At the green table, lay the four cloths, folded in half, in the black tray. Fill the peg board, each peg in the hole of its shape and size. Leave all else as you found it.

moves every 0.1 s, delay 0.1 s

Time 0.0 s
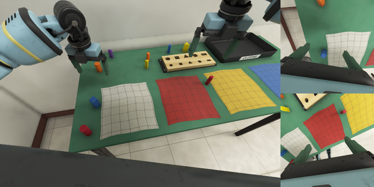C554 R560568339500600500599500490110e606525279 L446593341499600500600501491110e390555292 E506554

hold
E490498
E465493
E431487
E400480
E380477
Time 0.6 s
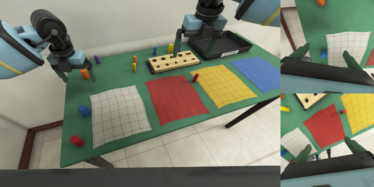C553 R540569347500600500600500507110e596525296 L428594330499600500600501508110e381556273 E496552

E379476
E395479
E427485
hold
hold
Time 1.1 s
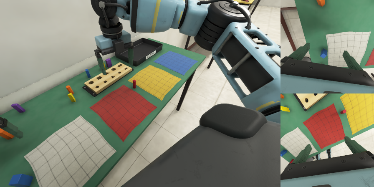C546 R473571350500600500582500558110e547528335 L386596277500600499581501559110e376558204 E465546

hold
hold
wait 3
E509502
E532507
E565514
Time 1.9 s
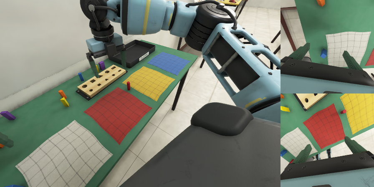C546 R469571349500600500580500560110e544528337 L384596274500600499579501561110e377558200 E463546

E599521
E623527
E635529
E631528
E613524
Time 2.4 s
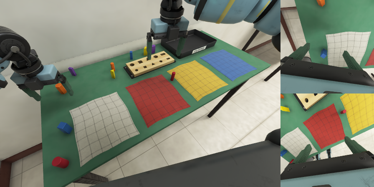C552 R531569350500600500599500514110e591526303 L420594325499600500599501515110e378556263 E492552

E581517
hold
hold
hold
hold
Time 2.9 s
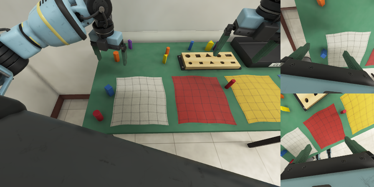C557 R578567327500600500596500472110e613524260 L466592350499600500596501473110e403554311 E516557

hold
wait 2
R496503500500503500500 L500501498500496500500
R492506499500505500496 L500502496500492500496
R490508499500507500500 L500503495500490500500
R490508500500508500496 L501504494500489500497
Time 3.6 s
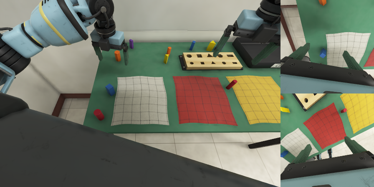C557 R577568327500600500595500468107e613524260 L467592349499600500598501478107e403554311 E516557

R489509500500508500500 L501504494500488500500
R487510499500508500497 L501504494500487500497
R487511499500509500500 L500504493500486500500
R487511499500510500497 L500504493500486500497
R486511499500510500500 L501504493500486500500
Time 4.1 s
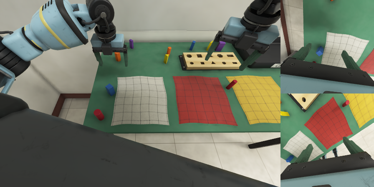C557 R570573326500600500589500454100e611526262 L468594346499600500600501501101e402556311 E516557

R485511499500510500496 L501505492499485500496
R485512499500511500500 L501505491499484499500
R484513499500511500497 L501505491500483499497
R484513499500511501500 L501505492500483500500
R484513499500511500496 L500505492500483500496
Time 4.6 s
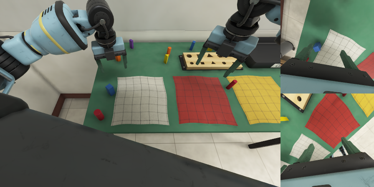C557 R562580326500600500578500437090e608528264 L468597341500600500595500530091e400558309 E516557

R484513500500512500500 L501505491500483500500
R483513499500512500497 L500505491500483500497
R483514499500512500500 L501505491500482500500
R483514499500512500496 L501505491500482500496
R482514499500512500500e491501506 L501505491500482500500
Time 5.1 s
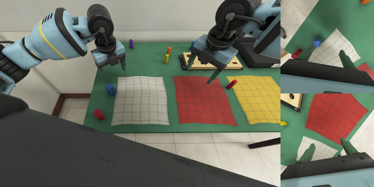C557 R554587325500600500562500422083e604531268 L468600337500600500581500559084e399561308 E516557

R483513499500512500497e491501506 L500505491499482500497
R483513499500512501500 L501505491499483500500
R484514499500512500496 L501506491500483500496
R484512500500511500500 L501505492500483500500
R484512499500511500497 L500505492500483500497
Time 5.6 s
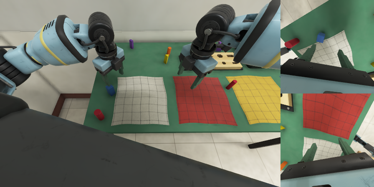C557 R544594325500600500543500410072e599534272 L469603332500600500557500582073e398564307 E516557

R485512499500511500500 L500504492500484500500
R485512499500510500500 L501504492500485500497
R486512499500510500500 L501505492500485500500
R486511499500510500495 L501505493500485500500
R487510500500509500500 L501504494500486500500
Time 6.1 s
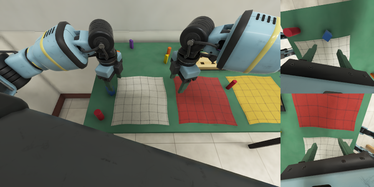C557 R536601325500600500524500403069e594537275 L469605328500600500530500595067e398566306 E516557

R488510500500509500500 L500503494500487500495
R489509499500508500500 L500503493500489500500
R489508499501507500496 L500503494500489500500
R490508499501507500500 L501504495500489500500
R491507499500506501500 L501503495499491500500
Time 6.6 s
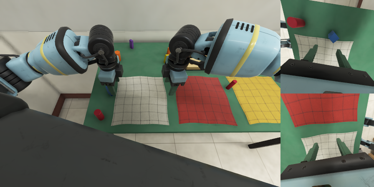C557 R530606324501600500508500400060e589540277 L470607324500600500507500600062e397568305 E516557

R495504500500504501500 L501502497499495499500
hold
R500500500
hold
R500502500 L500501500
R499509499 L501509500
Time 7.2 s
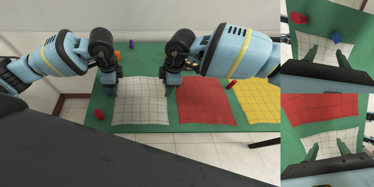C557 R527608324500600500502500400060e588541278 L470608323500600500498500600062e397569304 E516557

R499517499 L502518499
R498524498 L503524499
R498526498 L503526499
R498525498 L503525500
R499521498 L503521499
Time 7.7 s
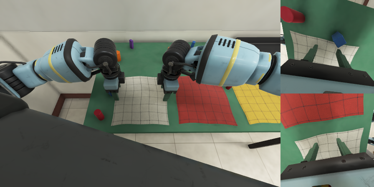C557 R527618323500600500502500400060e587546278 L471617323500600500498500600062e397573303 E516557

R499512498 L502512499
R500504499
R500500500
hold
L500500501
R500502500 L500502501
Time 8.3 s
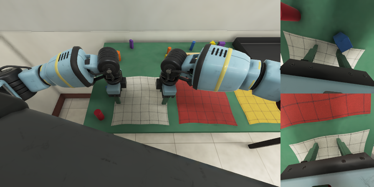C557 R526623323500600500502500400060e586549278 L472623323500600500498500600062e398575302 E516557

R500504500 L501504500
R500506500 L501507499
R500506500 L500507500
R500506500 L500507500
R500505500 L500505500
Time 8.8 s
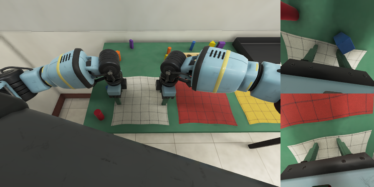C557 R527626323500600500502500400060e586551278 L472626323500600500498500600062e398576302 E516557

R500505500 L500504499500500501497
hold
L500504500500500500500
hold
hold
hold
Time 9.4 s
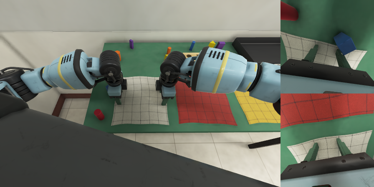C557 R527626323500600500502500400060e586551278 L472626323500600500498500600059e399577302 E516557

R500505500499500500490 L500504500500500500492
R500505500499500500490
hold
R500505499500500500503
R500504500500500500495 L499504501500500500494
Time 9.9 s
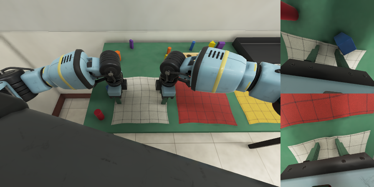C557 R526626323500600500502500400051e585551279 L472626323500600500498500600052e399577302 E516557

hold
R500504499499500500493 L499503500
hold
R500504500500500500494 L499503500500500500494
hold
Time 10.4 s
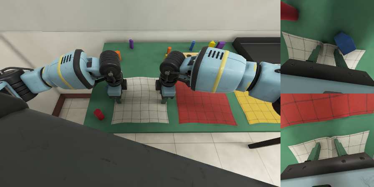C557 R526626323500600500502500400041e585551278 L472626323500600500498500600041e398577302 E516557

hold
hold
R500504500500500501493 L500503501500500500493
hold
hold
hold
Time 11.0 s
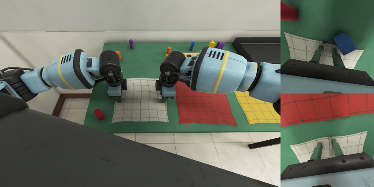C557 R526626323500600500502500400034e585551278 L472626323500600500498500600034e398577302 E516557

R501504500499501500494 L499503500500500500494
hold
R501504500500500500500
hold
R501504500500500500493 L500503501500500500493
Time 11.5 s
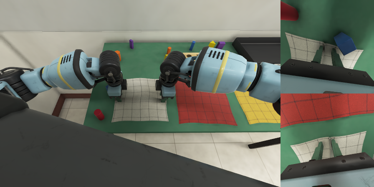C557 R526626323500600500502500400028e585551278 L472626323500600501498499600029e398577302 E516557

hold
hold
hold
R500504500499500500494 L499503500499500500494
hold
hold
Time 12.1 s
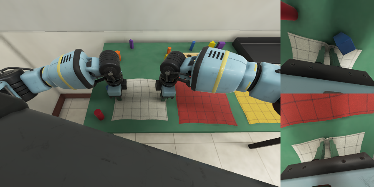C557 R526626323500600500503500400017e585551278 L472626323500600500498500600017e398577302 E516557

R501504500500501500500
R501504500500501500493 L500503499500500501493
hold
L499504499
L499504499499500500500
R501504499500500500495 L499504498499500500495
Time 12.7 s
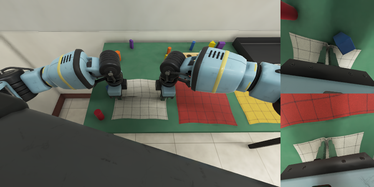C557 R526626323500600500502500400010e585551278 L472626323500600501498499600010e398577302 E516557

R501504499500500500495 L499504498499500500495
hold
hold
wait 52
R501498500 L499497499
R501491500 L499490499
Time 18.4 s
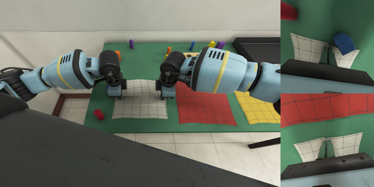C557 R526626323500600501502501400004e586551278 L472626323501600501498499600004e398577301 E516557

R501484500e502487501 L499483500
R501481500 L500481500
R501479500 L500479500e501489506
R501477501 L500477500
R500477500 L499476500
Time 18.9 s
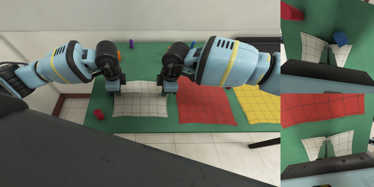C557 R526616323500600500502500400004e587545278 L472616323501600500498500600004e398573303 E516557

R500475500 L499475500
R501474500 L499474499e501483507
R501474501 L500474500e499477508
R501474501 L500474500e500475508
R501474501 L500473500e500474507
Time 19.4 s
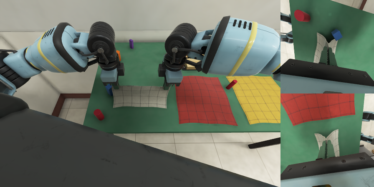C557 R526602323499600501502501400004e588538278 L472603323501600500498500600004e398565306 E516557

R500474500 L499474500e500474506
R500474500 L499474500e500475505
R501476500 L499476500e501480504
R501477501 L500477500e500480503
R501479501 L500479500e502479503
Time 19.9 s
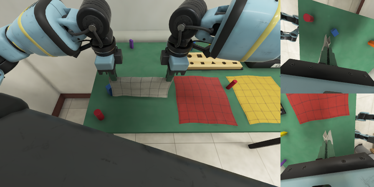C557 R526588323499600500502500400004e588531277 L472589322501600500498500600004e398552309 E516557

R500481501 L499480500e501482502
R500483500 L499483500e501483501
R500485500500500499500 L499485500500500501500e502482501
R501492500 L500491500e502489501
Le499496500
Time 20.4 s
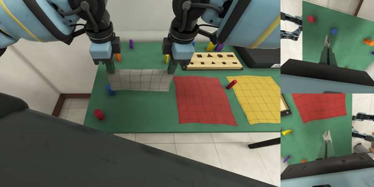C557 R526579323500600500502500400004e587526276 L472579322500600500498500600004e398542310 E516557

hold
hold
hold
hold
hold
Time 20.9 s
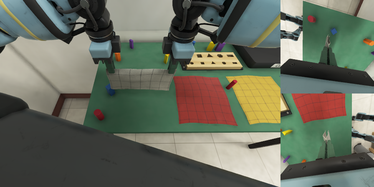C557 R526579323500600500502500400004e587525276 L472579322500600500498500600004e398541310 E516557

hold
hold
hold
hold
hold
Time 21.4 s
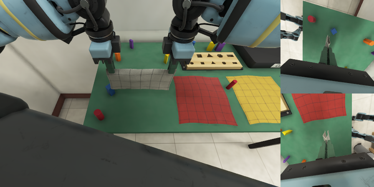C557 R526579323500600500502500400004e587525276 L472579322500600500498500600004e398541310 E516557

hold
hold
hold
hold
hold
hold
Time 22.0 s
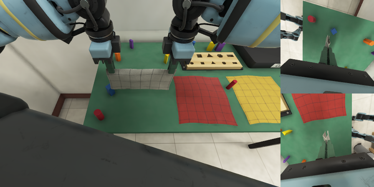C557 R526579323500600500502500400004e587525276 L472579322500600500498500600004e398541310 E516557

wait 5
B501498500
B502496501
B502494501
B503492502
B504490502
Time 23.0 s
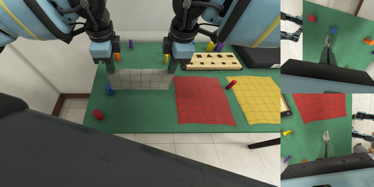C557 R526579323500600500502500400004e587525276 L472579322500600500498500600004e398541310 E516557

B504489502
R501501501 B505487502
B506486503
B506484504
B507482504
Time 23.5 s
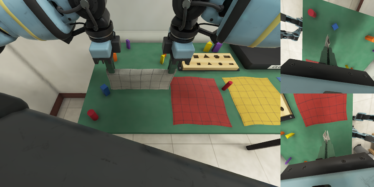C557 R526579323500600500502500400004e587525277 L472579322500600500498500600004e398541310 E516557

B508480504
B508478504
B509477505
B510476505
B510474505
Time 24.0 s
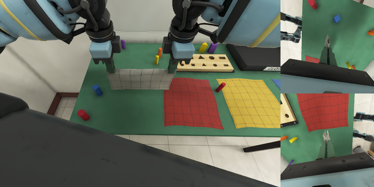C557 R526579323500600500502500400004e587525277 L472579322500600500498500600004e398541310 E516557

B510472505
B511471506
B512470506
B513469507
B513468507
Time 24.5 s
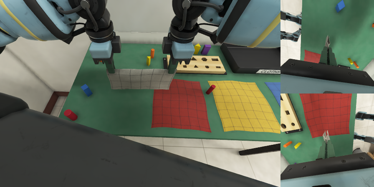C557 R526579323500600500502500400004e587525277 L472579322500600500498500600004e398541311 E516557

B513467507
B513465507
B514464507
R501500500 B514464507
B515463507
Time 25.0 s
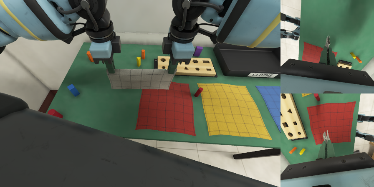C557 R526579323500600500502500400004e587525277 L472579322500600500498500600004e398541311 E516557

B515462508
B515461508
B515461508
B516460508
B516460508
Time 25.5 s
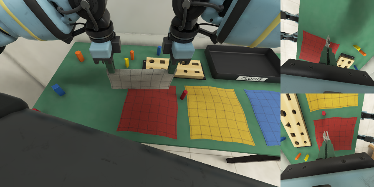C557 R526579323500600500502500400004e587525277 L472579322500600500498500600004e398541310 E516557

B516459508
B516459508
B516459509
B517459509
B517459508
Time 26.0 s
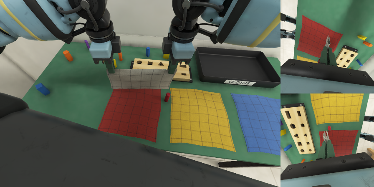C557 R526579323500600500502500400004e587525277 L472579322500600500498500600004e398541310 E516557

B516459508
B516459508
B516459509
B516459508
B516459508
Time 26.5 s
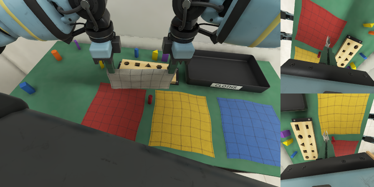C557 R526579323500600500502500400004e587525277 L472579322500600500498500600004e398541311 E516557

B516460508
B515461508
B515462508
B515462508
B515463508
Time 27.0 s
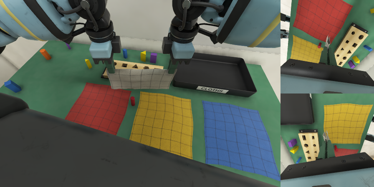C557 R526579323500600500502500400004e587525277 L472579322500600500498500600004e398541310 E516557

B514463507
B514464507
B514466507
B513467507
B513467507
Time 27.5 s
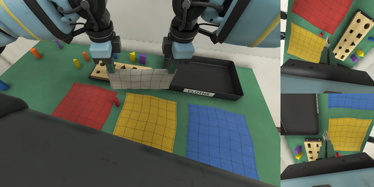C557 R526579323500600500502500400004e587525277 L472579322500600500498500600004e398541311 E516557

B512469506
B512470506
B511472506
B511473506
B510474505
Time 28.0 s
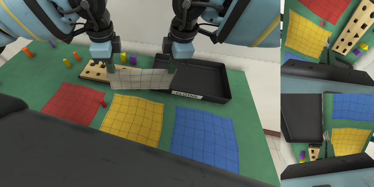C557 R526579323500600500502500400004e587525276 L472579322500600500498500600004e398541310 E516557

B509475505
B509477504
B508479504
B508481504
B507482504
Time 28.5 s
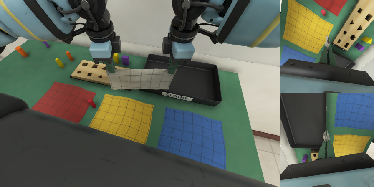C557 R526579323500600500502500400004e587525277 L472579322500600500498500600004e398541310 E516557

B506484503
B505485503
B505487503
B505489502
B504491502
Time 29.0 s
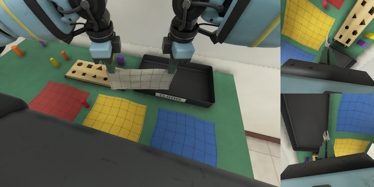C557 R526579323500600500502500400004e587525277 L472579322500600500498500600004e398541310 E516557

B503493502
B502494501
hold
B501498500
hold
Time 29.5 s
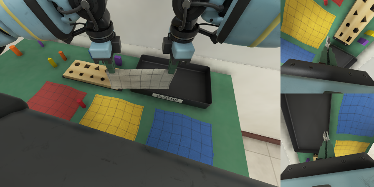C557 R526579323500600500502500400004e587525277 L472579322500600500498500600004e398541310 E516557

hold
hold
hold
R500500500 L500500500
hold
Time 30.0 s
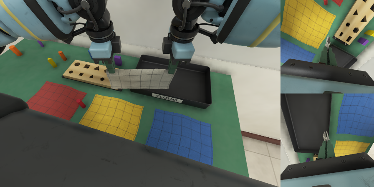C557 R526579323500600500502500400004e587525277 L472579322500600500498500600004e398541310 E516557

hold
hold
E495498
E476488
E451475
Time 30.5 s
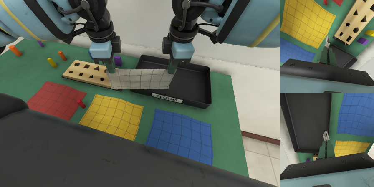C557 R526579324500600500502500400004e587525277 L472579322500600500497500600004e398541310 E516557

E435466
E441469
hold
hold
hold
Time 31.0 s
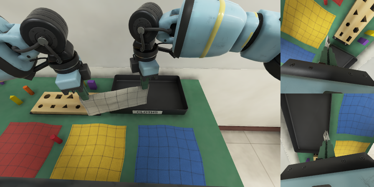C549 R501582326500600500528500404004e572528296 L449582310500600500471500596004e381544279 E501549

hold
hold
hold
hold
R505499504501502500500 L504499509501502500500
R510498509502503500500 L508498518502503500500
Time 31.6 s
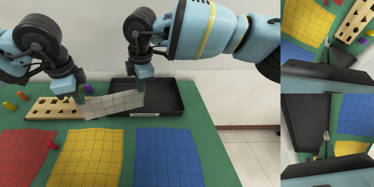C549 R499582325500600500530500405004e571528298 L447582309500600500470500595004e380544277 E500549

R513497512503504501500 L511498523503504501500
R513497513504504501500 L511498524504504501500
R514497514504505500500 L511497526504505501500
R514498515504505500500 L512497527504505500500
R515499516504505501500 L513498528505505500500
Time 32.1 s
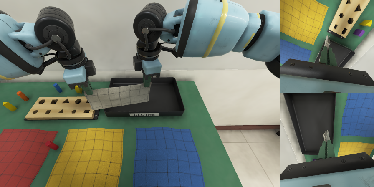C549 R505581332499600506523506403004e576528297 L452581321499600506477494597004e387543283 E500549

R516499517504506501500 L513499529505506501500
R516499518505506500500 L513499529505506501500
R516499520505506500500 L513499530505506501500
R515499520505506501500 L513500529505506501500
R515499521505507501500 L513500530505507501500
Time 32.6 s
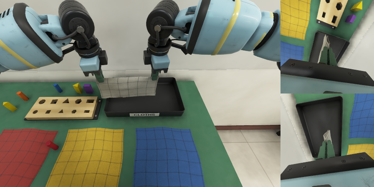C549 R513580341499599514512514402003e581528296 L459580337499599514488486598004e397542289 E500549

R514500522505507501500 L513500529506507501500
R513500523506506500500 L512499529506506501500
R513501524505503500500 L512500529506503500500
R513502526505501500500 L513502529506501500500
R514504528505500500500 L513504530506500500500
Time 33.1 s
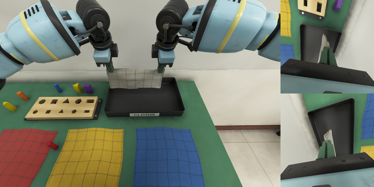C549 R521580353499597523502523403003e583529295 L466580352500597523498477597004e407542293 E500549

R513504529506500500500 L513505529505500500500
R512506528506500500500 L511506527505500500500
R510507525505500500500 L510507524506500500500
R508508521505500500500 L508508520506500500500
R506508517505500500500 L506509516505500500500
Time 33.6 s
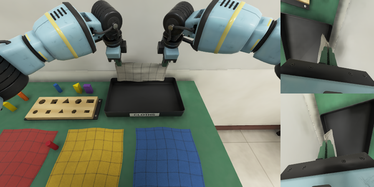C549 R527583368499595532502532405003e582532296 L473583367500595532499468595004e418542297 E500549

R504509511504500500500 L504510511504500500500
R502510507 L502511507
R501513505 L501513505
R501515504 L500515504
R501517503 L500517503
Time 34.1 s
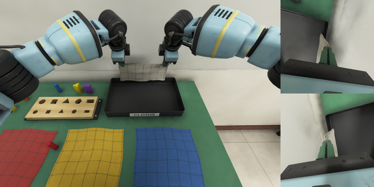C549 R529588374499593537502537407003e582535297 L475589373500593537499463593004e422545297 E500549

R500517502e498505501 L499517502
R499517501 L499517501
R499514501 L499514501
R500509501 L499509501
R500503500
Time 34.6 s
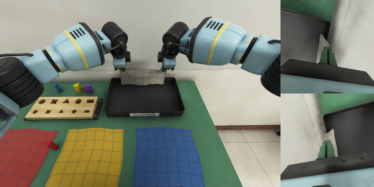C549 R529597375499593537501537407003e581539297 L474597374500593537499463593004e423549297 E500549

hold
hold
hold
hold
hold
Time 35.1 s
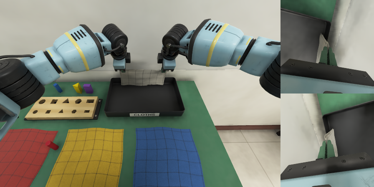C549 R529598375499593537501537407003e580539297 L474598374500593537499463593004e423550297 E500549

R500503498 L500502497
R500506495 L500505494
R500508493 L500508493
R501507493 L500508493
R501508491 L500508491
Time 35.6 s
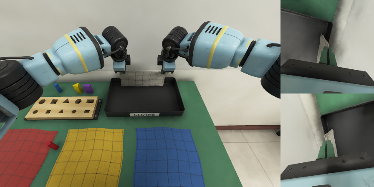C549 R529600373499593537501537407003e582540297 L474600372500593537499463593004e421551297 E500549

R500509490 L500509490
R500510489 L499510489
R500510488 L500510488
R500510486 L500510487
R500511485 L500511486
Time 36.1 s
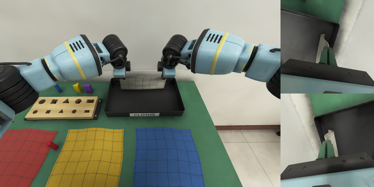C549 R529604368499593537501537407003e586541296 L475605366500593537499463593004e417554296 E500549

R501511485 L500511485
R500512485 L500511485
R500512486 L500512486
R501512486 L500513486
R501512486 L500513486e493503497
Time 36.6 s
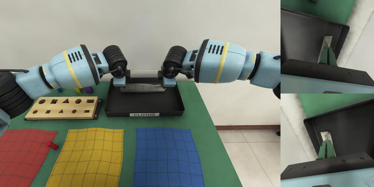C549 R529611360499593537501537407003e590544295 L475611359500593537499463593004e412557294 E500549

R500512486 L500512487
R500512487 L500511487
R500512487 L499512487
R500511488 L500511488
R501510488 L500510488
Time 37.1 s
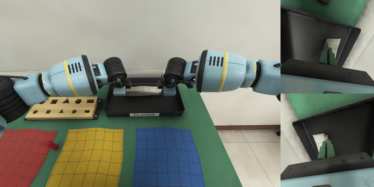C549 R529617353499593537501537407003e593546294 L475618352499593537499463593004e409560292 E500549

R501510489 L500509489
R500509489 L500509489
R500508490 L499509490
R500508491 L499508491
R500507492e502500499 L500507492
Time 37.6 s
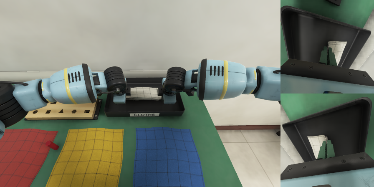C549 R529622347499593537502537407003e595549293 L475623346500593537499463593004e407563291 E500549

R501506493e501498500 L500506493
R500503496e500501500 L500504496
Re500501500
hold
hold
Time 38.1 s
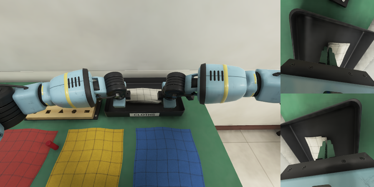C549 R529625344499593537502537407004e595549292 L475625343499593537499463593004e406564290 E500549

R501500500500500500518 L500500500500500500518
hold
hold
hold
R499500499 L500499499
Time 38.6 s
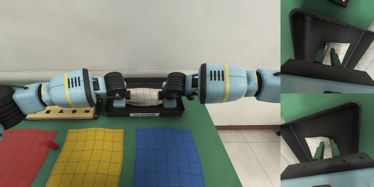C549 R530625344499593537502537407022e596549292 L475625343499593537499463593022e406564290 E500549

R499498496 L500497496
R500495493 L500495494
R501492492 L500493492
R501490491500500500503 L500491491500500500503
R500487491499500500500 L500487491499500500500
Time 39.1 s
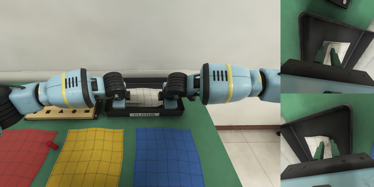C549 R530622341499593537502537407022e597548292 L475623340500593537499463593022e405563290 E500549

R500484491498500500506 L500484491498500500500
R500480492496500500500 L501479491497500500500
R501476492496500500504 L501476491496500500507
R500476491495500500500 L500475492495500500500
R499478490495500500508 L499478490494500500508
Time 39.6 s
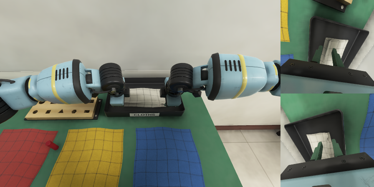C549 R530612336499595532501532405032e599543291 L475612335500595533499467595032e404559290 E500549

R497481487494500499500 L497482488494500500500
R496484485493500499508 L495484485493500500508
R495487483492500500500 L495487482492500500500
R495488481492500500507e499492500 L494488481492500500507
R494490480493500500500e496491501 L494490480493500500500
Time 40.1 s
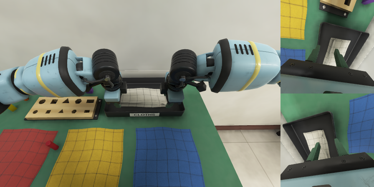C549 R528603328499598520502520402054e599538290 L473603327500598520499480598054e402554290 E500549

R494492480494500500505 L494492480494500500505
R494494481495500500500 L494494481494500501500
R495496484495500500500 L495496484495500500500
R497498490 L497498491
hold
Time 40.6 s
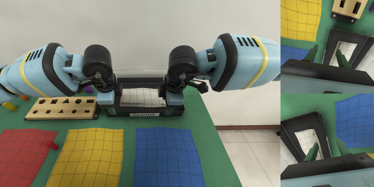C549 R525599319499599511502511401059e598535291 L470600318500599511499489599060e398553289 E500549

L500500499
hold
hold
B500502500
B499505500
B498509500
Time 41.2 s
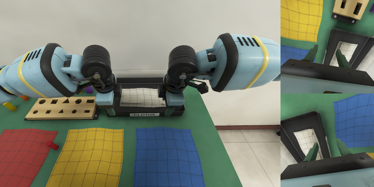C549 R525599318499599510502510401059e598535291 L470600317500599510499490599060e397553289 E500549

L499500500 B497513500
B497517501
B496520501
B496523501
B495526500
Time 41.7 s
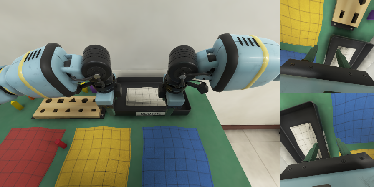C549 R525599318499599510502510401059e599535291 L470600317500599510499490599060e399553289 E500549

B494529500
B494532501
B494533501
B493535501
B492537501
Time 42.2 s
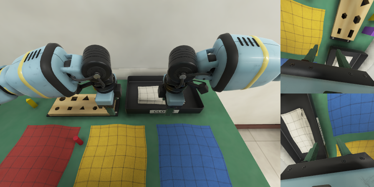C549 R525599318499599510502510401059e600535291 L470600317500599510499490599060e399553289 E500549

B492538501
B493539500
B493539500
B492539501
B492539501
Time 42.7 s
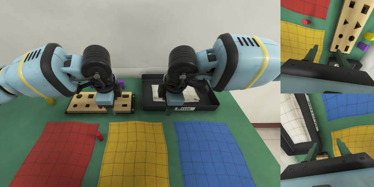C549 R525599318499599510502510401059e600535291 L470600317500599510499490599060e400553289 E500549

B493538501
B493537501
B493536501
B493534501
B494532501
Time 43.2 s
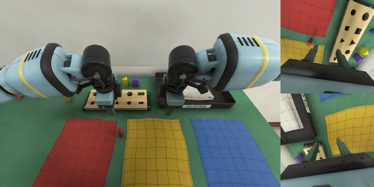C549 R525599318499599510502510401059e600535291 L470600317500599510499490599060e399553289 E500549

B494529501
B495526500
B495523500
B496520500
B497517501
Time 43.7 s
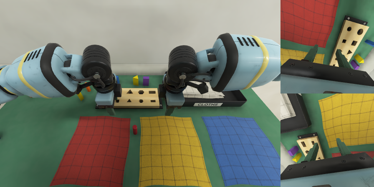C549 R525599318500599510502510401059e599535291 L470600317500599510499490599060e399553289 E500549

B498514501
B498510500
B498506500
hold
hold
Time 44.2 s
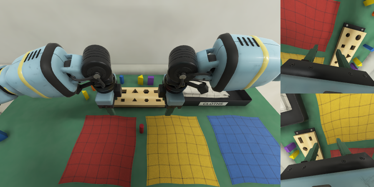C549 R525599318500599510502510401059e599535291 L470600317500599510499490599060e398553289 E500549

hold
hold
hold
hold
hold
E501502
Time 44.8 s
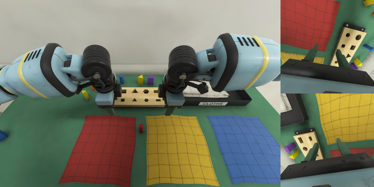C549 R525599318499599510502510401059e598535291 L470600317500599510499490599060e397553289 E500549

E512516
E527536
E537549
E531542
hold
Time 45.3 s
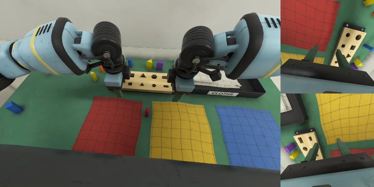C557 R534597317501599510491510401059e604532282 L480597322501599510509490599060e404550301 E506557

hold
hold
hold
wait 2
R490500494499500500500 L490500495499500500500
R480500487498501500500 L480500490498501500500
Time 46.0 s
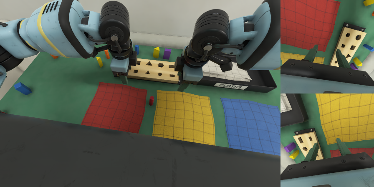C560 R538595316501599510487510401059e606531278 L484596323502599510513490599060e407549306 E509560

R472501483498501500500 L473501487498501500500
R469501482498502500497 L470502486498502501497
R468503481497502500497 L469503484497502501497
R467504480496502501500 L467503484497502501500
R467505479496502501500 L466505484497501501500
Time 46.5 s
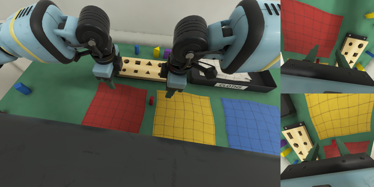C560 R524596308501600506484506401056e597531284 L470596316501600506516494599057e394549300 E509560

R467505480497502501500e474501511 L468506483496501501500
R468506481497501501500 L469507483496502501500
R471508482497501500500 L471509485
R474516484 L474516487499501500500
R477524486500501500500 L477523489
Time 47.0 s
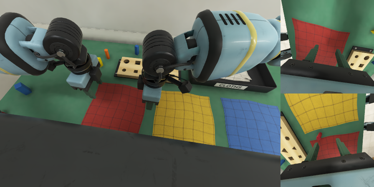C560 R507600297500600500481500402056e582533290 L453600307500600501519499598057e379550288 E509560

R481528488 L480528490
R485525491 L484526492
R491516495 L491516495
L497506498500501501500
hold
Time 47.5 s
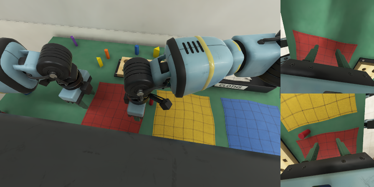C560 R497612292501600500481500402056e572541292 L444612302500600500519500598057e371554279 E509560

R501500500 L500500500500500500500
hold
hold
R500505501 L501504501
R500510502 L501509501
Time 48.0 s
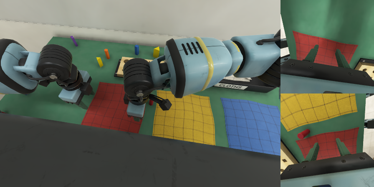C560 R497612292500600500481500402056e572541292 L444612302500600500520500598057e371554279 E509560

R500512502 L500513500500499500500e501501501
R500513502500499500500 L500514500
R500513502 L500513501500499500500
R500513502500499500500 L500513500
R500512502 L499512500
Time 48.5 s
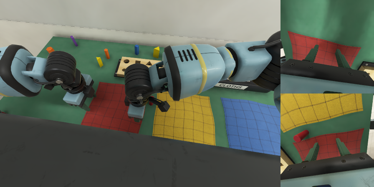C560 R497618293500600500481500402056e572545292 L444618303500600500518500598057e371555279 E509560

R500512501500499500500 L500511500500499500500
R500510501 L500510501
R500508500 L500508501
R500506500 L500507500
R500505500 L500505499
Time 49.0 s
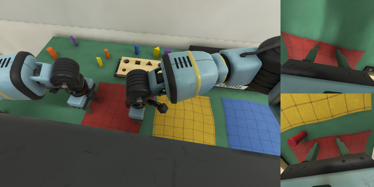C560 R497623293500600500483500402056e571548292 L444624303500600500517500598057e372557279 E509560

R500505500 L500504500
L500503500500500500497
R500503500500500501497
R500503500499500501509e500499500
hold
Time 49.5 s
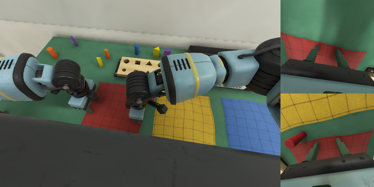C560 R497625294500600501483501402054e571549292 L444625303500600500517500598054e372558279 E509560

hold
R500503500500500500500
L500503501500500500503
hold
L500503500500500500497
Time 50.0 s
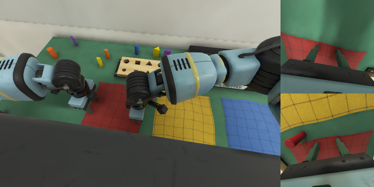C560 R497625294500600501483501402055e571548292 L444625303500600500518500598057e372558280 E509560

hold
hold
R500503500499500500492 L500503500500500500494
hold
hold
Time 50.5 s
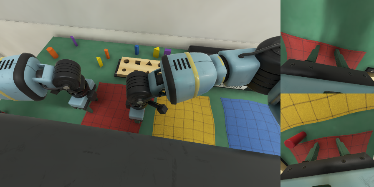C560 R497625294500600500482500402051e571548292 L444625303499600500518500598049e372558280 E509560

hold
R500503499500500500494 L500503501500500499492
hold
R500503499
R500503499499500500494 L500503500500500500494
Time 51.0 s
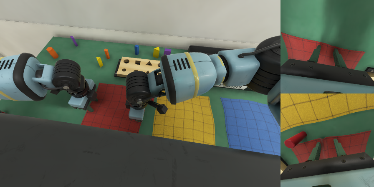C560 R497625294500600501483501402042e571548292 L444625303500600500518500598042e372558279 E509560

hold
hold
R500503500500500500493 L500503500500500500494
hold
hold
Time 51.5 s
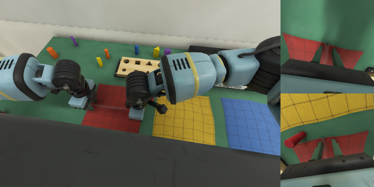C560 R497625294501600501483501402030e571548292 L444625303500600500518500598031e372558279 E509560

R500503500499500501493 L500503501500500500493
hold
hold
hold
R501503500500500500494 L499503501500500500493
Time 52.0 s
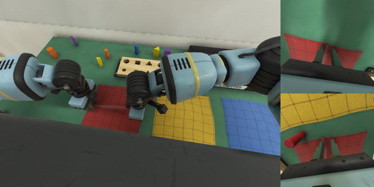C560 R497625294500600500483500402024e571548292 L444625303500600500518500598025e372558280 E509560

hold
hold
hold
R501503499499500500492 L499503500500500500492
hold
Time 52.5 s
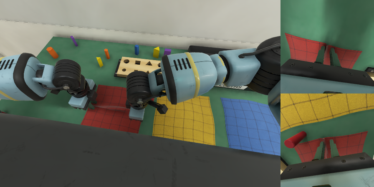C560 R497625294500600501483501402012e571548292 L444625303500600500518500598012e372558280 E509560

hold
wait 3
R500500500500500500500 L500500500500500500503
hold
R500500500500500500503
hold
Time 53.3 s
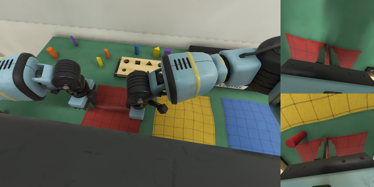C560 R497625294499600501483501401010e571548292 L444625303500600500518500598014e372558279 E509560

hold
R500501500500500500497 L500501500500500500497
hold
R500501500
R500502500500500500495 L500502500500500500495
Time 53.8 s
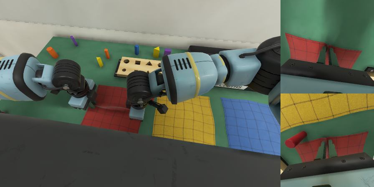C560 R497625294499600501483501401011e571548292 L444625303500600500518500598011e372558279 E509560

R500502500500500500495 L500502500500500500495
L500502501
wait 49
R500495499 L500495501
R500488499499500500500 L500488501
R500482500 L500482500
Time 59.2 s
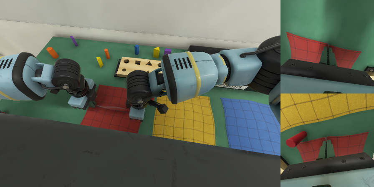C560 R497623294500600501483501401003e571548292 L444623303500600500518500598003e372558279 E509560

R500479500 L500479500
R500477500 L499477500
R500477500 L500476500
R500475500 L500475499
R501474500 L500474500
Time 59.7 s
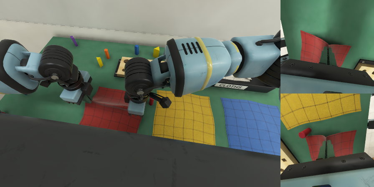C560 R497611293499600500483500401003e573541292 L444612303500600500518500598003e371554279 E509560

R500473500 L499473500
R500474500499500499500 L500473500
R500474500 L500474500
R500473501 L500474501499499500500e501487503
R501474503 L501474503
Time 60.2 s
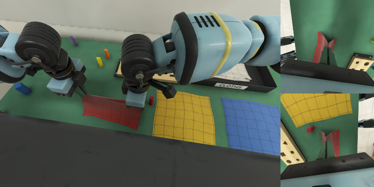C560 R497597293500600500483500401003e574534292 L444597303500600500518500598003e370549280 E509560

R502476506500499500500 L502475505500499500500
R503477510 L502477508500499500500
R503478513500499500500e502487498 L503478510
R503480514500499500500e502487498 L503480511500499500500e508491508
R504482513 L503481511500499500500
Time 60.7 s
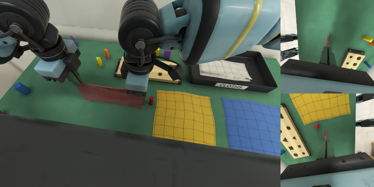C560 R498583298500600499484499401003e575526290 L445584306500600500516500599003e372542283 E509560

R504483513 L503483511
R503489511500499500500 L503489509
R501492507 L502492506
hold
L500500500500499500500
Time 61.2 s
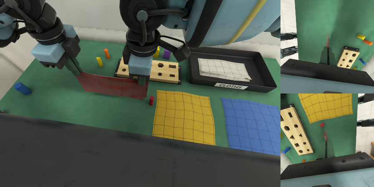C560 R500577303500600500486500401003e576523290 L446578311500600500515500599003e375540286 E509560

hold
R500500500
hold
hold
hold
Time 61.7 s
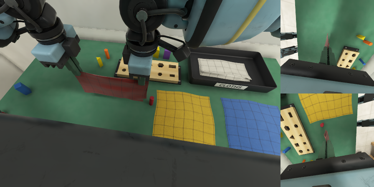C560 R500577303500600500486500401003e576523290 L446578311500600500514500599003e375540286 E509560

hold
hold
hold
hold
hold
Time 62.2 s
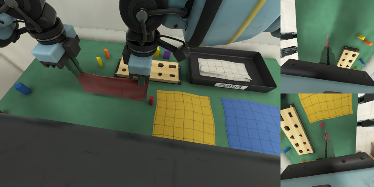C560 R500577303500600500486500401003e576523290 L446578311500600500514500599003e375540286 E509560

hold
hold
hold
hold
hold
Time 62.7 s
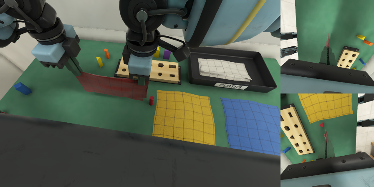C560 R500577303500600500486500401003e576523290 L446578311500600500514500599003e375540286 E509560

hold
hold
hold
hold
B500498500
B500494500
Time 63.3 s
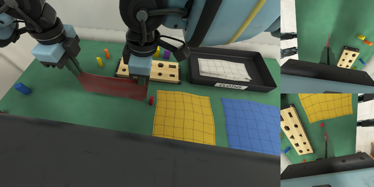C560 R500577303500600500486500401003e576523290 L446578311500600500514500599003e375540286 E509560

B501490500
B501486500
B501482500
B501479500
B501475500
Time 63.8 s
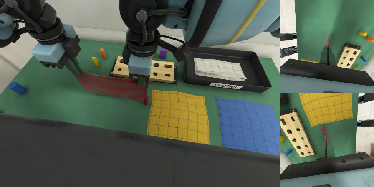C560 R500577303500600500486500401003e575523290 L446578311500600500514500599003e374540286 E509560

B501472500
B502469500
B502467500
B502465500
B502464500
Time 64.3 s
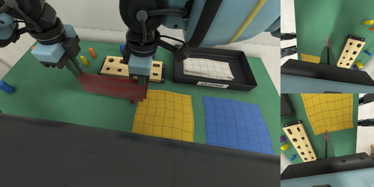C560 R500577303500600500486500401003e574523290 L446578311500600500514500599003e373540286 E509560

B502463500
B502462500
B502461500
B502461500
B502463500
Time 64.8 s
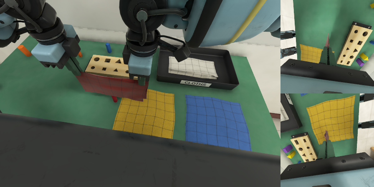C560 R500577303500600500486500401003e574523290 L446578311500600500514500599003e373540286 E509560

B501464500
B501465500
B502466500
B502469500
B502471500
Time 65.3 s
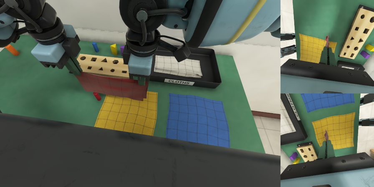C560 R500577303500600500486500401003e574523290 L446578311500600500514500599003e373540286 E509560

B501474500
B501478500
B501481500
B501485500
B500489500
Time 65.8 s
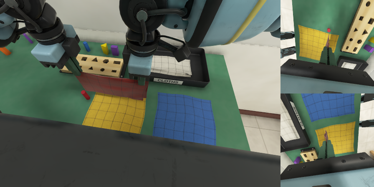C560 R500577303500600500486500401003e575523290 L446578311500600500514500599003e374540286 E509560

B500493500
hold
hold
hold
hold
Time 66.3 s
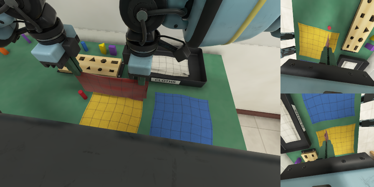C560 R500577303500600500486500401003e576523290 L446578311500600500514500599003e375540286 E509560

hold
hold
E498498
E483487
E463472
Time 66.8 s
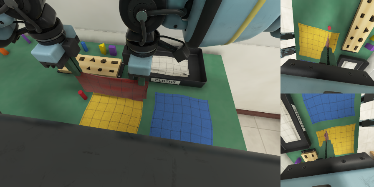C560 R500577303500600500486500401003e576523290 L446578311500600500514500599003e375540285 E508560

E451463
E459470
hold
hold
hold
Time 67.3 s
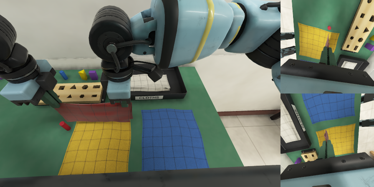C552 R486580300500600500505500400003e563526302 L432581297500600500495500600003e367543259 E497552

hold
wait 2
R503499507501500500500 L503499506501500500500
R506499513 L506499513
R508499517502500500500 L509499517502500500500
R509499518502500500500 L509499518
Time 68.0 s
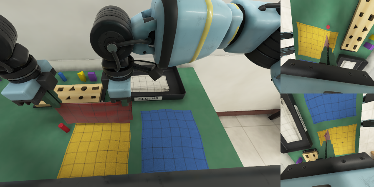C552 R487580303500600501506501400003e564526302 L433580299500600501494499600003e368543260 E497552

R509498518502500500500 L509499518502500500500
R509499519502500500500 L509499519503500500500
R509499520503500500500 L509499520503500500500
R510499521503500500500 L510499521503500500500
R510499521503500500500 L511499521503500501500
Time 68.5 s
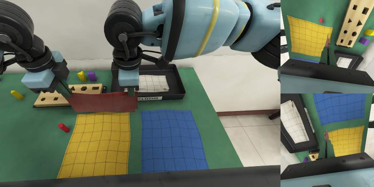C552 R492579313500600505506505400003e568526302 L437580309500600505494495600003e374543267 E497552

R511499522503500500500 L511499521503500501500
R511499523503500500500 L511499523503500500500
R511499523503500500500 L511499523503500500500
R511499524503500500500 L512499523503500500500
R512499524503500501500 L512499524503500500500
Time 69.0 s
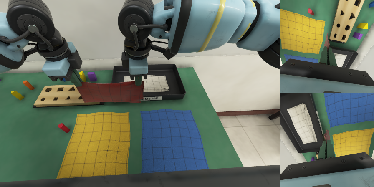C552 R497579324500600510506510401003e572527301 L443579321499600510494490599003e381543275 E497552

R512500524503500501500 L512499525503500500500
R512500525504500500500 L513499525504500500500
R512499525504500500500 L513499524504500500500e516495511
R513499525504500500500 L513500524504500500500
R513500525503500500500 L513499525504500500500
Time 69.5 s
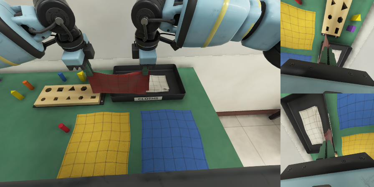C552 R504579338499599516506516401003e576528301 L449579335499599515494485599003e390542282 E497552

R513500526503500500500 L513501525503500500500
R513499526504500500500 L513500526503500500500
R513500525504500500500 L513500525504500500500
R513500525504500500500 L513499525504500501500
R513500525504500500500 L514499525504500501500
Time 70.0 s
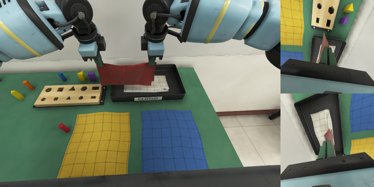C552 R511578351499598522506522403003e578529301 L456579348499598521494479598003e400541287 E497552

R513500526504500500500 L514500525504500500500
R514500527504500500500 L514501526505500500500
R515501527504500501500 L515501527505500500500
R516502528505500501500 L517501528505500500500
R517502528505500500500 L517502528505500500500
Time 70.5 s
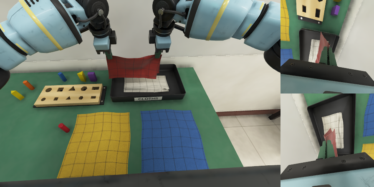C552 R518579366498596528506528404003e579530301 L464579362498596528494472596003e413540292 E497552

R516502527504500500500 L516503527505500500500
R515503526504500500500 L515503526504500500500
R514504525505500500500 L515503524504500500500
R512504522505500500500 L513504522505500501500
R511504520504500500500 L511504519505500501500
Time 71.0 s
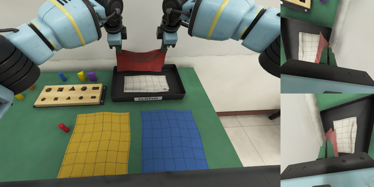C552 R527580380498593536506536407003e577533302 L472580377498594535494465593003e429540295 E497552

R509504517504500500500 L509505516504500500500
R507504513504500501500 L507505514504500500500
R505505509504500501500 L505505510504500500500
R503505507503500500500 L503505507503500500500
R501506505 L502506505
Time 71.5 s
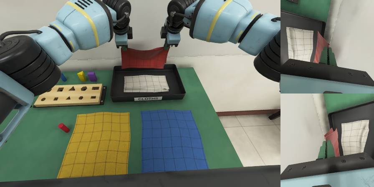C552 R531583388497591542505542410003e577536302 L477583385497591542495458590003e439541296 E497552

R500508504 L501508504
R500510503 L500510503
R500511502 L501511502
R500511502 L500511502
R500511502 L500511502
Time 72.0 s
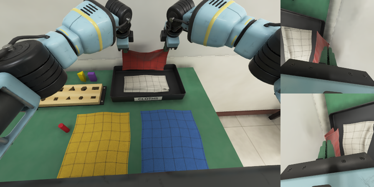C552 R532587390497590543506543410003e576538302 L477588387497590543495457590003e442543296 E497552

R500512501 L499511502
R499512501 L499511501
R499511501 L499512500
R499509501 L499510500
R500506500 L500506501
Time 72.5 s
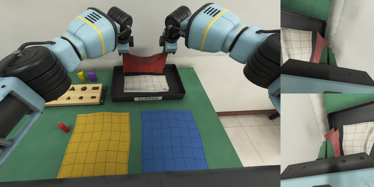C552 R531593391497590543506543410003e574541303 L477594388497590543495457590003e443546296 E497552

R500502500
hold
hold
hold
hold
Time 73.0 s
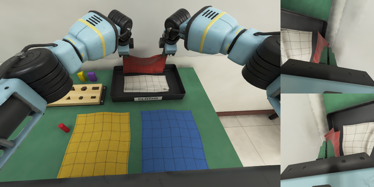C552 R531595391498590543505543410003e574542303 L477595388497590543495457590003e444547296 E497552

hold
hold
hold
hold
hold
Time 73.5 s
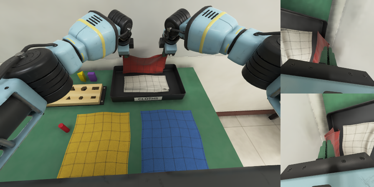C552 R531595391497590543505543410003e574542303 L477595388497590543495457590003e444547296 E497552

hold
hold
hold
hold
hold
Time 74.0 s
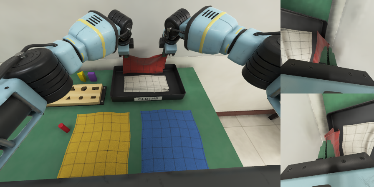C552 R531595391497590543505543410003e574542303 L477595388497590543495457590003e444547296 E497552

hold
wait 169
R500502496e505497499 L499502496
R501505492e510497498 L499505492
R502506490 L499507490
R501506489 L500506489
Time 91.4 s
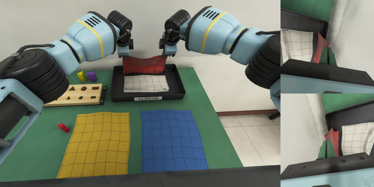C552 R531596389498590543506543410003e576541302 L477596386497590543495457590003e440547296 E497552

R502508488 L500508488
R502509488 L500509487
R501510487499500500500 L500509487
R501510486 L500510486499500500500
R501510485 L500511486
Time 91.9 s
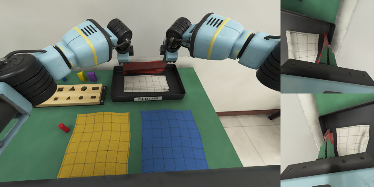C552 R532600383498590543506543410003e583542301 L477600380497590544495456590003e431550295 E497552

R501511485499500500500 L501511485499500499500
R501512485 L501511485499500499500
R500512485498500500500 L501512486499500500500
R501513485 L501513485498500500500
R501513485 L501513485
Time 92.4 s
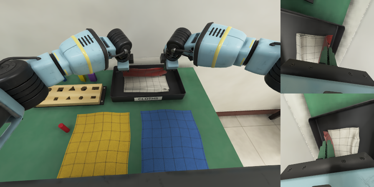C552 R533606375498591542505542409003e588544300 L477606372498591542494458590003e425554294 E497552

R501513486499500500500 L501512486499500500500
R501512486498500500500 L501512486499500500500
R501512486 L500513487498500500500
R500512487499500500500 L500513487
R500511488499500500500 L501511487499500500500
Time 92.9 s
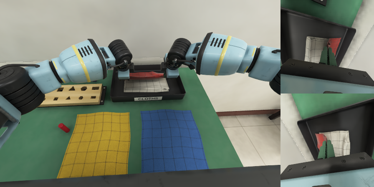C552 R533613368498592540506540408003e592547298 L478613365498592540494460592003e421557293 E497552

R501511488 L501510488499500500500
R501510488499500500500 L501510488
R501509488 L500510489499500500500
R500508489499500500500 L500509490
R501509490 L501508490499500500500
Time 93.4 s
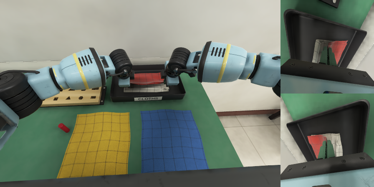C552 R533618361498592539506539408003e595549297 L478619358498592538494462592003e418560292 E497552

R500508491499500500500 L501507491
R501507492499500500500 L500506492499500500500
Re501498500 L500504495
R500501499
hold
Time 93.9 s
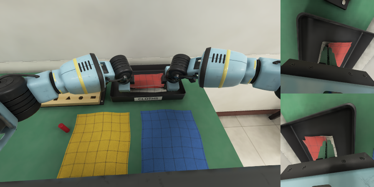C552 R534622357498593537505537407003e597550296 L478622354498593537494463593003e416562291 E497552

hold
R500500500500500500519 L500500500500500500519
hold
hold
hold
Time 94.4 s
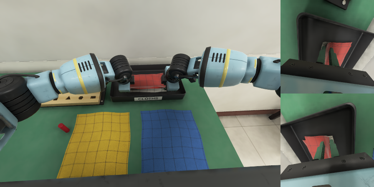C552 R534622357498593537505537407022e597549296 L478622354498593537494463593020e416562291 E497552

L500499500
R500498497 L500498497
R500495494 L500495494
R501492492 L500493492
R501490492500500500503 L501491492500500500503
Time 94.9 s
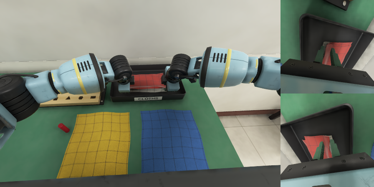C552 R534621356498593537505537407022e597549296 L478621352498593537494463593022e415562291 E497552

R501488492499500500500 L501488492499500500500
R500485492497500500505 L500484492497500500500
R500480492496500500500 L500480492496500500500
R501477492496500500504 L500477492496500500507
R501478491495500499500 L501477491495500500500
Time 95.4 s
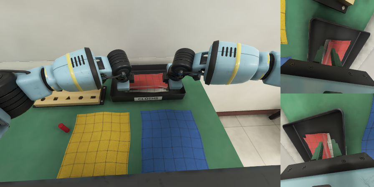C552 R534613351498594534505534406028e600545295 L479614348498594534494466594025e413558291 E497552

R501479490495500499510 L501479490495500500510
R500481488494500500500 L501482488494500500500
R501484486493500500508 L500485486493500500508
R501487484493500499500 L501487484493500499500
R501490483493500499506 L501489483493500499506
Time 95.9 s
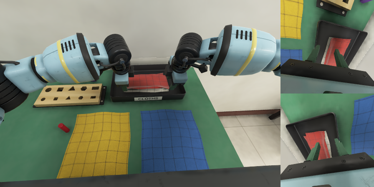C552 R534603345498597524506525403050e602540294 L479603342498597524494476597050e413553292 E497552

R501492484494500500500 L500491484494500500500
R501493486495500500500e503494498 L500493486495500500500
R501496492e501494499 L500497492
L500499497
hold
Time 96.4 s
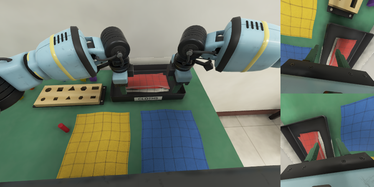C552 R535598338499599515506515401056e603537293 L479599335499599515494485599056e412551292 E497552

R500501500
hold
hold
R499500509501500500494
R499501518502500500486
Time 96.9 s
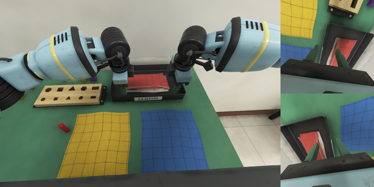C552 R535599338499599515506515401056e603537293 L479599334499599515494485599056e412551292 E497552

R499502523502500500500
R499503524502500500490
R498504526503500500500
R498505526504500500490
R498507526504500500500
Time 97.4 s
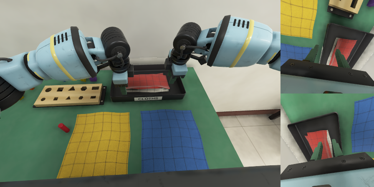C552 R534600351499598520506520402025e598538296 L479599334499599515494485599056e412551292 E497552

R499508527504500500489
R499509527504500501500
R499511525505500501489
R499511524505500500500
R499512522504500500500
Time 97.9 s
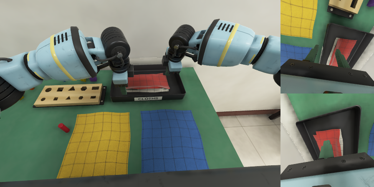C552 R534605365498596527506527404000e591542298 L479599334499599515494485599056e412551292 E497552

R500514521503500500500
R500517519
R500519517502500500500
R499520515
R500520513502500500500
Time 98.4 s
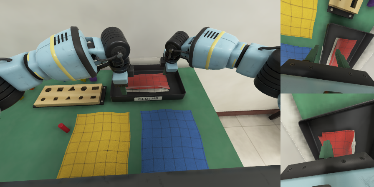C552 R533614375498595531505531405000e584547301 L479599334499599515494485599056e412551292 E497552

R500518509
R500516505
R500514502
R500512501
R500510501
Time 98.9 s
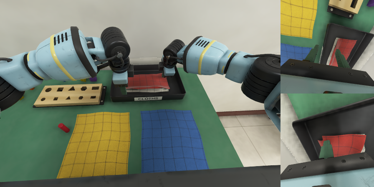C552 R533623379498595532506532405000e579553301 L479599334499599515494485599056e412551292 E497552

hold
R500502500
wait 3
R500501500
R500502500
hold
R500503500
hold
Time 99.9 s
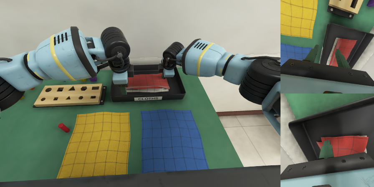C552 R533625379498595532506532405000e579555301 L479599335499599515494485599056e412551292 E497552

hold
R499503501
hold
R499503502
R498502503
R498502503
R498503503
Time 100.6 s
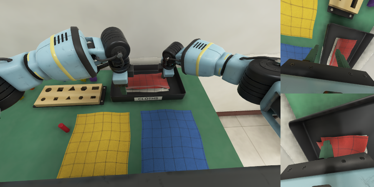C552 R533625380498595532506532405000e577555301 L479599335499599515494485599056e412551292 E497552

R498502504
R498502504
hold
hold
hold
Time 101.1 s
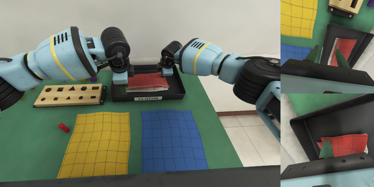C552 R532625381498595532506532405000e575555302 L479599334499599515494485599056e412551292 E497552

R500496500500500500510 L500500500
R500490499500500500508 L500500499499500500500
R500486498 L500500497
R501484497 L500500496
R501484495500500500504e509487499 L500500496
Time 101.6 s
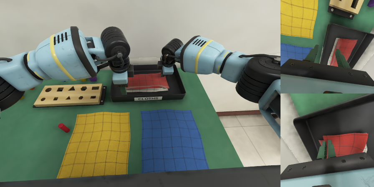C552 R532621381498595532506532405006e577553302 L480599334499599514494486599056e412551292 E497552

R502485494500500500509 L500500496
R502485493499500500500 L501500495499500500500
R502486490498500500506 L501501494
R504485485497500500500 L502500492499500500500
R506485480497500500507 L502500491499500500500
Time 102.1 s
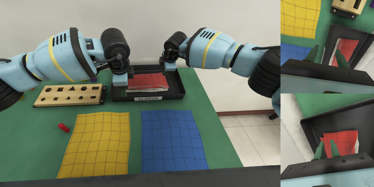C552 R533613377498595531506531405021e582548301 L480599331499599514494486599056e411552291 E497552

R508485476497500500500 L504501490
R508486471496500500507 L504502489499500500500
R509487468496500500500 L505501488498500500500
R510488465496500500508 L506501487
R511491464496500500500 L507502486499500500500
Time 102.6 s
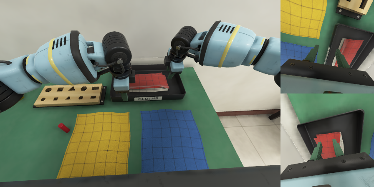C552 R537605363498597526506526404035e594542297 L482600326499599512494488599056e411552291 E497552

R511493464495500500504 L507502485499500500500
R510496464495500499500e521493488 L507502484498500500500
R510500463495500499500e520495488 L508502484498500500500
R511501462495500500500e520496487 L510503483498500500500
R513501461495500500505 L512503482497499500503
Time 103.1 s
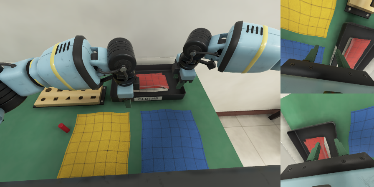C552 R542602344499598519506519402047e606539291 L486601318499600509494491599056e413554292 E497552

R513501460495499500500 L513502481
R513503459495499499500 L514504480498500500500
R512503459495499499500 L515504480497500500500
R512503461495500500505 L514504480
R512503462495500500500 L514505481498499499500
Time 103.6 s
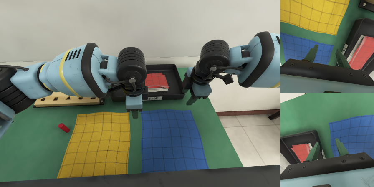C552 R549603323500599510507510401052e618539283 L493603308499600505493495600059e418556293 E497552

R511503465495500500500 L513505481498499499500
R509503468495499500500e513499486 L512505482497500500500
R508503471496499500503 L511506484497500500500
R507504474497500499500 L509506486
R506506477497501499500 L507507486499501500500
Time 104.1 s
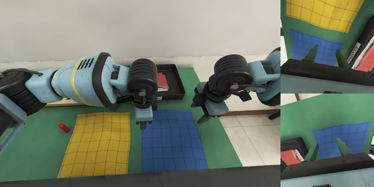C552 R555605304499600503508503400060e626540274 L500606298500600501492499600059e424559293 E497552

R505508481498502500500 L506509487
R505510484499502500500 L505511489500502500500
R504512486500502500500 L505512490500502500500
R503513487500502500500 L504513491500502500500
R502513488500502500500 L503513492500502500500
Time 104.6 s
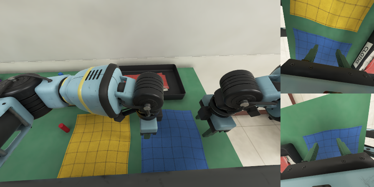C552 R558610294500600500505500400060e630543270 L503611292500600500495500600059e427562293 E497552

R502512490500502500500 L502511493500502500500
R501507494 L502507495
hold
L500500500
hold
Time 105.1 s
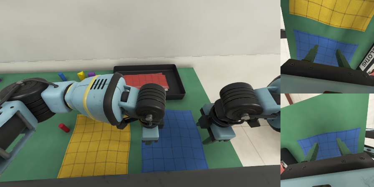C552 R559615290500600500502500400060e631545268 L504615289500600500497500600059e428565292 E497552

R500501501
R500505500 L499505501
R500510500 L499510501
R499513500 L499513501500501500500
R499513500500501500500e497503504 L499514501
R499514499e498502503 L499514501e498505499
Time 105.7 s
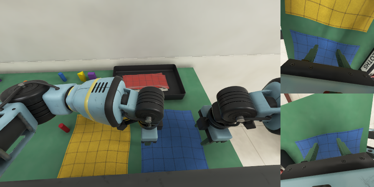C552 R558619290500600500502500400060e630547269 L504619289500600500498500600059e427567292 E497552

R499514499 L499514501e498504499
R499513500500501500500 L499512502500501500500
R500512500 L499512501
R500509500 L500510500
R500508499 L500509500
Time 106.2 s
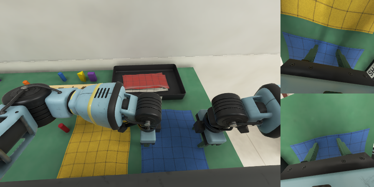C552 R558626290500600500501500400060e629549270 L503626290500600500499500600059e427569291 E497552

R500507500 L500507500
R500506500 L500506500
R500504500 L500504500
R500505500 L500505500
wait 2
R500505500499500501490 L500505500500500500492
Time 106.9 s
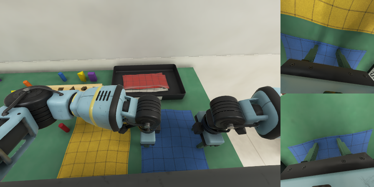C552 R558628290501600501501501400060e629550271 L503628290500600500499500600059e427570291 E497552

R500505500499500501490
hold
R500505499499500500503
R500505499499500500495 L500505501500500500494
hold
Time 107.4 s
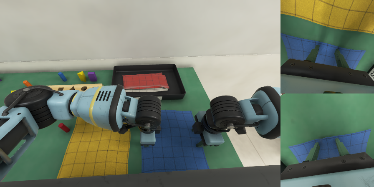C552 R558628290500600501501501400053e629550271 L504628290500600500499500600047e427570291 E497552

hold
hold
R500505499499500500492 L500505500500500500492
hold
hold
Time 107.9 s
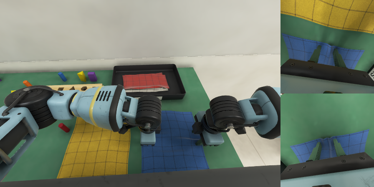C552 R558628290501600501501501400040e629550271 L504628290500600500499500600040e427570291 E497552

hold
R501505499499500501494 L500505501500500500494
hold
hold
hold
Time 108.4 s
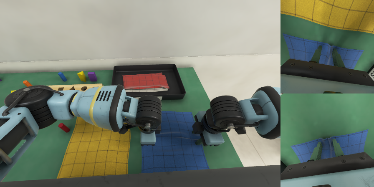C552 R558628290500600501501501400035e629550271 L504628290500600500499500600035e427570291 E497552

R501505499499500500492 L499505501500500500493
hold
hold
hold
R501505499499500500494 L500505500500500500493
hold
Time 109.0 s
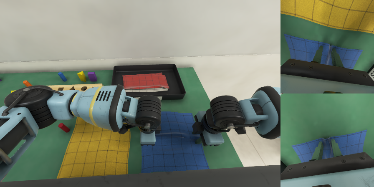C552 R558628290500600501501501400023e629550271 L504628290500600500499500600023e427570291 E497552

hold
hold
R501505499499501500493 L499505501499500500493
hold
R501505499499500500500
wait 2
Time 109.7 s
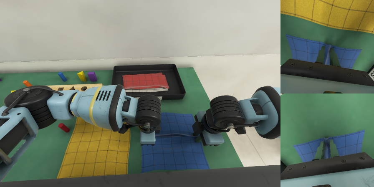C552 R558628290500600501501501400017e629550271 L504628290500600500500500600017e427570291 E497552

hold
R500500501500500500500 L500500501
hold
R500501501500500500503 L500501500500500500503
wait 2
R500501500500500500497 L500501500500500500497
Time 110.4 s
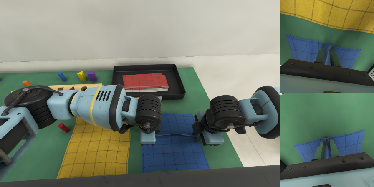C552 R558628290500600501501501400019e629550271 L504628290500600500499500600019e427570291 E497552

hold
R500502499 L500502500500500500503
R500504500500500500503 L500504500
hold
R500504499499500500491 L500504500500500500491
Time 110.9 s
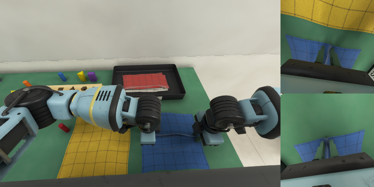C552 R558628291500600501501501400018e629550271 L504628290500600500499500600019e427570291 E497552

R500504499499500500491 L500504500500500500491
R500504499500500501491 L500504500499500500495
R501504500500500501495 L500504500499500500495
R501504500499500500495
R501504500499500500495
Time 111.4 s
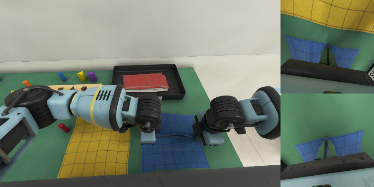C552 R558628291500600501501501400009e629550270 L504628290500600500499500600003e427570291 E497552

hold
hold
hold
R500504500500500500490
hold
hold
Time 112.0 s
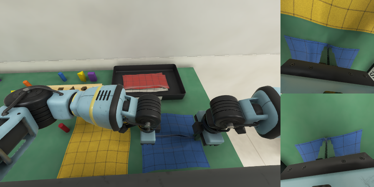C552 R558628290500600501501501400003e629550271 L504628290500600500499500600003e427570291 E497552

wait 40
R501497500 L500497498
R501490500 L500489498
R501483500 L501482500
R501479500 L501479500
R501477500 L500477499
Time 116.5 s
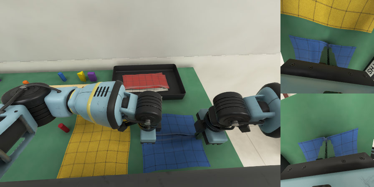C552 R558623290500600501501501400003e630549269 L504623290500600500499500600003e427568291 E497552

R501476500 L500476500
R500475500 L500475500
R500474500e500487499 L500473500
R501473500e501484498 L500473500
R501472501499500500500e502487497 L500473501500499500500
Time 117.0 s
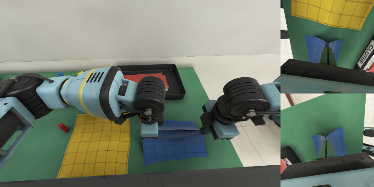C552 R558609290499600501501501400003e631543268 L504609290500600500499500600003e427562293 E497552

R500473502e500490499 L500473502
R500473505499499499500 L499472504
R499474507 L499474506e500479503
R498474510500499500500 L499474509500499500500e498469503
R499477512 L498476510e498474502
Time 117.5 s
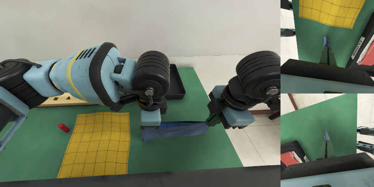C552 R558594293500600500502500400003e631537268 L504594292500600500498500600003e428553295 E497552

R498478513500499500500 L498478511500499500500
R498479514 L498479512
R498481513 L497481511500499501500
R498484512 L497483511e499482500
R498486511500499500500 L498486509e497478499
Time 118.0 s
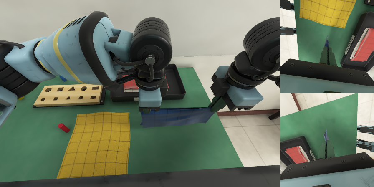C552 R557582299499600500503500400003e629532270 L502583297500600500496500600003e427543295 E497552

R500491506 L499492506e498486499
R500497502 Le498493499
hold
hold
hold
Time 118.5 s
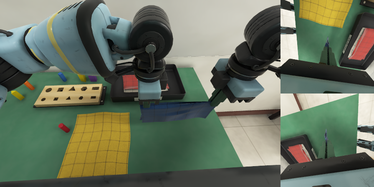C552 R557580302499600500504500400003e627530271 L502580300500600500496500600003e426536295 E497552

hold
hold
hold
hold
hold
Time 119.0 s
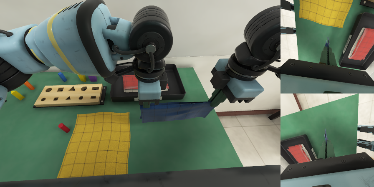C552 R557580302499600500504500400003e627530271 L502580300500600500496500600003e426537295 E497552

hold
hold
hold
R498499508501500500500 L498499507501500500500
R497499515502500500500 L496498515502500500500
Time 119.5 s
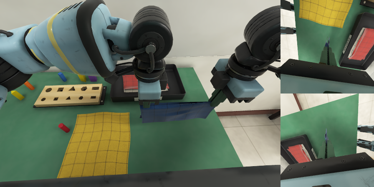C552 R557580302499600500504500400003e627530271 L502580300500600500496500600003e426537295 E497552

R495498519502500500500 L495498519502499500500
R495498521503500500500 L495498520503499500500
R495498522503500500500 L495498522503500500500
R495498523503500500500 L495498523503500500500
R494498524503499500500e491496509 L494498524504500500500
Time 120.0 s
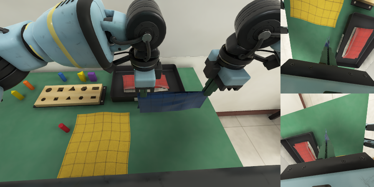C552 R554579313499600504504504400003e623530276 L499579310500600504496496600003e425536295 E497552

R494499525504499500500e490495509 L493498525504500500500
R493499526504500500500 L493499525504500500500
R493498527504500500500 L494499526504499500500
R493499527504500500500 L493499527504499501500
R493499528504499500500 L493499528504500501500
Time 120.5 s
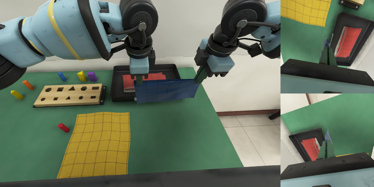C552 R550577326499599511505511401003e618528281 L496578324500599511495489599003e424535294 E497552

R492499529504499500500 L493499528504500500500
R492499529505500500500 L492500528504500500500
R492500530505500500500 L492500529505500500500
R492500530505500500500 L492499529505500500500
R492500530505499500500e486498509 L492499530505499500500
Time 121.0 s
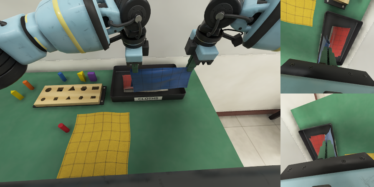C552 R546577342499598518505518402003e610529287 L492578339499598519495481598003e424534295 E497552

R491499530505499501500e484497510 L492500530505499500500
R491499530505500501500 L492500530505500500500
R491500530505500500500 L491500530505500501500
R490501531505500500500 L490501531505500500500
R489502532505500500500 L489501532505500500500
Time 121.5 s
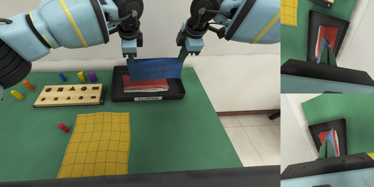C552 R541577358498597526506526404003e601529293 L487578355498596527495473596003e426534295 E497552

R489502533506500500500 L489502533505500500500
R489502533506500500500 L490503533505500500500
R489503531506500500500 L490504531506500501500
R490504529506500501500 L490504529506500501500
R491504526506500501500 L491504526505500500500
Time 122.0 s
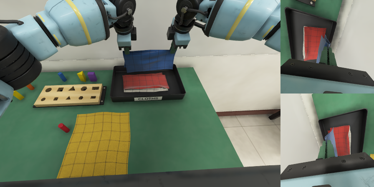C552 R535579375498594535505535406003e589531298 L481579372498594535495465593003e431536295 E497552

R493505523505500500500 L493504523505500500500
R494505518505500500500 L495505518505500500500
R496505514505499500500 L497505514505500500500
R498506510 L498507510
R499509507 L499509507
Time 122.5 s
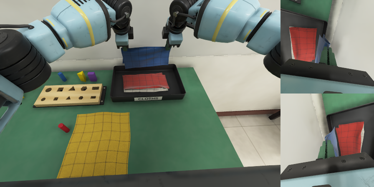C552 R532581385497591542506542410003e581534301 L478582382498590543495457590003e435538296 E497552

R500512505501500500500 L499512505501500500500
R500514505 L500513504
R500515503 L500515503
R499516502 L501516503
R500515502 L500516502
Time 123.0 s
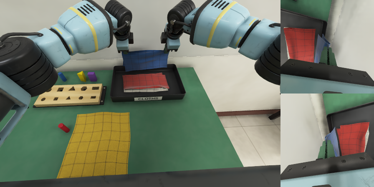C552 R532588388497590543506543410003e579537302 L477589385498590543495456590003e437541296 E497552

R500513501 L500513501
R500508500 L499508500
R500503500 L500503500
hold
hold
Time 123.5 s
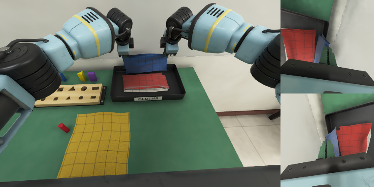C552 R532593388497590543506543410003e578540302 L477593385498590544495456590003e438544296 E497552

hold
hold
hold
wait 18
R500504498 L500503498
R500507497 L500507497
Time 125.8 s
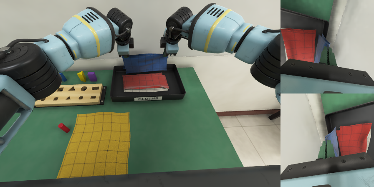C552 R532593388497590543506543410003e578540302 L477593385498590544495456590003e438544296 E497552

R500510495 L500510496
R500510495 L501510494
R500511493 L501510493
R501510492 L500511492
R501511490 L500511490499500500500
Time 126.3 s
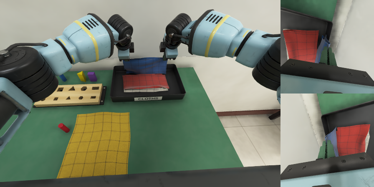C552 R532598386498590543506543410003e581542302 L478598383498590544495456590003e435546296 E497552

R501511488499500501500 L501511488
R501511486e510501498 L501510487499500500500
R501510485499500500500e510499497 L500511485
R500510485 L500511484499500500500
R501512484499500500500 L500512484
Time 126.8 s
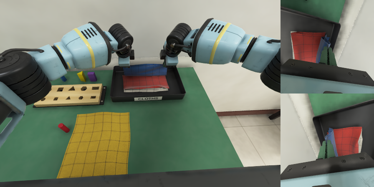C552 R532604379497591542505542410003e586543300 L478604376498590543495457590003e428549295 E497552

R501513485 L501512485498500500500
R501511486499500500500 L501511486
R500511486498500500500 L501511486
R501512486 L501512486499500500500
R501512486499500500500 L501512487498500500500
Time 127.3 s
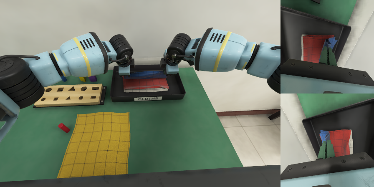C552 R533610371497592540505540409003e590545299 L478610368497591541495459591003e423552294 E497552

R501511487499500500500 L501511487
R501510487499500500500 L500510487499500500500
R501510488499500500500 L500510488499500499500
R500509489499500500500 L501509489
R500509489 L501509489499500500500
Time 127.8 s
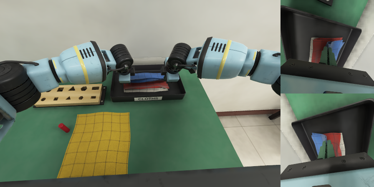C552 R534616364497592539505539408003e594548297 L479616361498592539495461592003e420554293 E497552

R501508489499500500500 L501508490
R501507490 L501507491499500500500
R501506492 L500506492499500500500
R500506493 L500506492499500500500
R500504496499500500500 L500504495
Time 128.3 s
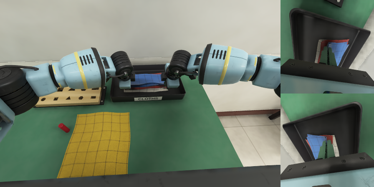C552 R534620359497593537505537407003e596549296 L479620356498593537495463593003e418556293 E497552

hold
hold
hold
hold
R500500499500500500519 L500500500500500500519
hold
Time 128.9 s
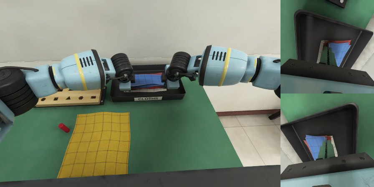C552 R534621358497593536505536407003e596550296 L479621355498593537495463593003e417557292 E497552

R500500500
hold
R500497498 L500498497
R500493493 L500493493
R501488489 L500487490500500500503
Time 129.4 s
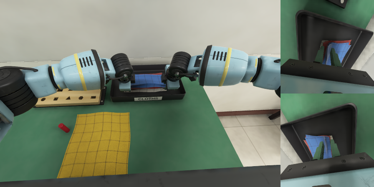C552 R534620357497593536505536407022e597550296 L479621354498593537495463593022e417557292 E497552

R501484488499500500500e508488497 L501483488498500500500
R501480489497500500508 L501480488497500500506
R501478489496500499500 L501478489496500500500
R500477491496500499505 L500477491496500500503
R500478493496500500500 L500479493496500500500
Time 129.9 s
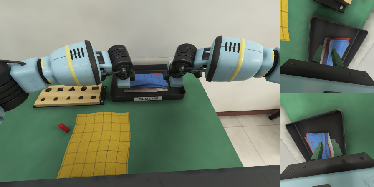C552 R534610351498594533506533406034e600544295 L480610348498594533495467594034e414552292 E497552

R500484495497500500500 L500484496497500500500
R501492498498500500500 L500492498498500500500
hold
hold
hold
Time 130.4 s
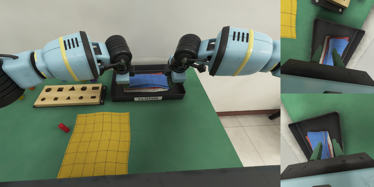C552 R534605349498596529506529405034e601540294 L480605346498596529495471595034e414548292 E497552

R497498494499500500503 L498498494499500500504
R495495487497500500508 L495495487497500500508
R493493483497500499500 L493493483497500500500
R492493481496500499505 L492492482496500500505
R490493480496500500500 L490493480496500500500
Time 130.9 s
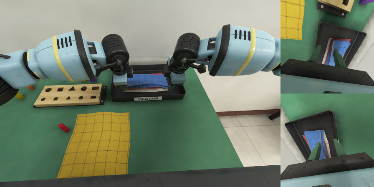C552 R532603344498597526506526404047e601540294 L477603341498597526495474596047e411548292 E497552

R490492479496500500505 L489493479495500499506e485493495
R489494477495500500500 L488494477495500500500
R487495476495500500504e493493503 L487495476495500500504
R486497475495500499500 L486497475495500500500
R484498474495500499500 L483498474495500500500
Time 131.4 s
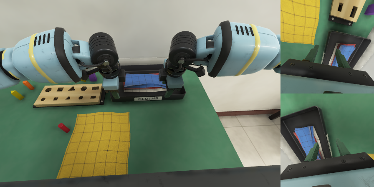C552 R526599332498598518506518402056e599537295 L471599328499598518495482598057e403545289 E497552

R482500472495500500500 L481499473496500500500
R480501470496500500500 L479501471496500500500
R477501470497500500500 L477502470496500500500
R474502469496501500503 L475503470496500500500
R473503468496501500500 L473503470496500500500
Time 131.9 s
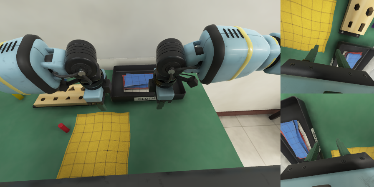C552 R515599316499599511506511401056e592536298 L460599313499599511495489599057e390545282 E497552

R473503469496500500500 L472503470496500500503
R473504471497500500500 L473504471496500500500
R473504472497500500500e472500507 L473504473497500500500e475498475
R474505474496500500500 L474505475497501500500
R475505476496500500500 L475505477496501500500
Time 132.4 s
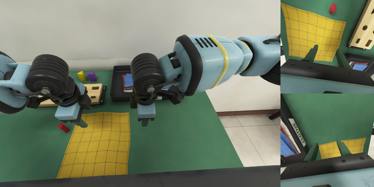C552 R500601300499600504505504400059e578537302 L446601297500600505495495600060e376546269 E497552

R478505479497500500500 L478506480496500500500
R480505483498500500500 L480506483497500500500
R483508486 L483508486
R485511487499500500500 L484510488
R487513489 L486512490
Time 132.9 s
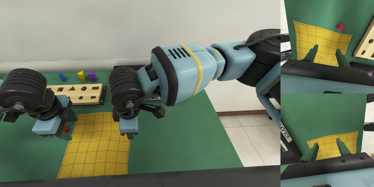C552 R490605290500600500505500400059e566540303 L435605288500600500495500600060e366547257 E497552

R488514491 L487514492
R489514493 L489515494
R491512494 L491513495
R494508497 L495508497
R498503499
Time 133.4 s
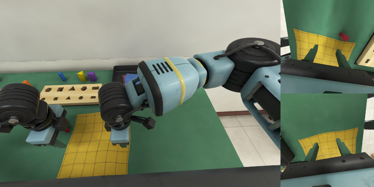C552 R484612286500600500505500400059e558545303 L429612284500600500495500600060e362550249 E497552

L500500500
hold
R500501500 L500501500
R500505500 L500506499
R500511500 L499511499
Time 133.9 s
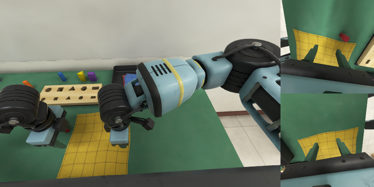C552 R484612286500600500505500400059e558545303 L429613284500600500495500600060e362550248 E497552

R499514501 L499514500
R499515501 L499515500
R500516500 L500516500
R500516500 L500516499e501503501
R499515500 L500515499500499500500
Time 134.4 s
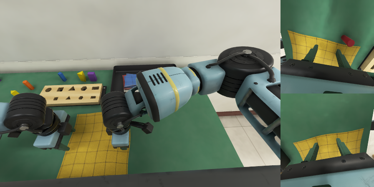C552 R483620286500600500505500400059e557550303 L429621283500600500495500600060e362553248 E497552

R499514500500499500500 L500513500
R500511500 L500512500
R500509500 L500510500
R500508500 L500508500
R500507500 L500506500
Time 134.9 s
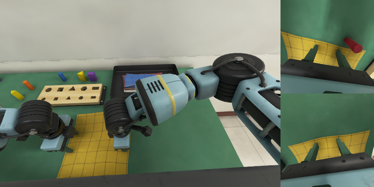C552 R483627286500600500506500400059e556554303 L429627283500600500494500600060e363555249 E497552

R500505500 L500505500
R500505500 L500505500
hold
hold
R500505500499500500492 L500505500500500499491
hold
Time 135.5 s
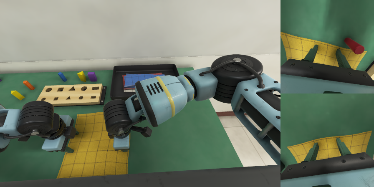C552 R483628287500600501506501400059e556554303 L429628284500600500495500600059e363556249 E497552

R500505500499500500490
hold
R500505499499500500503 L499505500500500500494
hold
hold
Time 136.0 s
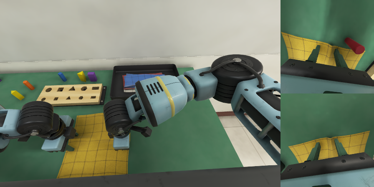C552 R483628287500600500506500400048e556554303 L429628284500600500495500600047e363556249 E497552

hold
R500505500499500500491 L499505501500500500493
hold
hold
hold
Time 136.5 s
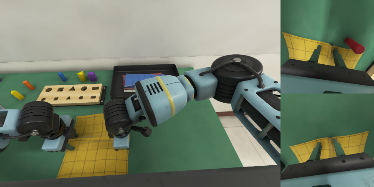C552 R483628287500600500506500400039e556554303 L429628284500600500495500600041e363556249 E497552

R501505499499500500495 L499505500500500500493
hold
hold
hold
R501505499499500500492 L499505501500500499493
hold
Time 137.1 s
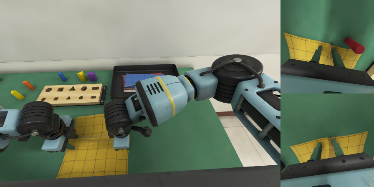C552 R483628287500600500506501400029e556554303 L429628283500600500495500600029e363556249 E497552

hold
hold
R500505499499500500493 L499505500500499500493
hold
L499505500500500500500
hold
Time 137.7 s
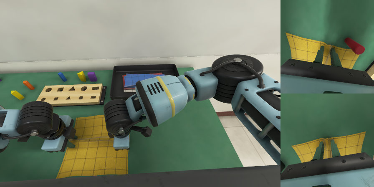C552 R483628287499600500506500400022e556555303 L429628283500600500494500600023e362556249 E497552

R501505499499500500490 L499505501500500500490
R501505499499500500490 L499505501500500500490
R500505500499500500493 L499505501500500500493
R500505500499500500493 L499505501500500500493
hold
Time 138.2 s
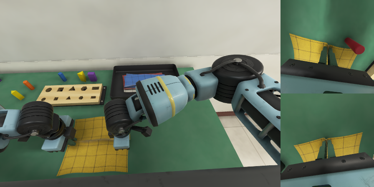C552 R483628287499600500506500400004e556555303 L429628284500600500494500600005e363556249 E497552

R501505499
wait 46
R501498499 L499498500
R501492499e499491501 L499492500
R500485500e501486502 L500485501500500500495
R500480500e501487501 L500480500
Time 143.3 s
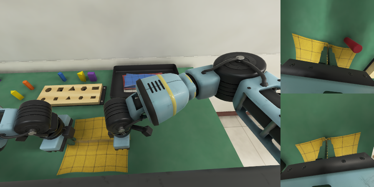C552 R483625286499600500506500400004e556553302 L429626283500600500494500600004e363555248 E497552

R501478500500500499500 L500478500
R501478500 L500477500
R501477500 L500476500
R501475501 L500475500
R501473500 L501474500
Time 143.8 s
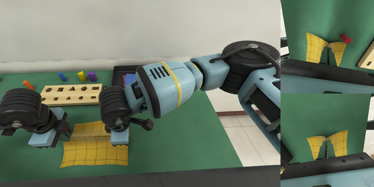C552 R483613286500600500506500400004e557546303 L429613283500600500494500600003e362551248 E497552

R501473500 L501473500
R502473502 L501473501e501487503
R503473504 L502473503e502486505
R504473506 L503473506
R504474508 L504473509
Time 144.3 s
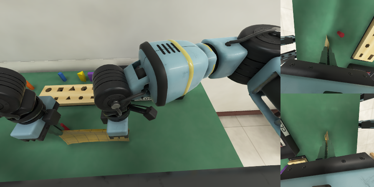C552 R484598287500600500506500400004e559538303 L430598284500600500495500600003e362545249 E497552

R505475511 L505475510
R505476512 L505476511
R506478512 L505478512
R506480511 L505480511
R505482511 L505481511
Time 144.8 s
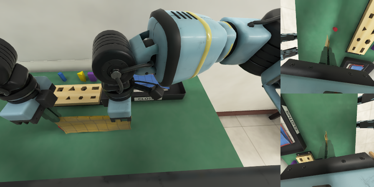C552 R487585293500600499506500400004e563531303 L433585290500600500494500600003e364540254 E497552

R504484509 L504484509
R503491506 L502491505
R501497502
hold
hold
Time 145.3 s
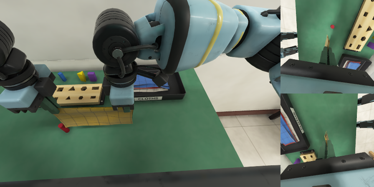C552 R488580296500600499506499400004e565528302 L434580293500600500494500600003e367537258 E497552

hold
L500500500
hold
hold
hold
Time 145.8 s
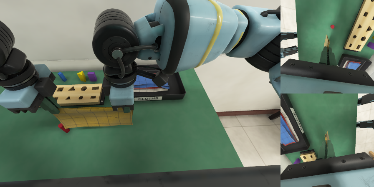C552 R488580296500600499506499400004e565528302 L434580293500600500494500600003e367537258 E497552

hold
hold
R503499505501500500500 L503500505501500500500
R506499509502500500500 L505499510
R508498512502500500500 L507499512501500500500
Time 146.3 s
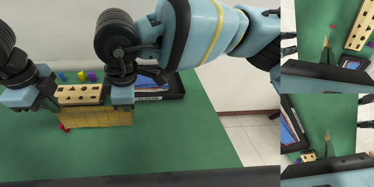C552 R489579297500600500506500400004e566528302 L435580294500600501494499600003e367537259 E497552

R508498513502500500500e508495499 L507498512502500500500e508495509
R507498514502500500500 L508498513503500500500
R508499514502500500500 L508498514
R509500515502500500500 L508499515502500500500
R509499516502500500500 L509499516503500500500
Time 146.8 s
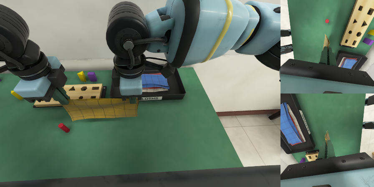C552 R493579305499600504506504400004e570527302 L439579301500600504494496600003e371536264 E497552

R509499517503500500500 L509499516503500500500
R509499517503500500500 L509499517503500501500
R510498518503500500500 L510499518
R510499519503500500500 L510499519503500500500
R511499520503500500500 L511499519503500500500
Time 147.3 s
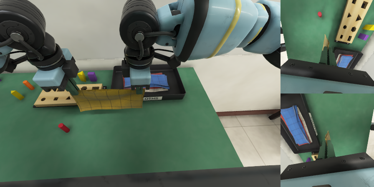C552 R498578314499600509506509401004e575527301 L444578311499600508494492600003e377536270 E497552

R511499520503500500500 L511499520503500500500
R511499520503500500500 L511499521503500500500
R511499522503500500500 L511499521504500500500
R511500522503500500500 L511499522504500500500e513495510
R511500523503500500500 L512500523503500500500
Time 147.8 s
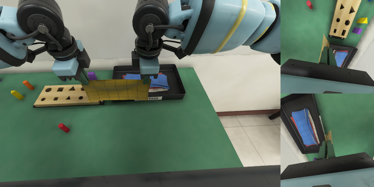C552 R504577325499599514506514401004e579528300 L450578322499599514494486599003e383535276 E497552

R512500523504500500500 L512499523503500500500
R512499524504500500500 L512500523504500500500
R512500524503500500500 L512500524504500500500
R512500524503500500500 L512500524504500500500
R512500525504500500500 L513500525504500500500
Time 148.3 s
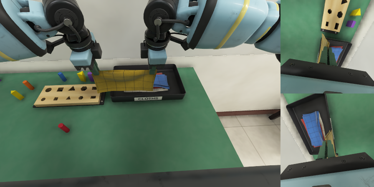C552 R510577338499598520506520402004e583529300 L456578335499598520494480598003e392534282 E497552

R512499526504500501500 L513499525504500500500
R512500526504500501500e504500499 L513499526504500500500
R513500527504500500500e502497499 L513500527504500500500
R513500529504500500500e500499500 L513501528504500501500
R514501531504500500500e501504500 L514501531505500501500
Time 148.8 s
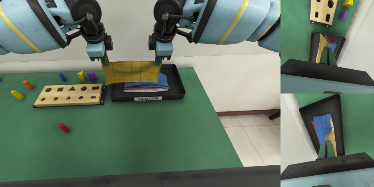C552 R517577352498596526506526404004e585529299 L463578349499597526494474596003e402534288 E497552

R515503532504500500500e500507501 L515503532505500500500
R515503533505500500500e499505501 L516503533505500500500
R515503533505500500500e498504501 L515504533504500500500
R514502532505500501500 L515502532505500500500
R513505530504500500500 L514504530505500500500
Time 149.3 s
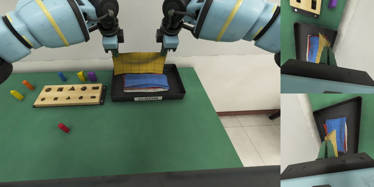C552 R525578369498594534506534406004e584531300 L470579366498594533494467594003e417535293 E497552

R512505528504500500500 L513505528505500500500
R510505525504500500500 L511505525504500500500
R509505522504500500500 L509505521504500500500
R507505517504500500500 L507505517504500500500
R505505514504500500500 L505506514504500500500
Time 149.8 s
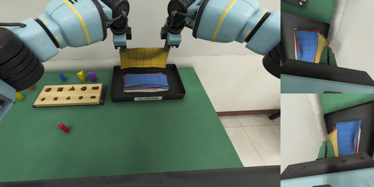C552 R531581383498592540506540408004e581534301 L476581380498592540495460592003e432537295 E497552

R503506510503500500500 L503506510503500500500
R502507507502500501500 L502507507502500500500
R501508505 L501509505
R501510504 L502510504
R500512503 L501511503
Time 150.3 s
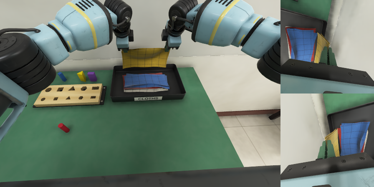C552 R532585387497590543505543410004e580537302 L478585384498590543495457590003e437539296 E497552

R500512502 L500512503
R500512502 L499513502
R499513502 L500513502
R499513501 L499512502501500500500
R498511501 L499511501
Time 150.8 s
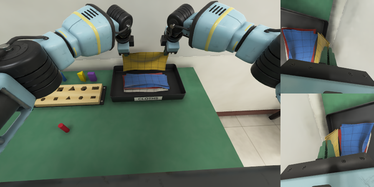C552 R532592388497590543505543410004e578540302 L478592385498590543495457590003e439543296 E497552

R499506500
L500502500
R501500500
hold
hold
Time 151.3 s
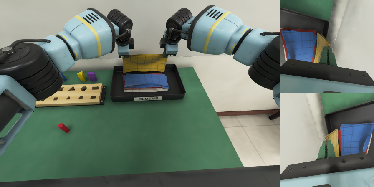C552 R532594389497590543505543410004e578542302 L477594386498590544495456590003e439544296 E497552

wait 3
L500500500
R500503498 L500503498
R500506496 L500506496
R501509495 L500509495
R500509494 L500509495
R500509493 L500509493
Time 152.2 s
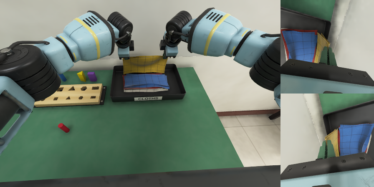C552 R532596387497590543505543410004e579543302 L478596384498590544495456590003e437545296 E497552

R501509492 L500509491499500500500
R501509490499500500500 L500509490
R500510488 L501509488
R501510486499500500500 L501510486499500500500
R501510484499500500500 L500510485
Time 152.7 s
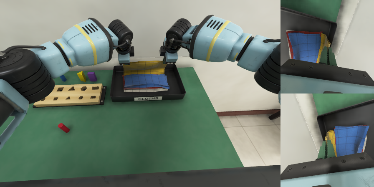C552 R532601383497590543505543410004e583544301 L478601379498590543495457590003e431547296 E497552

R501510484499500500500 L501510485
R501511485499500500500 L501510485499500500500
R501511485499500500500 L501511485
R501510485498500500500 L500511485498500500500
R500511485 L501512485
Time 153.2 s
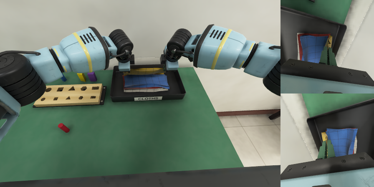C552 R533607374497591541505541409004e589546299 L478607371498591542495458591003e425549295 E497552

R501511486 L501511486499500500500
R501511486499500500500 L501510486499500500500
R501510486498500500500 L501510487
R501510487e505500498 L500510487499500500500
R501509488499500500500 L500510487
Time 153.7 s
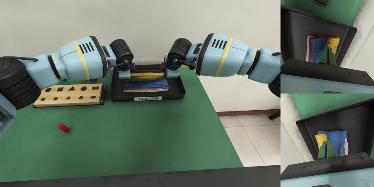C552 R533613367497592539505539408004e593549297 L479613364498592539495460592003e421552294 E497552

R500508488 L501508488499500500500
R500508488499500500500 L501508489499500500500
R501508489 L500507490499500500500
R501507490499500500500 L500508490499500500500
R500507491 L501507491
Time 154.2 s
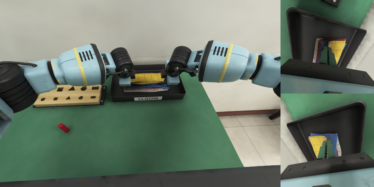C552 R534617360497593538505538408004e596549296 L479617357498593538494462592003e418554293 E497552

R500506492499500500500 L501506492
R500504495 L500503495
hold
hold
hold
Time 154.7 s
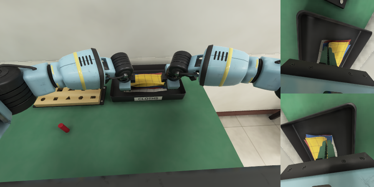C552 R534620357497593537505537407004e597550296 L479620354498593537495463593003e417555293 E497552

R500500500500500500518 L500500500500500500519
hold
hold
hold
R500498498 L500498498
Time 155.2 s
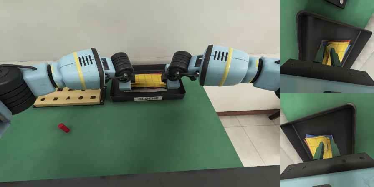C552 R534620357497593537505537407022e597550296 L479620354498593537495463593022e417555293 E497552

R501495495 L500496495
R501492492 L500492492
R501489491 L501489491499500500500
R500484490499500500507 L501484490498500500507
R500478490496500500500 L501479490496500500500
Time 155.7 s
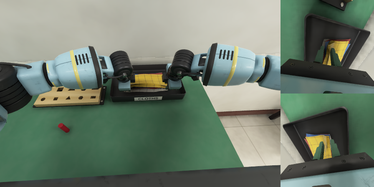C552 R534616354497593537505537407022e599549295 L479616351498593537495463593023e415554292 E497552

R501475490494500499513 L501474490495500499506
R501474489494500499500 L500474488494500499500
R501476485493500499509 L500476485493500500509
R501480481491500499500 L501481481491500500500
R501485478490500500506 L501484479490500500506e499488500
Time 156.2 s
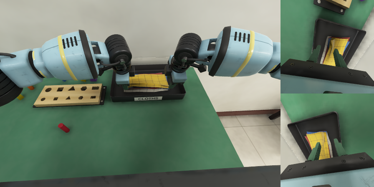C552 R534603347498596526506526404044e601542294 L480603344499596527494473596044e413547292 E497552

R501488478491500500500 L501488478490500500500
R501492483493500499500 L501492483493500500500
R501497492
hold
L500500500
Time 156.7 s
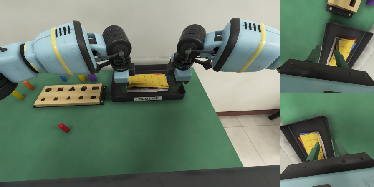C552 R535598339499599515506515401050e602540293 L480599336499599515494485599050e413544292 E497552

hold
hold
B501503500
B501507500
B502510500
B503513500
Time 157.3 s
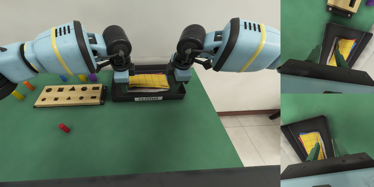C552 R535598339499599515506515401050e602540293 L480599336499599515494485599050e412544292 E497552

B504516500
B505519500
B505522500
B505525500
B506527500
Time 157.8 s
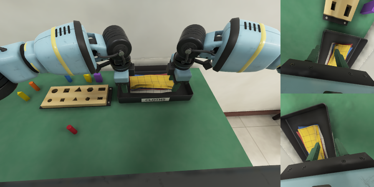C552 R535599339499599515506515401050e602540293 L480599336499599515494485599050e412544292 E497552

B507530499
B508532499
B508534500
B508535500
B508537500
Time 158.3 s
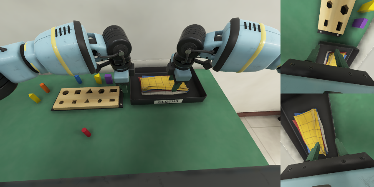C552 R535598339499599515506515401050e602540293 L480599336499599515494485599050e413544292 E497552

B508538500
B509538500
B509539499
B509540499
B509540500
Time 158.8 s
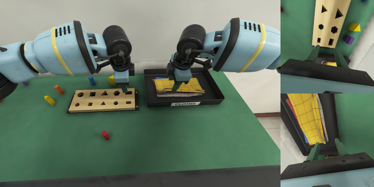C552 R535598339499599515506515401050e602540293 L480599336499599515494485599050e413544292 E497552

B509540500
B509539500
B509538500
B509537500
B508535500
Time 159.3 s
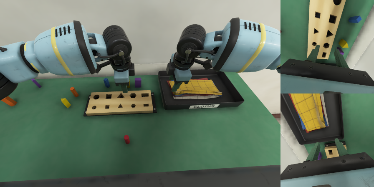C552 R535598339499599515506515401050e602540293 L480599336499599515494485599050e413544292 E497552

B508534500
B507532499
B507530499
B506528500
B506525500
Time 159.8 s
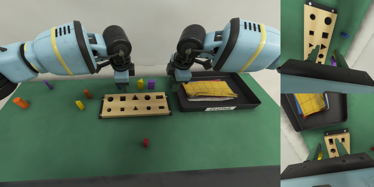C552 R535598339499599515506515401050e602540293 L480599336499599515494485599050e413544292 E497552

B505522500
B504520500
B504517500
B503513500
B502510500
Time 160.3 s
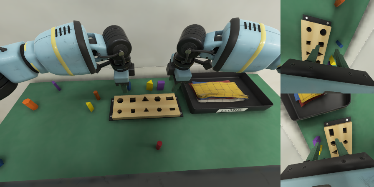C552 R535598339499599515506515401050e602540294 L480599336499599515494485599050e413544292 E497552

B502507500
hold
hold
hold
hold
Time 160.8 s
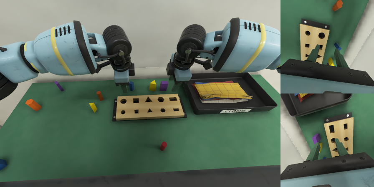C552 R535598339499599515506515401050e602540293 L480599336499599515494485599050e413544292 E497552

hold
hold
hold
hold
E509500
E528502
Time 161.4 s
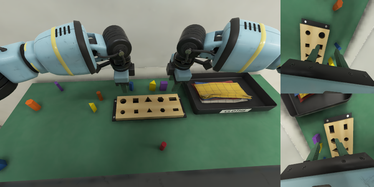C552 R535598339499599515506515401050e602540293 L480599336499599515494485599050e413544292 E497552

E546504
E548505
hold
hold
hold
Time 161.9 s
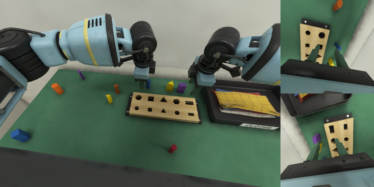C553 R555598330502599515487515402050e613539273 L501598338502599515513485598050e426544308 E508553

hold
hold
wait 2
R497500493 L487500501500504500500
R494500485499500500500 L474500503499508501500
R491500481 L465500504499510501500
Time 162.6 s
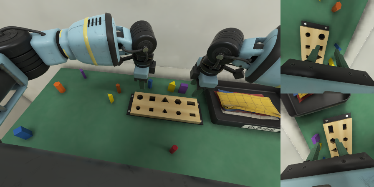C553 R555598328502599514486515402050e613539271 L498598338502599515518485597050e425543308 E509553

R491500480498500500500 L464500504499511501500
R491500479 L463500505499512501500
R491500479498500501497 L461500505499513501500
R490500478 L458500505499514501500
R490501477498500500500 L458501504499514502500
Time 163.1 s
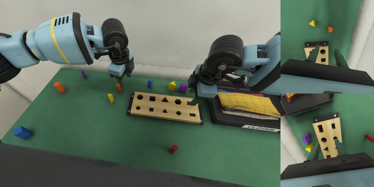C553 R550598317501599512486512402047e615539270 L478598340504599512539488591050e408544304 E509553

R490501476498500500500 L457501505499515502500
R489501476498500500500 L456501505499516502500
R489501477498500500500e499497501 L455500506499516502500
R489501476498500501500 L454500505498516502500
R490501477498500501500 L455501505498517502500
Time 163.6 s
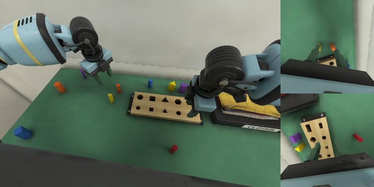C553 R545599304501600509486509401047e615539270 L455599342503600509564491576050e390544296 E509553

R490502477497500500497 L456501505499517502500e477497483
R490502477497500500500 L456501505499517502500e478496483
R490502478 L456501506499518501500e481498484
R491502479498500500500 L458502505498518502500
R491502481498499500500 L459501505498517502500
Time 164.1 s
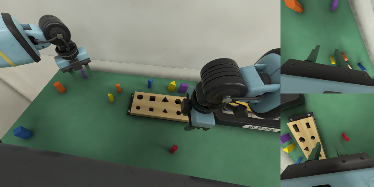C553 R539599292501600505486506401044e614540271 L431599345503600505585495552050e378543287 E509553

R491504481497499501500 L461503504498517502500
R492503482 L462502504499517502503
R493503483498500500500 L464502504499517502500
R493503484498500500500 L465502504499516502500
R493503486e495500504 L468502504499515502500
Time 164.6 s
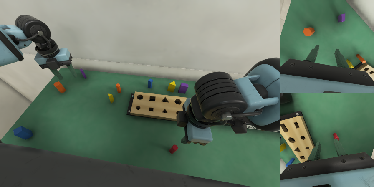C553 R535601282500600501487502401044e612541273 L411600346501600501597499523053e372544280 E509553

R494504487499500500500e495500504 L470503504499513501500
R494507489e496504504 L473506504500511501500
R494510489e496507504 L475509503500509501500
R495510491e495506504 L478511503500508500500
R496510493e497506503 L480512503500508500500
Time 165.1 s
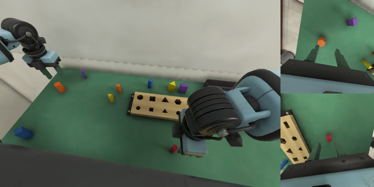C553 R532605276500600500487500401044e609543275 L396604348500600500600500502053e369544277 E509553

R496510493e497506503 L482512503501507500500
R497509494 L484510502501506501500
R498505496 L491507501500504501500
hold
L501500500
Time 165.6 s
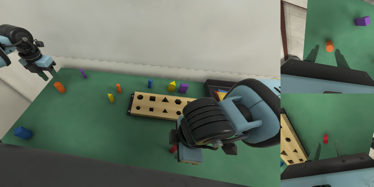C553 R530609273500600500487500401044e607546277 L388608349500600500600500492053e368546276 E509553

hold
R500501501500500500497
R500502502
R500504503
R500506503
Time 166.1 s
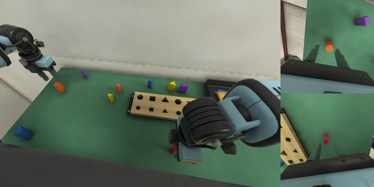C553 R530609274500600500487500401041e606546277 L388608349500600500600500492053e368546276 E509553

R500508502
R500510501
R499512501
R499513500
R500514500
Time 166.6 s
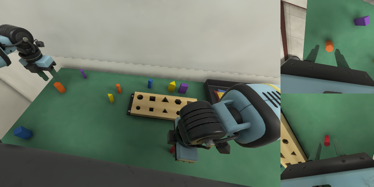C553 R530615275500600500487500401041e606549276 L388608349500600500600500492053e368546276 E509553

R500513500
R500511500
R500507500
hold
R500500500
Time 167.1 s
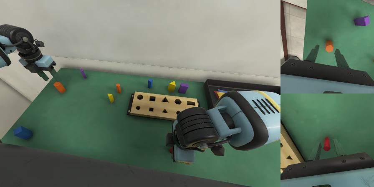C553 R530620275501600500487500401041e606553276 L388608349500600500600500492053e368546276 E509553

hold
R500500500500500501460
hold
hold
hold
hold
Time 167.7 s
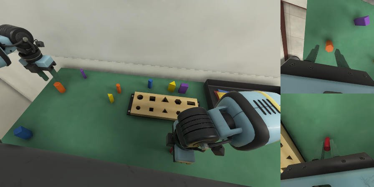C553 R530620275500600500487500401018e606553276 L388608349500600500600500492053e368546276 E509553

hold
R500493500
R500486500
R500482500
R500480500e498483502
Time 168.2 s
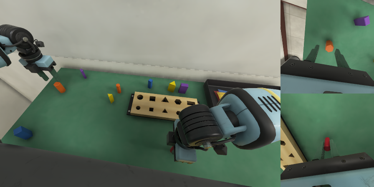C553 R530616275499600500487500401018e607552276 L388608349500600500600500492053e368546276 E509553

R499476502500499499500e498481503
R497473505
R494475508499498500500
R492480511500497500500
R487486517500495500500
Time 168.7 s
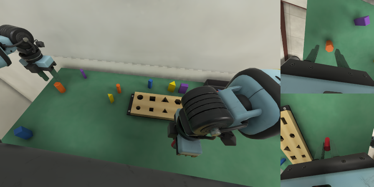C553 R528604277500600500489500401018e605543277 L388608349500600500600500492053e368546276 E509553

R483491523500494500500
R478495529500493500500
R475496533500492500500
R473498535500492500500
R473499535501493500500
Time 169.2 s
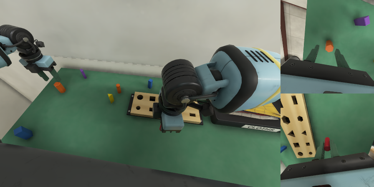C553 R517600291500600499502499400018e595541283 L388608349499600500600501492053e368546276 E509553

R474501534501494501500
R474502535501494501500e470499510
R475503534501494500500
R476504532501494500500
R479507528501494500500
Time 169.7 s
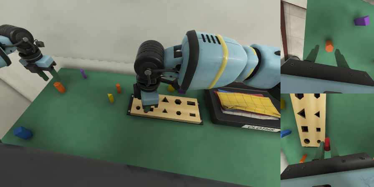C553 R503600309500600500513500401018e579541289 L388608349499600500600501492053e368546276 E509553

R483508523501495500500
R488512516501496500500
R491516511500497501500
R495518506
R499516502
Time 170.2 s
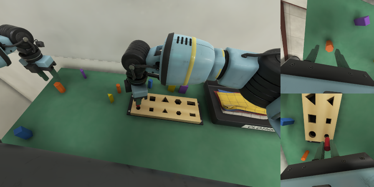C553 R496607319500600500521500402018e568545291 L388608349500600500600500492053e368546276 E509553

R500514500
R500512499
hold
hold
R500500501
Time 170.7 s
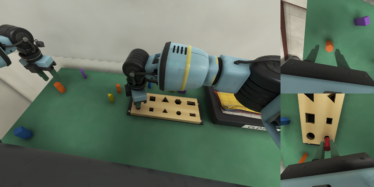C553 R496612319500600500521500402018e567548291 L388608349500600500600500492053e368546276 E509553

hold
hold
R501500500
R503500501
hold
hold
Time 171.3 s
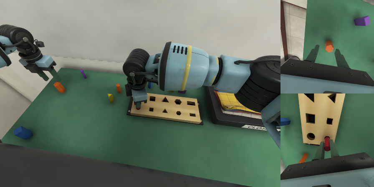C553 R496612319500600500521500402018e567549291 L388608349500600500600500492053e368546276 E509553

R500501500
R500503500
R500504500
R500504500
R500503500
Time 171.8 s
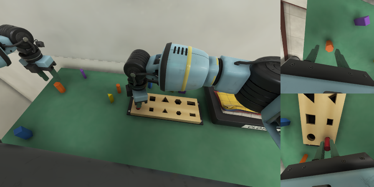C553 R497613320500600500521500402018e567549291 L388608349500600500600500492053e368546276 E509553

R500504500
hold
hold
hold
R500502500
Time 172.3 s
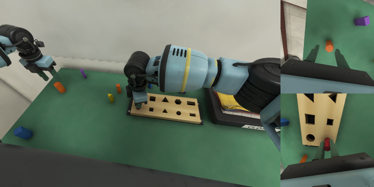C553 R497615320500600500521500402018e567550290 L388608349500600500600500492053e368546276 E509553

R500505500
R500507500
R500506500
R500506500
R500506500
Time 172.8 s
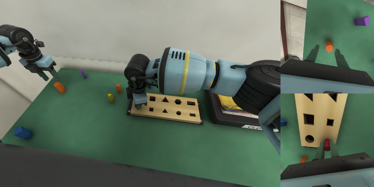C553 R497617320500600500521500402018e567551290 L388608349500600500600500492053e368546276 E509553

hold
hold
hold
R500502500500500500514
R500501500
hold
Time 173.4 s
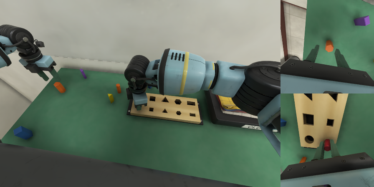C553 R497618320500600500521500402028e567552290 L388608349500600500600500492053e368546276 E509553

R500499500
R500493500
R500487500
R500482500
R501479501
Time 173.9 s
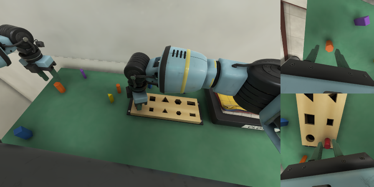C553 R497615320500600500521500402032e567550290 L388608349500600500600500492053e368546276 E509553

R504475503500499500500
R509474506500497499504
R516481510500496499500
R523490515500494500510
R531497520500493500500
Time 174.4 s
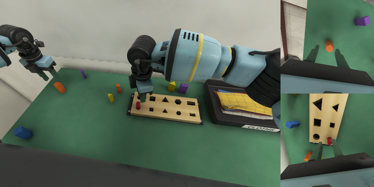C553 R502603323500600500526500403032e570544291 L388608349500600500600500492053e368546276 E509553

R537499524500492500516
R540500527500492500500
R540500527500492500500
R537501524500492500500
R534502522500493500500
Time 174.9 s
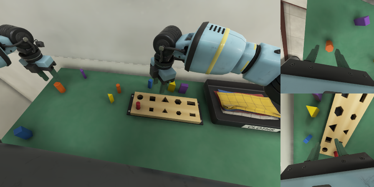C553 R522603336500600500540500408048e581544288 L388608349500600500600500492053e368546276 E509553

R530505520500494500500
R527507518500495500503
R524509516500496499500
R522509515501496499500
R520509513501496500500
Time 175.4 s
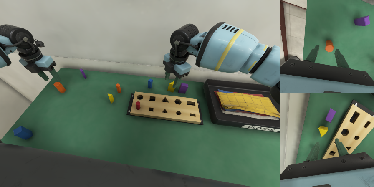C553 R536606346500600500549500413051e585545287 L388608349500600500600500492053e368546276 E509553

R517508511500497500500
R510505506
hold
R500500500
hold
R500501501500500500495
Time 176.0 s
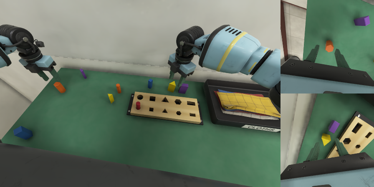C553 R542609350500600500552500414051e586547287 L388608349500600500600500492053e368546276 E509553

R499504500
R498508500500500500497
R499511500
R500513500
R500516500
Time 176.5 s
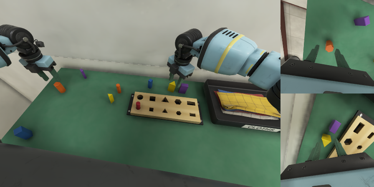C553 R542612350500600500552500414044e585549287 L388608349500600500600500492053e368546276 E509553

R499517500
R499515500
R500512500
R500508500
hold
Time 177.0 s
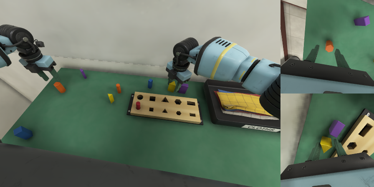C553 R542620350500600500552500414044e584553287 L388608349500600500600500492053e368546276 E509553

R500500500
hold
R500500500500500500460
R500500500500500500460
R500500500500500500460
hold
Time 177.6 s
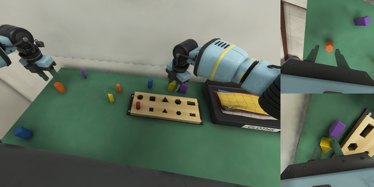C553 R542621350500600500552500414029e584553287 L388608349500600500600500492053e368546276 E509553

hold
hold
R500491500
R500480500
R500471500
R499468497500498500500
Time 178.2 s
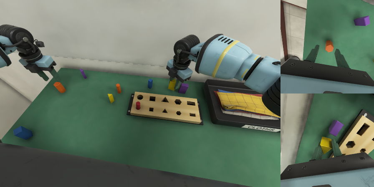C553 R542615350500600500552500414028e585551287 L388608349500600500600500492053e368546276 E509553

R497466494500496500500
R494469488500494500500e508480498
R488478478500489500500
R483488469499484500500
R480500464499482500500
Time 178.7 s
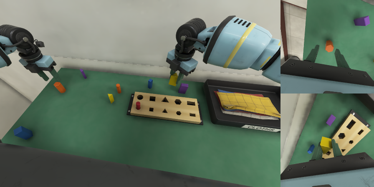C553 R538600342500600501563500422028e589542286 L388608349500600500600500492053e368546276 E509553

R480510464500483500500
R486520474500488501500
R492523486499494501500
R497522495
R499516499
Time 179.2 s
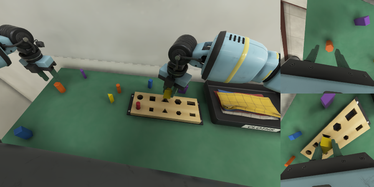C553 R531608329500600500578500438028e593545284 L388608349500600500600500492053e368546276 E509553

R500509500
hold
hold
hold
R500502501
R500504502500499500500
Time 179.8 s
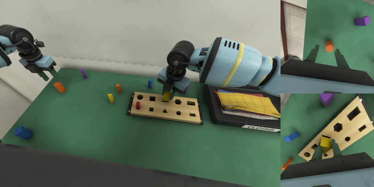C553 R531611329500600500578500437028e592548284 L388608349500600500600500492053e368546276 E509553

R500505501
R500504501
R500503500
R500503500
R500503500
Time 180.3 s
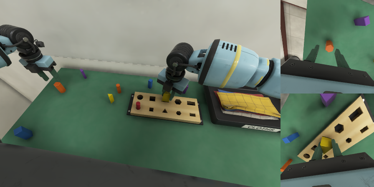C553 R531614330500600500579500438028e592549284 L388608349500600500600500492053e368546276 E509553

R500504500
R499504500
R499504500
hold
hold
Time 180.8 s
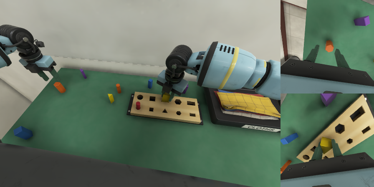C553 R530616330500600500579500438028e591550284 L388608349500600500600500492053e368546276 E509553

hold
R500502500
R500504500
R500506500
R500506500
R500506500
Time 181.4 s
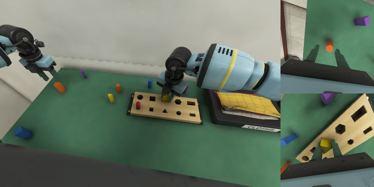C553 R530617330500600500579500438028e591551284 L388608349500600500600500492053e368546276 E509553

R500505500
R500503500
hold
hold
R500502500500500500513
R500501500
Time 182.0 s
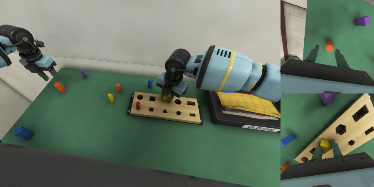C553 R530619330500600500579500438028e591552284 L388608349500600500600500492053e368546276 E509553

hold
R501498500
R501492500
R500485500
R500478500
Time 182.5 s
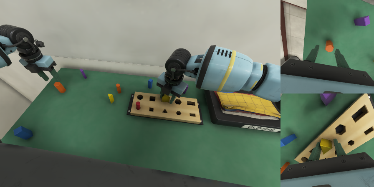C553 R531618330500600500579500438041e591551284 L388608349500600500600500492053e368546276 E509553

R501474501500499500500
R508473505500497500500
R515475511500493500507
R521484516500488500500
R525493519500484500508
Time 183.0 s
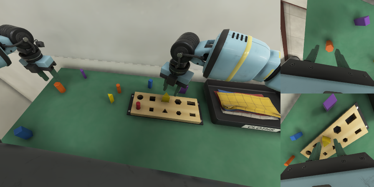C553 R534605332500600500582500442046e594545284 L388608349500600500600500492053e368546276 E509553

R527499519500483500500
R527501520500484500500
R527505519500485500500
R525510518500487499500
R523514517501489499500
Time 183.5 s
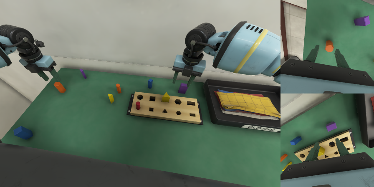C553 R548604342499600499595500468054e596545283 L388608349500600500600500492053e368546276 E509553

R518514514501491500500
R511509508500494500500
R504503503
hold
hold
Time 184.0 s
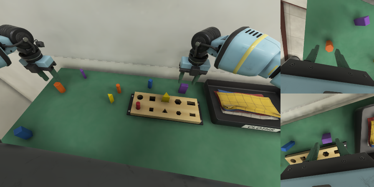C553 R555609348500600499598500482054e595547283 L388608349500600500600500492053e368546276 E509553

R499504501
R499508502500500500497
R499512501
R500513501
R500516500
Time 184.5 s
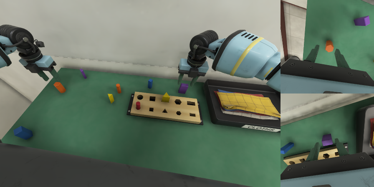C553 R555613348500600499598500482051e595549283 L388608349500600500600500492053e368546276 E509553

R500516500
R499515500
R499513500
R500508500
hold
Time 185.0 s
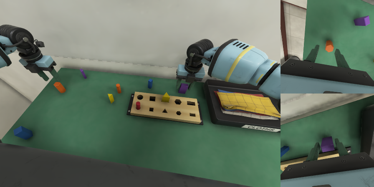C553 R555620348500600499598500482051e593553283 L388608349500600500600500492053e368546276 E509553

hold
R500500500501500500460
R500500500500500500460
R500500500500500500460
R500500500500500500490
R500500499500500500490
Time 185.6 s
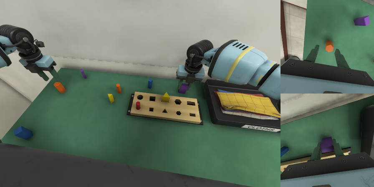C553 R555620349500600500598500482034e593553283 L388608349500600500600500492053e368546276 E509553

R500500500500500500490
R500500500
hold
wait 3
R500493500
R500486500
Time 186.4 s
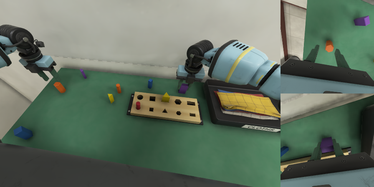C553 R555620348500600500598500482034e594553283 L388608349500600500600500492053e368546276 E509553

R500481500
R500479498e505486499
R502478492
R504479485
R505484476500499500500
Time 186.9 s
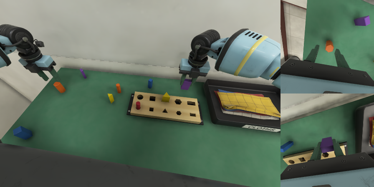C553 R556609346500600500598500482034e597547282 L388608349500600500600500492053e368546275 E509553

R506491469499498500500
R507497467
R507502467499499501500
R506506473
R505508481500499500500
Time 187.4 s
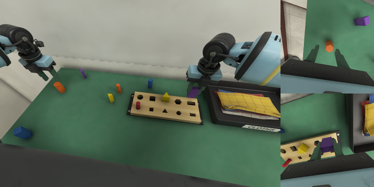C553 R559607330500600500599500484034e610544274 L388608349500600500600500492053e368546275 E509553

R502510489
R501511494
R500508498
hold
hold
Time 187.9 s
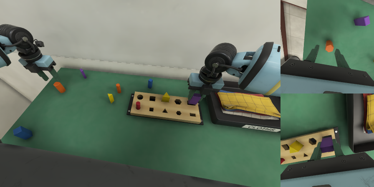C553 R560611326500600500599500485034e613547271 L388608349500600500600500492053e368546275 E509553

hold
R501502501
R501504501500499500500
R500504501
R500503501
R500503500
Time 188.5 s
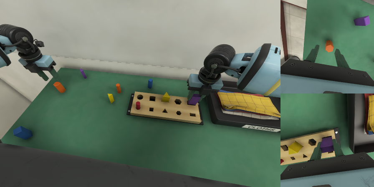C553 R560612326500600500599500486034e613547271 L388608349500600500600500492053e368546275 E509553

R500503500
R500503500
R500503500
R500503500
R500503500
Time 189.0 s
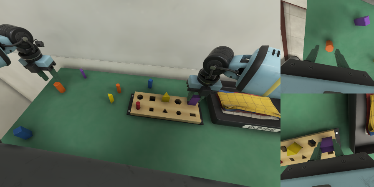C553 R560614326500600500599500486034e613548271 L388608349500600500600500492053e368546275 E509553

hold
R500501500
hold
hold
R500502500
R500505500
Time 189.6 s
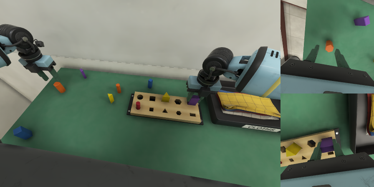C553 R560615326500600500599500486034e613549271 L388608349500600500600500492053e368546275 E509553

R500506500
R500506500
R500505500
R500505500
R500503500
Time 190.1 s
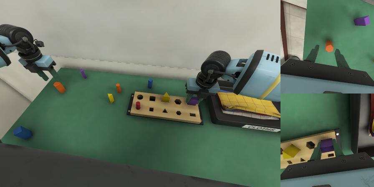C553 R560618326500600500599500486034e613550271 L388608349500600500600500492053e368546275 E509553

hold
hold
R500501500500500500513
hold
hold
R500499500
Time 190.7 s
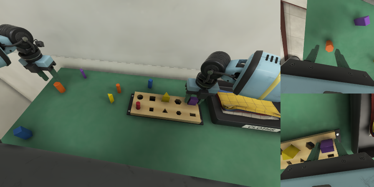C553 R560618326500600500599500486047e613550271 L388608349500600500600500492053e368546275 E509553

R500493500
R500486500
R500481500e501488500
R500478500e500486501
R496474503500502500500
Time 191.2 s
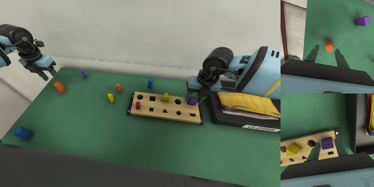C553 R560614326500600500599500486047e613548271 L388608349500600500600500492053e368546275 E509553

R490473506500504500497
R482481511499507500500
R475492516499509500500
R467498521500511500500
R461499524500512500495
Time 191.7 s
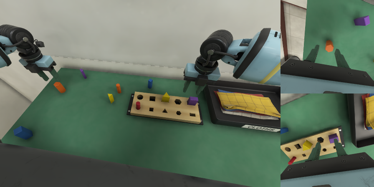C553 R553603331500600500597500476044e607543276 L388608349499600500600501492053e368546276 E509553

R458500526500512500500
R458500526501512500500
R461501524501511500500
R465502522501509500500
R468504520501508500500
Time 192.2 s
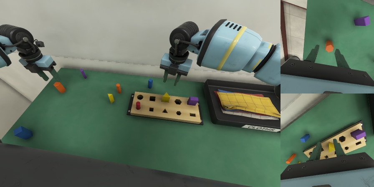C553 R532603344500600500590500456039e584544287 L388608349499600500600501492053e368546276 E509553

R471506519501508500500
R474508517500507500500
R477509515500506500500
R479510513501505500500
R483509511501504500500
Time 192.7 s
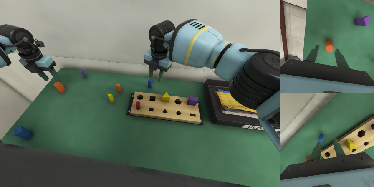C553 R516606353500600499583500444039e561547291 L388608349499600500600501492053e368546276 E509553

R490505507
R497501503500501500500
hold
hold
R501504500501501500496
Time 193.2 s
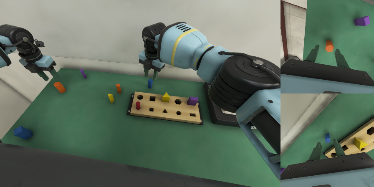C553 R512609356500600499580500440039e551548291 L388608349500600500600500492053e368546276 E509553

R502507500501501500495
R503511499
R501513499
R500516500
R500516501
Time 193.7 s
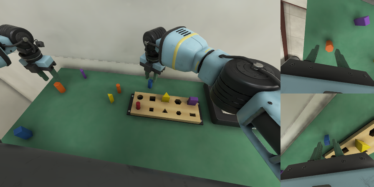C553 R513613356500600500580500439034e553551291 L388608349500600500600500492053e368546276 E509553

R500516500
R500513500
R500508500
hold
hold
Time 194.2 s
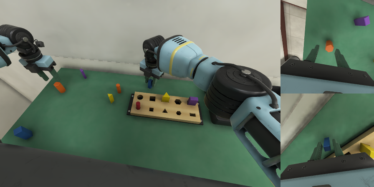C553 R513620356500600500580500440034e551554290 L388608349500600500600500492053e368546276 E509553

hold
R500499500500500500466
hold
hold
hold
hold
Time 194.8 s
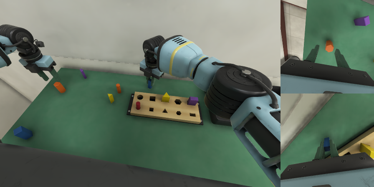C553 R513620356500600500580500440016e551554290 L388608349500600500600500492053e368546276 E509553

hold
R500493500
R500486500
R500480499
R500479497499499500500
R500478493499496500500
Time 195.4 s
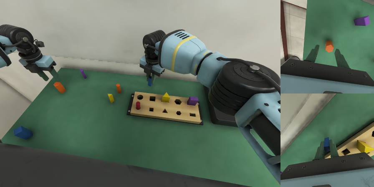C553 R513614356500600500580500440016e553552290 L388608349500600500600500492053e368546276 E509553

R499479486500494500500
R500484477500491500500
R500491469500487500500
R500495463499485500500
R499497460499485500500e530494496
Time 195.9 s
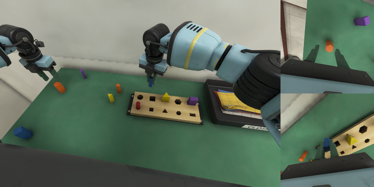C553 R512606345500600501589500454016e565546291 L388608349500600500600500492053e368546276 E509553

R499499459499486500500e526494496
R499502458499487500500
R499504462499487500500
R499504468499488500500
R499507477499492500500
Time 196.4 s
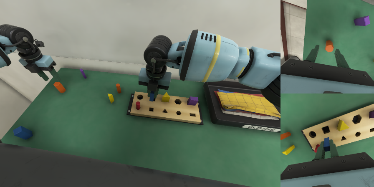C553 R512606324500600501597500478016e579544289 L388608349500600500600500492053e368546276 E509553

R499509485500495500500
R500512492500497500500
R500513495
R500509498
hold
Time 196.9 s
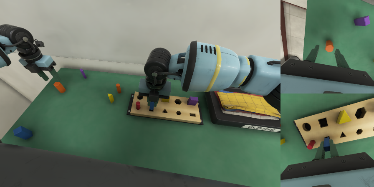C553 R512611318500600500599500485016e582547288 L388608349500600500600500492053e368546276 E509553

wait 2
R499501499
R499502499500499500500
R500503499
hold
R500502500
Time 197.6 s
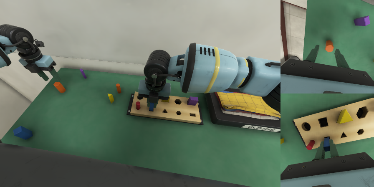C553 R512612317500600500599500485016e582548288 L388608349500600500600500492053e368546276 E509553

R500503500
R500504500
R500504500
R500503500
R500503500
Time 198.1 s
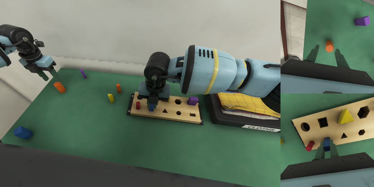C553 R512614317500600500599500485016e582549288 L388608349500600500600500492053e368546276 E509553

hold
hold
hold
R500503500
R500505500
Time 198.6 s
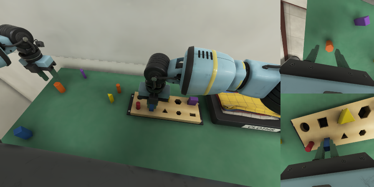C553 R512615317500600500599500485016e582549288 L388608349500600500600500492053e368546276 E509553

R500506500
R500506500
R500506500
R500505500
hold
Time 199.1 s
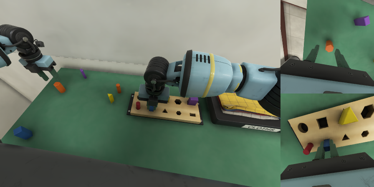C553 R512618317500600500599500485016e581551288 L388608349500600500600500492053e368546276 E509553

hold
R500501500500500500513
hold
hold
R500498500
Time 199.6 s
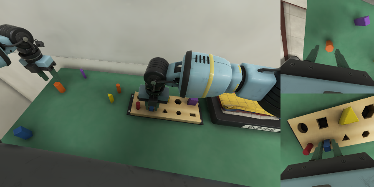C553 R512618317500600500599500485029e581551288 L388608349500600500600500492053e368546275 E509553

R500493500
R500488500
R500484500
R501482500
R502479500
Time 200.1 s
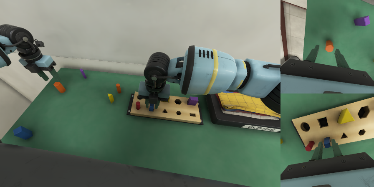C553 R512613317500600500599500485029e582549288 L388608349500600500600500492053e368546276 E509553

R504478499500501500500
R510481496
R517485493499502500505
R522492491
R525497490500501500508
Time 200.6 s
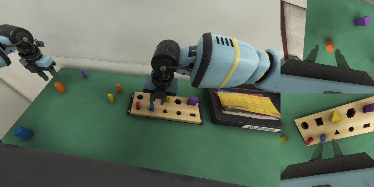C553 R517603315500600500599500483034e587543287 L388608349500600500600500492053e368546276 E509553

R529499489500502500500
R534500487500502500504e532496484
R538500485500502500500e535496480
R541500484500502500505e537497476
R542500483
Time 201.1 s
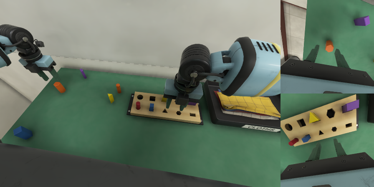C553 R535603309500600501598500480047e603542279 L388608349500600500600500492053e368546276 E509553

R545500482499501500505
R546500482499502500500
R546500482500502500504
R546500482500502499500
R545499482500502499504
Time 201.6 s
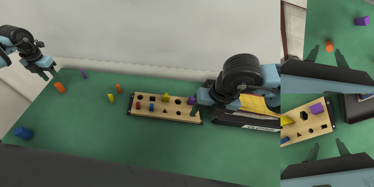C553 R559603299499600501597501477056e623543261 L388608349500600500600500492053e368546276 E509553

R542499483499502500500
R540500485499502500500e521498461
R538499486e517496464
R536498486500501499500 Le500499501
R534498485500501500500
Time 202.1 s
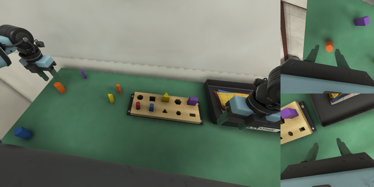C553 R581602290500600500597500474060e636541240 L388608349500600500600500492053e368545275 E509553

R533496487500502500500
R532498487
R531497488500501499500
R529497489
R528496489500501500500
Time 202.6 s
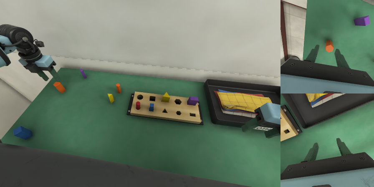C553 R599601283500600500596500472060e642542221 L388608349500600500600500492053e368545276 E509553

R526496490
R524497490500501500500
R523497491
R522497491500501499500
R519497492
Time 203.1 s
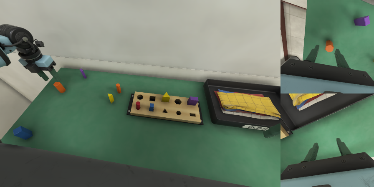C553 R612599278500600500596500471060e643542208 L388608349500600500600500492053e368545276 E509553

R517497493500501500500
R510498496
hold
hold
R500500501 L503505498500501500496
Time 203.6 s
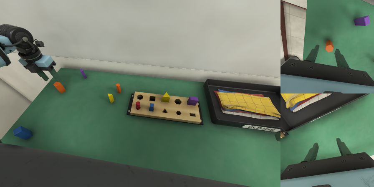C553 R618598276500600500595500470060e643542203 L388608349500600500600500492053e368545276 E509553

L507510496500501500493
L506514496
L503516498500501500500
L502517499
L501517499
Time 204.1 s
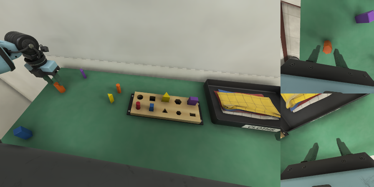C553 R618598276500600500595500470060e643542203 L391614348499600500599501490046e368547275 E509553

L500515500
L500512500
L500507500
hold
hold
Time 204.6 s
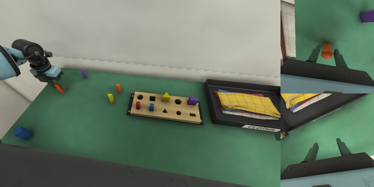C553 R618598276500600500595500470060e643542203 L391620348500600500599500490046e369549276 E509553

L500500500500500500460
L500500500500500500460
L500500500500500500463
hold
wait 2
L500492500
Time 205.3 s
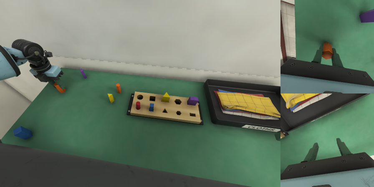C553 R618598276500600500595500470060e643542203 L391620348500600500599500490028e369549276 E509553

L500484500
L500479500
L500478500500499500500
L503474500
L506471499499498500500
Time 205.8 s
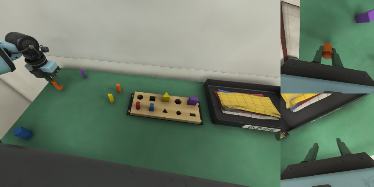C553 R618598276500600500595500470060e643542203 L391612348500600500600501490028e368547275 E509553

L508474499499497500500
L511479499500497500500
L515488498500497500500
L518494497500497499500
L523497496500497499500
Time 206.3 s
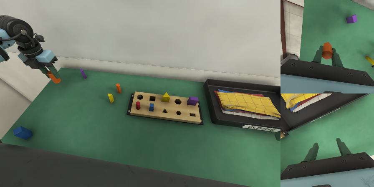C553 R618598276500600500595500470060e643542203 L396600347499600500600501495028e368544276 E509553

L528498496500497500500e505496506
L533498496500496500500
L538497495500496500500
L543498494499496500500
L546498493499497500500
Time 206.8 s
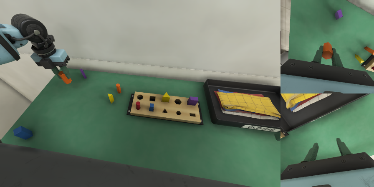C553 R618598276500600500595500470060e643542203 L412599345500600500600500502028e371543280 E509553

L549498493500496499500
L552499493500496499500e521498519
L554499492500496499500e524497521
L556499492500496500500
L554500492500496500500
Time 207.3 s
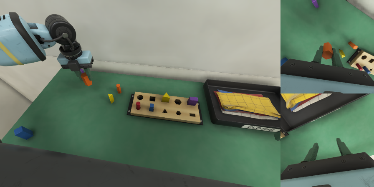C553 R618598276500600500595500470060e643542203 L439599342500600500600500509028e382543290 E509553

L554497493500496499500
L551500492500496499500
L549500493500496500500
L549500493500496500500e539498517
L551500492500496500500e540497515
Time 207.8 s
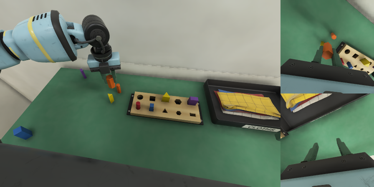C553 R618598276500600500595500470060e643542203 L467598338500600500599500517028e399543301 E509553

L552500492500496500500
L553501492500497499500
L554501493500497499500
L554501493500497500500
L552501492500497500500
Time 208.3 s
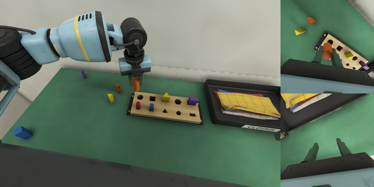C553 R618598276500600500595500470060e643542203 L495598334500600500597500524028e423543308 E509553

L550501492500497499500
L547501493500496499500
L544501494500496500500
L539501495501497500500
L535502495501497500500
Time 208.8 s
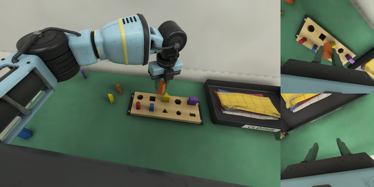C553 R618598276500600500595500470060e643542203 L521599331500600499595500530028e449544308 E509553

L531502495500497500500
L527502496500497500500
L522502497
L517504498501498499500
L513510499500497499500
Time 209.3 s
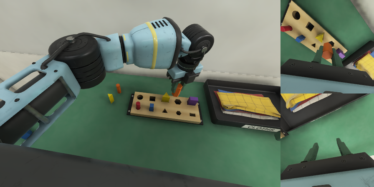C553 R618598276500600500595500470060e643542203 L537600329499600500594501535028e465544303 E509553

L510516499
L506519499500499500500
L503518499
L501516500
L500513500
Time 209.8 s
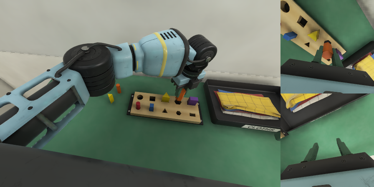C553 R618598276500600500595500470060e643542203 L542608328500600500593500538028e470549301 E509553

L500507500
hold
hold
hold
L501502500
L501505499
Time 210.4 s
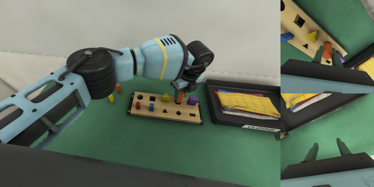C553 R618598276500600500595500470060e643542203 L542612328500600500593500537028e471551300 E509553

L501505499
L501503500
L500502500
L500503500
L500503500
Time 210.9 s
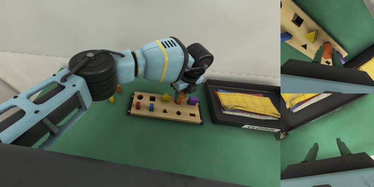C553 R618598276500600500595500470060e643542203 L543614328500600500593500537028e471552300 E509553

L500503500
L500503500
L500503500
L500502500
hold
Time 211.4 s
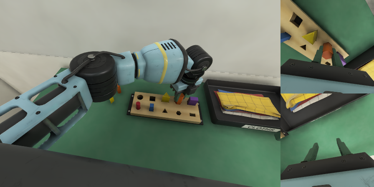C553 R618598276500600500595500470060e643542203 L543615328500600500593500538028e472553300 E509553

hold
L500502500
L500505500
L500506500
L500506500
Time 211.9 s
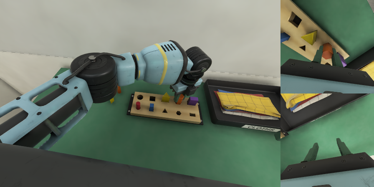C553 R618598276500600500595500470060e643542203 L543617328500600500593500537028e472553299 E509553

L500506500
L499506500
hold
hold
L500502500500499501510
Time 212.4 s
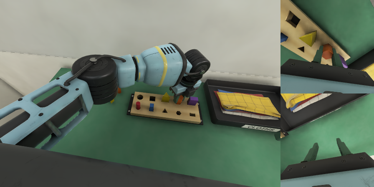C553 R618598276500600500595500470060e643542203 L543619328500600500593500537028e472554299 E509553

hold
L500500500500500500500
hold
L500493500
L500487500
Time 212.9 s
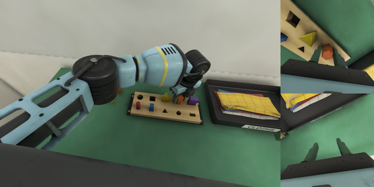C553 R618598276500600500595500470060e643542203 L543619328500600500593500538038e472554299 E509553

L500483501
L499482500
L498478501
L495476502500499500500
L489480504499498500500
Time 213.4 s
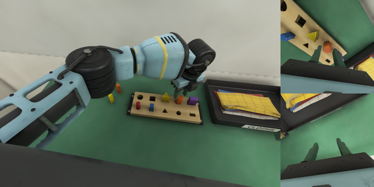C553 R618598276500600500595500470060e643542203 L542609329500600500592500538038e471550300 E509553

L483487506499497500500
L478493509500497500500
L475497510500498500500
L471499511500498500500
L467500512500497500500
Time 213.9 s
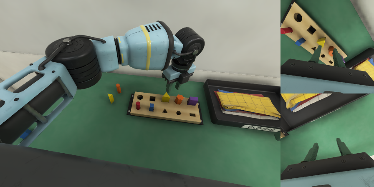C553 R618598276500600500595500470060e643542203 L531603332500600500591500542038e461546305 E509553

L463500513500497500500
L460500515500498500500
L458500516500498500500
L455500517500497500500
L452500518499497501500
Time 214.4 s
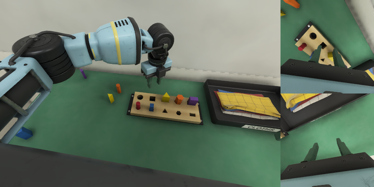C553 R618598276500600500595500470060e643542203 L510603340500600501589499547038e442546309 E509553

L451500518499497501500
L450500518500497500500e462496498
L450500518500497500500
L451500519500497500500
L453501518500497500500
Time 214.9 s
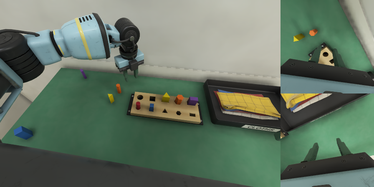C553 R618598276500600500595500470060e643542203 L483603349500600500586500552038e421545308 E509553

L455500517
L457500516500498501500
L459500515500497501500
L461501515500497500500
L462502514500498500500
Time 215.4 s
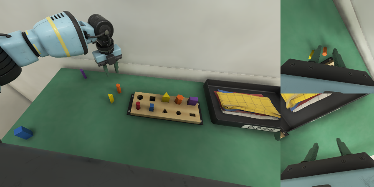C553 R618598276500600500595500470060e643542203 L460603358500600500583500555038e407545304 E509553

L464503514500498500500
L465503513
L466503513500498501500
L467504512500498501500
L469504512500498500500
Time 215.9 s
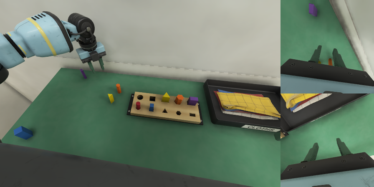C553 R618598276500600500595500470060e643542203 L441605364500600500581500558038e399546301 E509553

L470504511501498500500
L472505510
L473505510500499500500
L475504510500498500500
L477504509
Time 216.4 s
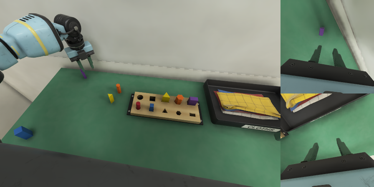C553 R618598276500600500595500470060e643542203 L425607370500600500579500561038e396547299 E509553

L478504508500499501500
L480504508500499500500
L482503507500499500500
L489502504
hold
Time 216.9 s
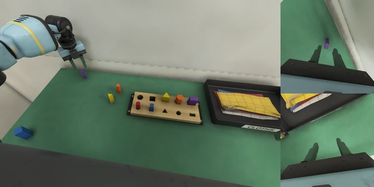C553 R618598276500600500595500470060e643542203 L414609374500600500578500562038e396549299 E509553

L500500500
hold
L499501500500500500495
L499504501
L498508501
L499511501500501500500
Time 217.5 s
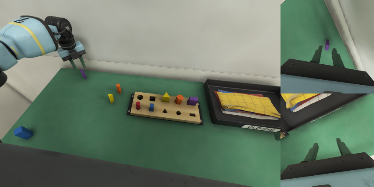C553 R618598276500600500595500470060e643542203 L414611374500600500578500562033e397549300 E509553

L499514501
L500516500
L500516500
L500515500
L500513500
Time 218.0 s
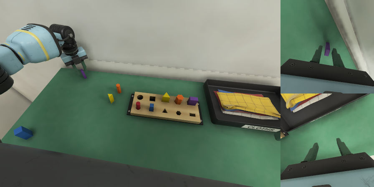C553 R618598276500600500595500470060e643542203 L414618374500600500579500562033e398552300 E509553

L500508500
hold
hold
L500500500500500500467
hold
hold
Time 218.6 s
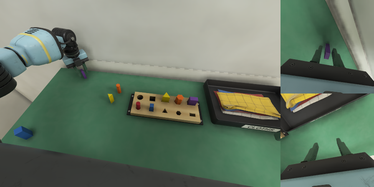C553 R618598276500600500595500470060e643542203 L414621374500600500579500562029e399554300 E509553

hold
hold
hold
L500493500
L500487500
L500483500
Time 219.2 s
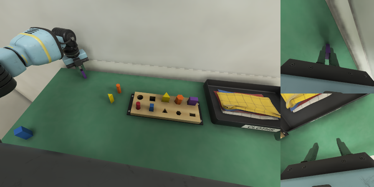C553 R618598276500600500595500470060e643542203 L414620374500600500579500562012e399554300 E509553

L500482500
L501478499
L502475498500499500500e494485499
L504473496500498500500
L505473494500497500500
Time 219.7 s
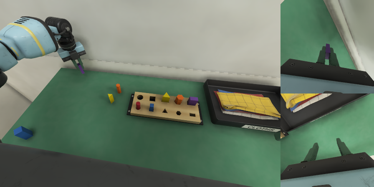C553 R618598276500600500595500470060e643542203 L414609374500600500578500562012e396548299 E509553

L508479494500496500500
L511488493499496500500
L515493492500495500500
L519495490500494500500
L525496487500494500500
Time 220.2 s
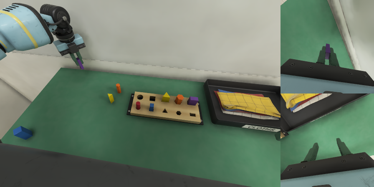C553 R618598276500600500595500470060e643542203 L419599370500600500574500568012e393543298 E509553

L531496485499494499500
L535497483500493499500
L539497481500493500500
L542497479500493500500
L545497478499493500500
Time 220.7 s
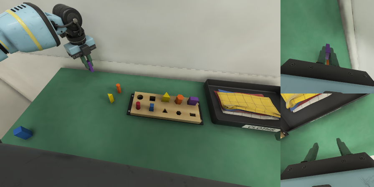C553 R618598276500600500595500470060e643542203 L436598362500600500565500576012e393543298 E509553

L546498477499493499500e515497508
L548499476500493499500e515496507
L547499476500492500500
L547499477499492500500
L545499478499493499500
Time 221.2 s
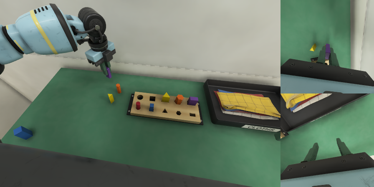C553 R618598276500600500595500470060e643542203 L461597350500600500554500584012e401542302 E509553

L542500479500493499500
L540500480500493500500
L540500480500494500500
L538500481500494500500
L537500482500494500500
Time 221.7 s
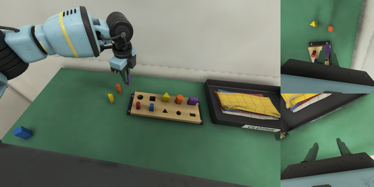C553 R618598276500600500595500470060e643542203 L484597339500600500543500590012e414542307 E509553

L536500482500494500500
L536500482500494499500
L535500482500495499500e527497502
L534500483500495500500
L534499483500495500500
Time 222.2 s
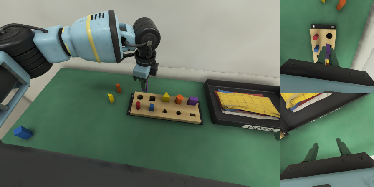C553 R618598276500600500595500470060e643542203 L503597330500600500532500595012e429542309 E509553

L532500484499494500500
L531500485500495500500
L529500485500495500500
L528500485500496499500
L527500486500496499500
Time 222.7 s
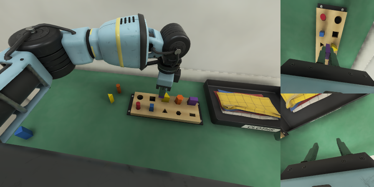C553 R618598276500600500595500470060e643542203 L520597322500600500523500597012e445542308 E509553

L526500487500496500500
L524500488500496500500
L522500489500496500500
L520500490500497500500
L512500494500498500500
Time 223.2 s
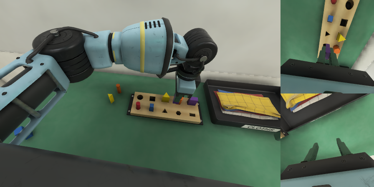C553 R618598276500600500595500470060e643542203 L534597315500600500516500599012e458542306 E509553

L504500498
hold
hold
B500498500
B500492500
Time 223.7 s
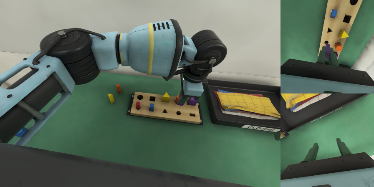C553 R618598276500600500595500470060e643542203 L537597314500600500514500599012e461542305 E509553

B500483500
B500476500
B500471500
B500470500
B500473500
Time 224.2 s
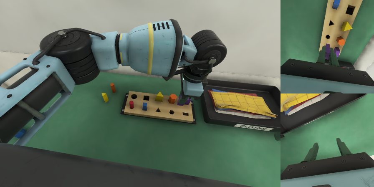C553 R618598276500600500595500470060e643542203 L537597314500600500514500599012e461542305 E509553

B500479500
B500487500
B500495500
hold
hold
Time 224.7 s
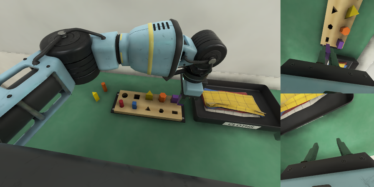C553 R618599276500600500595500470060e642542203 L537597314500600500514500599012e460542305 E509553

hold
hold
hold
hold
L500501500
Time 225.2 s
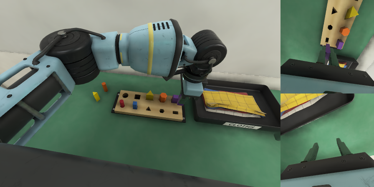C553 R618598276500600500595500470060e643542203 L537597314500600500514500599012e461542305 E509553

L500508500
L500516500
L500520500
L500521501
L500521501
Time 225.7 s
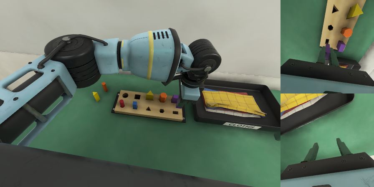C553 R618598276500600500595500470060e643542203 L537604314500600500514500599012e461545305 E509553

L500519500
L500515500
L500512500
hold
hold
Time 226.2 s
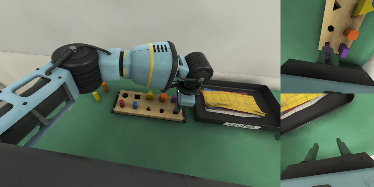C553 R618598276500600500595500470060e643542203 L537612314500600500514500599012e461550304 E509553

L500500500
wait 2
L499502499
L498504499
L498504499
L499503500
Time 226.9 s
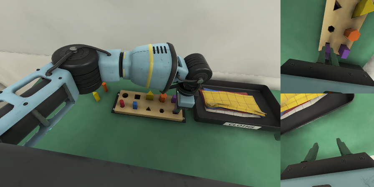C553 R618598276500600500595500470060e643542203 L537613314500600500514500599012e461551304 E509553

L500503500
L500504500
L500504500
L500503500
L500503500
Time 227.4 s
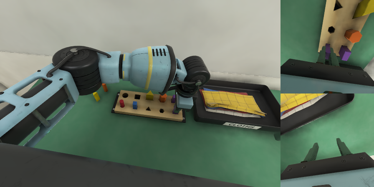C553 R618598276500600500595500470060e643542203 L536615313500600500514500599012e461552304 E509553

L500504500
hold
hold
L500500500
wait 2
L500502500
L500505500
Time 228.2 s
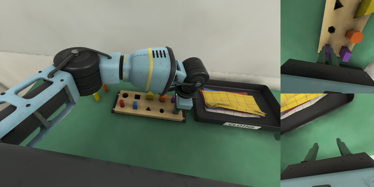C553 R618598276500600500595500470060e643542203 L537616314500600500514500599012e461552304 E509553

L500506500
L500506500
L500506500
L500506500
hold
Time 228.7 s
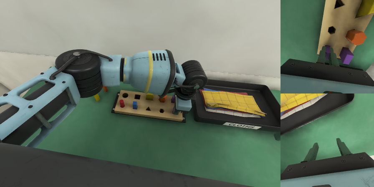C553 R618598276500600500595500470060e643542203 L537619314500600500514500599012e461554304 E509553

hold
L500501500500499500512
hold
hold
L500499500
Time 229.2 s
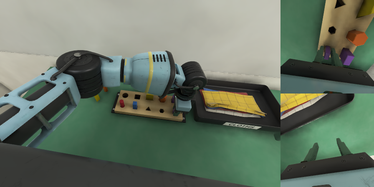C553 R618598276500600500595500470060e643542203 L537620314500600500513500599024e461554304 E509553

L500493500
L500487500
L500483500
L499482500500501500500
L498479500500502500500
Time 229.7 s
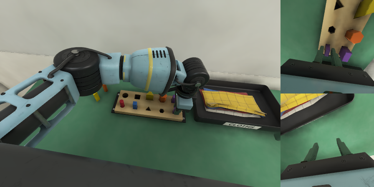C553 R618598276500600500595500470060e643542203 L537615313500600500513500599024e461552304 E509553

L495477499500503500500
L490479499500504500500
L484484499500505500503
L480491499500505500500
L477497499500505500500
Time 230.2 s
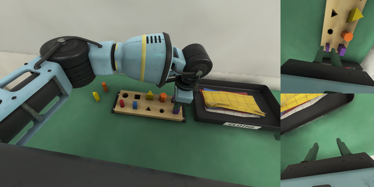C553 R618598276500600500595500470060e643542203 L532605313500600500519500598027e456546306 E509553

L474500499499505500500
L470500499500505500504
L466500499500505501500
L463500500500505501500
L460500501500505500500
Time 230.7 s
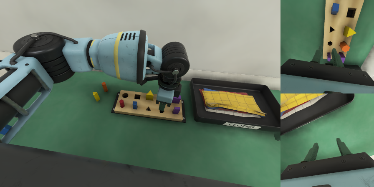C553 R618598276500600500595500470060e643542203 L518604312500600500528500596031e441546309 E509553

L457500501500505500505
L454500500499505500500
L451500500499505501500
L449500500500505501500e452495490
L447500501500506500505
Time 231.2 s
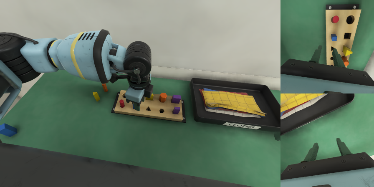C553 R618598276500600500595500470060e643542203 L494604312500600500537500593036e417546307 E509553

L446499501500506500500
L446499500500506501503
L445500500500506501500
L445500499500506500500
L446500498500505500500e455496466
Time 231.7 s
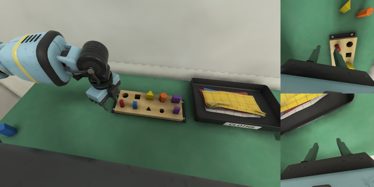C553 R618598276500600500595500470060e643542203 L465603312500600500547500588044e390544296 E509553

L447500498500505501505e458496464
L449500497500506501500e463497463
L451501496500506501500
L454500496500505500500
L456500495500505500500
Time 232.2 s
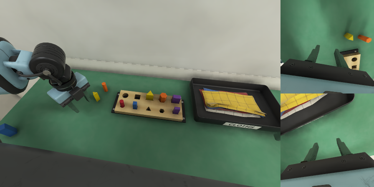C553 R618599276500600500595500470060e643543203 L437604310500600500556500583049e368543276 E509553

L458500494500505501500
L459501493500504501500
L459502493500504500500
L460502493500504500500
L461502493500504501500
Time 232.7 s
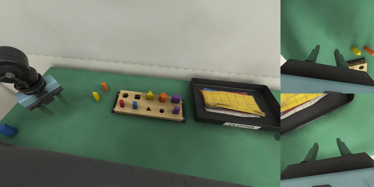C553 R618599276500600500595500470060e643543203 L414604306500600500563499577049e357543255 E509553

L463502492500503501500
L464503492500503500500
L464503492500504500500
L465503492500504501500
L467503491500503501500e497501475
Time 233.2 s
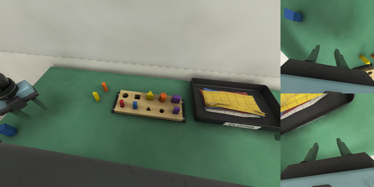C553 R618599276500600500595500470060e643543203 L394605301500600500569500573049e352543238 E509553

L469503491500503500500e497503477
L470503491500503500500
L470503492500503500500
L473505491499503501500
L484502495
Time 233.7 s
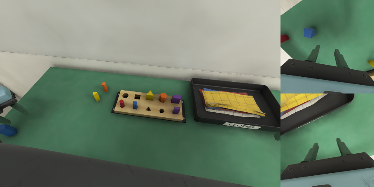C553 R618599276500600500595500470060e643543203 L378607297500600500573500568049e351543225 E509553

hold
hold
L500500500500500500500
hold
L498500499
L490501497500501500500
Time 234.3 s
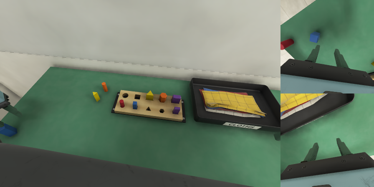C553 R618598276500600500595500470060e643543203 L374608295500600500574500567049e351542223 E509553

L481502494500502500500
L477503492500503500500
L477503492
L479503492500502500500e501503488
L481503493500502500500
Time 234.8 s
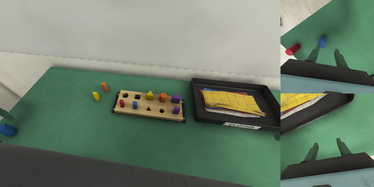C553 R618598276500600500595500470060e643543203 L365609292500600500576500565049e351542218 E509553

L488501496
hold
L500500500
hold
L501501500500501500497
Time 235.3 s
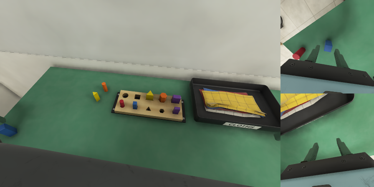C553 R618599276500600500595500470060e643542203 L359610290500600500577500564049e352542215 E509553

L503504500500500500500
L504508500
L504511500
L502514501
L501515500
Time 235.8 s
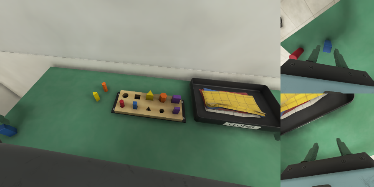C553 R618599276500600500595500470060e643542203 L361613290500600500577500564046e352542215 E509553

L500516500500499500497
L500515500500499500497
L500513500500500500500
L500508500
hold
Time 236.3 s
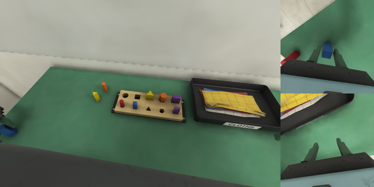C553 R618598276500600500595500470060e643542203 L361621290500600500577500564043e351542218 E509553

hold
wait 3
L500500500500500500460
L500500500500500500460
L500500500500500500464
hold
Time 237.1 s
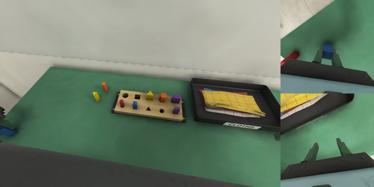C553 R618598276500600500595500470060e643543203 L361621290500600500577500564026e351542218 E509553

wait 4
L500492500
L500484500e500502493
L500479500
L500478500500499500500
L502475501500498500500
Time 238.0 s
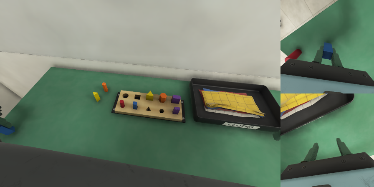C553 R618599276500600500595500470060e643543204 L361617291500600500577500564026e352544217 E509553

L505470502500497500500
L507471502500497500500
L509477503500497500500e500501502
L512485505500495500500e500503507
L516492506500495500500
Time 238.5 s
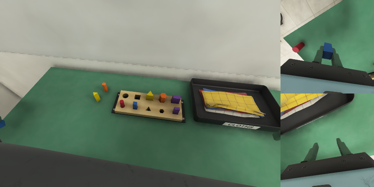C553 R618599276500600500595500470060e643543203 L364602291500600500574500568026e352542215 E509553

L521496507500495500500
L526497508500494500500
L532498510500494499500
L537498512500494499500
L541498514500494500500
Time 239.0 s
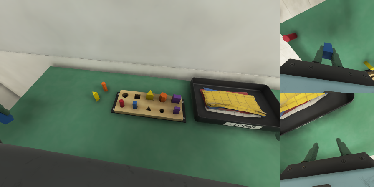C553 R618597276500600500595500470060e643542203 L376598295500600500566500575026e351541222 E509553

L545498515500493500500
L548498516500493499500
L551499516500493499500
L552499517500494499500e511500550
L553499517500494500500e515498551
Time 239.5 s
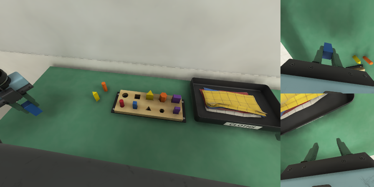C553 R618597276500600500595500470060e643542203 L400597303500600500556500583026e353542243 E509553

L551499517500493500500e520497551
L549500516500493499500e522499547
L548499516500493499500
L548499515500493499500
L548500515500494500500
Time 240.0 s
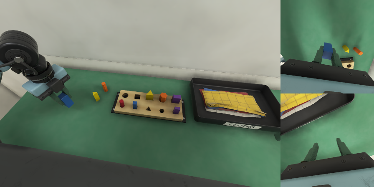C553 R618598276500600500595500470060e643542203 L427597313500600500546500589026e364542270 E509553

L550501516500494500500
L552501517500494500500
L552501517500494499500e542498536
L551501516500494499500
L548501516501494500500
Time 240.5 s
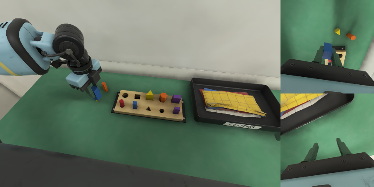C553 R618598276500600500595500470060e643542203 L454597322500600499535501594026e384542292 E509553

L546501515501495500500
L543501514500495499500
L539502513500495499500
L535502511500495500500
L530502509501495500500
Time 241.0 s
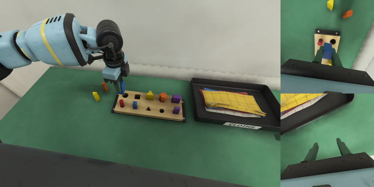C553 R618598276500600500595500470060e643542203 L478598330500600499525501597026e406543304 E509553

L525503508501495500500
L519503507500495500500
L515504506500496500500
L511511504500497499500
L508519503500498499500
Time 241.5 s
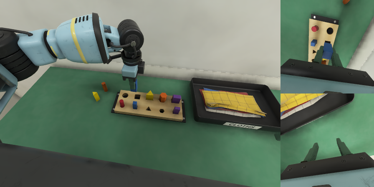C553 R618598276500600500595500470060e643542203 L490600334500600500516500599026e419544307 E509553

L505521501500498500500
L502519500
L500515500e500505499
L499513500e499503499
L500507500
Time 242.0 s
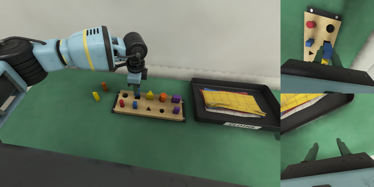C553 R618598276500600500595500470060e643542203 L493610335500600500514500599026e421549308 E509553

hold
hold
hold
L500502499
L500505499
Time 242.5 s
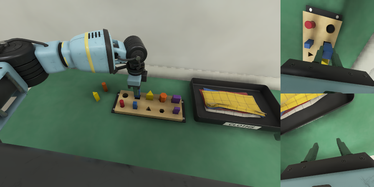C553 R618598276500600500595500470060e643542203 L493612335500600500514500599026e422550308 E509553

L500505499
L500503499
L500503499
L500504500
L500504500
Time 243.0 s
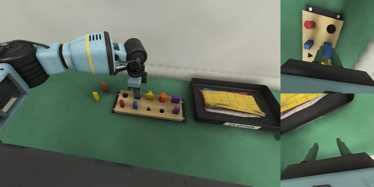C553 R618598276500600500595500470060e643542203 L493614335500600500514500599026e422551308 E509553

L500503500
L500503500
L500503500
L500502500
hold
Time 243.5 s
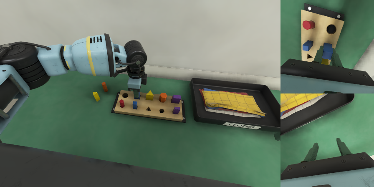C553 R618598276500600500595500470060e643542203 L493616335500600500514500599026e422552308 E509553

hold
L500502500
L500505500
L500506500
L500506500
L500506500
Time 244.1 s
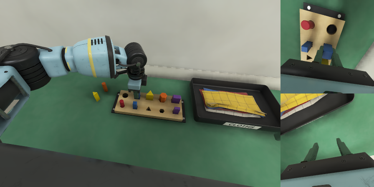C553 R618598276500600500595500470060e643542203 L493617335500600500514500599026e422553307 E509553

L500505500
L500503500
hold
hold
L500501500500500500512
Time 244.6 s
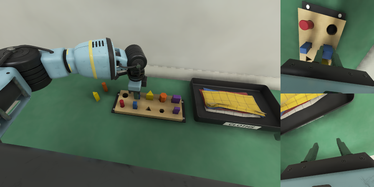C553 R618598276500600500595500470060e643542203 L493619335500600500514500599026e422553307 E509553

hold
hold
L500499500
L500493500
L500487500
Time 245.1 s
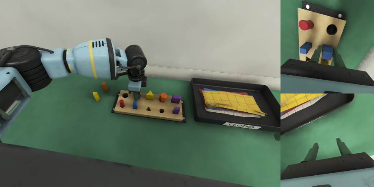C553 R618598276500600500595500470060e643542203 L493619335500600500514500599038e422553307 E509553

L500483500
L499481500
L498478499
L495477498
L490480495500501500500
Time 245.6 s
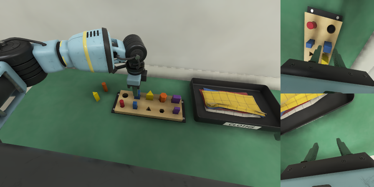C553 R618598276500600500595500470060e643542203 L492609335500600500514500599038e421549308 E509553

L484487492
L479493491
L477497491500500500503
L474500490
L470500489500501500500
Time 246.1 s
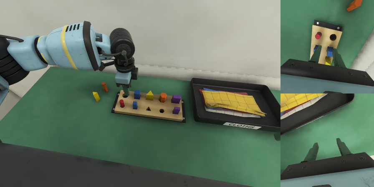C553 R618598276500600500595500470060e643542203 L482604330500600500515500599041e411546306 E509553

L466500488
L463500487e463496484
L459500486e462495481
L456499485499501500503
L454500484
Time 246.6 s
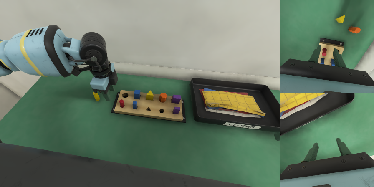C553 R618598276500600500595500470060e643542203 L463604323500600500516500599044e393545298 E509553

L452500484500501501500
L450500483
L449500482500501500503
L449500482
L449500481
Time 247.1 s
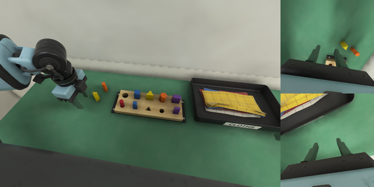C553 R618598276500600500595500470060e643542203 L436603313501600500518500598047e371545279 E509553

L450500481500501501500
L451500480500501501503
L453500480
L455500480
L458500479
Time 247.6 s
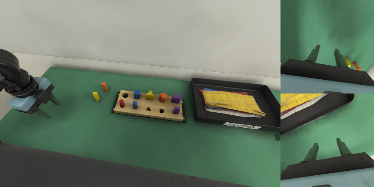C553 R618598276500600500595500470060e643542203 L410603302500600500519500598050e355544252 E509553

L461500479500501501500
L464500480
L464501480e496500458
L465502479
L466502479499501500500
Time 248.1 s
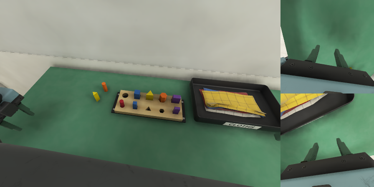C553 R618598276500600500595500470060e643543203 L390604291500600500519500598050e351542227 E509553

L467503479
L469503480
L470503480e505500466
L471503480
L472504481
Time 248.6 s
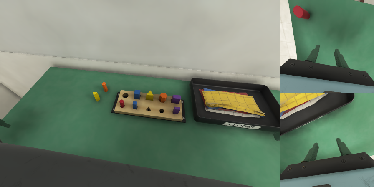C553 R618599276500600500595500470060e643543203 L374606280500600500520500598050e353542208 E509553

L473504481500501501500
L475503481
L476503482e508500477
L478504483e507502482
L479504483
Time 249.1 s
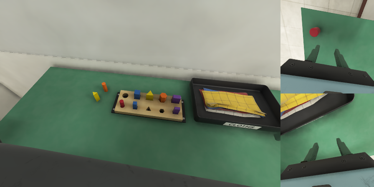C553 R618598276500600500595500470060e643542203 L360607269500600500521500598050e357540194 E509553

L481503484
L483503485500501500500
L490502491
L496501497
hold
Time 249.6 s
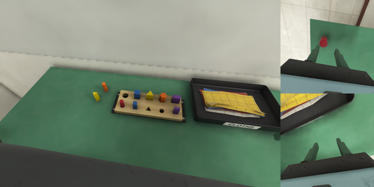C553 R618599276500600500595500470060e643543203 L352609262500600500522500597050e360540188 E509553

hold
L494501494
L489502489
L491502491e504503493
hold
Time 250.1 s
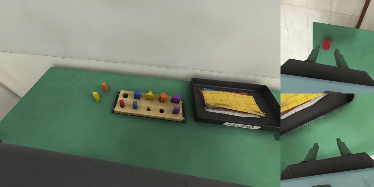C553 R618599276500600500595500470060e643542203 L349610259500600500522500597050e361539186 E509553

hold
hold
L500503500500500500497
L500508500
L500512501
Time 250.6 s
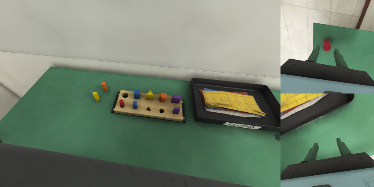C553 R618598276500600500595500470060e643542203 L349610259500600500522500597047e362540185 E509553

L500514501
L500515500
L500516500
L500515500e498504504
L500513500e499506501
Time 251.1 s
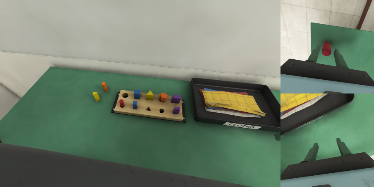C553 R618598276500600500595500470060e643542203 L349618259500600500522500597047e361540187 E509553

L500508500
hold
hold
hold
L500500500500500500460
L500500500500500500460
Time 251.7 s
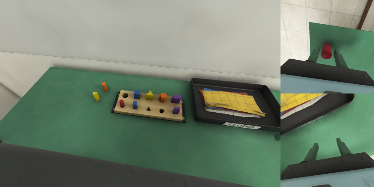C553 R618599276500600500595500470060e643542203 L349621259500600500522500597047e360542187 E509553

L500500500500500500460
hold
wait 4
L500492500
L500485500
L500481500
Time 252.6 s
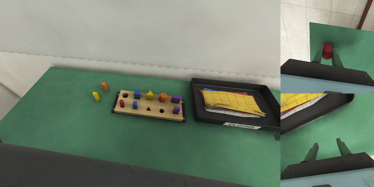C553 R618598276500600500595500470060e643542203 L349620260500600500522500597028e360542187 E509553

L500479500
L502475501500501500500e502497497
L504472502500502500500e502498497
L506472503500503500500e501497499
L508475504499503500500e499496502
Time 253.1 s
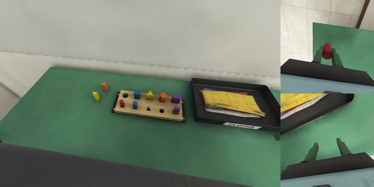C553 R618598276500600500595500470060e643542203 L350608260500600500524500597028e362540185 E509553

L510484506499503500500
L512492508500503500500
L516496510500503500500
L520497512500503500500
L525498514500504499500
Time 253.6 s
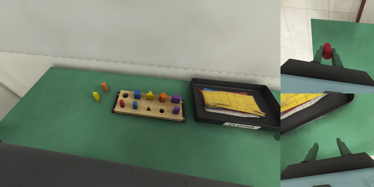C553 R618599276500600500595500470060e643543203 L356600264500600500529500596028e360538187 E509553

L529498517500504499500e492503517
L532498519500504500500e491504523
L536498521500504500500e489503526
L540498523500504499500e489503535
L542498525500504499500e489503541
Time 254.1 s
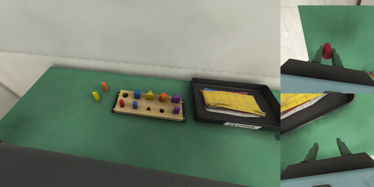C553 R618598276500600500595500470060e643542203 L371598273500600500536501593028e356539198 E509553

L544499526500504500500e490504546
L546498527501504500500e493503552
L547500526500505499500e496503555
L546499527500505499500e500505558
L545500527500504500500
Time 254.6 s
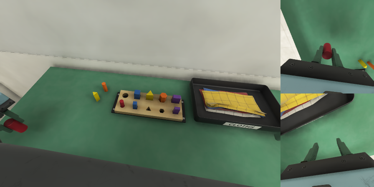C553 R618598276500600500595500470060e643542203 L395598287500600500543500590028e351541224 E509553

L544499526500504500500
L542500524500504499500
L541500523500504499500
L542500525501504500500
L545500526501504500500e525502552
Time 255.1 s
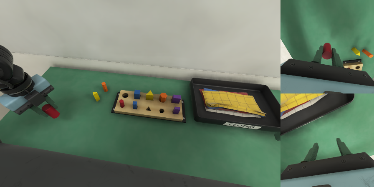C553 R618598276500600500595500470060e643542203 L418597301500600499550501587028e356543255 E509553

L546501526500504500500e530500551
L546501527500504500500
L546501527500504499500
L544501526501504499500
L542501525501504500500
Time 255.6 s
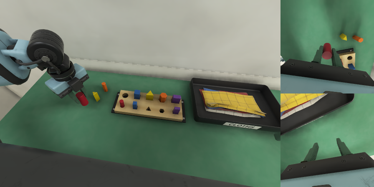C553 R618598276500600500595500470060e643542203 L442598316500600499556501583028e373545282 E509553

L541501523500503500500
L538501521500503499500
L535502520501504499500
L530502518501504500500e530498517
L527502516500503500500
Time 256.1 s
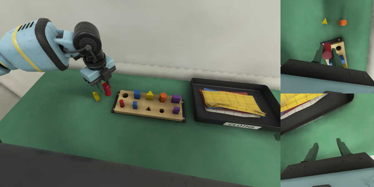C553 R618598276500600500595500470060e643542203 L463599328500600500562500579028e393547298 E509553

L523501514500503500500
L519503511500503500500
L515503509501503500500
L512505507
L509512505500502500500
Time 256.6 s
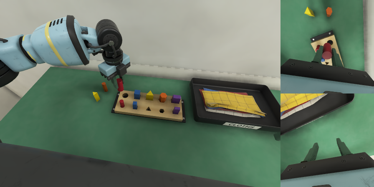C553 R618599276500600500595500470060e643542203 L474600335500600500566500575028e405547303 E509553

L506520504500502500500
L504522502
L501518501
L500515500
L500512500
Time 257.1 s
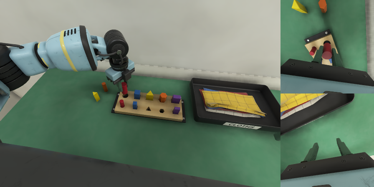C553 R618599276500600500595500470060e643542203 L477609337500600500568500574028e408551304 E509553

L500507500
hold
hold
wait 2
L500502499
L500503499
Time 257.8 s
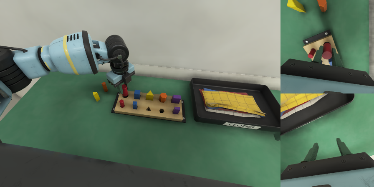C553 R618599276500600500595500470060e643542203 L477612337500600500568500574028e409553304 E509553

L500503499
L500502500
L500503500
L500503500
L500503500
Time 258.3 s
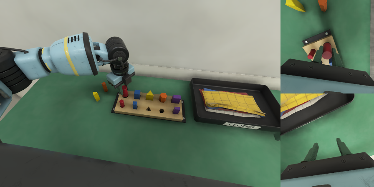C553 R618599276500600500595500470060e643542203 L477614337500600500568500574028e409554304 E509553

L500503500
L500504500
L500504500
hold
hold
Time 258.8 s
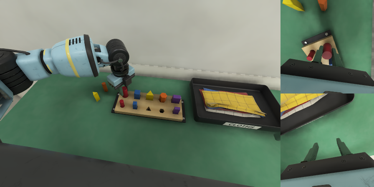C553 R618599276500600500595500470060e643543203 L477616337500600500568500574028e409554304 E509553

hold
L500502500
L500505500
L500506500
L500506500
L500506500
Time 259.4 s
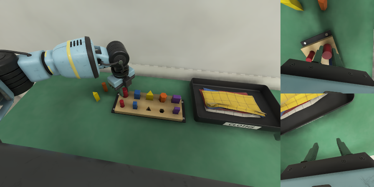C553 R618599276500600500595500470060e643543203 L477617337500600500568500574028e409555304 E509553

L500505500
L500503500
hold
hold
L500501500500500500511
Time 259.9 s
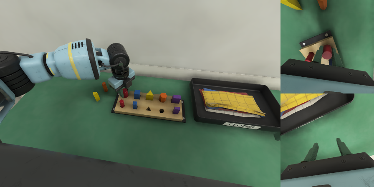C553 R618599276500600500595500470060e643543203 L477619337500600500568500574028e409556304 E509553

hold
L500500500
L500498500
L500493500
L500488500
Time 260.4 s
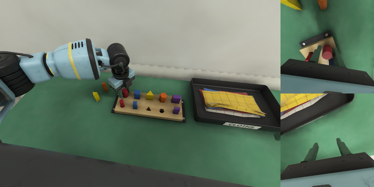C553 R618599276500600500595500470060e643543203 L477619337500600500568500574039e409556304 E509553

L500483500
L499479500
L495475500500501500500
L490474499500503500500
L480481498500506500500
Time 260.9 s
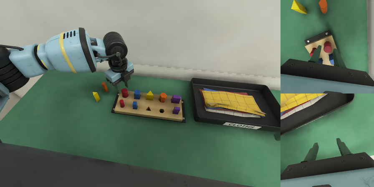C553 R618599276500600500595500470060e643543203 L476608337500600500569500573039e407552304 E509553

L471489498500509500500
L462496498500512500500e469493487
L458499497500513500500
L460501497500511500500
L465503497500509500500
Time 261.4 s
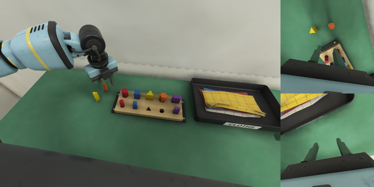C553 R618598276500600500595500470060e643542203 L458603335500600501581500558039e393547298 E509553

L470508498499508500500
L474511499499507500500
L478512499500506501500
L482511499501505501500
L489507499
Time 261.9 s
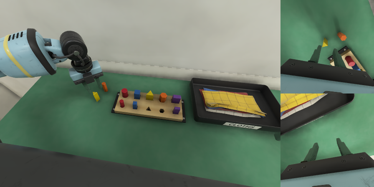C553 R618598276500600500595500470060e643542203 L444608334500600500588500547039e382549290 E509553

hold
hold
hold
L501504501499501500500
L501508501500503500497
L500512501500503500500
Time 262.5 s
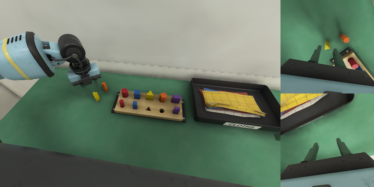C553 R618598276500600500595500470060e643542203 L442610334500600500590500545039e381550289 E509553

L500514501500502500500
L500515501
L500516500
L500515500
L500513500
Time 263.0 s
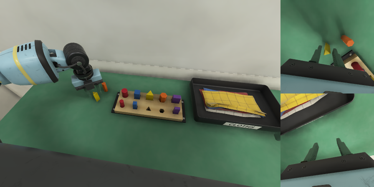C553 R618598276500600500595500470060e643542203 L442618334500600500591500542036e381553289 E509553

L500508500
hold
L501500500
hold
L500500500500500500464
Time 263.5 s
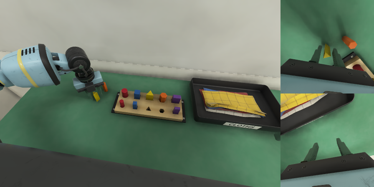C553 R618598276500600500595500470060e643542203 L442621334500600500591500542036e382554289 E509553

hold
hold
hold
hold
hold
L500492500
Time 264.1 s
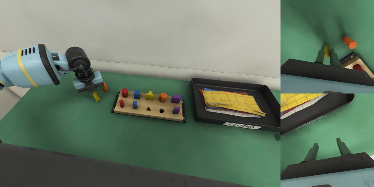C553 R618598276500600500595500470060e643542203 L442621334500600500591500542019e382554289 E509553

L500483500
L500477500e498488500
L501475499500499500500e498487500
L503470499500496500500e499486501
L506468498499495500500
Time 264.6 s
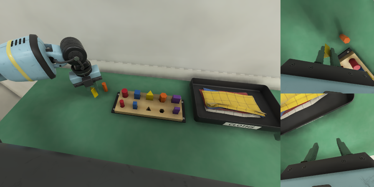C553 R618599276500600500595500470060e643542203 L442611334500600500590500543019e381550289 E509553

L510472498500493500500
L514480497500491500500
L519488495500488500500
L524493494500486500500
L530495492500485500500
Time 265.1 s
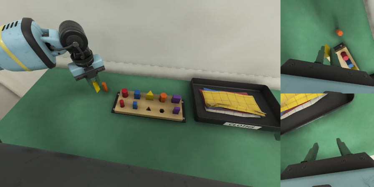C553 R618598276500600500595500470060e643542203 L450599332500600500581500559019e384546292 E509553

L536496490499484500500
L540497489499483500500
L541498489500483499500
L542499489500483499500e530498515
L542500489500483500500
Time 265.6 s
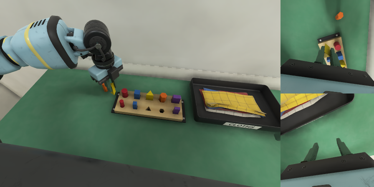C553 R618598276500600500595500470060e643542203 L470598327500600500560500580019e397546300 E509553

L544500488500483500500
L547501487500483500500
L546503487500484499500
L543504489500484499500
L536504491500484500500
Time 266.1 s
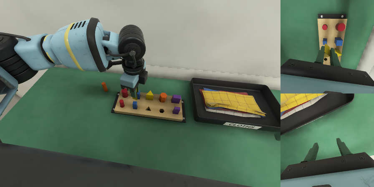C553 R618598276500600500595500470060e643542203 L494598321500600500533500595019e417546307 E509553

L529505492500486500500
L519512495500490500500
L512519497500493499500
L506522498500496499500
L503521499500498500500
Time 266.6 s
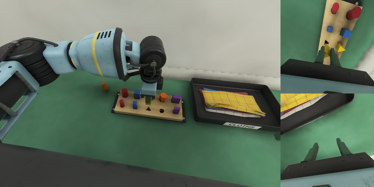C553 R618598276500600500595500470060e643542203 L506605318500600500513500599019e429549309 E509553

L501518500
L500514500
L500508500
hold
L500500500
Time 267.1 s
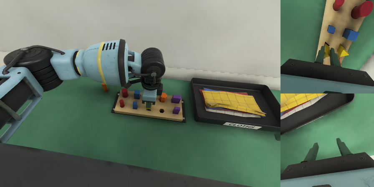C553 R618598276500600500595500470060e643542203 L506612318500600500512500599019e430554308 E509553

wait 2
L499502500500501500500
L499504500500502500500
L499505499
L500503500
L500503500
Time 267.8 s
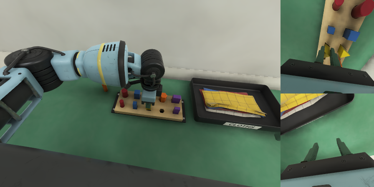C553 R618598276500600500595500470060e643542203 L506613318500600500514500599019e430555308 E509553

L500503500
L500504500
L500503500
L500503500
L500504500
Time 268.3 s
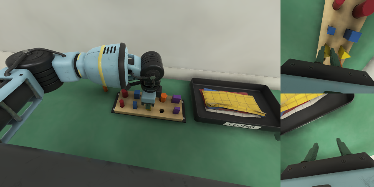C553 R618598276500600500595500470060e643542203 L506615318500600500514500599019e430555308 E509553

hold
hold
hold
L500502500
L500504500
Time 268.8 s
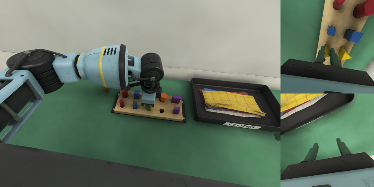C553 R618598276500600500595500470060e643542203 L506616318500600500514500599019e430556308 E509553

L500506500
L500506500
L500506500
L500505500
L500503500
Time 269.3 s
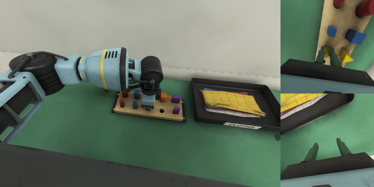C553 R618598276500600500595500470060e643542203 L506619318500600500514500599019e430558307 E509553

L500502500
hold
hold
L500501500500500500512
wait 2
L500499500
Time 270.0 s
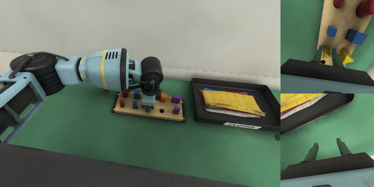C553 R618598276500600500595500470060e643542203 L506619318500600500514500599031e430558307 E509553

L500494500
L500488500
L500483500e500487502
L499481501
L498477501
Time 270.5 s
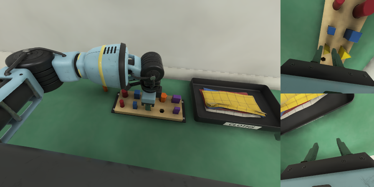C553 R618598276500600500595500470060e643543203 L506614318500600500514500599031e430555308 E509553

L495476503
L489479506
L482486510500501500503
L475493514
L470497518500500500503
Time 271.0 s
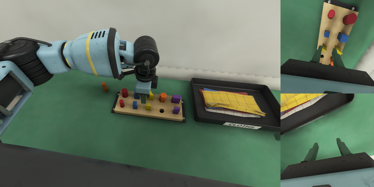C553 R618598276500600500595500470060e643542203 L500604321500600500514500599034e426549308 E509553

L465499521500500500500
L461499523500501500500
L459500524
L459500523500501500504
L462501521
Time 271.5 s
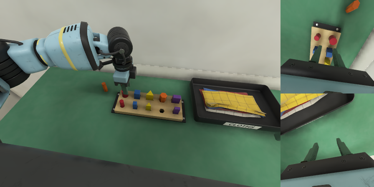C553 R618598276500600500595500470060e643542203 L480603333500600500515500599040e410548305 E509553

L465501520
L469502519
L471504517
L473506516
L475508514501501501500
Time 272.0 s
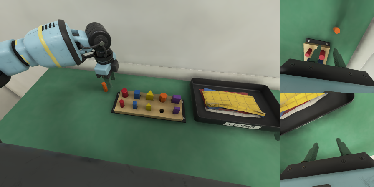C553 R618598276500600500595500470060e643542203 L462605342501600499516500599041e399549301 E509553

L477508513e492499496
L479508512e492499496
L481507511500500500500
L484507509
L491503506
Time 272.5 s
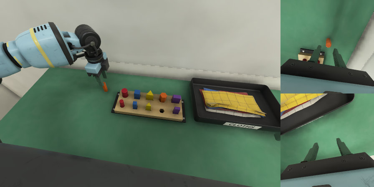C553 R618598276500600500595500470060e643542203 L451609349500600500517500599041e394549298 E509553

hold
L500500500
hold
L500501500500500500497
L500504500
L500508499500501500500
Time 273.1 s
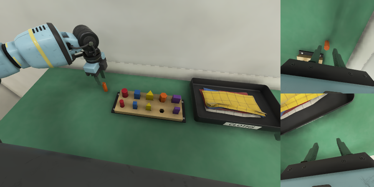C553 R618598276500600500595500470060e643542203 L449610350500600500517500599038e393550298 E509553

L500512499
L500514500500501500500
L501516500
L500516500
L500515500
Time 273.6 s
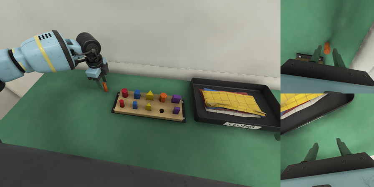C553 R618598276500600500595500470060e643542203 L449617350500600500518500598038e394552298 E509553

L500513500
L500508500
hold
hold
hold
L500500500500500500463
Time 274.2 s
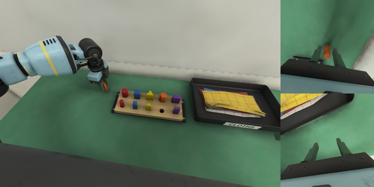C553 R618598276500600500595500470060e643542203 L449621350500600500518500598038e394555298 E509553

hold
hold
hold
hold
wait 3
L500493500
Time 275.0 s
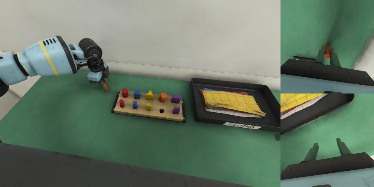C553 R618598276500600500595500470060e643542203 L449621350500600500518500598018e394555297 E509553

L500485500
L500480500
L500478500
L502474499
L504470498
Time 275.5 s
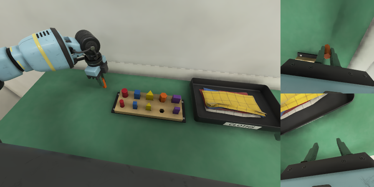C553 R618598276500600500595500470060e643542203 L449612350500600500518500598018e393552298 E509553

L506471497
L509474496
L513482494
L517490492e507492504
L525495488500499500500
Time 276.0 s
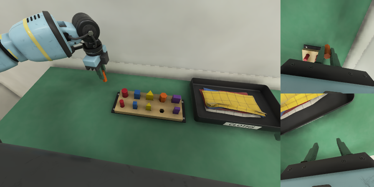C553 R618598276500600500595500470060e643542203 L454599347500600500518500598018e394546299 E509553

L533495484
L539496481
L543497479
L544498478499499499500
L544498478
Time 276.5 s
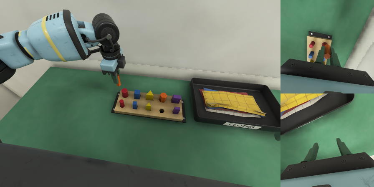C553 R618598276500600500595500470060e643542203 L474597338500600500517500598018e404545303 E509553

L543499479
L543500479
L543501478500499500500
L544502478
L543502479e538498504
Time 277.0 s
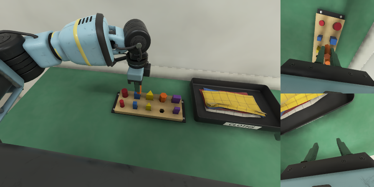C553 R618598276500600500595500470060e643542203 L497597327500600500516500599018e421546308 E509553

L542502480
L537502482
L531504484500499500500
L523505489
L516507492
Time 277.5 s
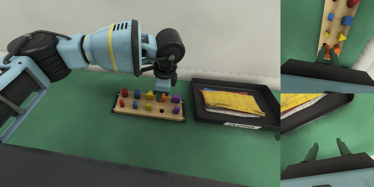C553 R618598276500600500595500470060e643542203 L517599318500600500515500599018e440546309 E509553

L510514495
L507521497
L504522498
L501520499
L500515500
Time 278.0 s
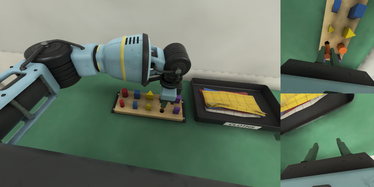C553 R618598276500600500595500470060e643542203 L521608316500600500515500599018e445550308 E509553

L500512500
L500507500
hold
hold
hold
L500502500500499500500
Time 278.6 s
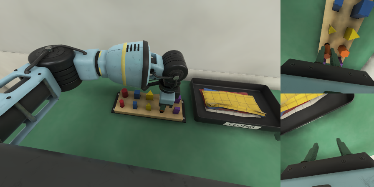C553 R618598276500600500595500470060e643542203 L521612316500600500515500599018e445553308 E509553

L500504500
L500504500
L500503500
L500503500
L500504500
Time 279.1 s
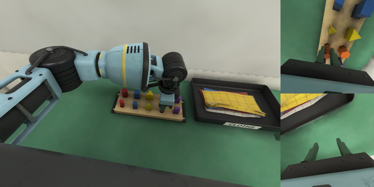C553 R618598276500600500595500470060e643542203 L521614316500600500514500599018e445554308 E509553

L500504500
L499504500
L500503500
L500503500
hold
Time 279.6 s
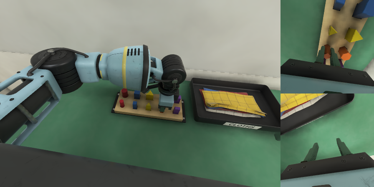C553 R618598276500600500595500470060e643542203 L521616316500600500514500599018e445555307 E509553

hold
hold
L500502500
L500505500
L500506500
L500506500
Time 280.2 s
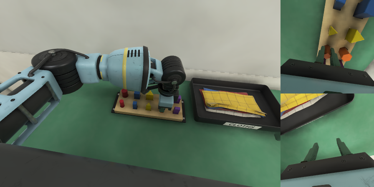C553 R618598276500600500595500470060e643542203 L521617316500600500514500599018e445555307 E509553

L500506500
L500505500
L500503500
hold
hold
L500501500500500500512
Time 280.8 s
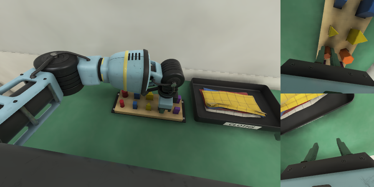C553 R618598276500600500595500470060e643542203 L521619316500600500514500599018e445557307 E509553

hold
L500500500
hold
L500494500
L500488500
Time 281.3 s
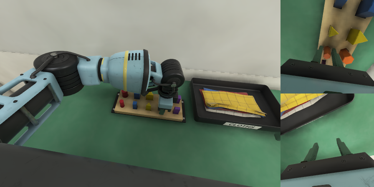C553 R618598276500600500595500470060e643542203 L521619316500600500514500599030e445557307 E509553

L500484500
L499482500
L498479500
L496477500500501500503
L490479499500502500500
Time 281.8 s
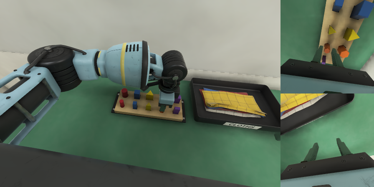C553 R618598276500600500595500470060e643542203 L521611316500600500514500599030e445552308 E509553

L482484498500503500508
L476491497499504500500
L471496496500505500509
L466500496500505500500
L462500495500505500510
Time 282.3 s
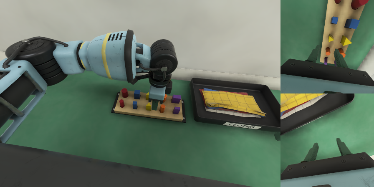C553 R618598276500600500595500470060e643542203 L511604314500600500520500598050e434549309 E509553

L457500495500504500500
L454500494500504501509e456496493
L453500494499505501500e455495490
L453499494499505500510
L454500494500505500500
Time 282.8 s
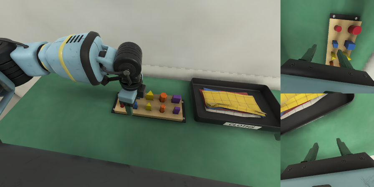C553 R618598276500600500595500470060e643542203 L488603311500600500529500596069e411548305 E509553

L456500494500505501500
L460499495500505501500
L462498496500504500500
L464496496500503500500
L467494496500503500500
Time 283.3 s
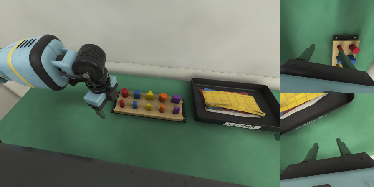C553 R618598276500600500595500470060e643542203 L465603308500600500537500593079e389547295 E509553

L469493496500503501500
L470492496499503501500e475492479
L472492496499503500500e476491478
L473492497500503500500
L476492497500503501500
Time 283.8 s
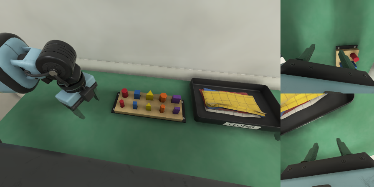C553 R618598276500600500595500470060e643542203 L448599305500600500542500591079e374544283 E509553

L478492498500502501500
L480492498500502500500
L482493498500502500500
L489496499
hold
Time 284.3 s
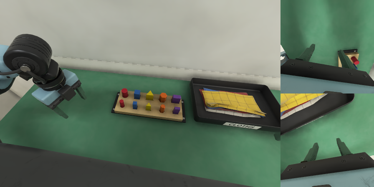C553 R618598276500600500595500470060e643542203 L437595303500600500547500588079e366543273 E509553

hold
L501500500
hold
hold
hold
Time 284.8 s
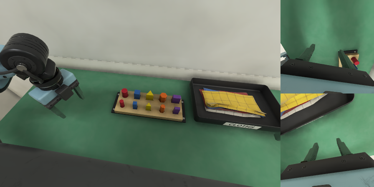C553 R618598276500600500595500470060e643542203 L436595303500600500547500588079e366543273 E509553

hold
hold
hold
hold
hold
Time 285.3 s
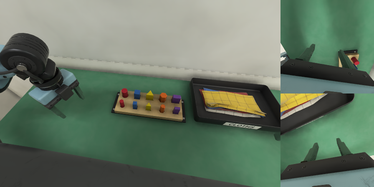C553 R618598276500600500595500470060e643542203 L436595303500600500547500588079e366543273 E509553

done
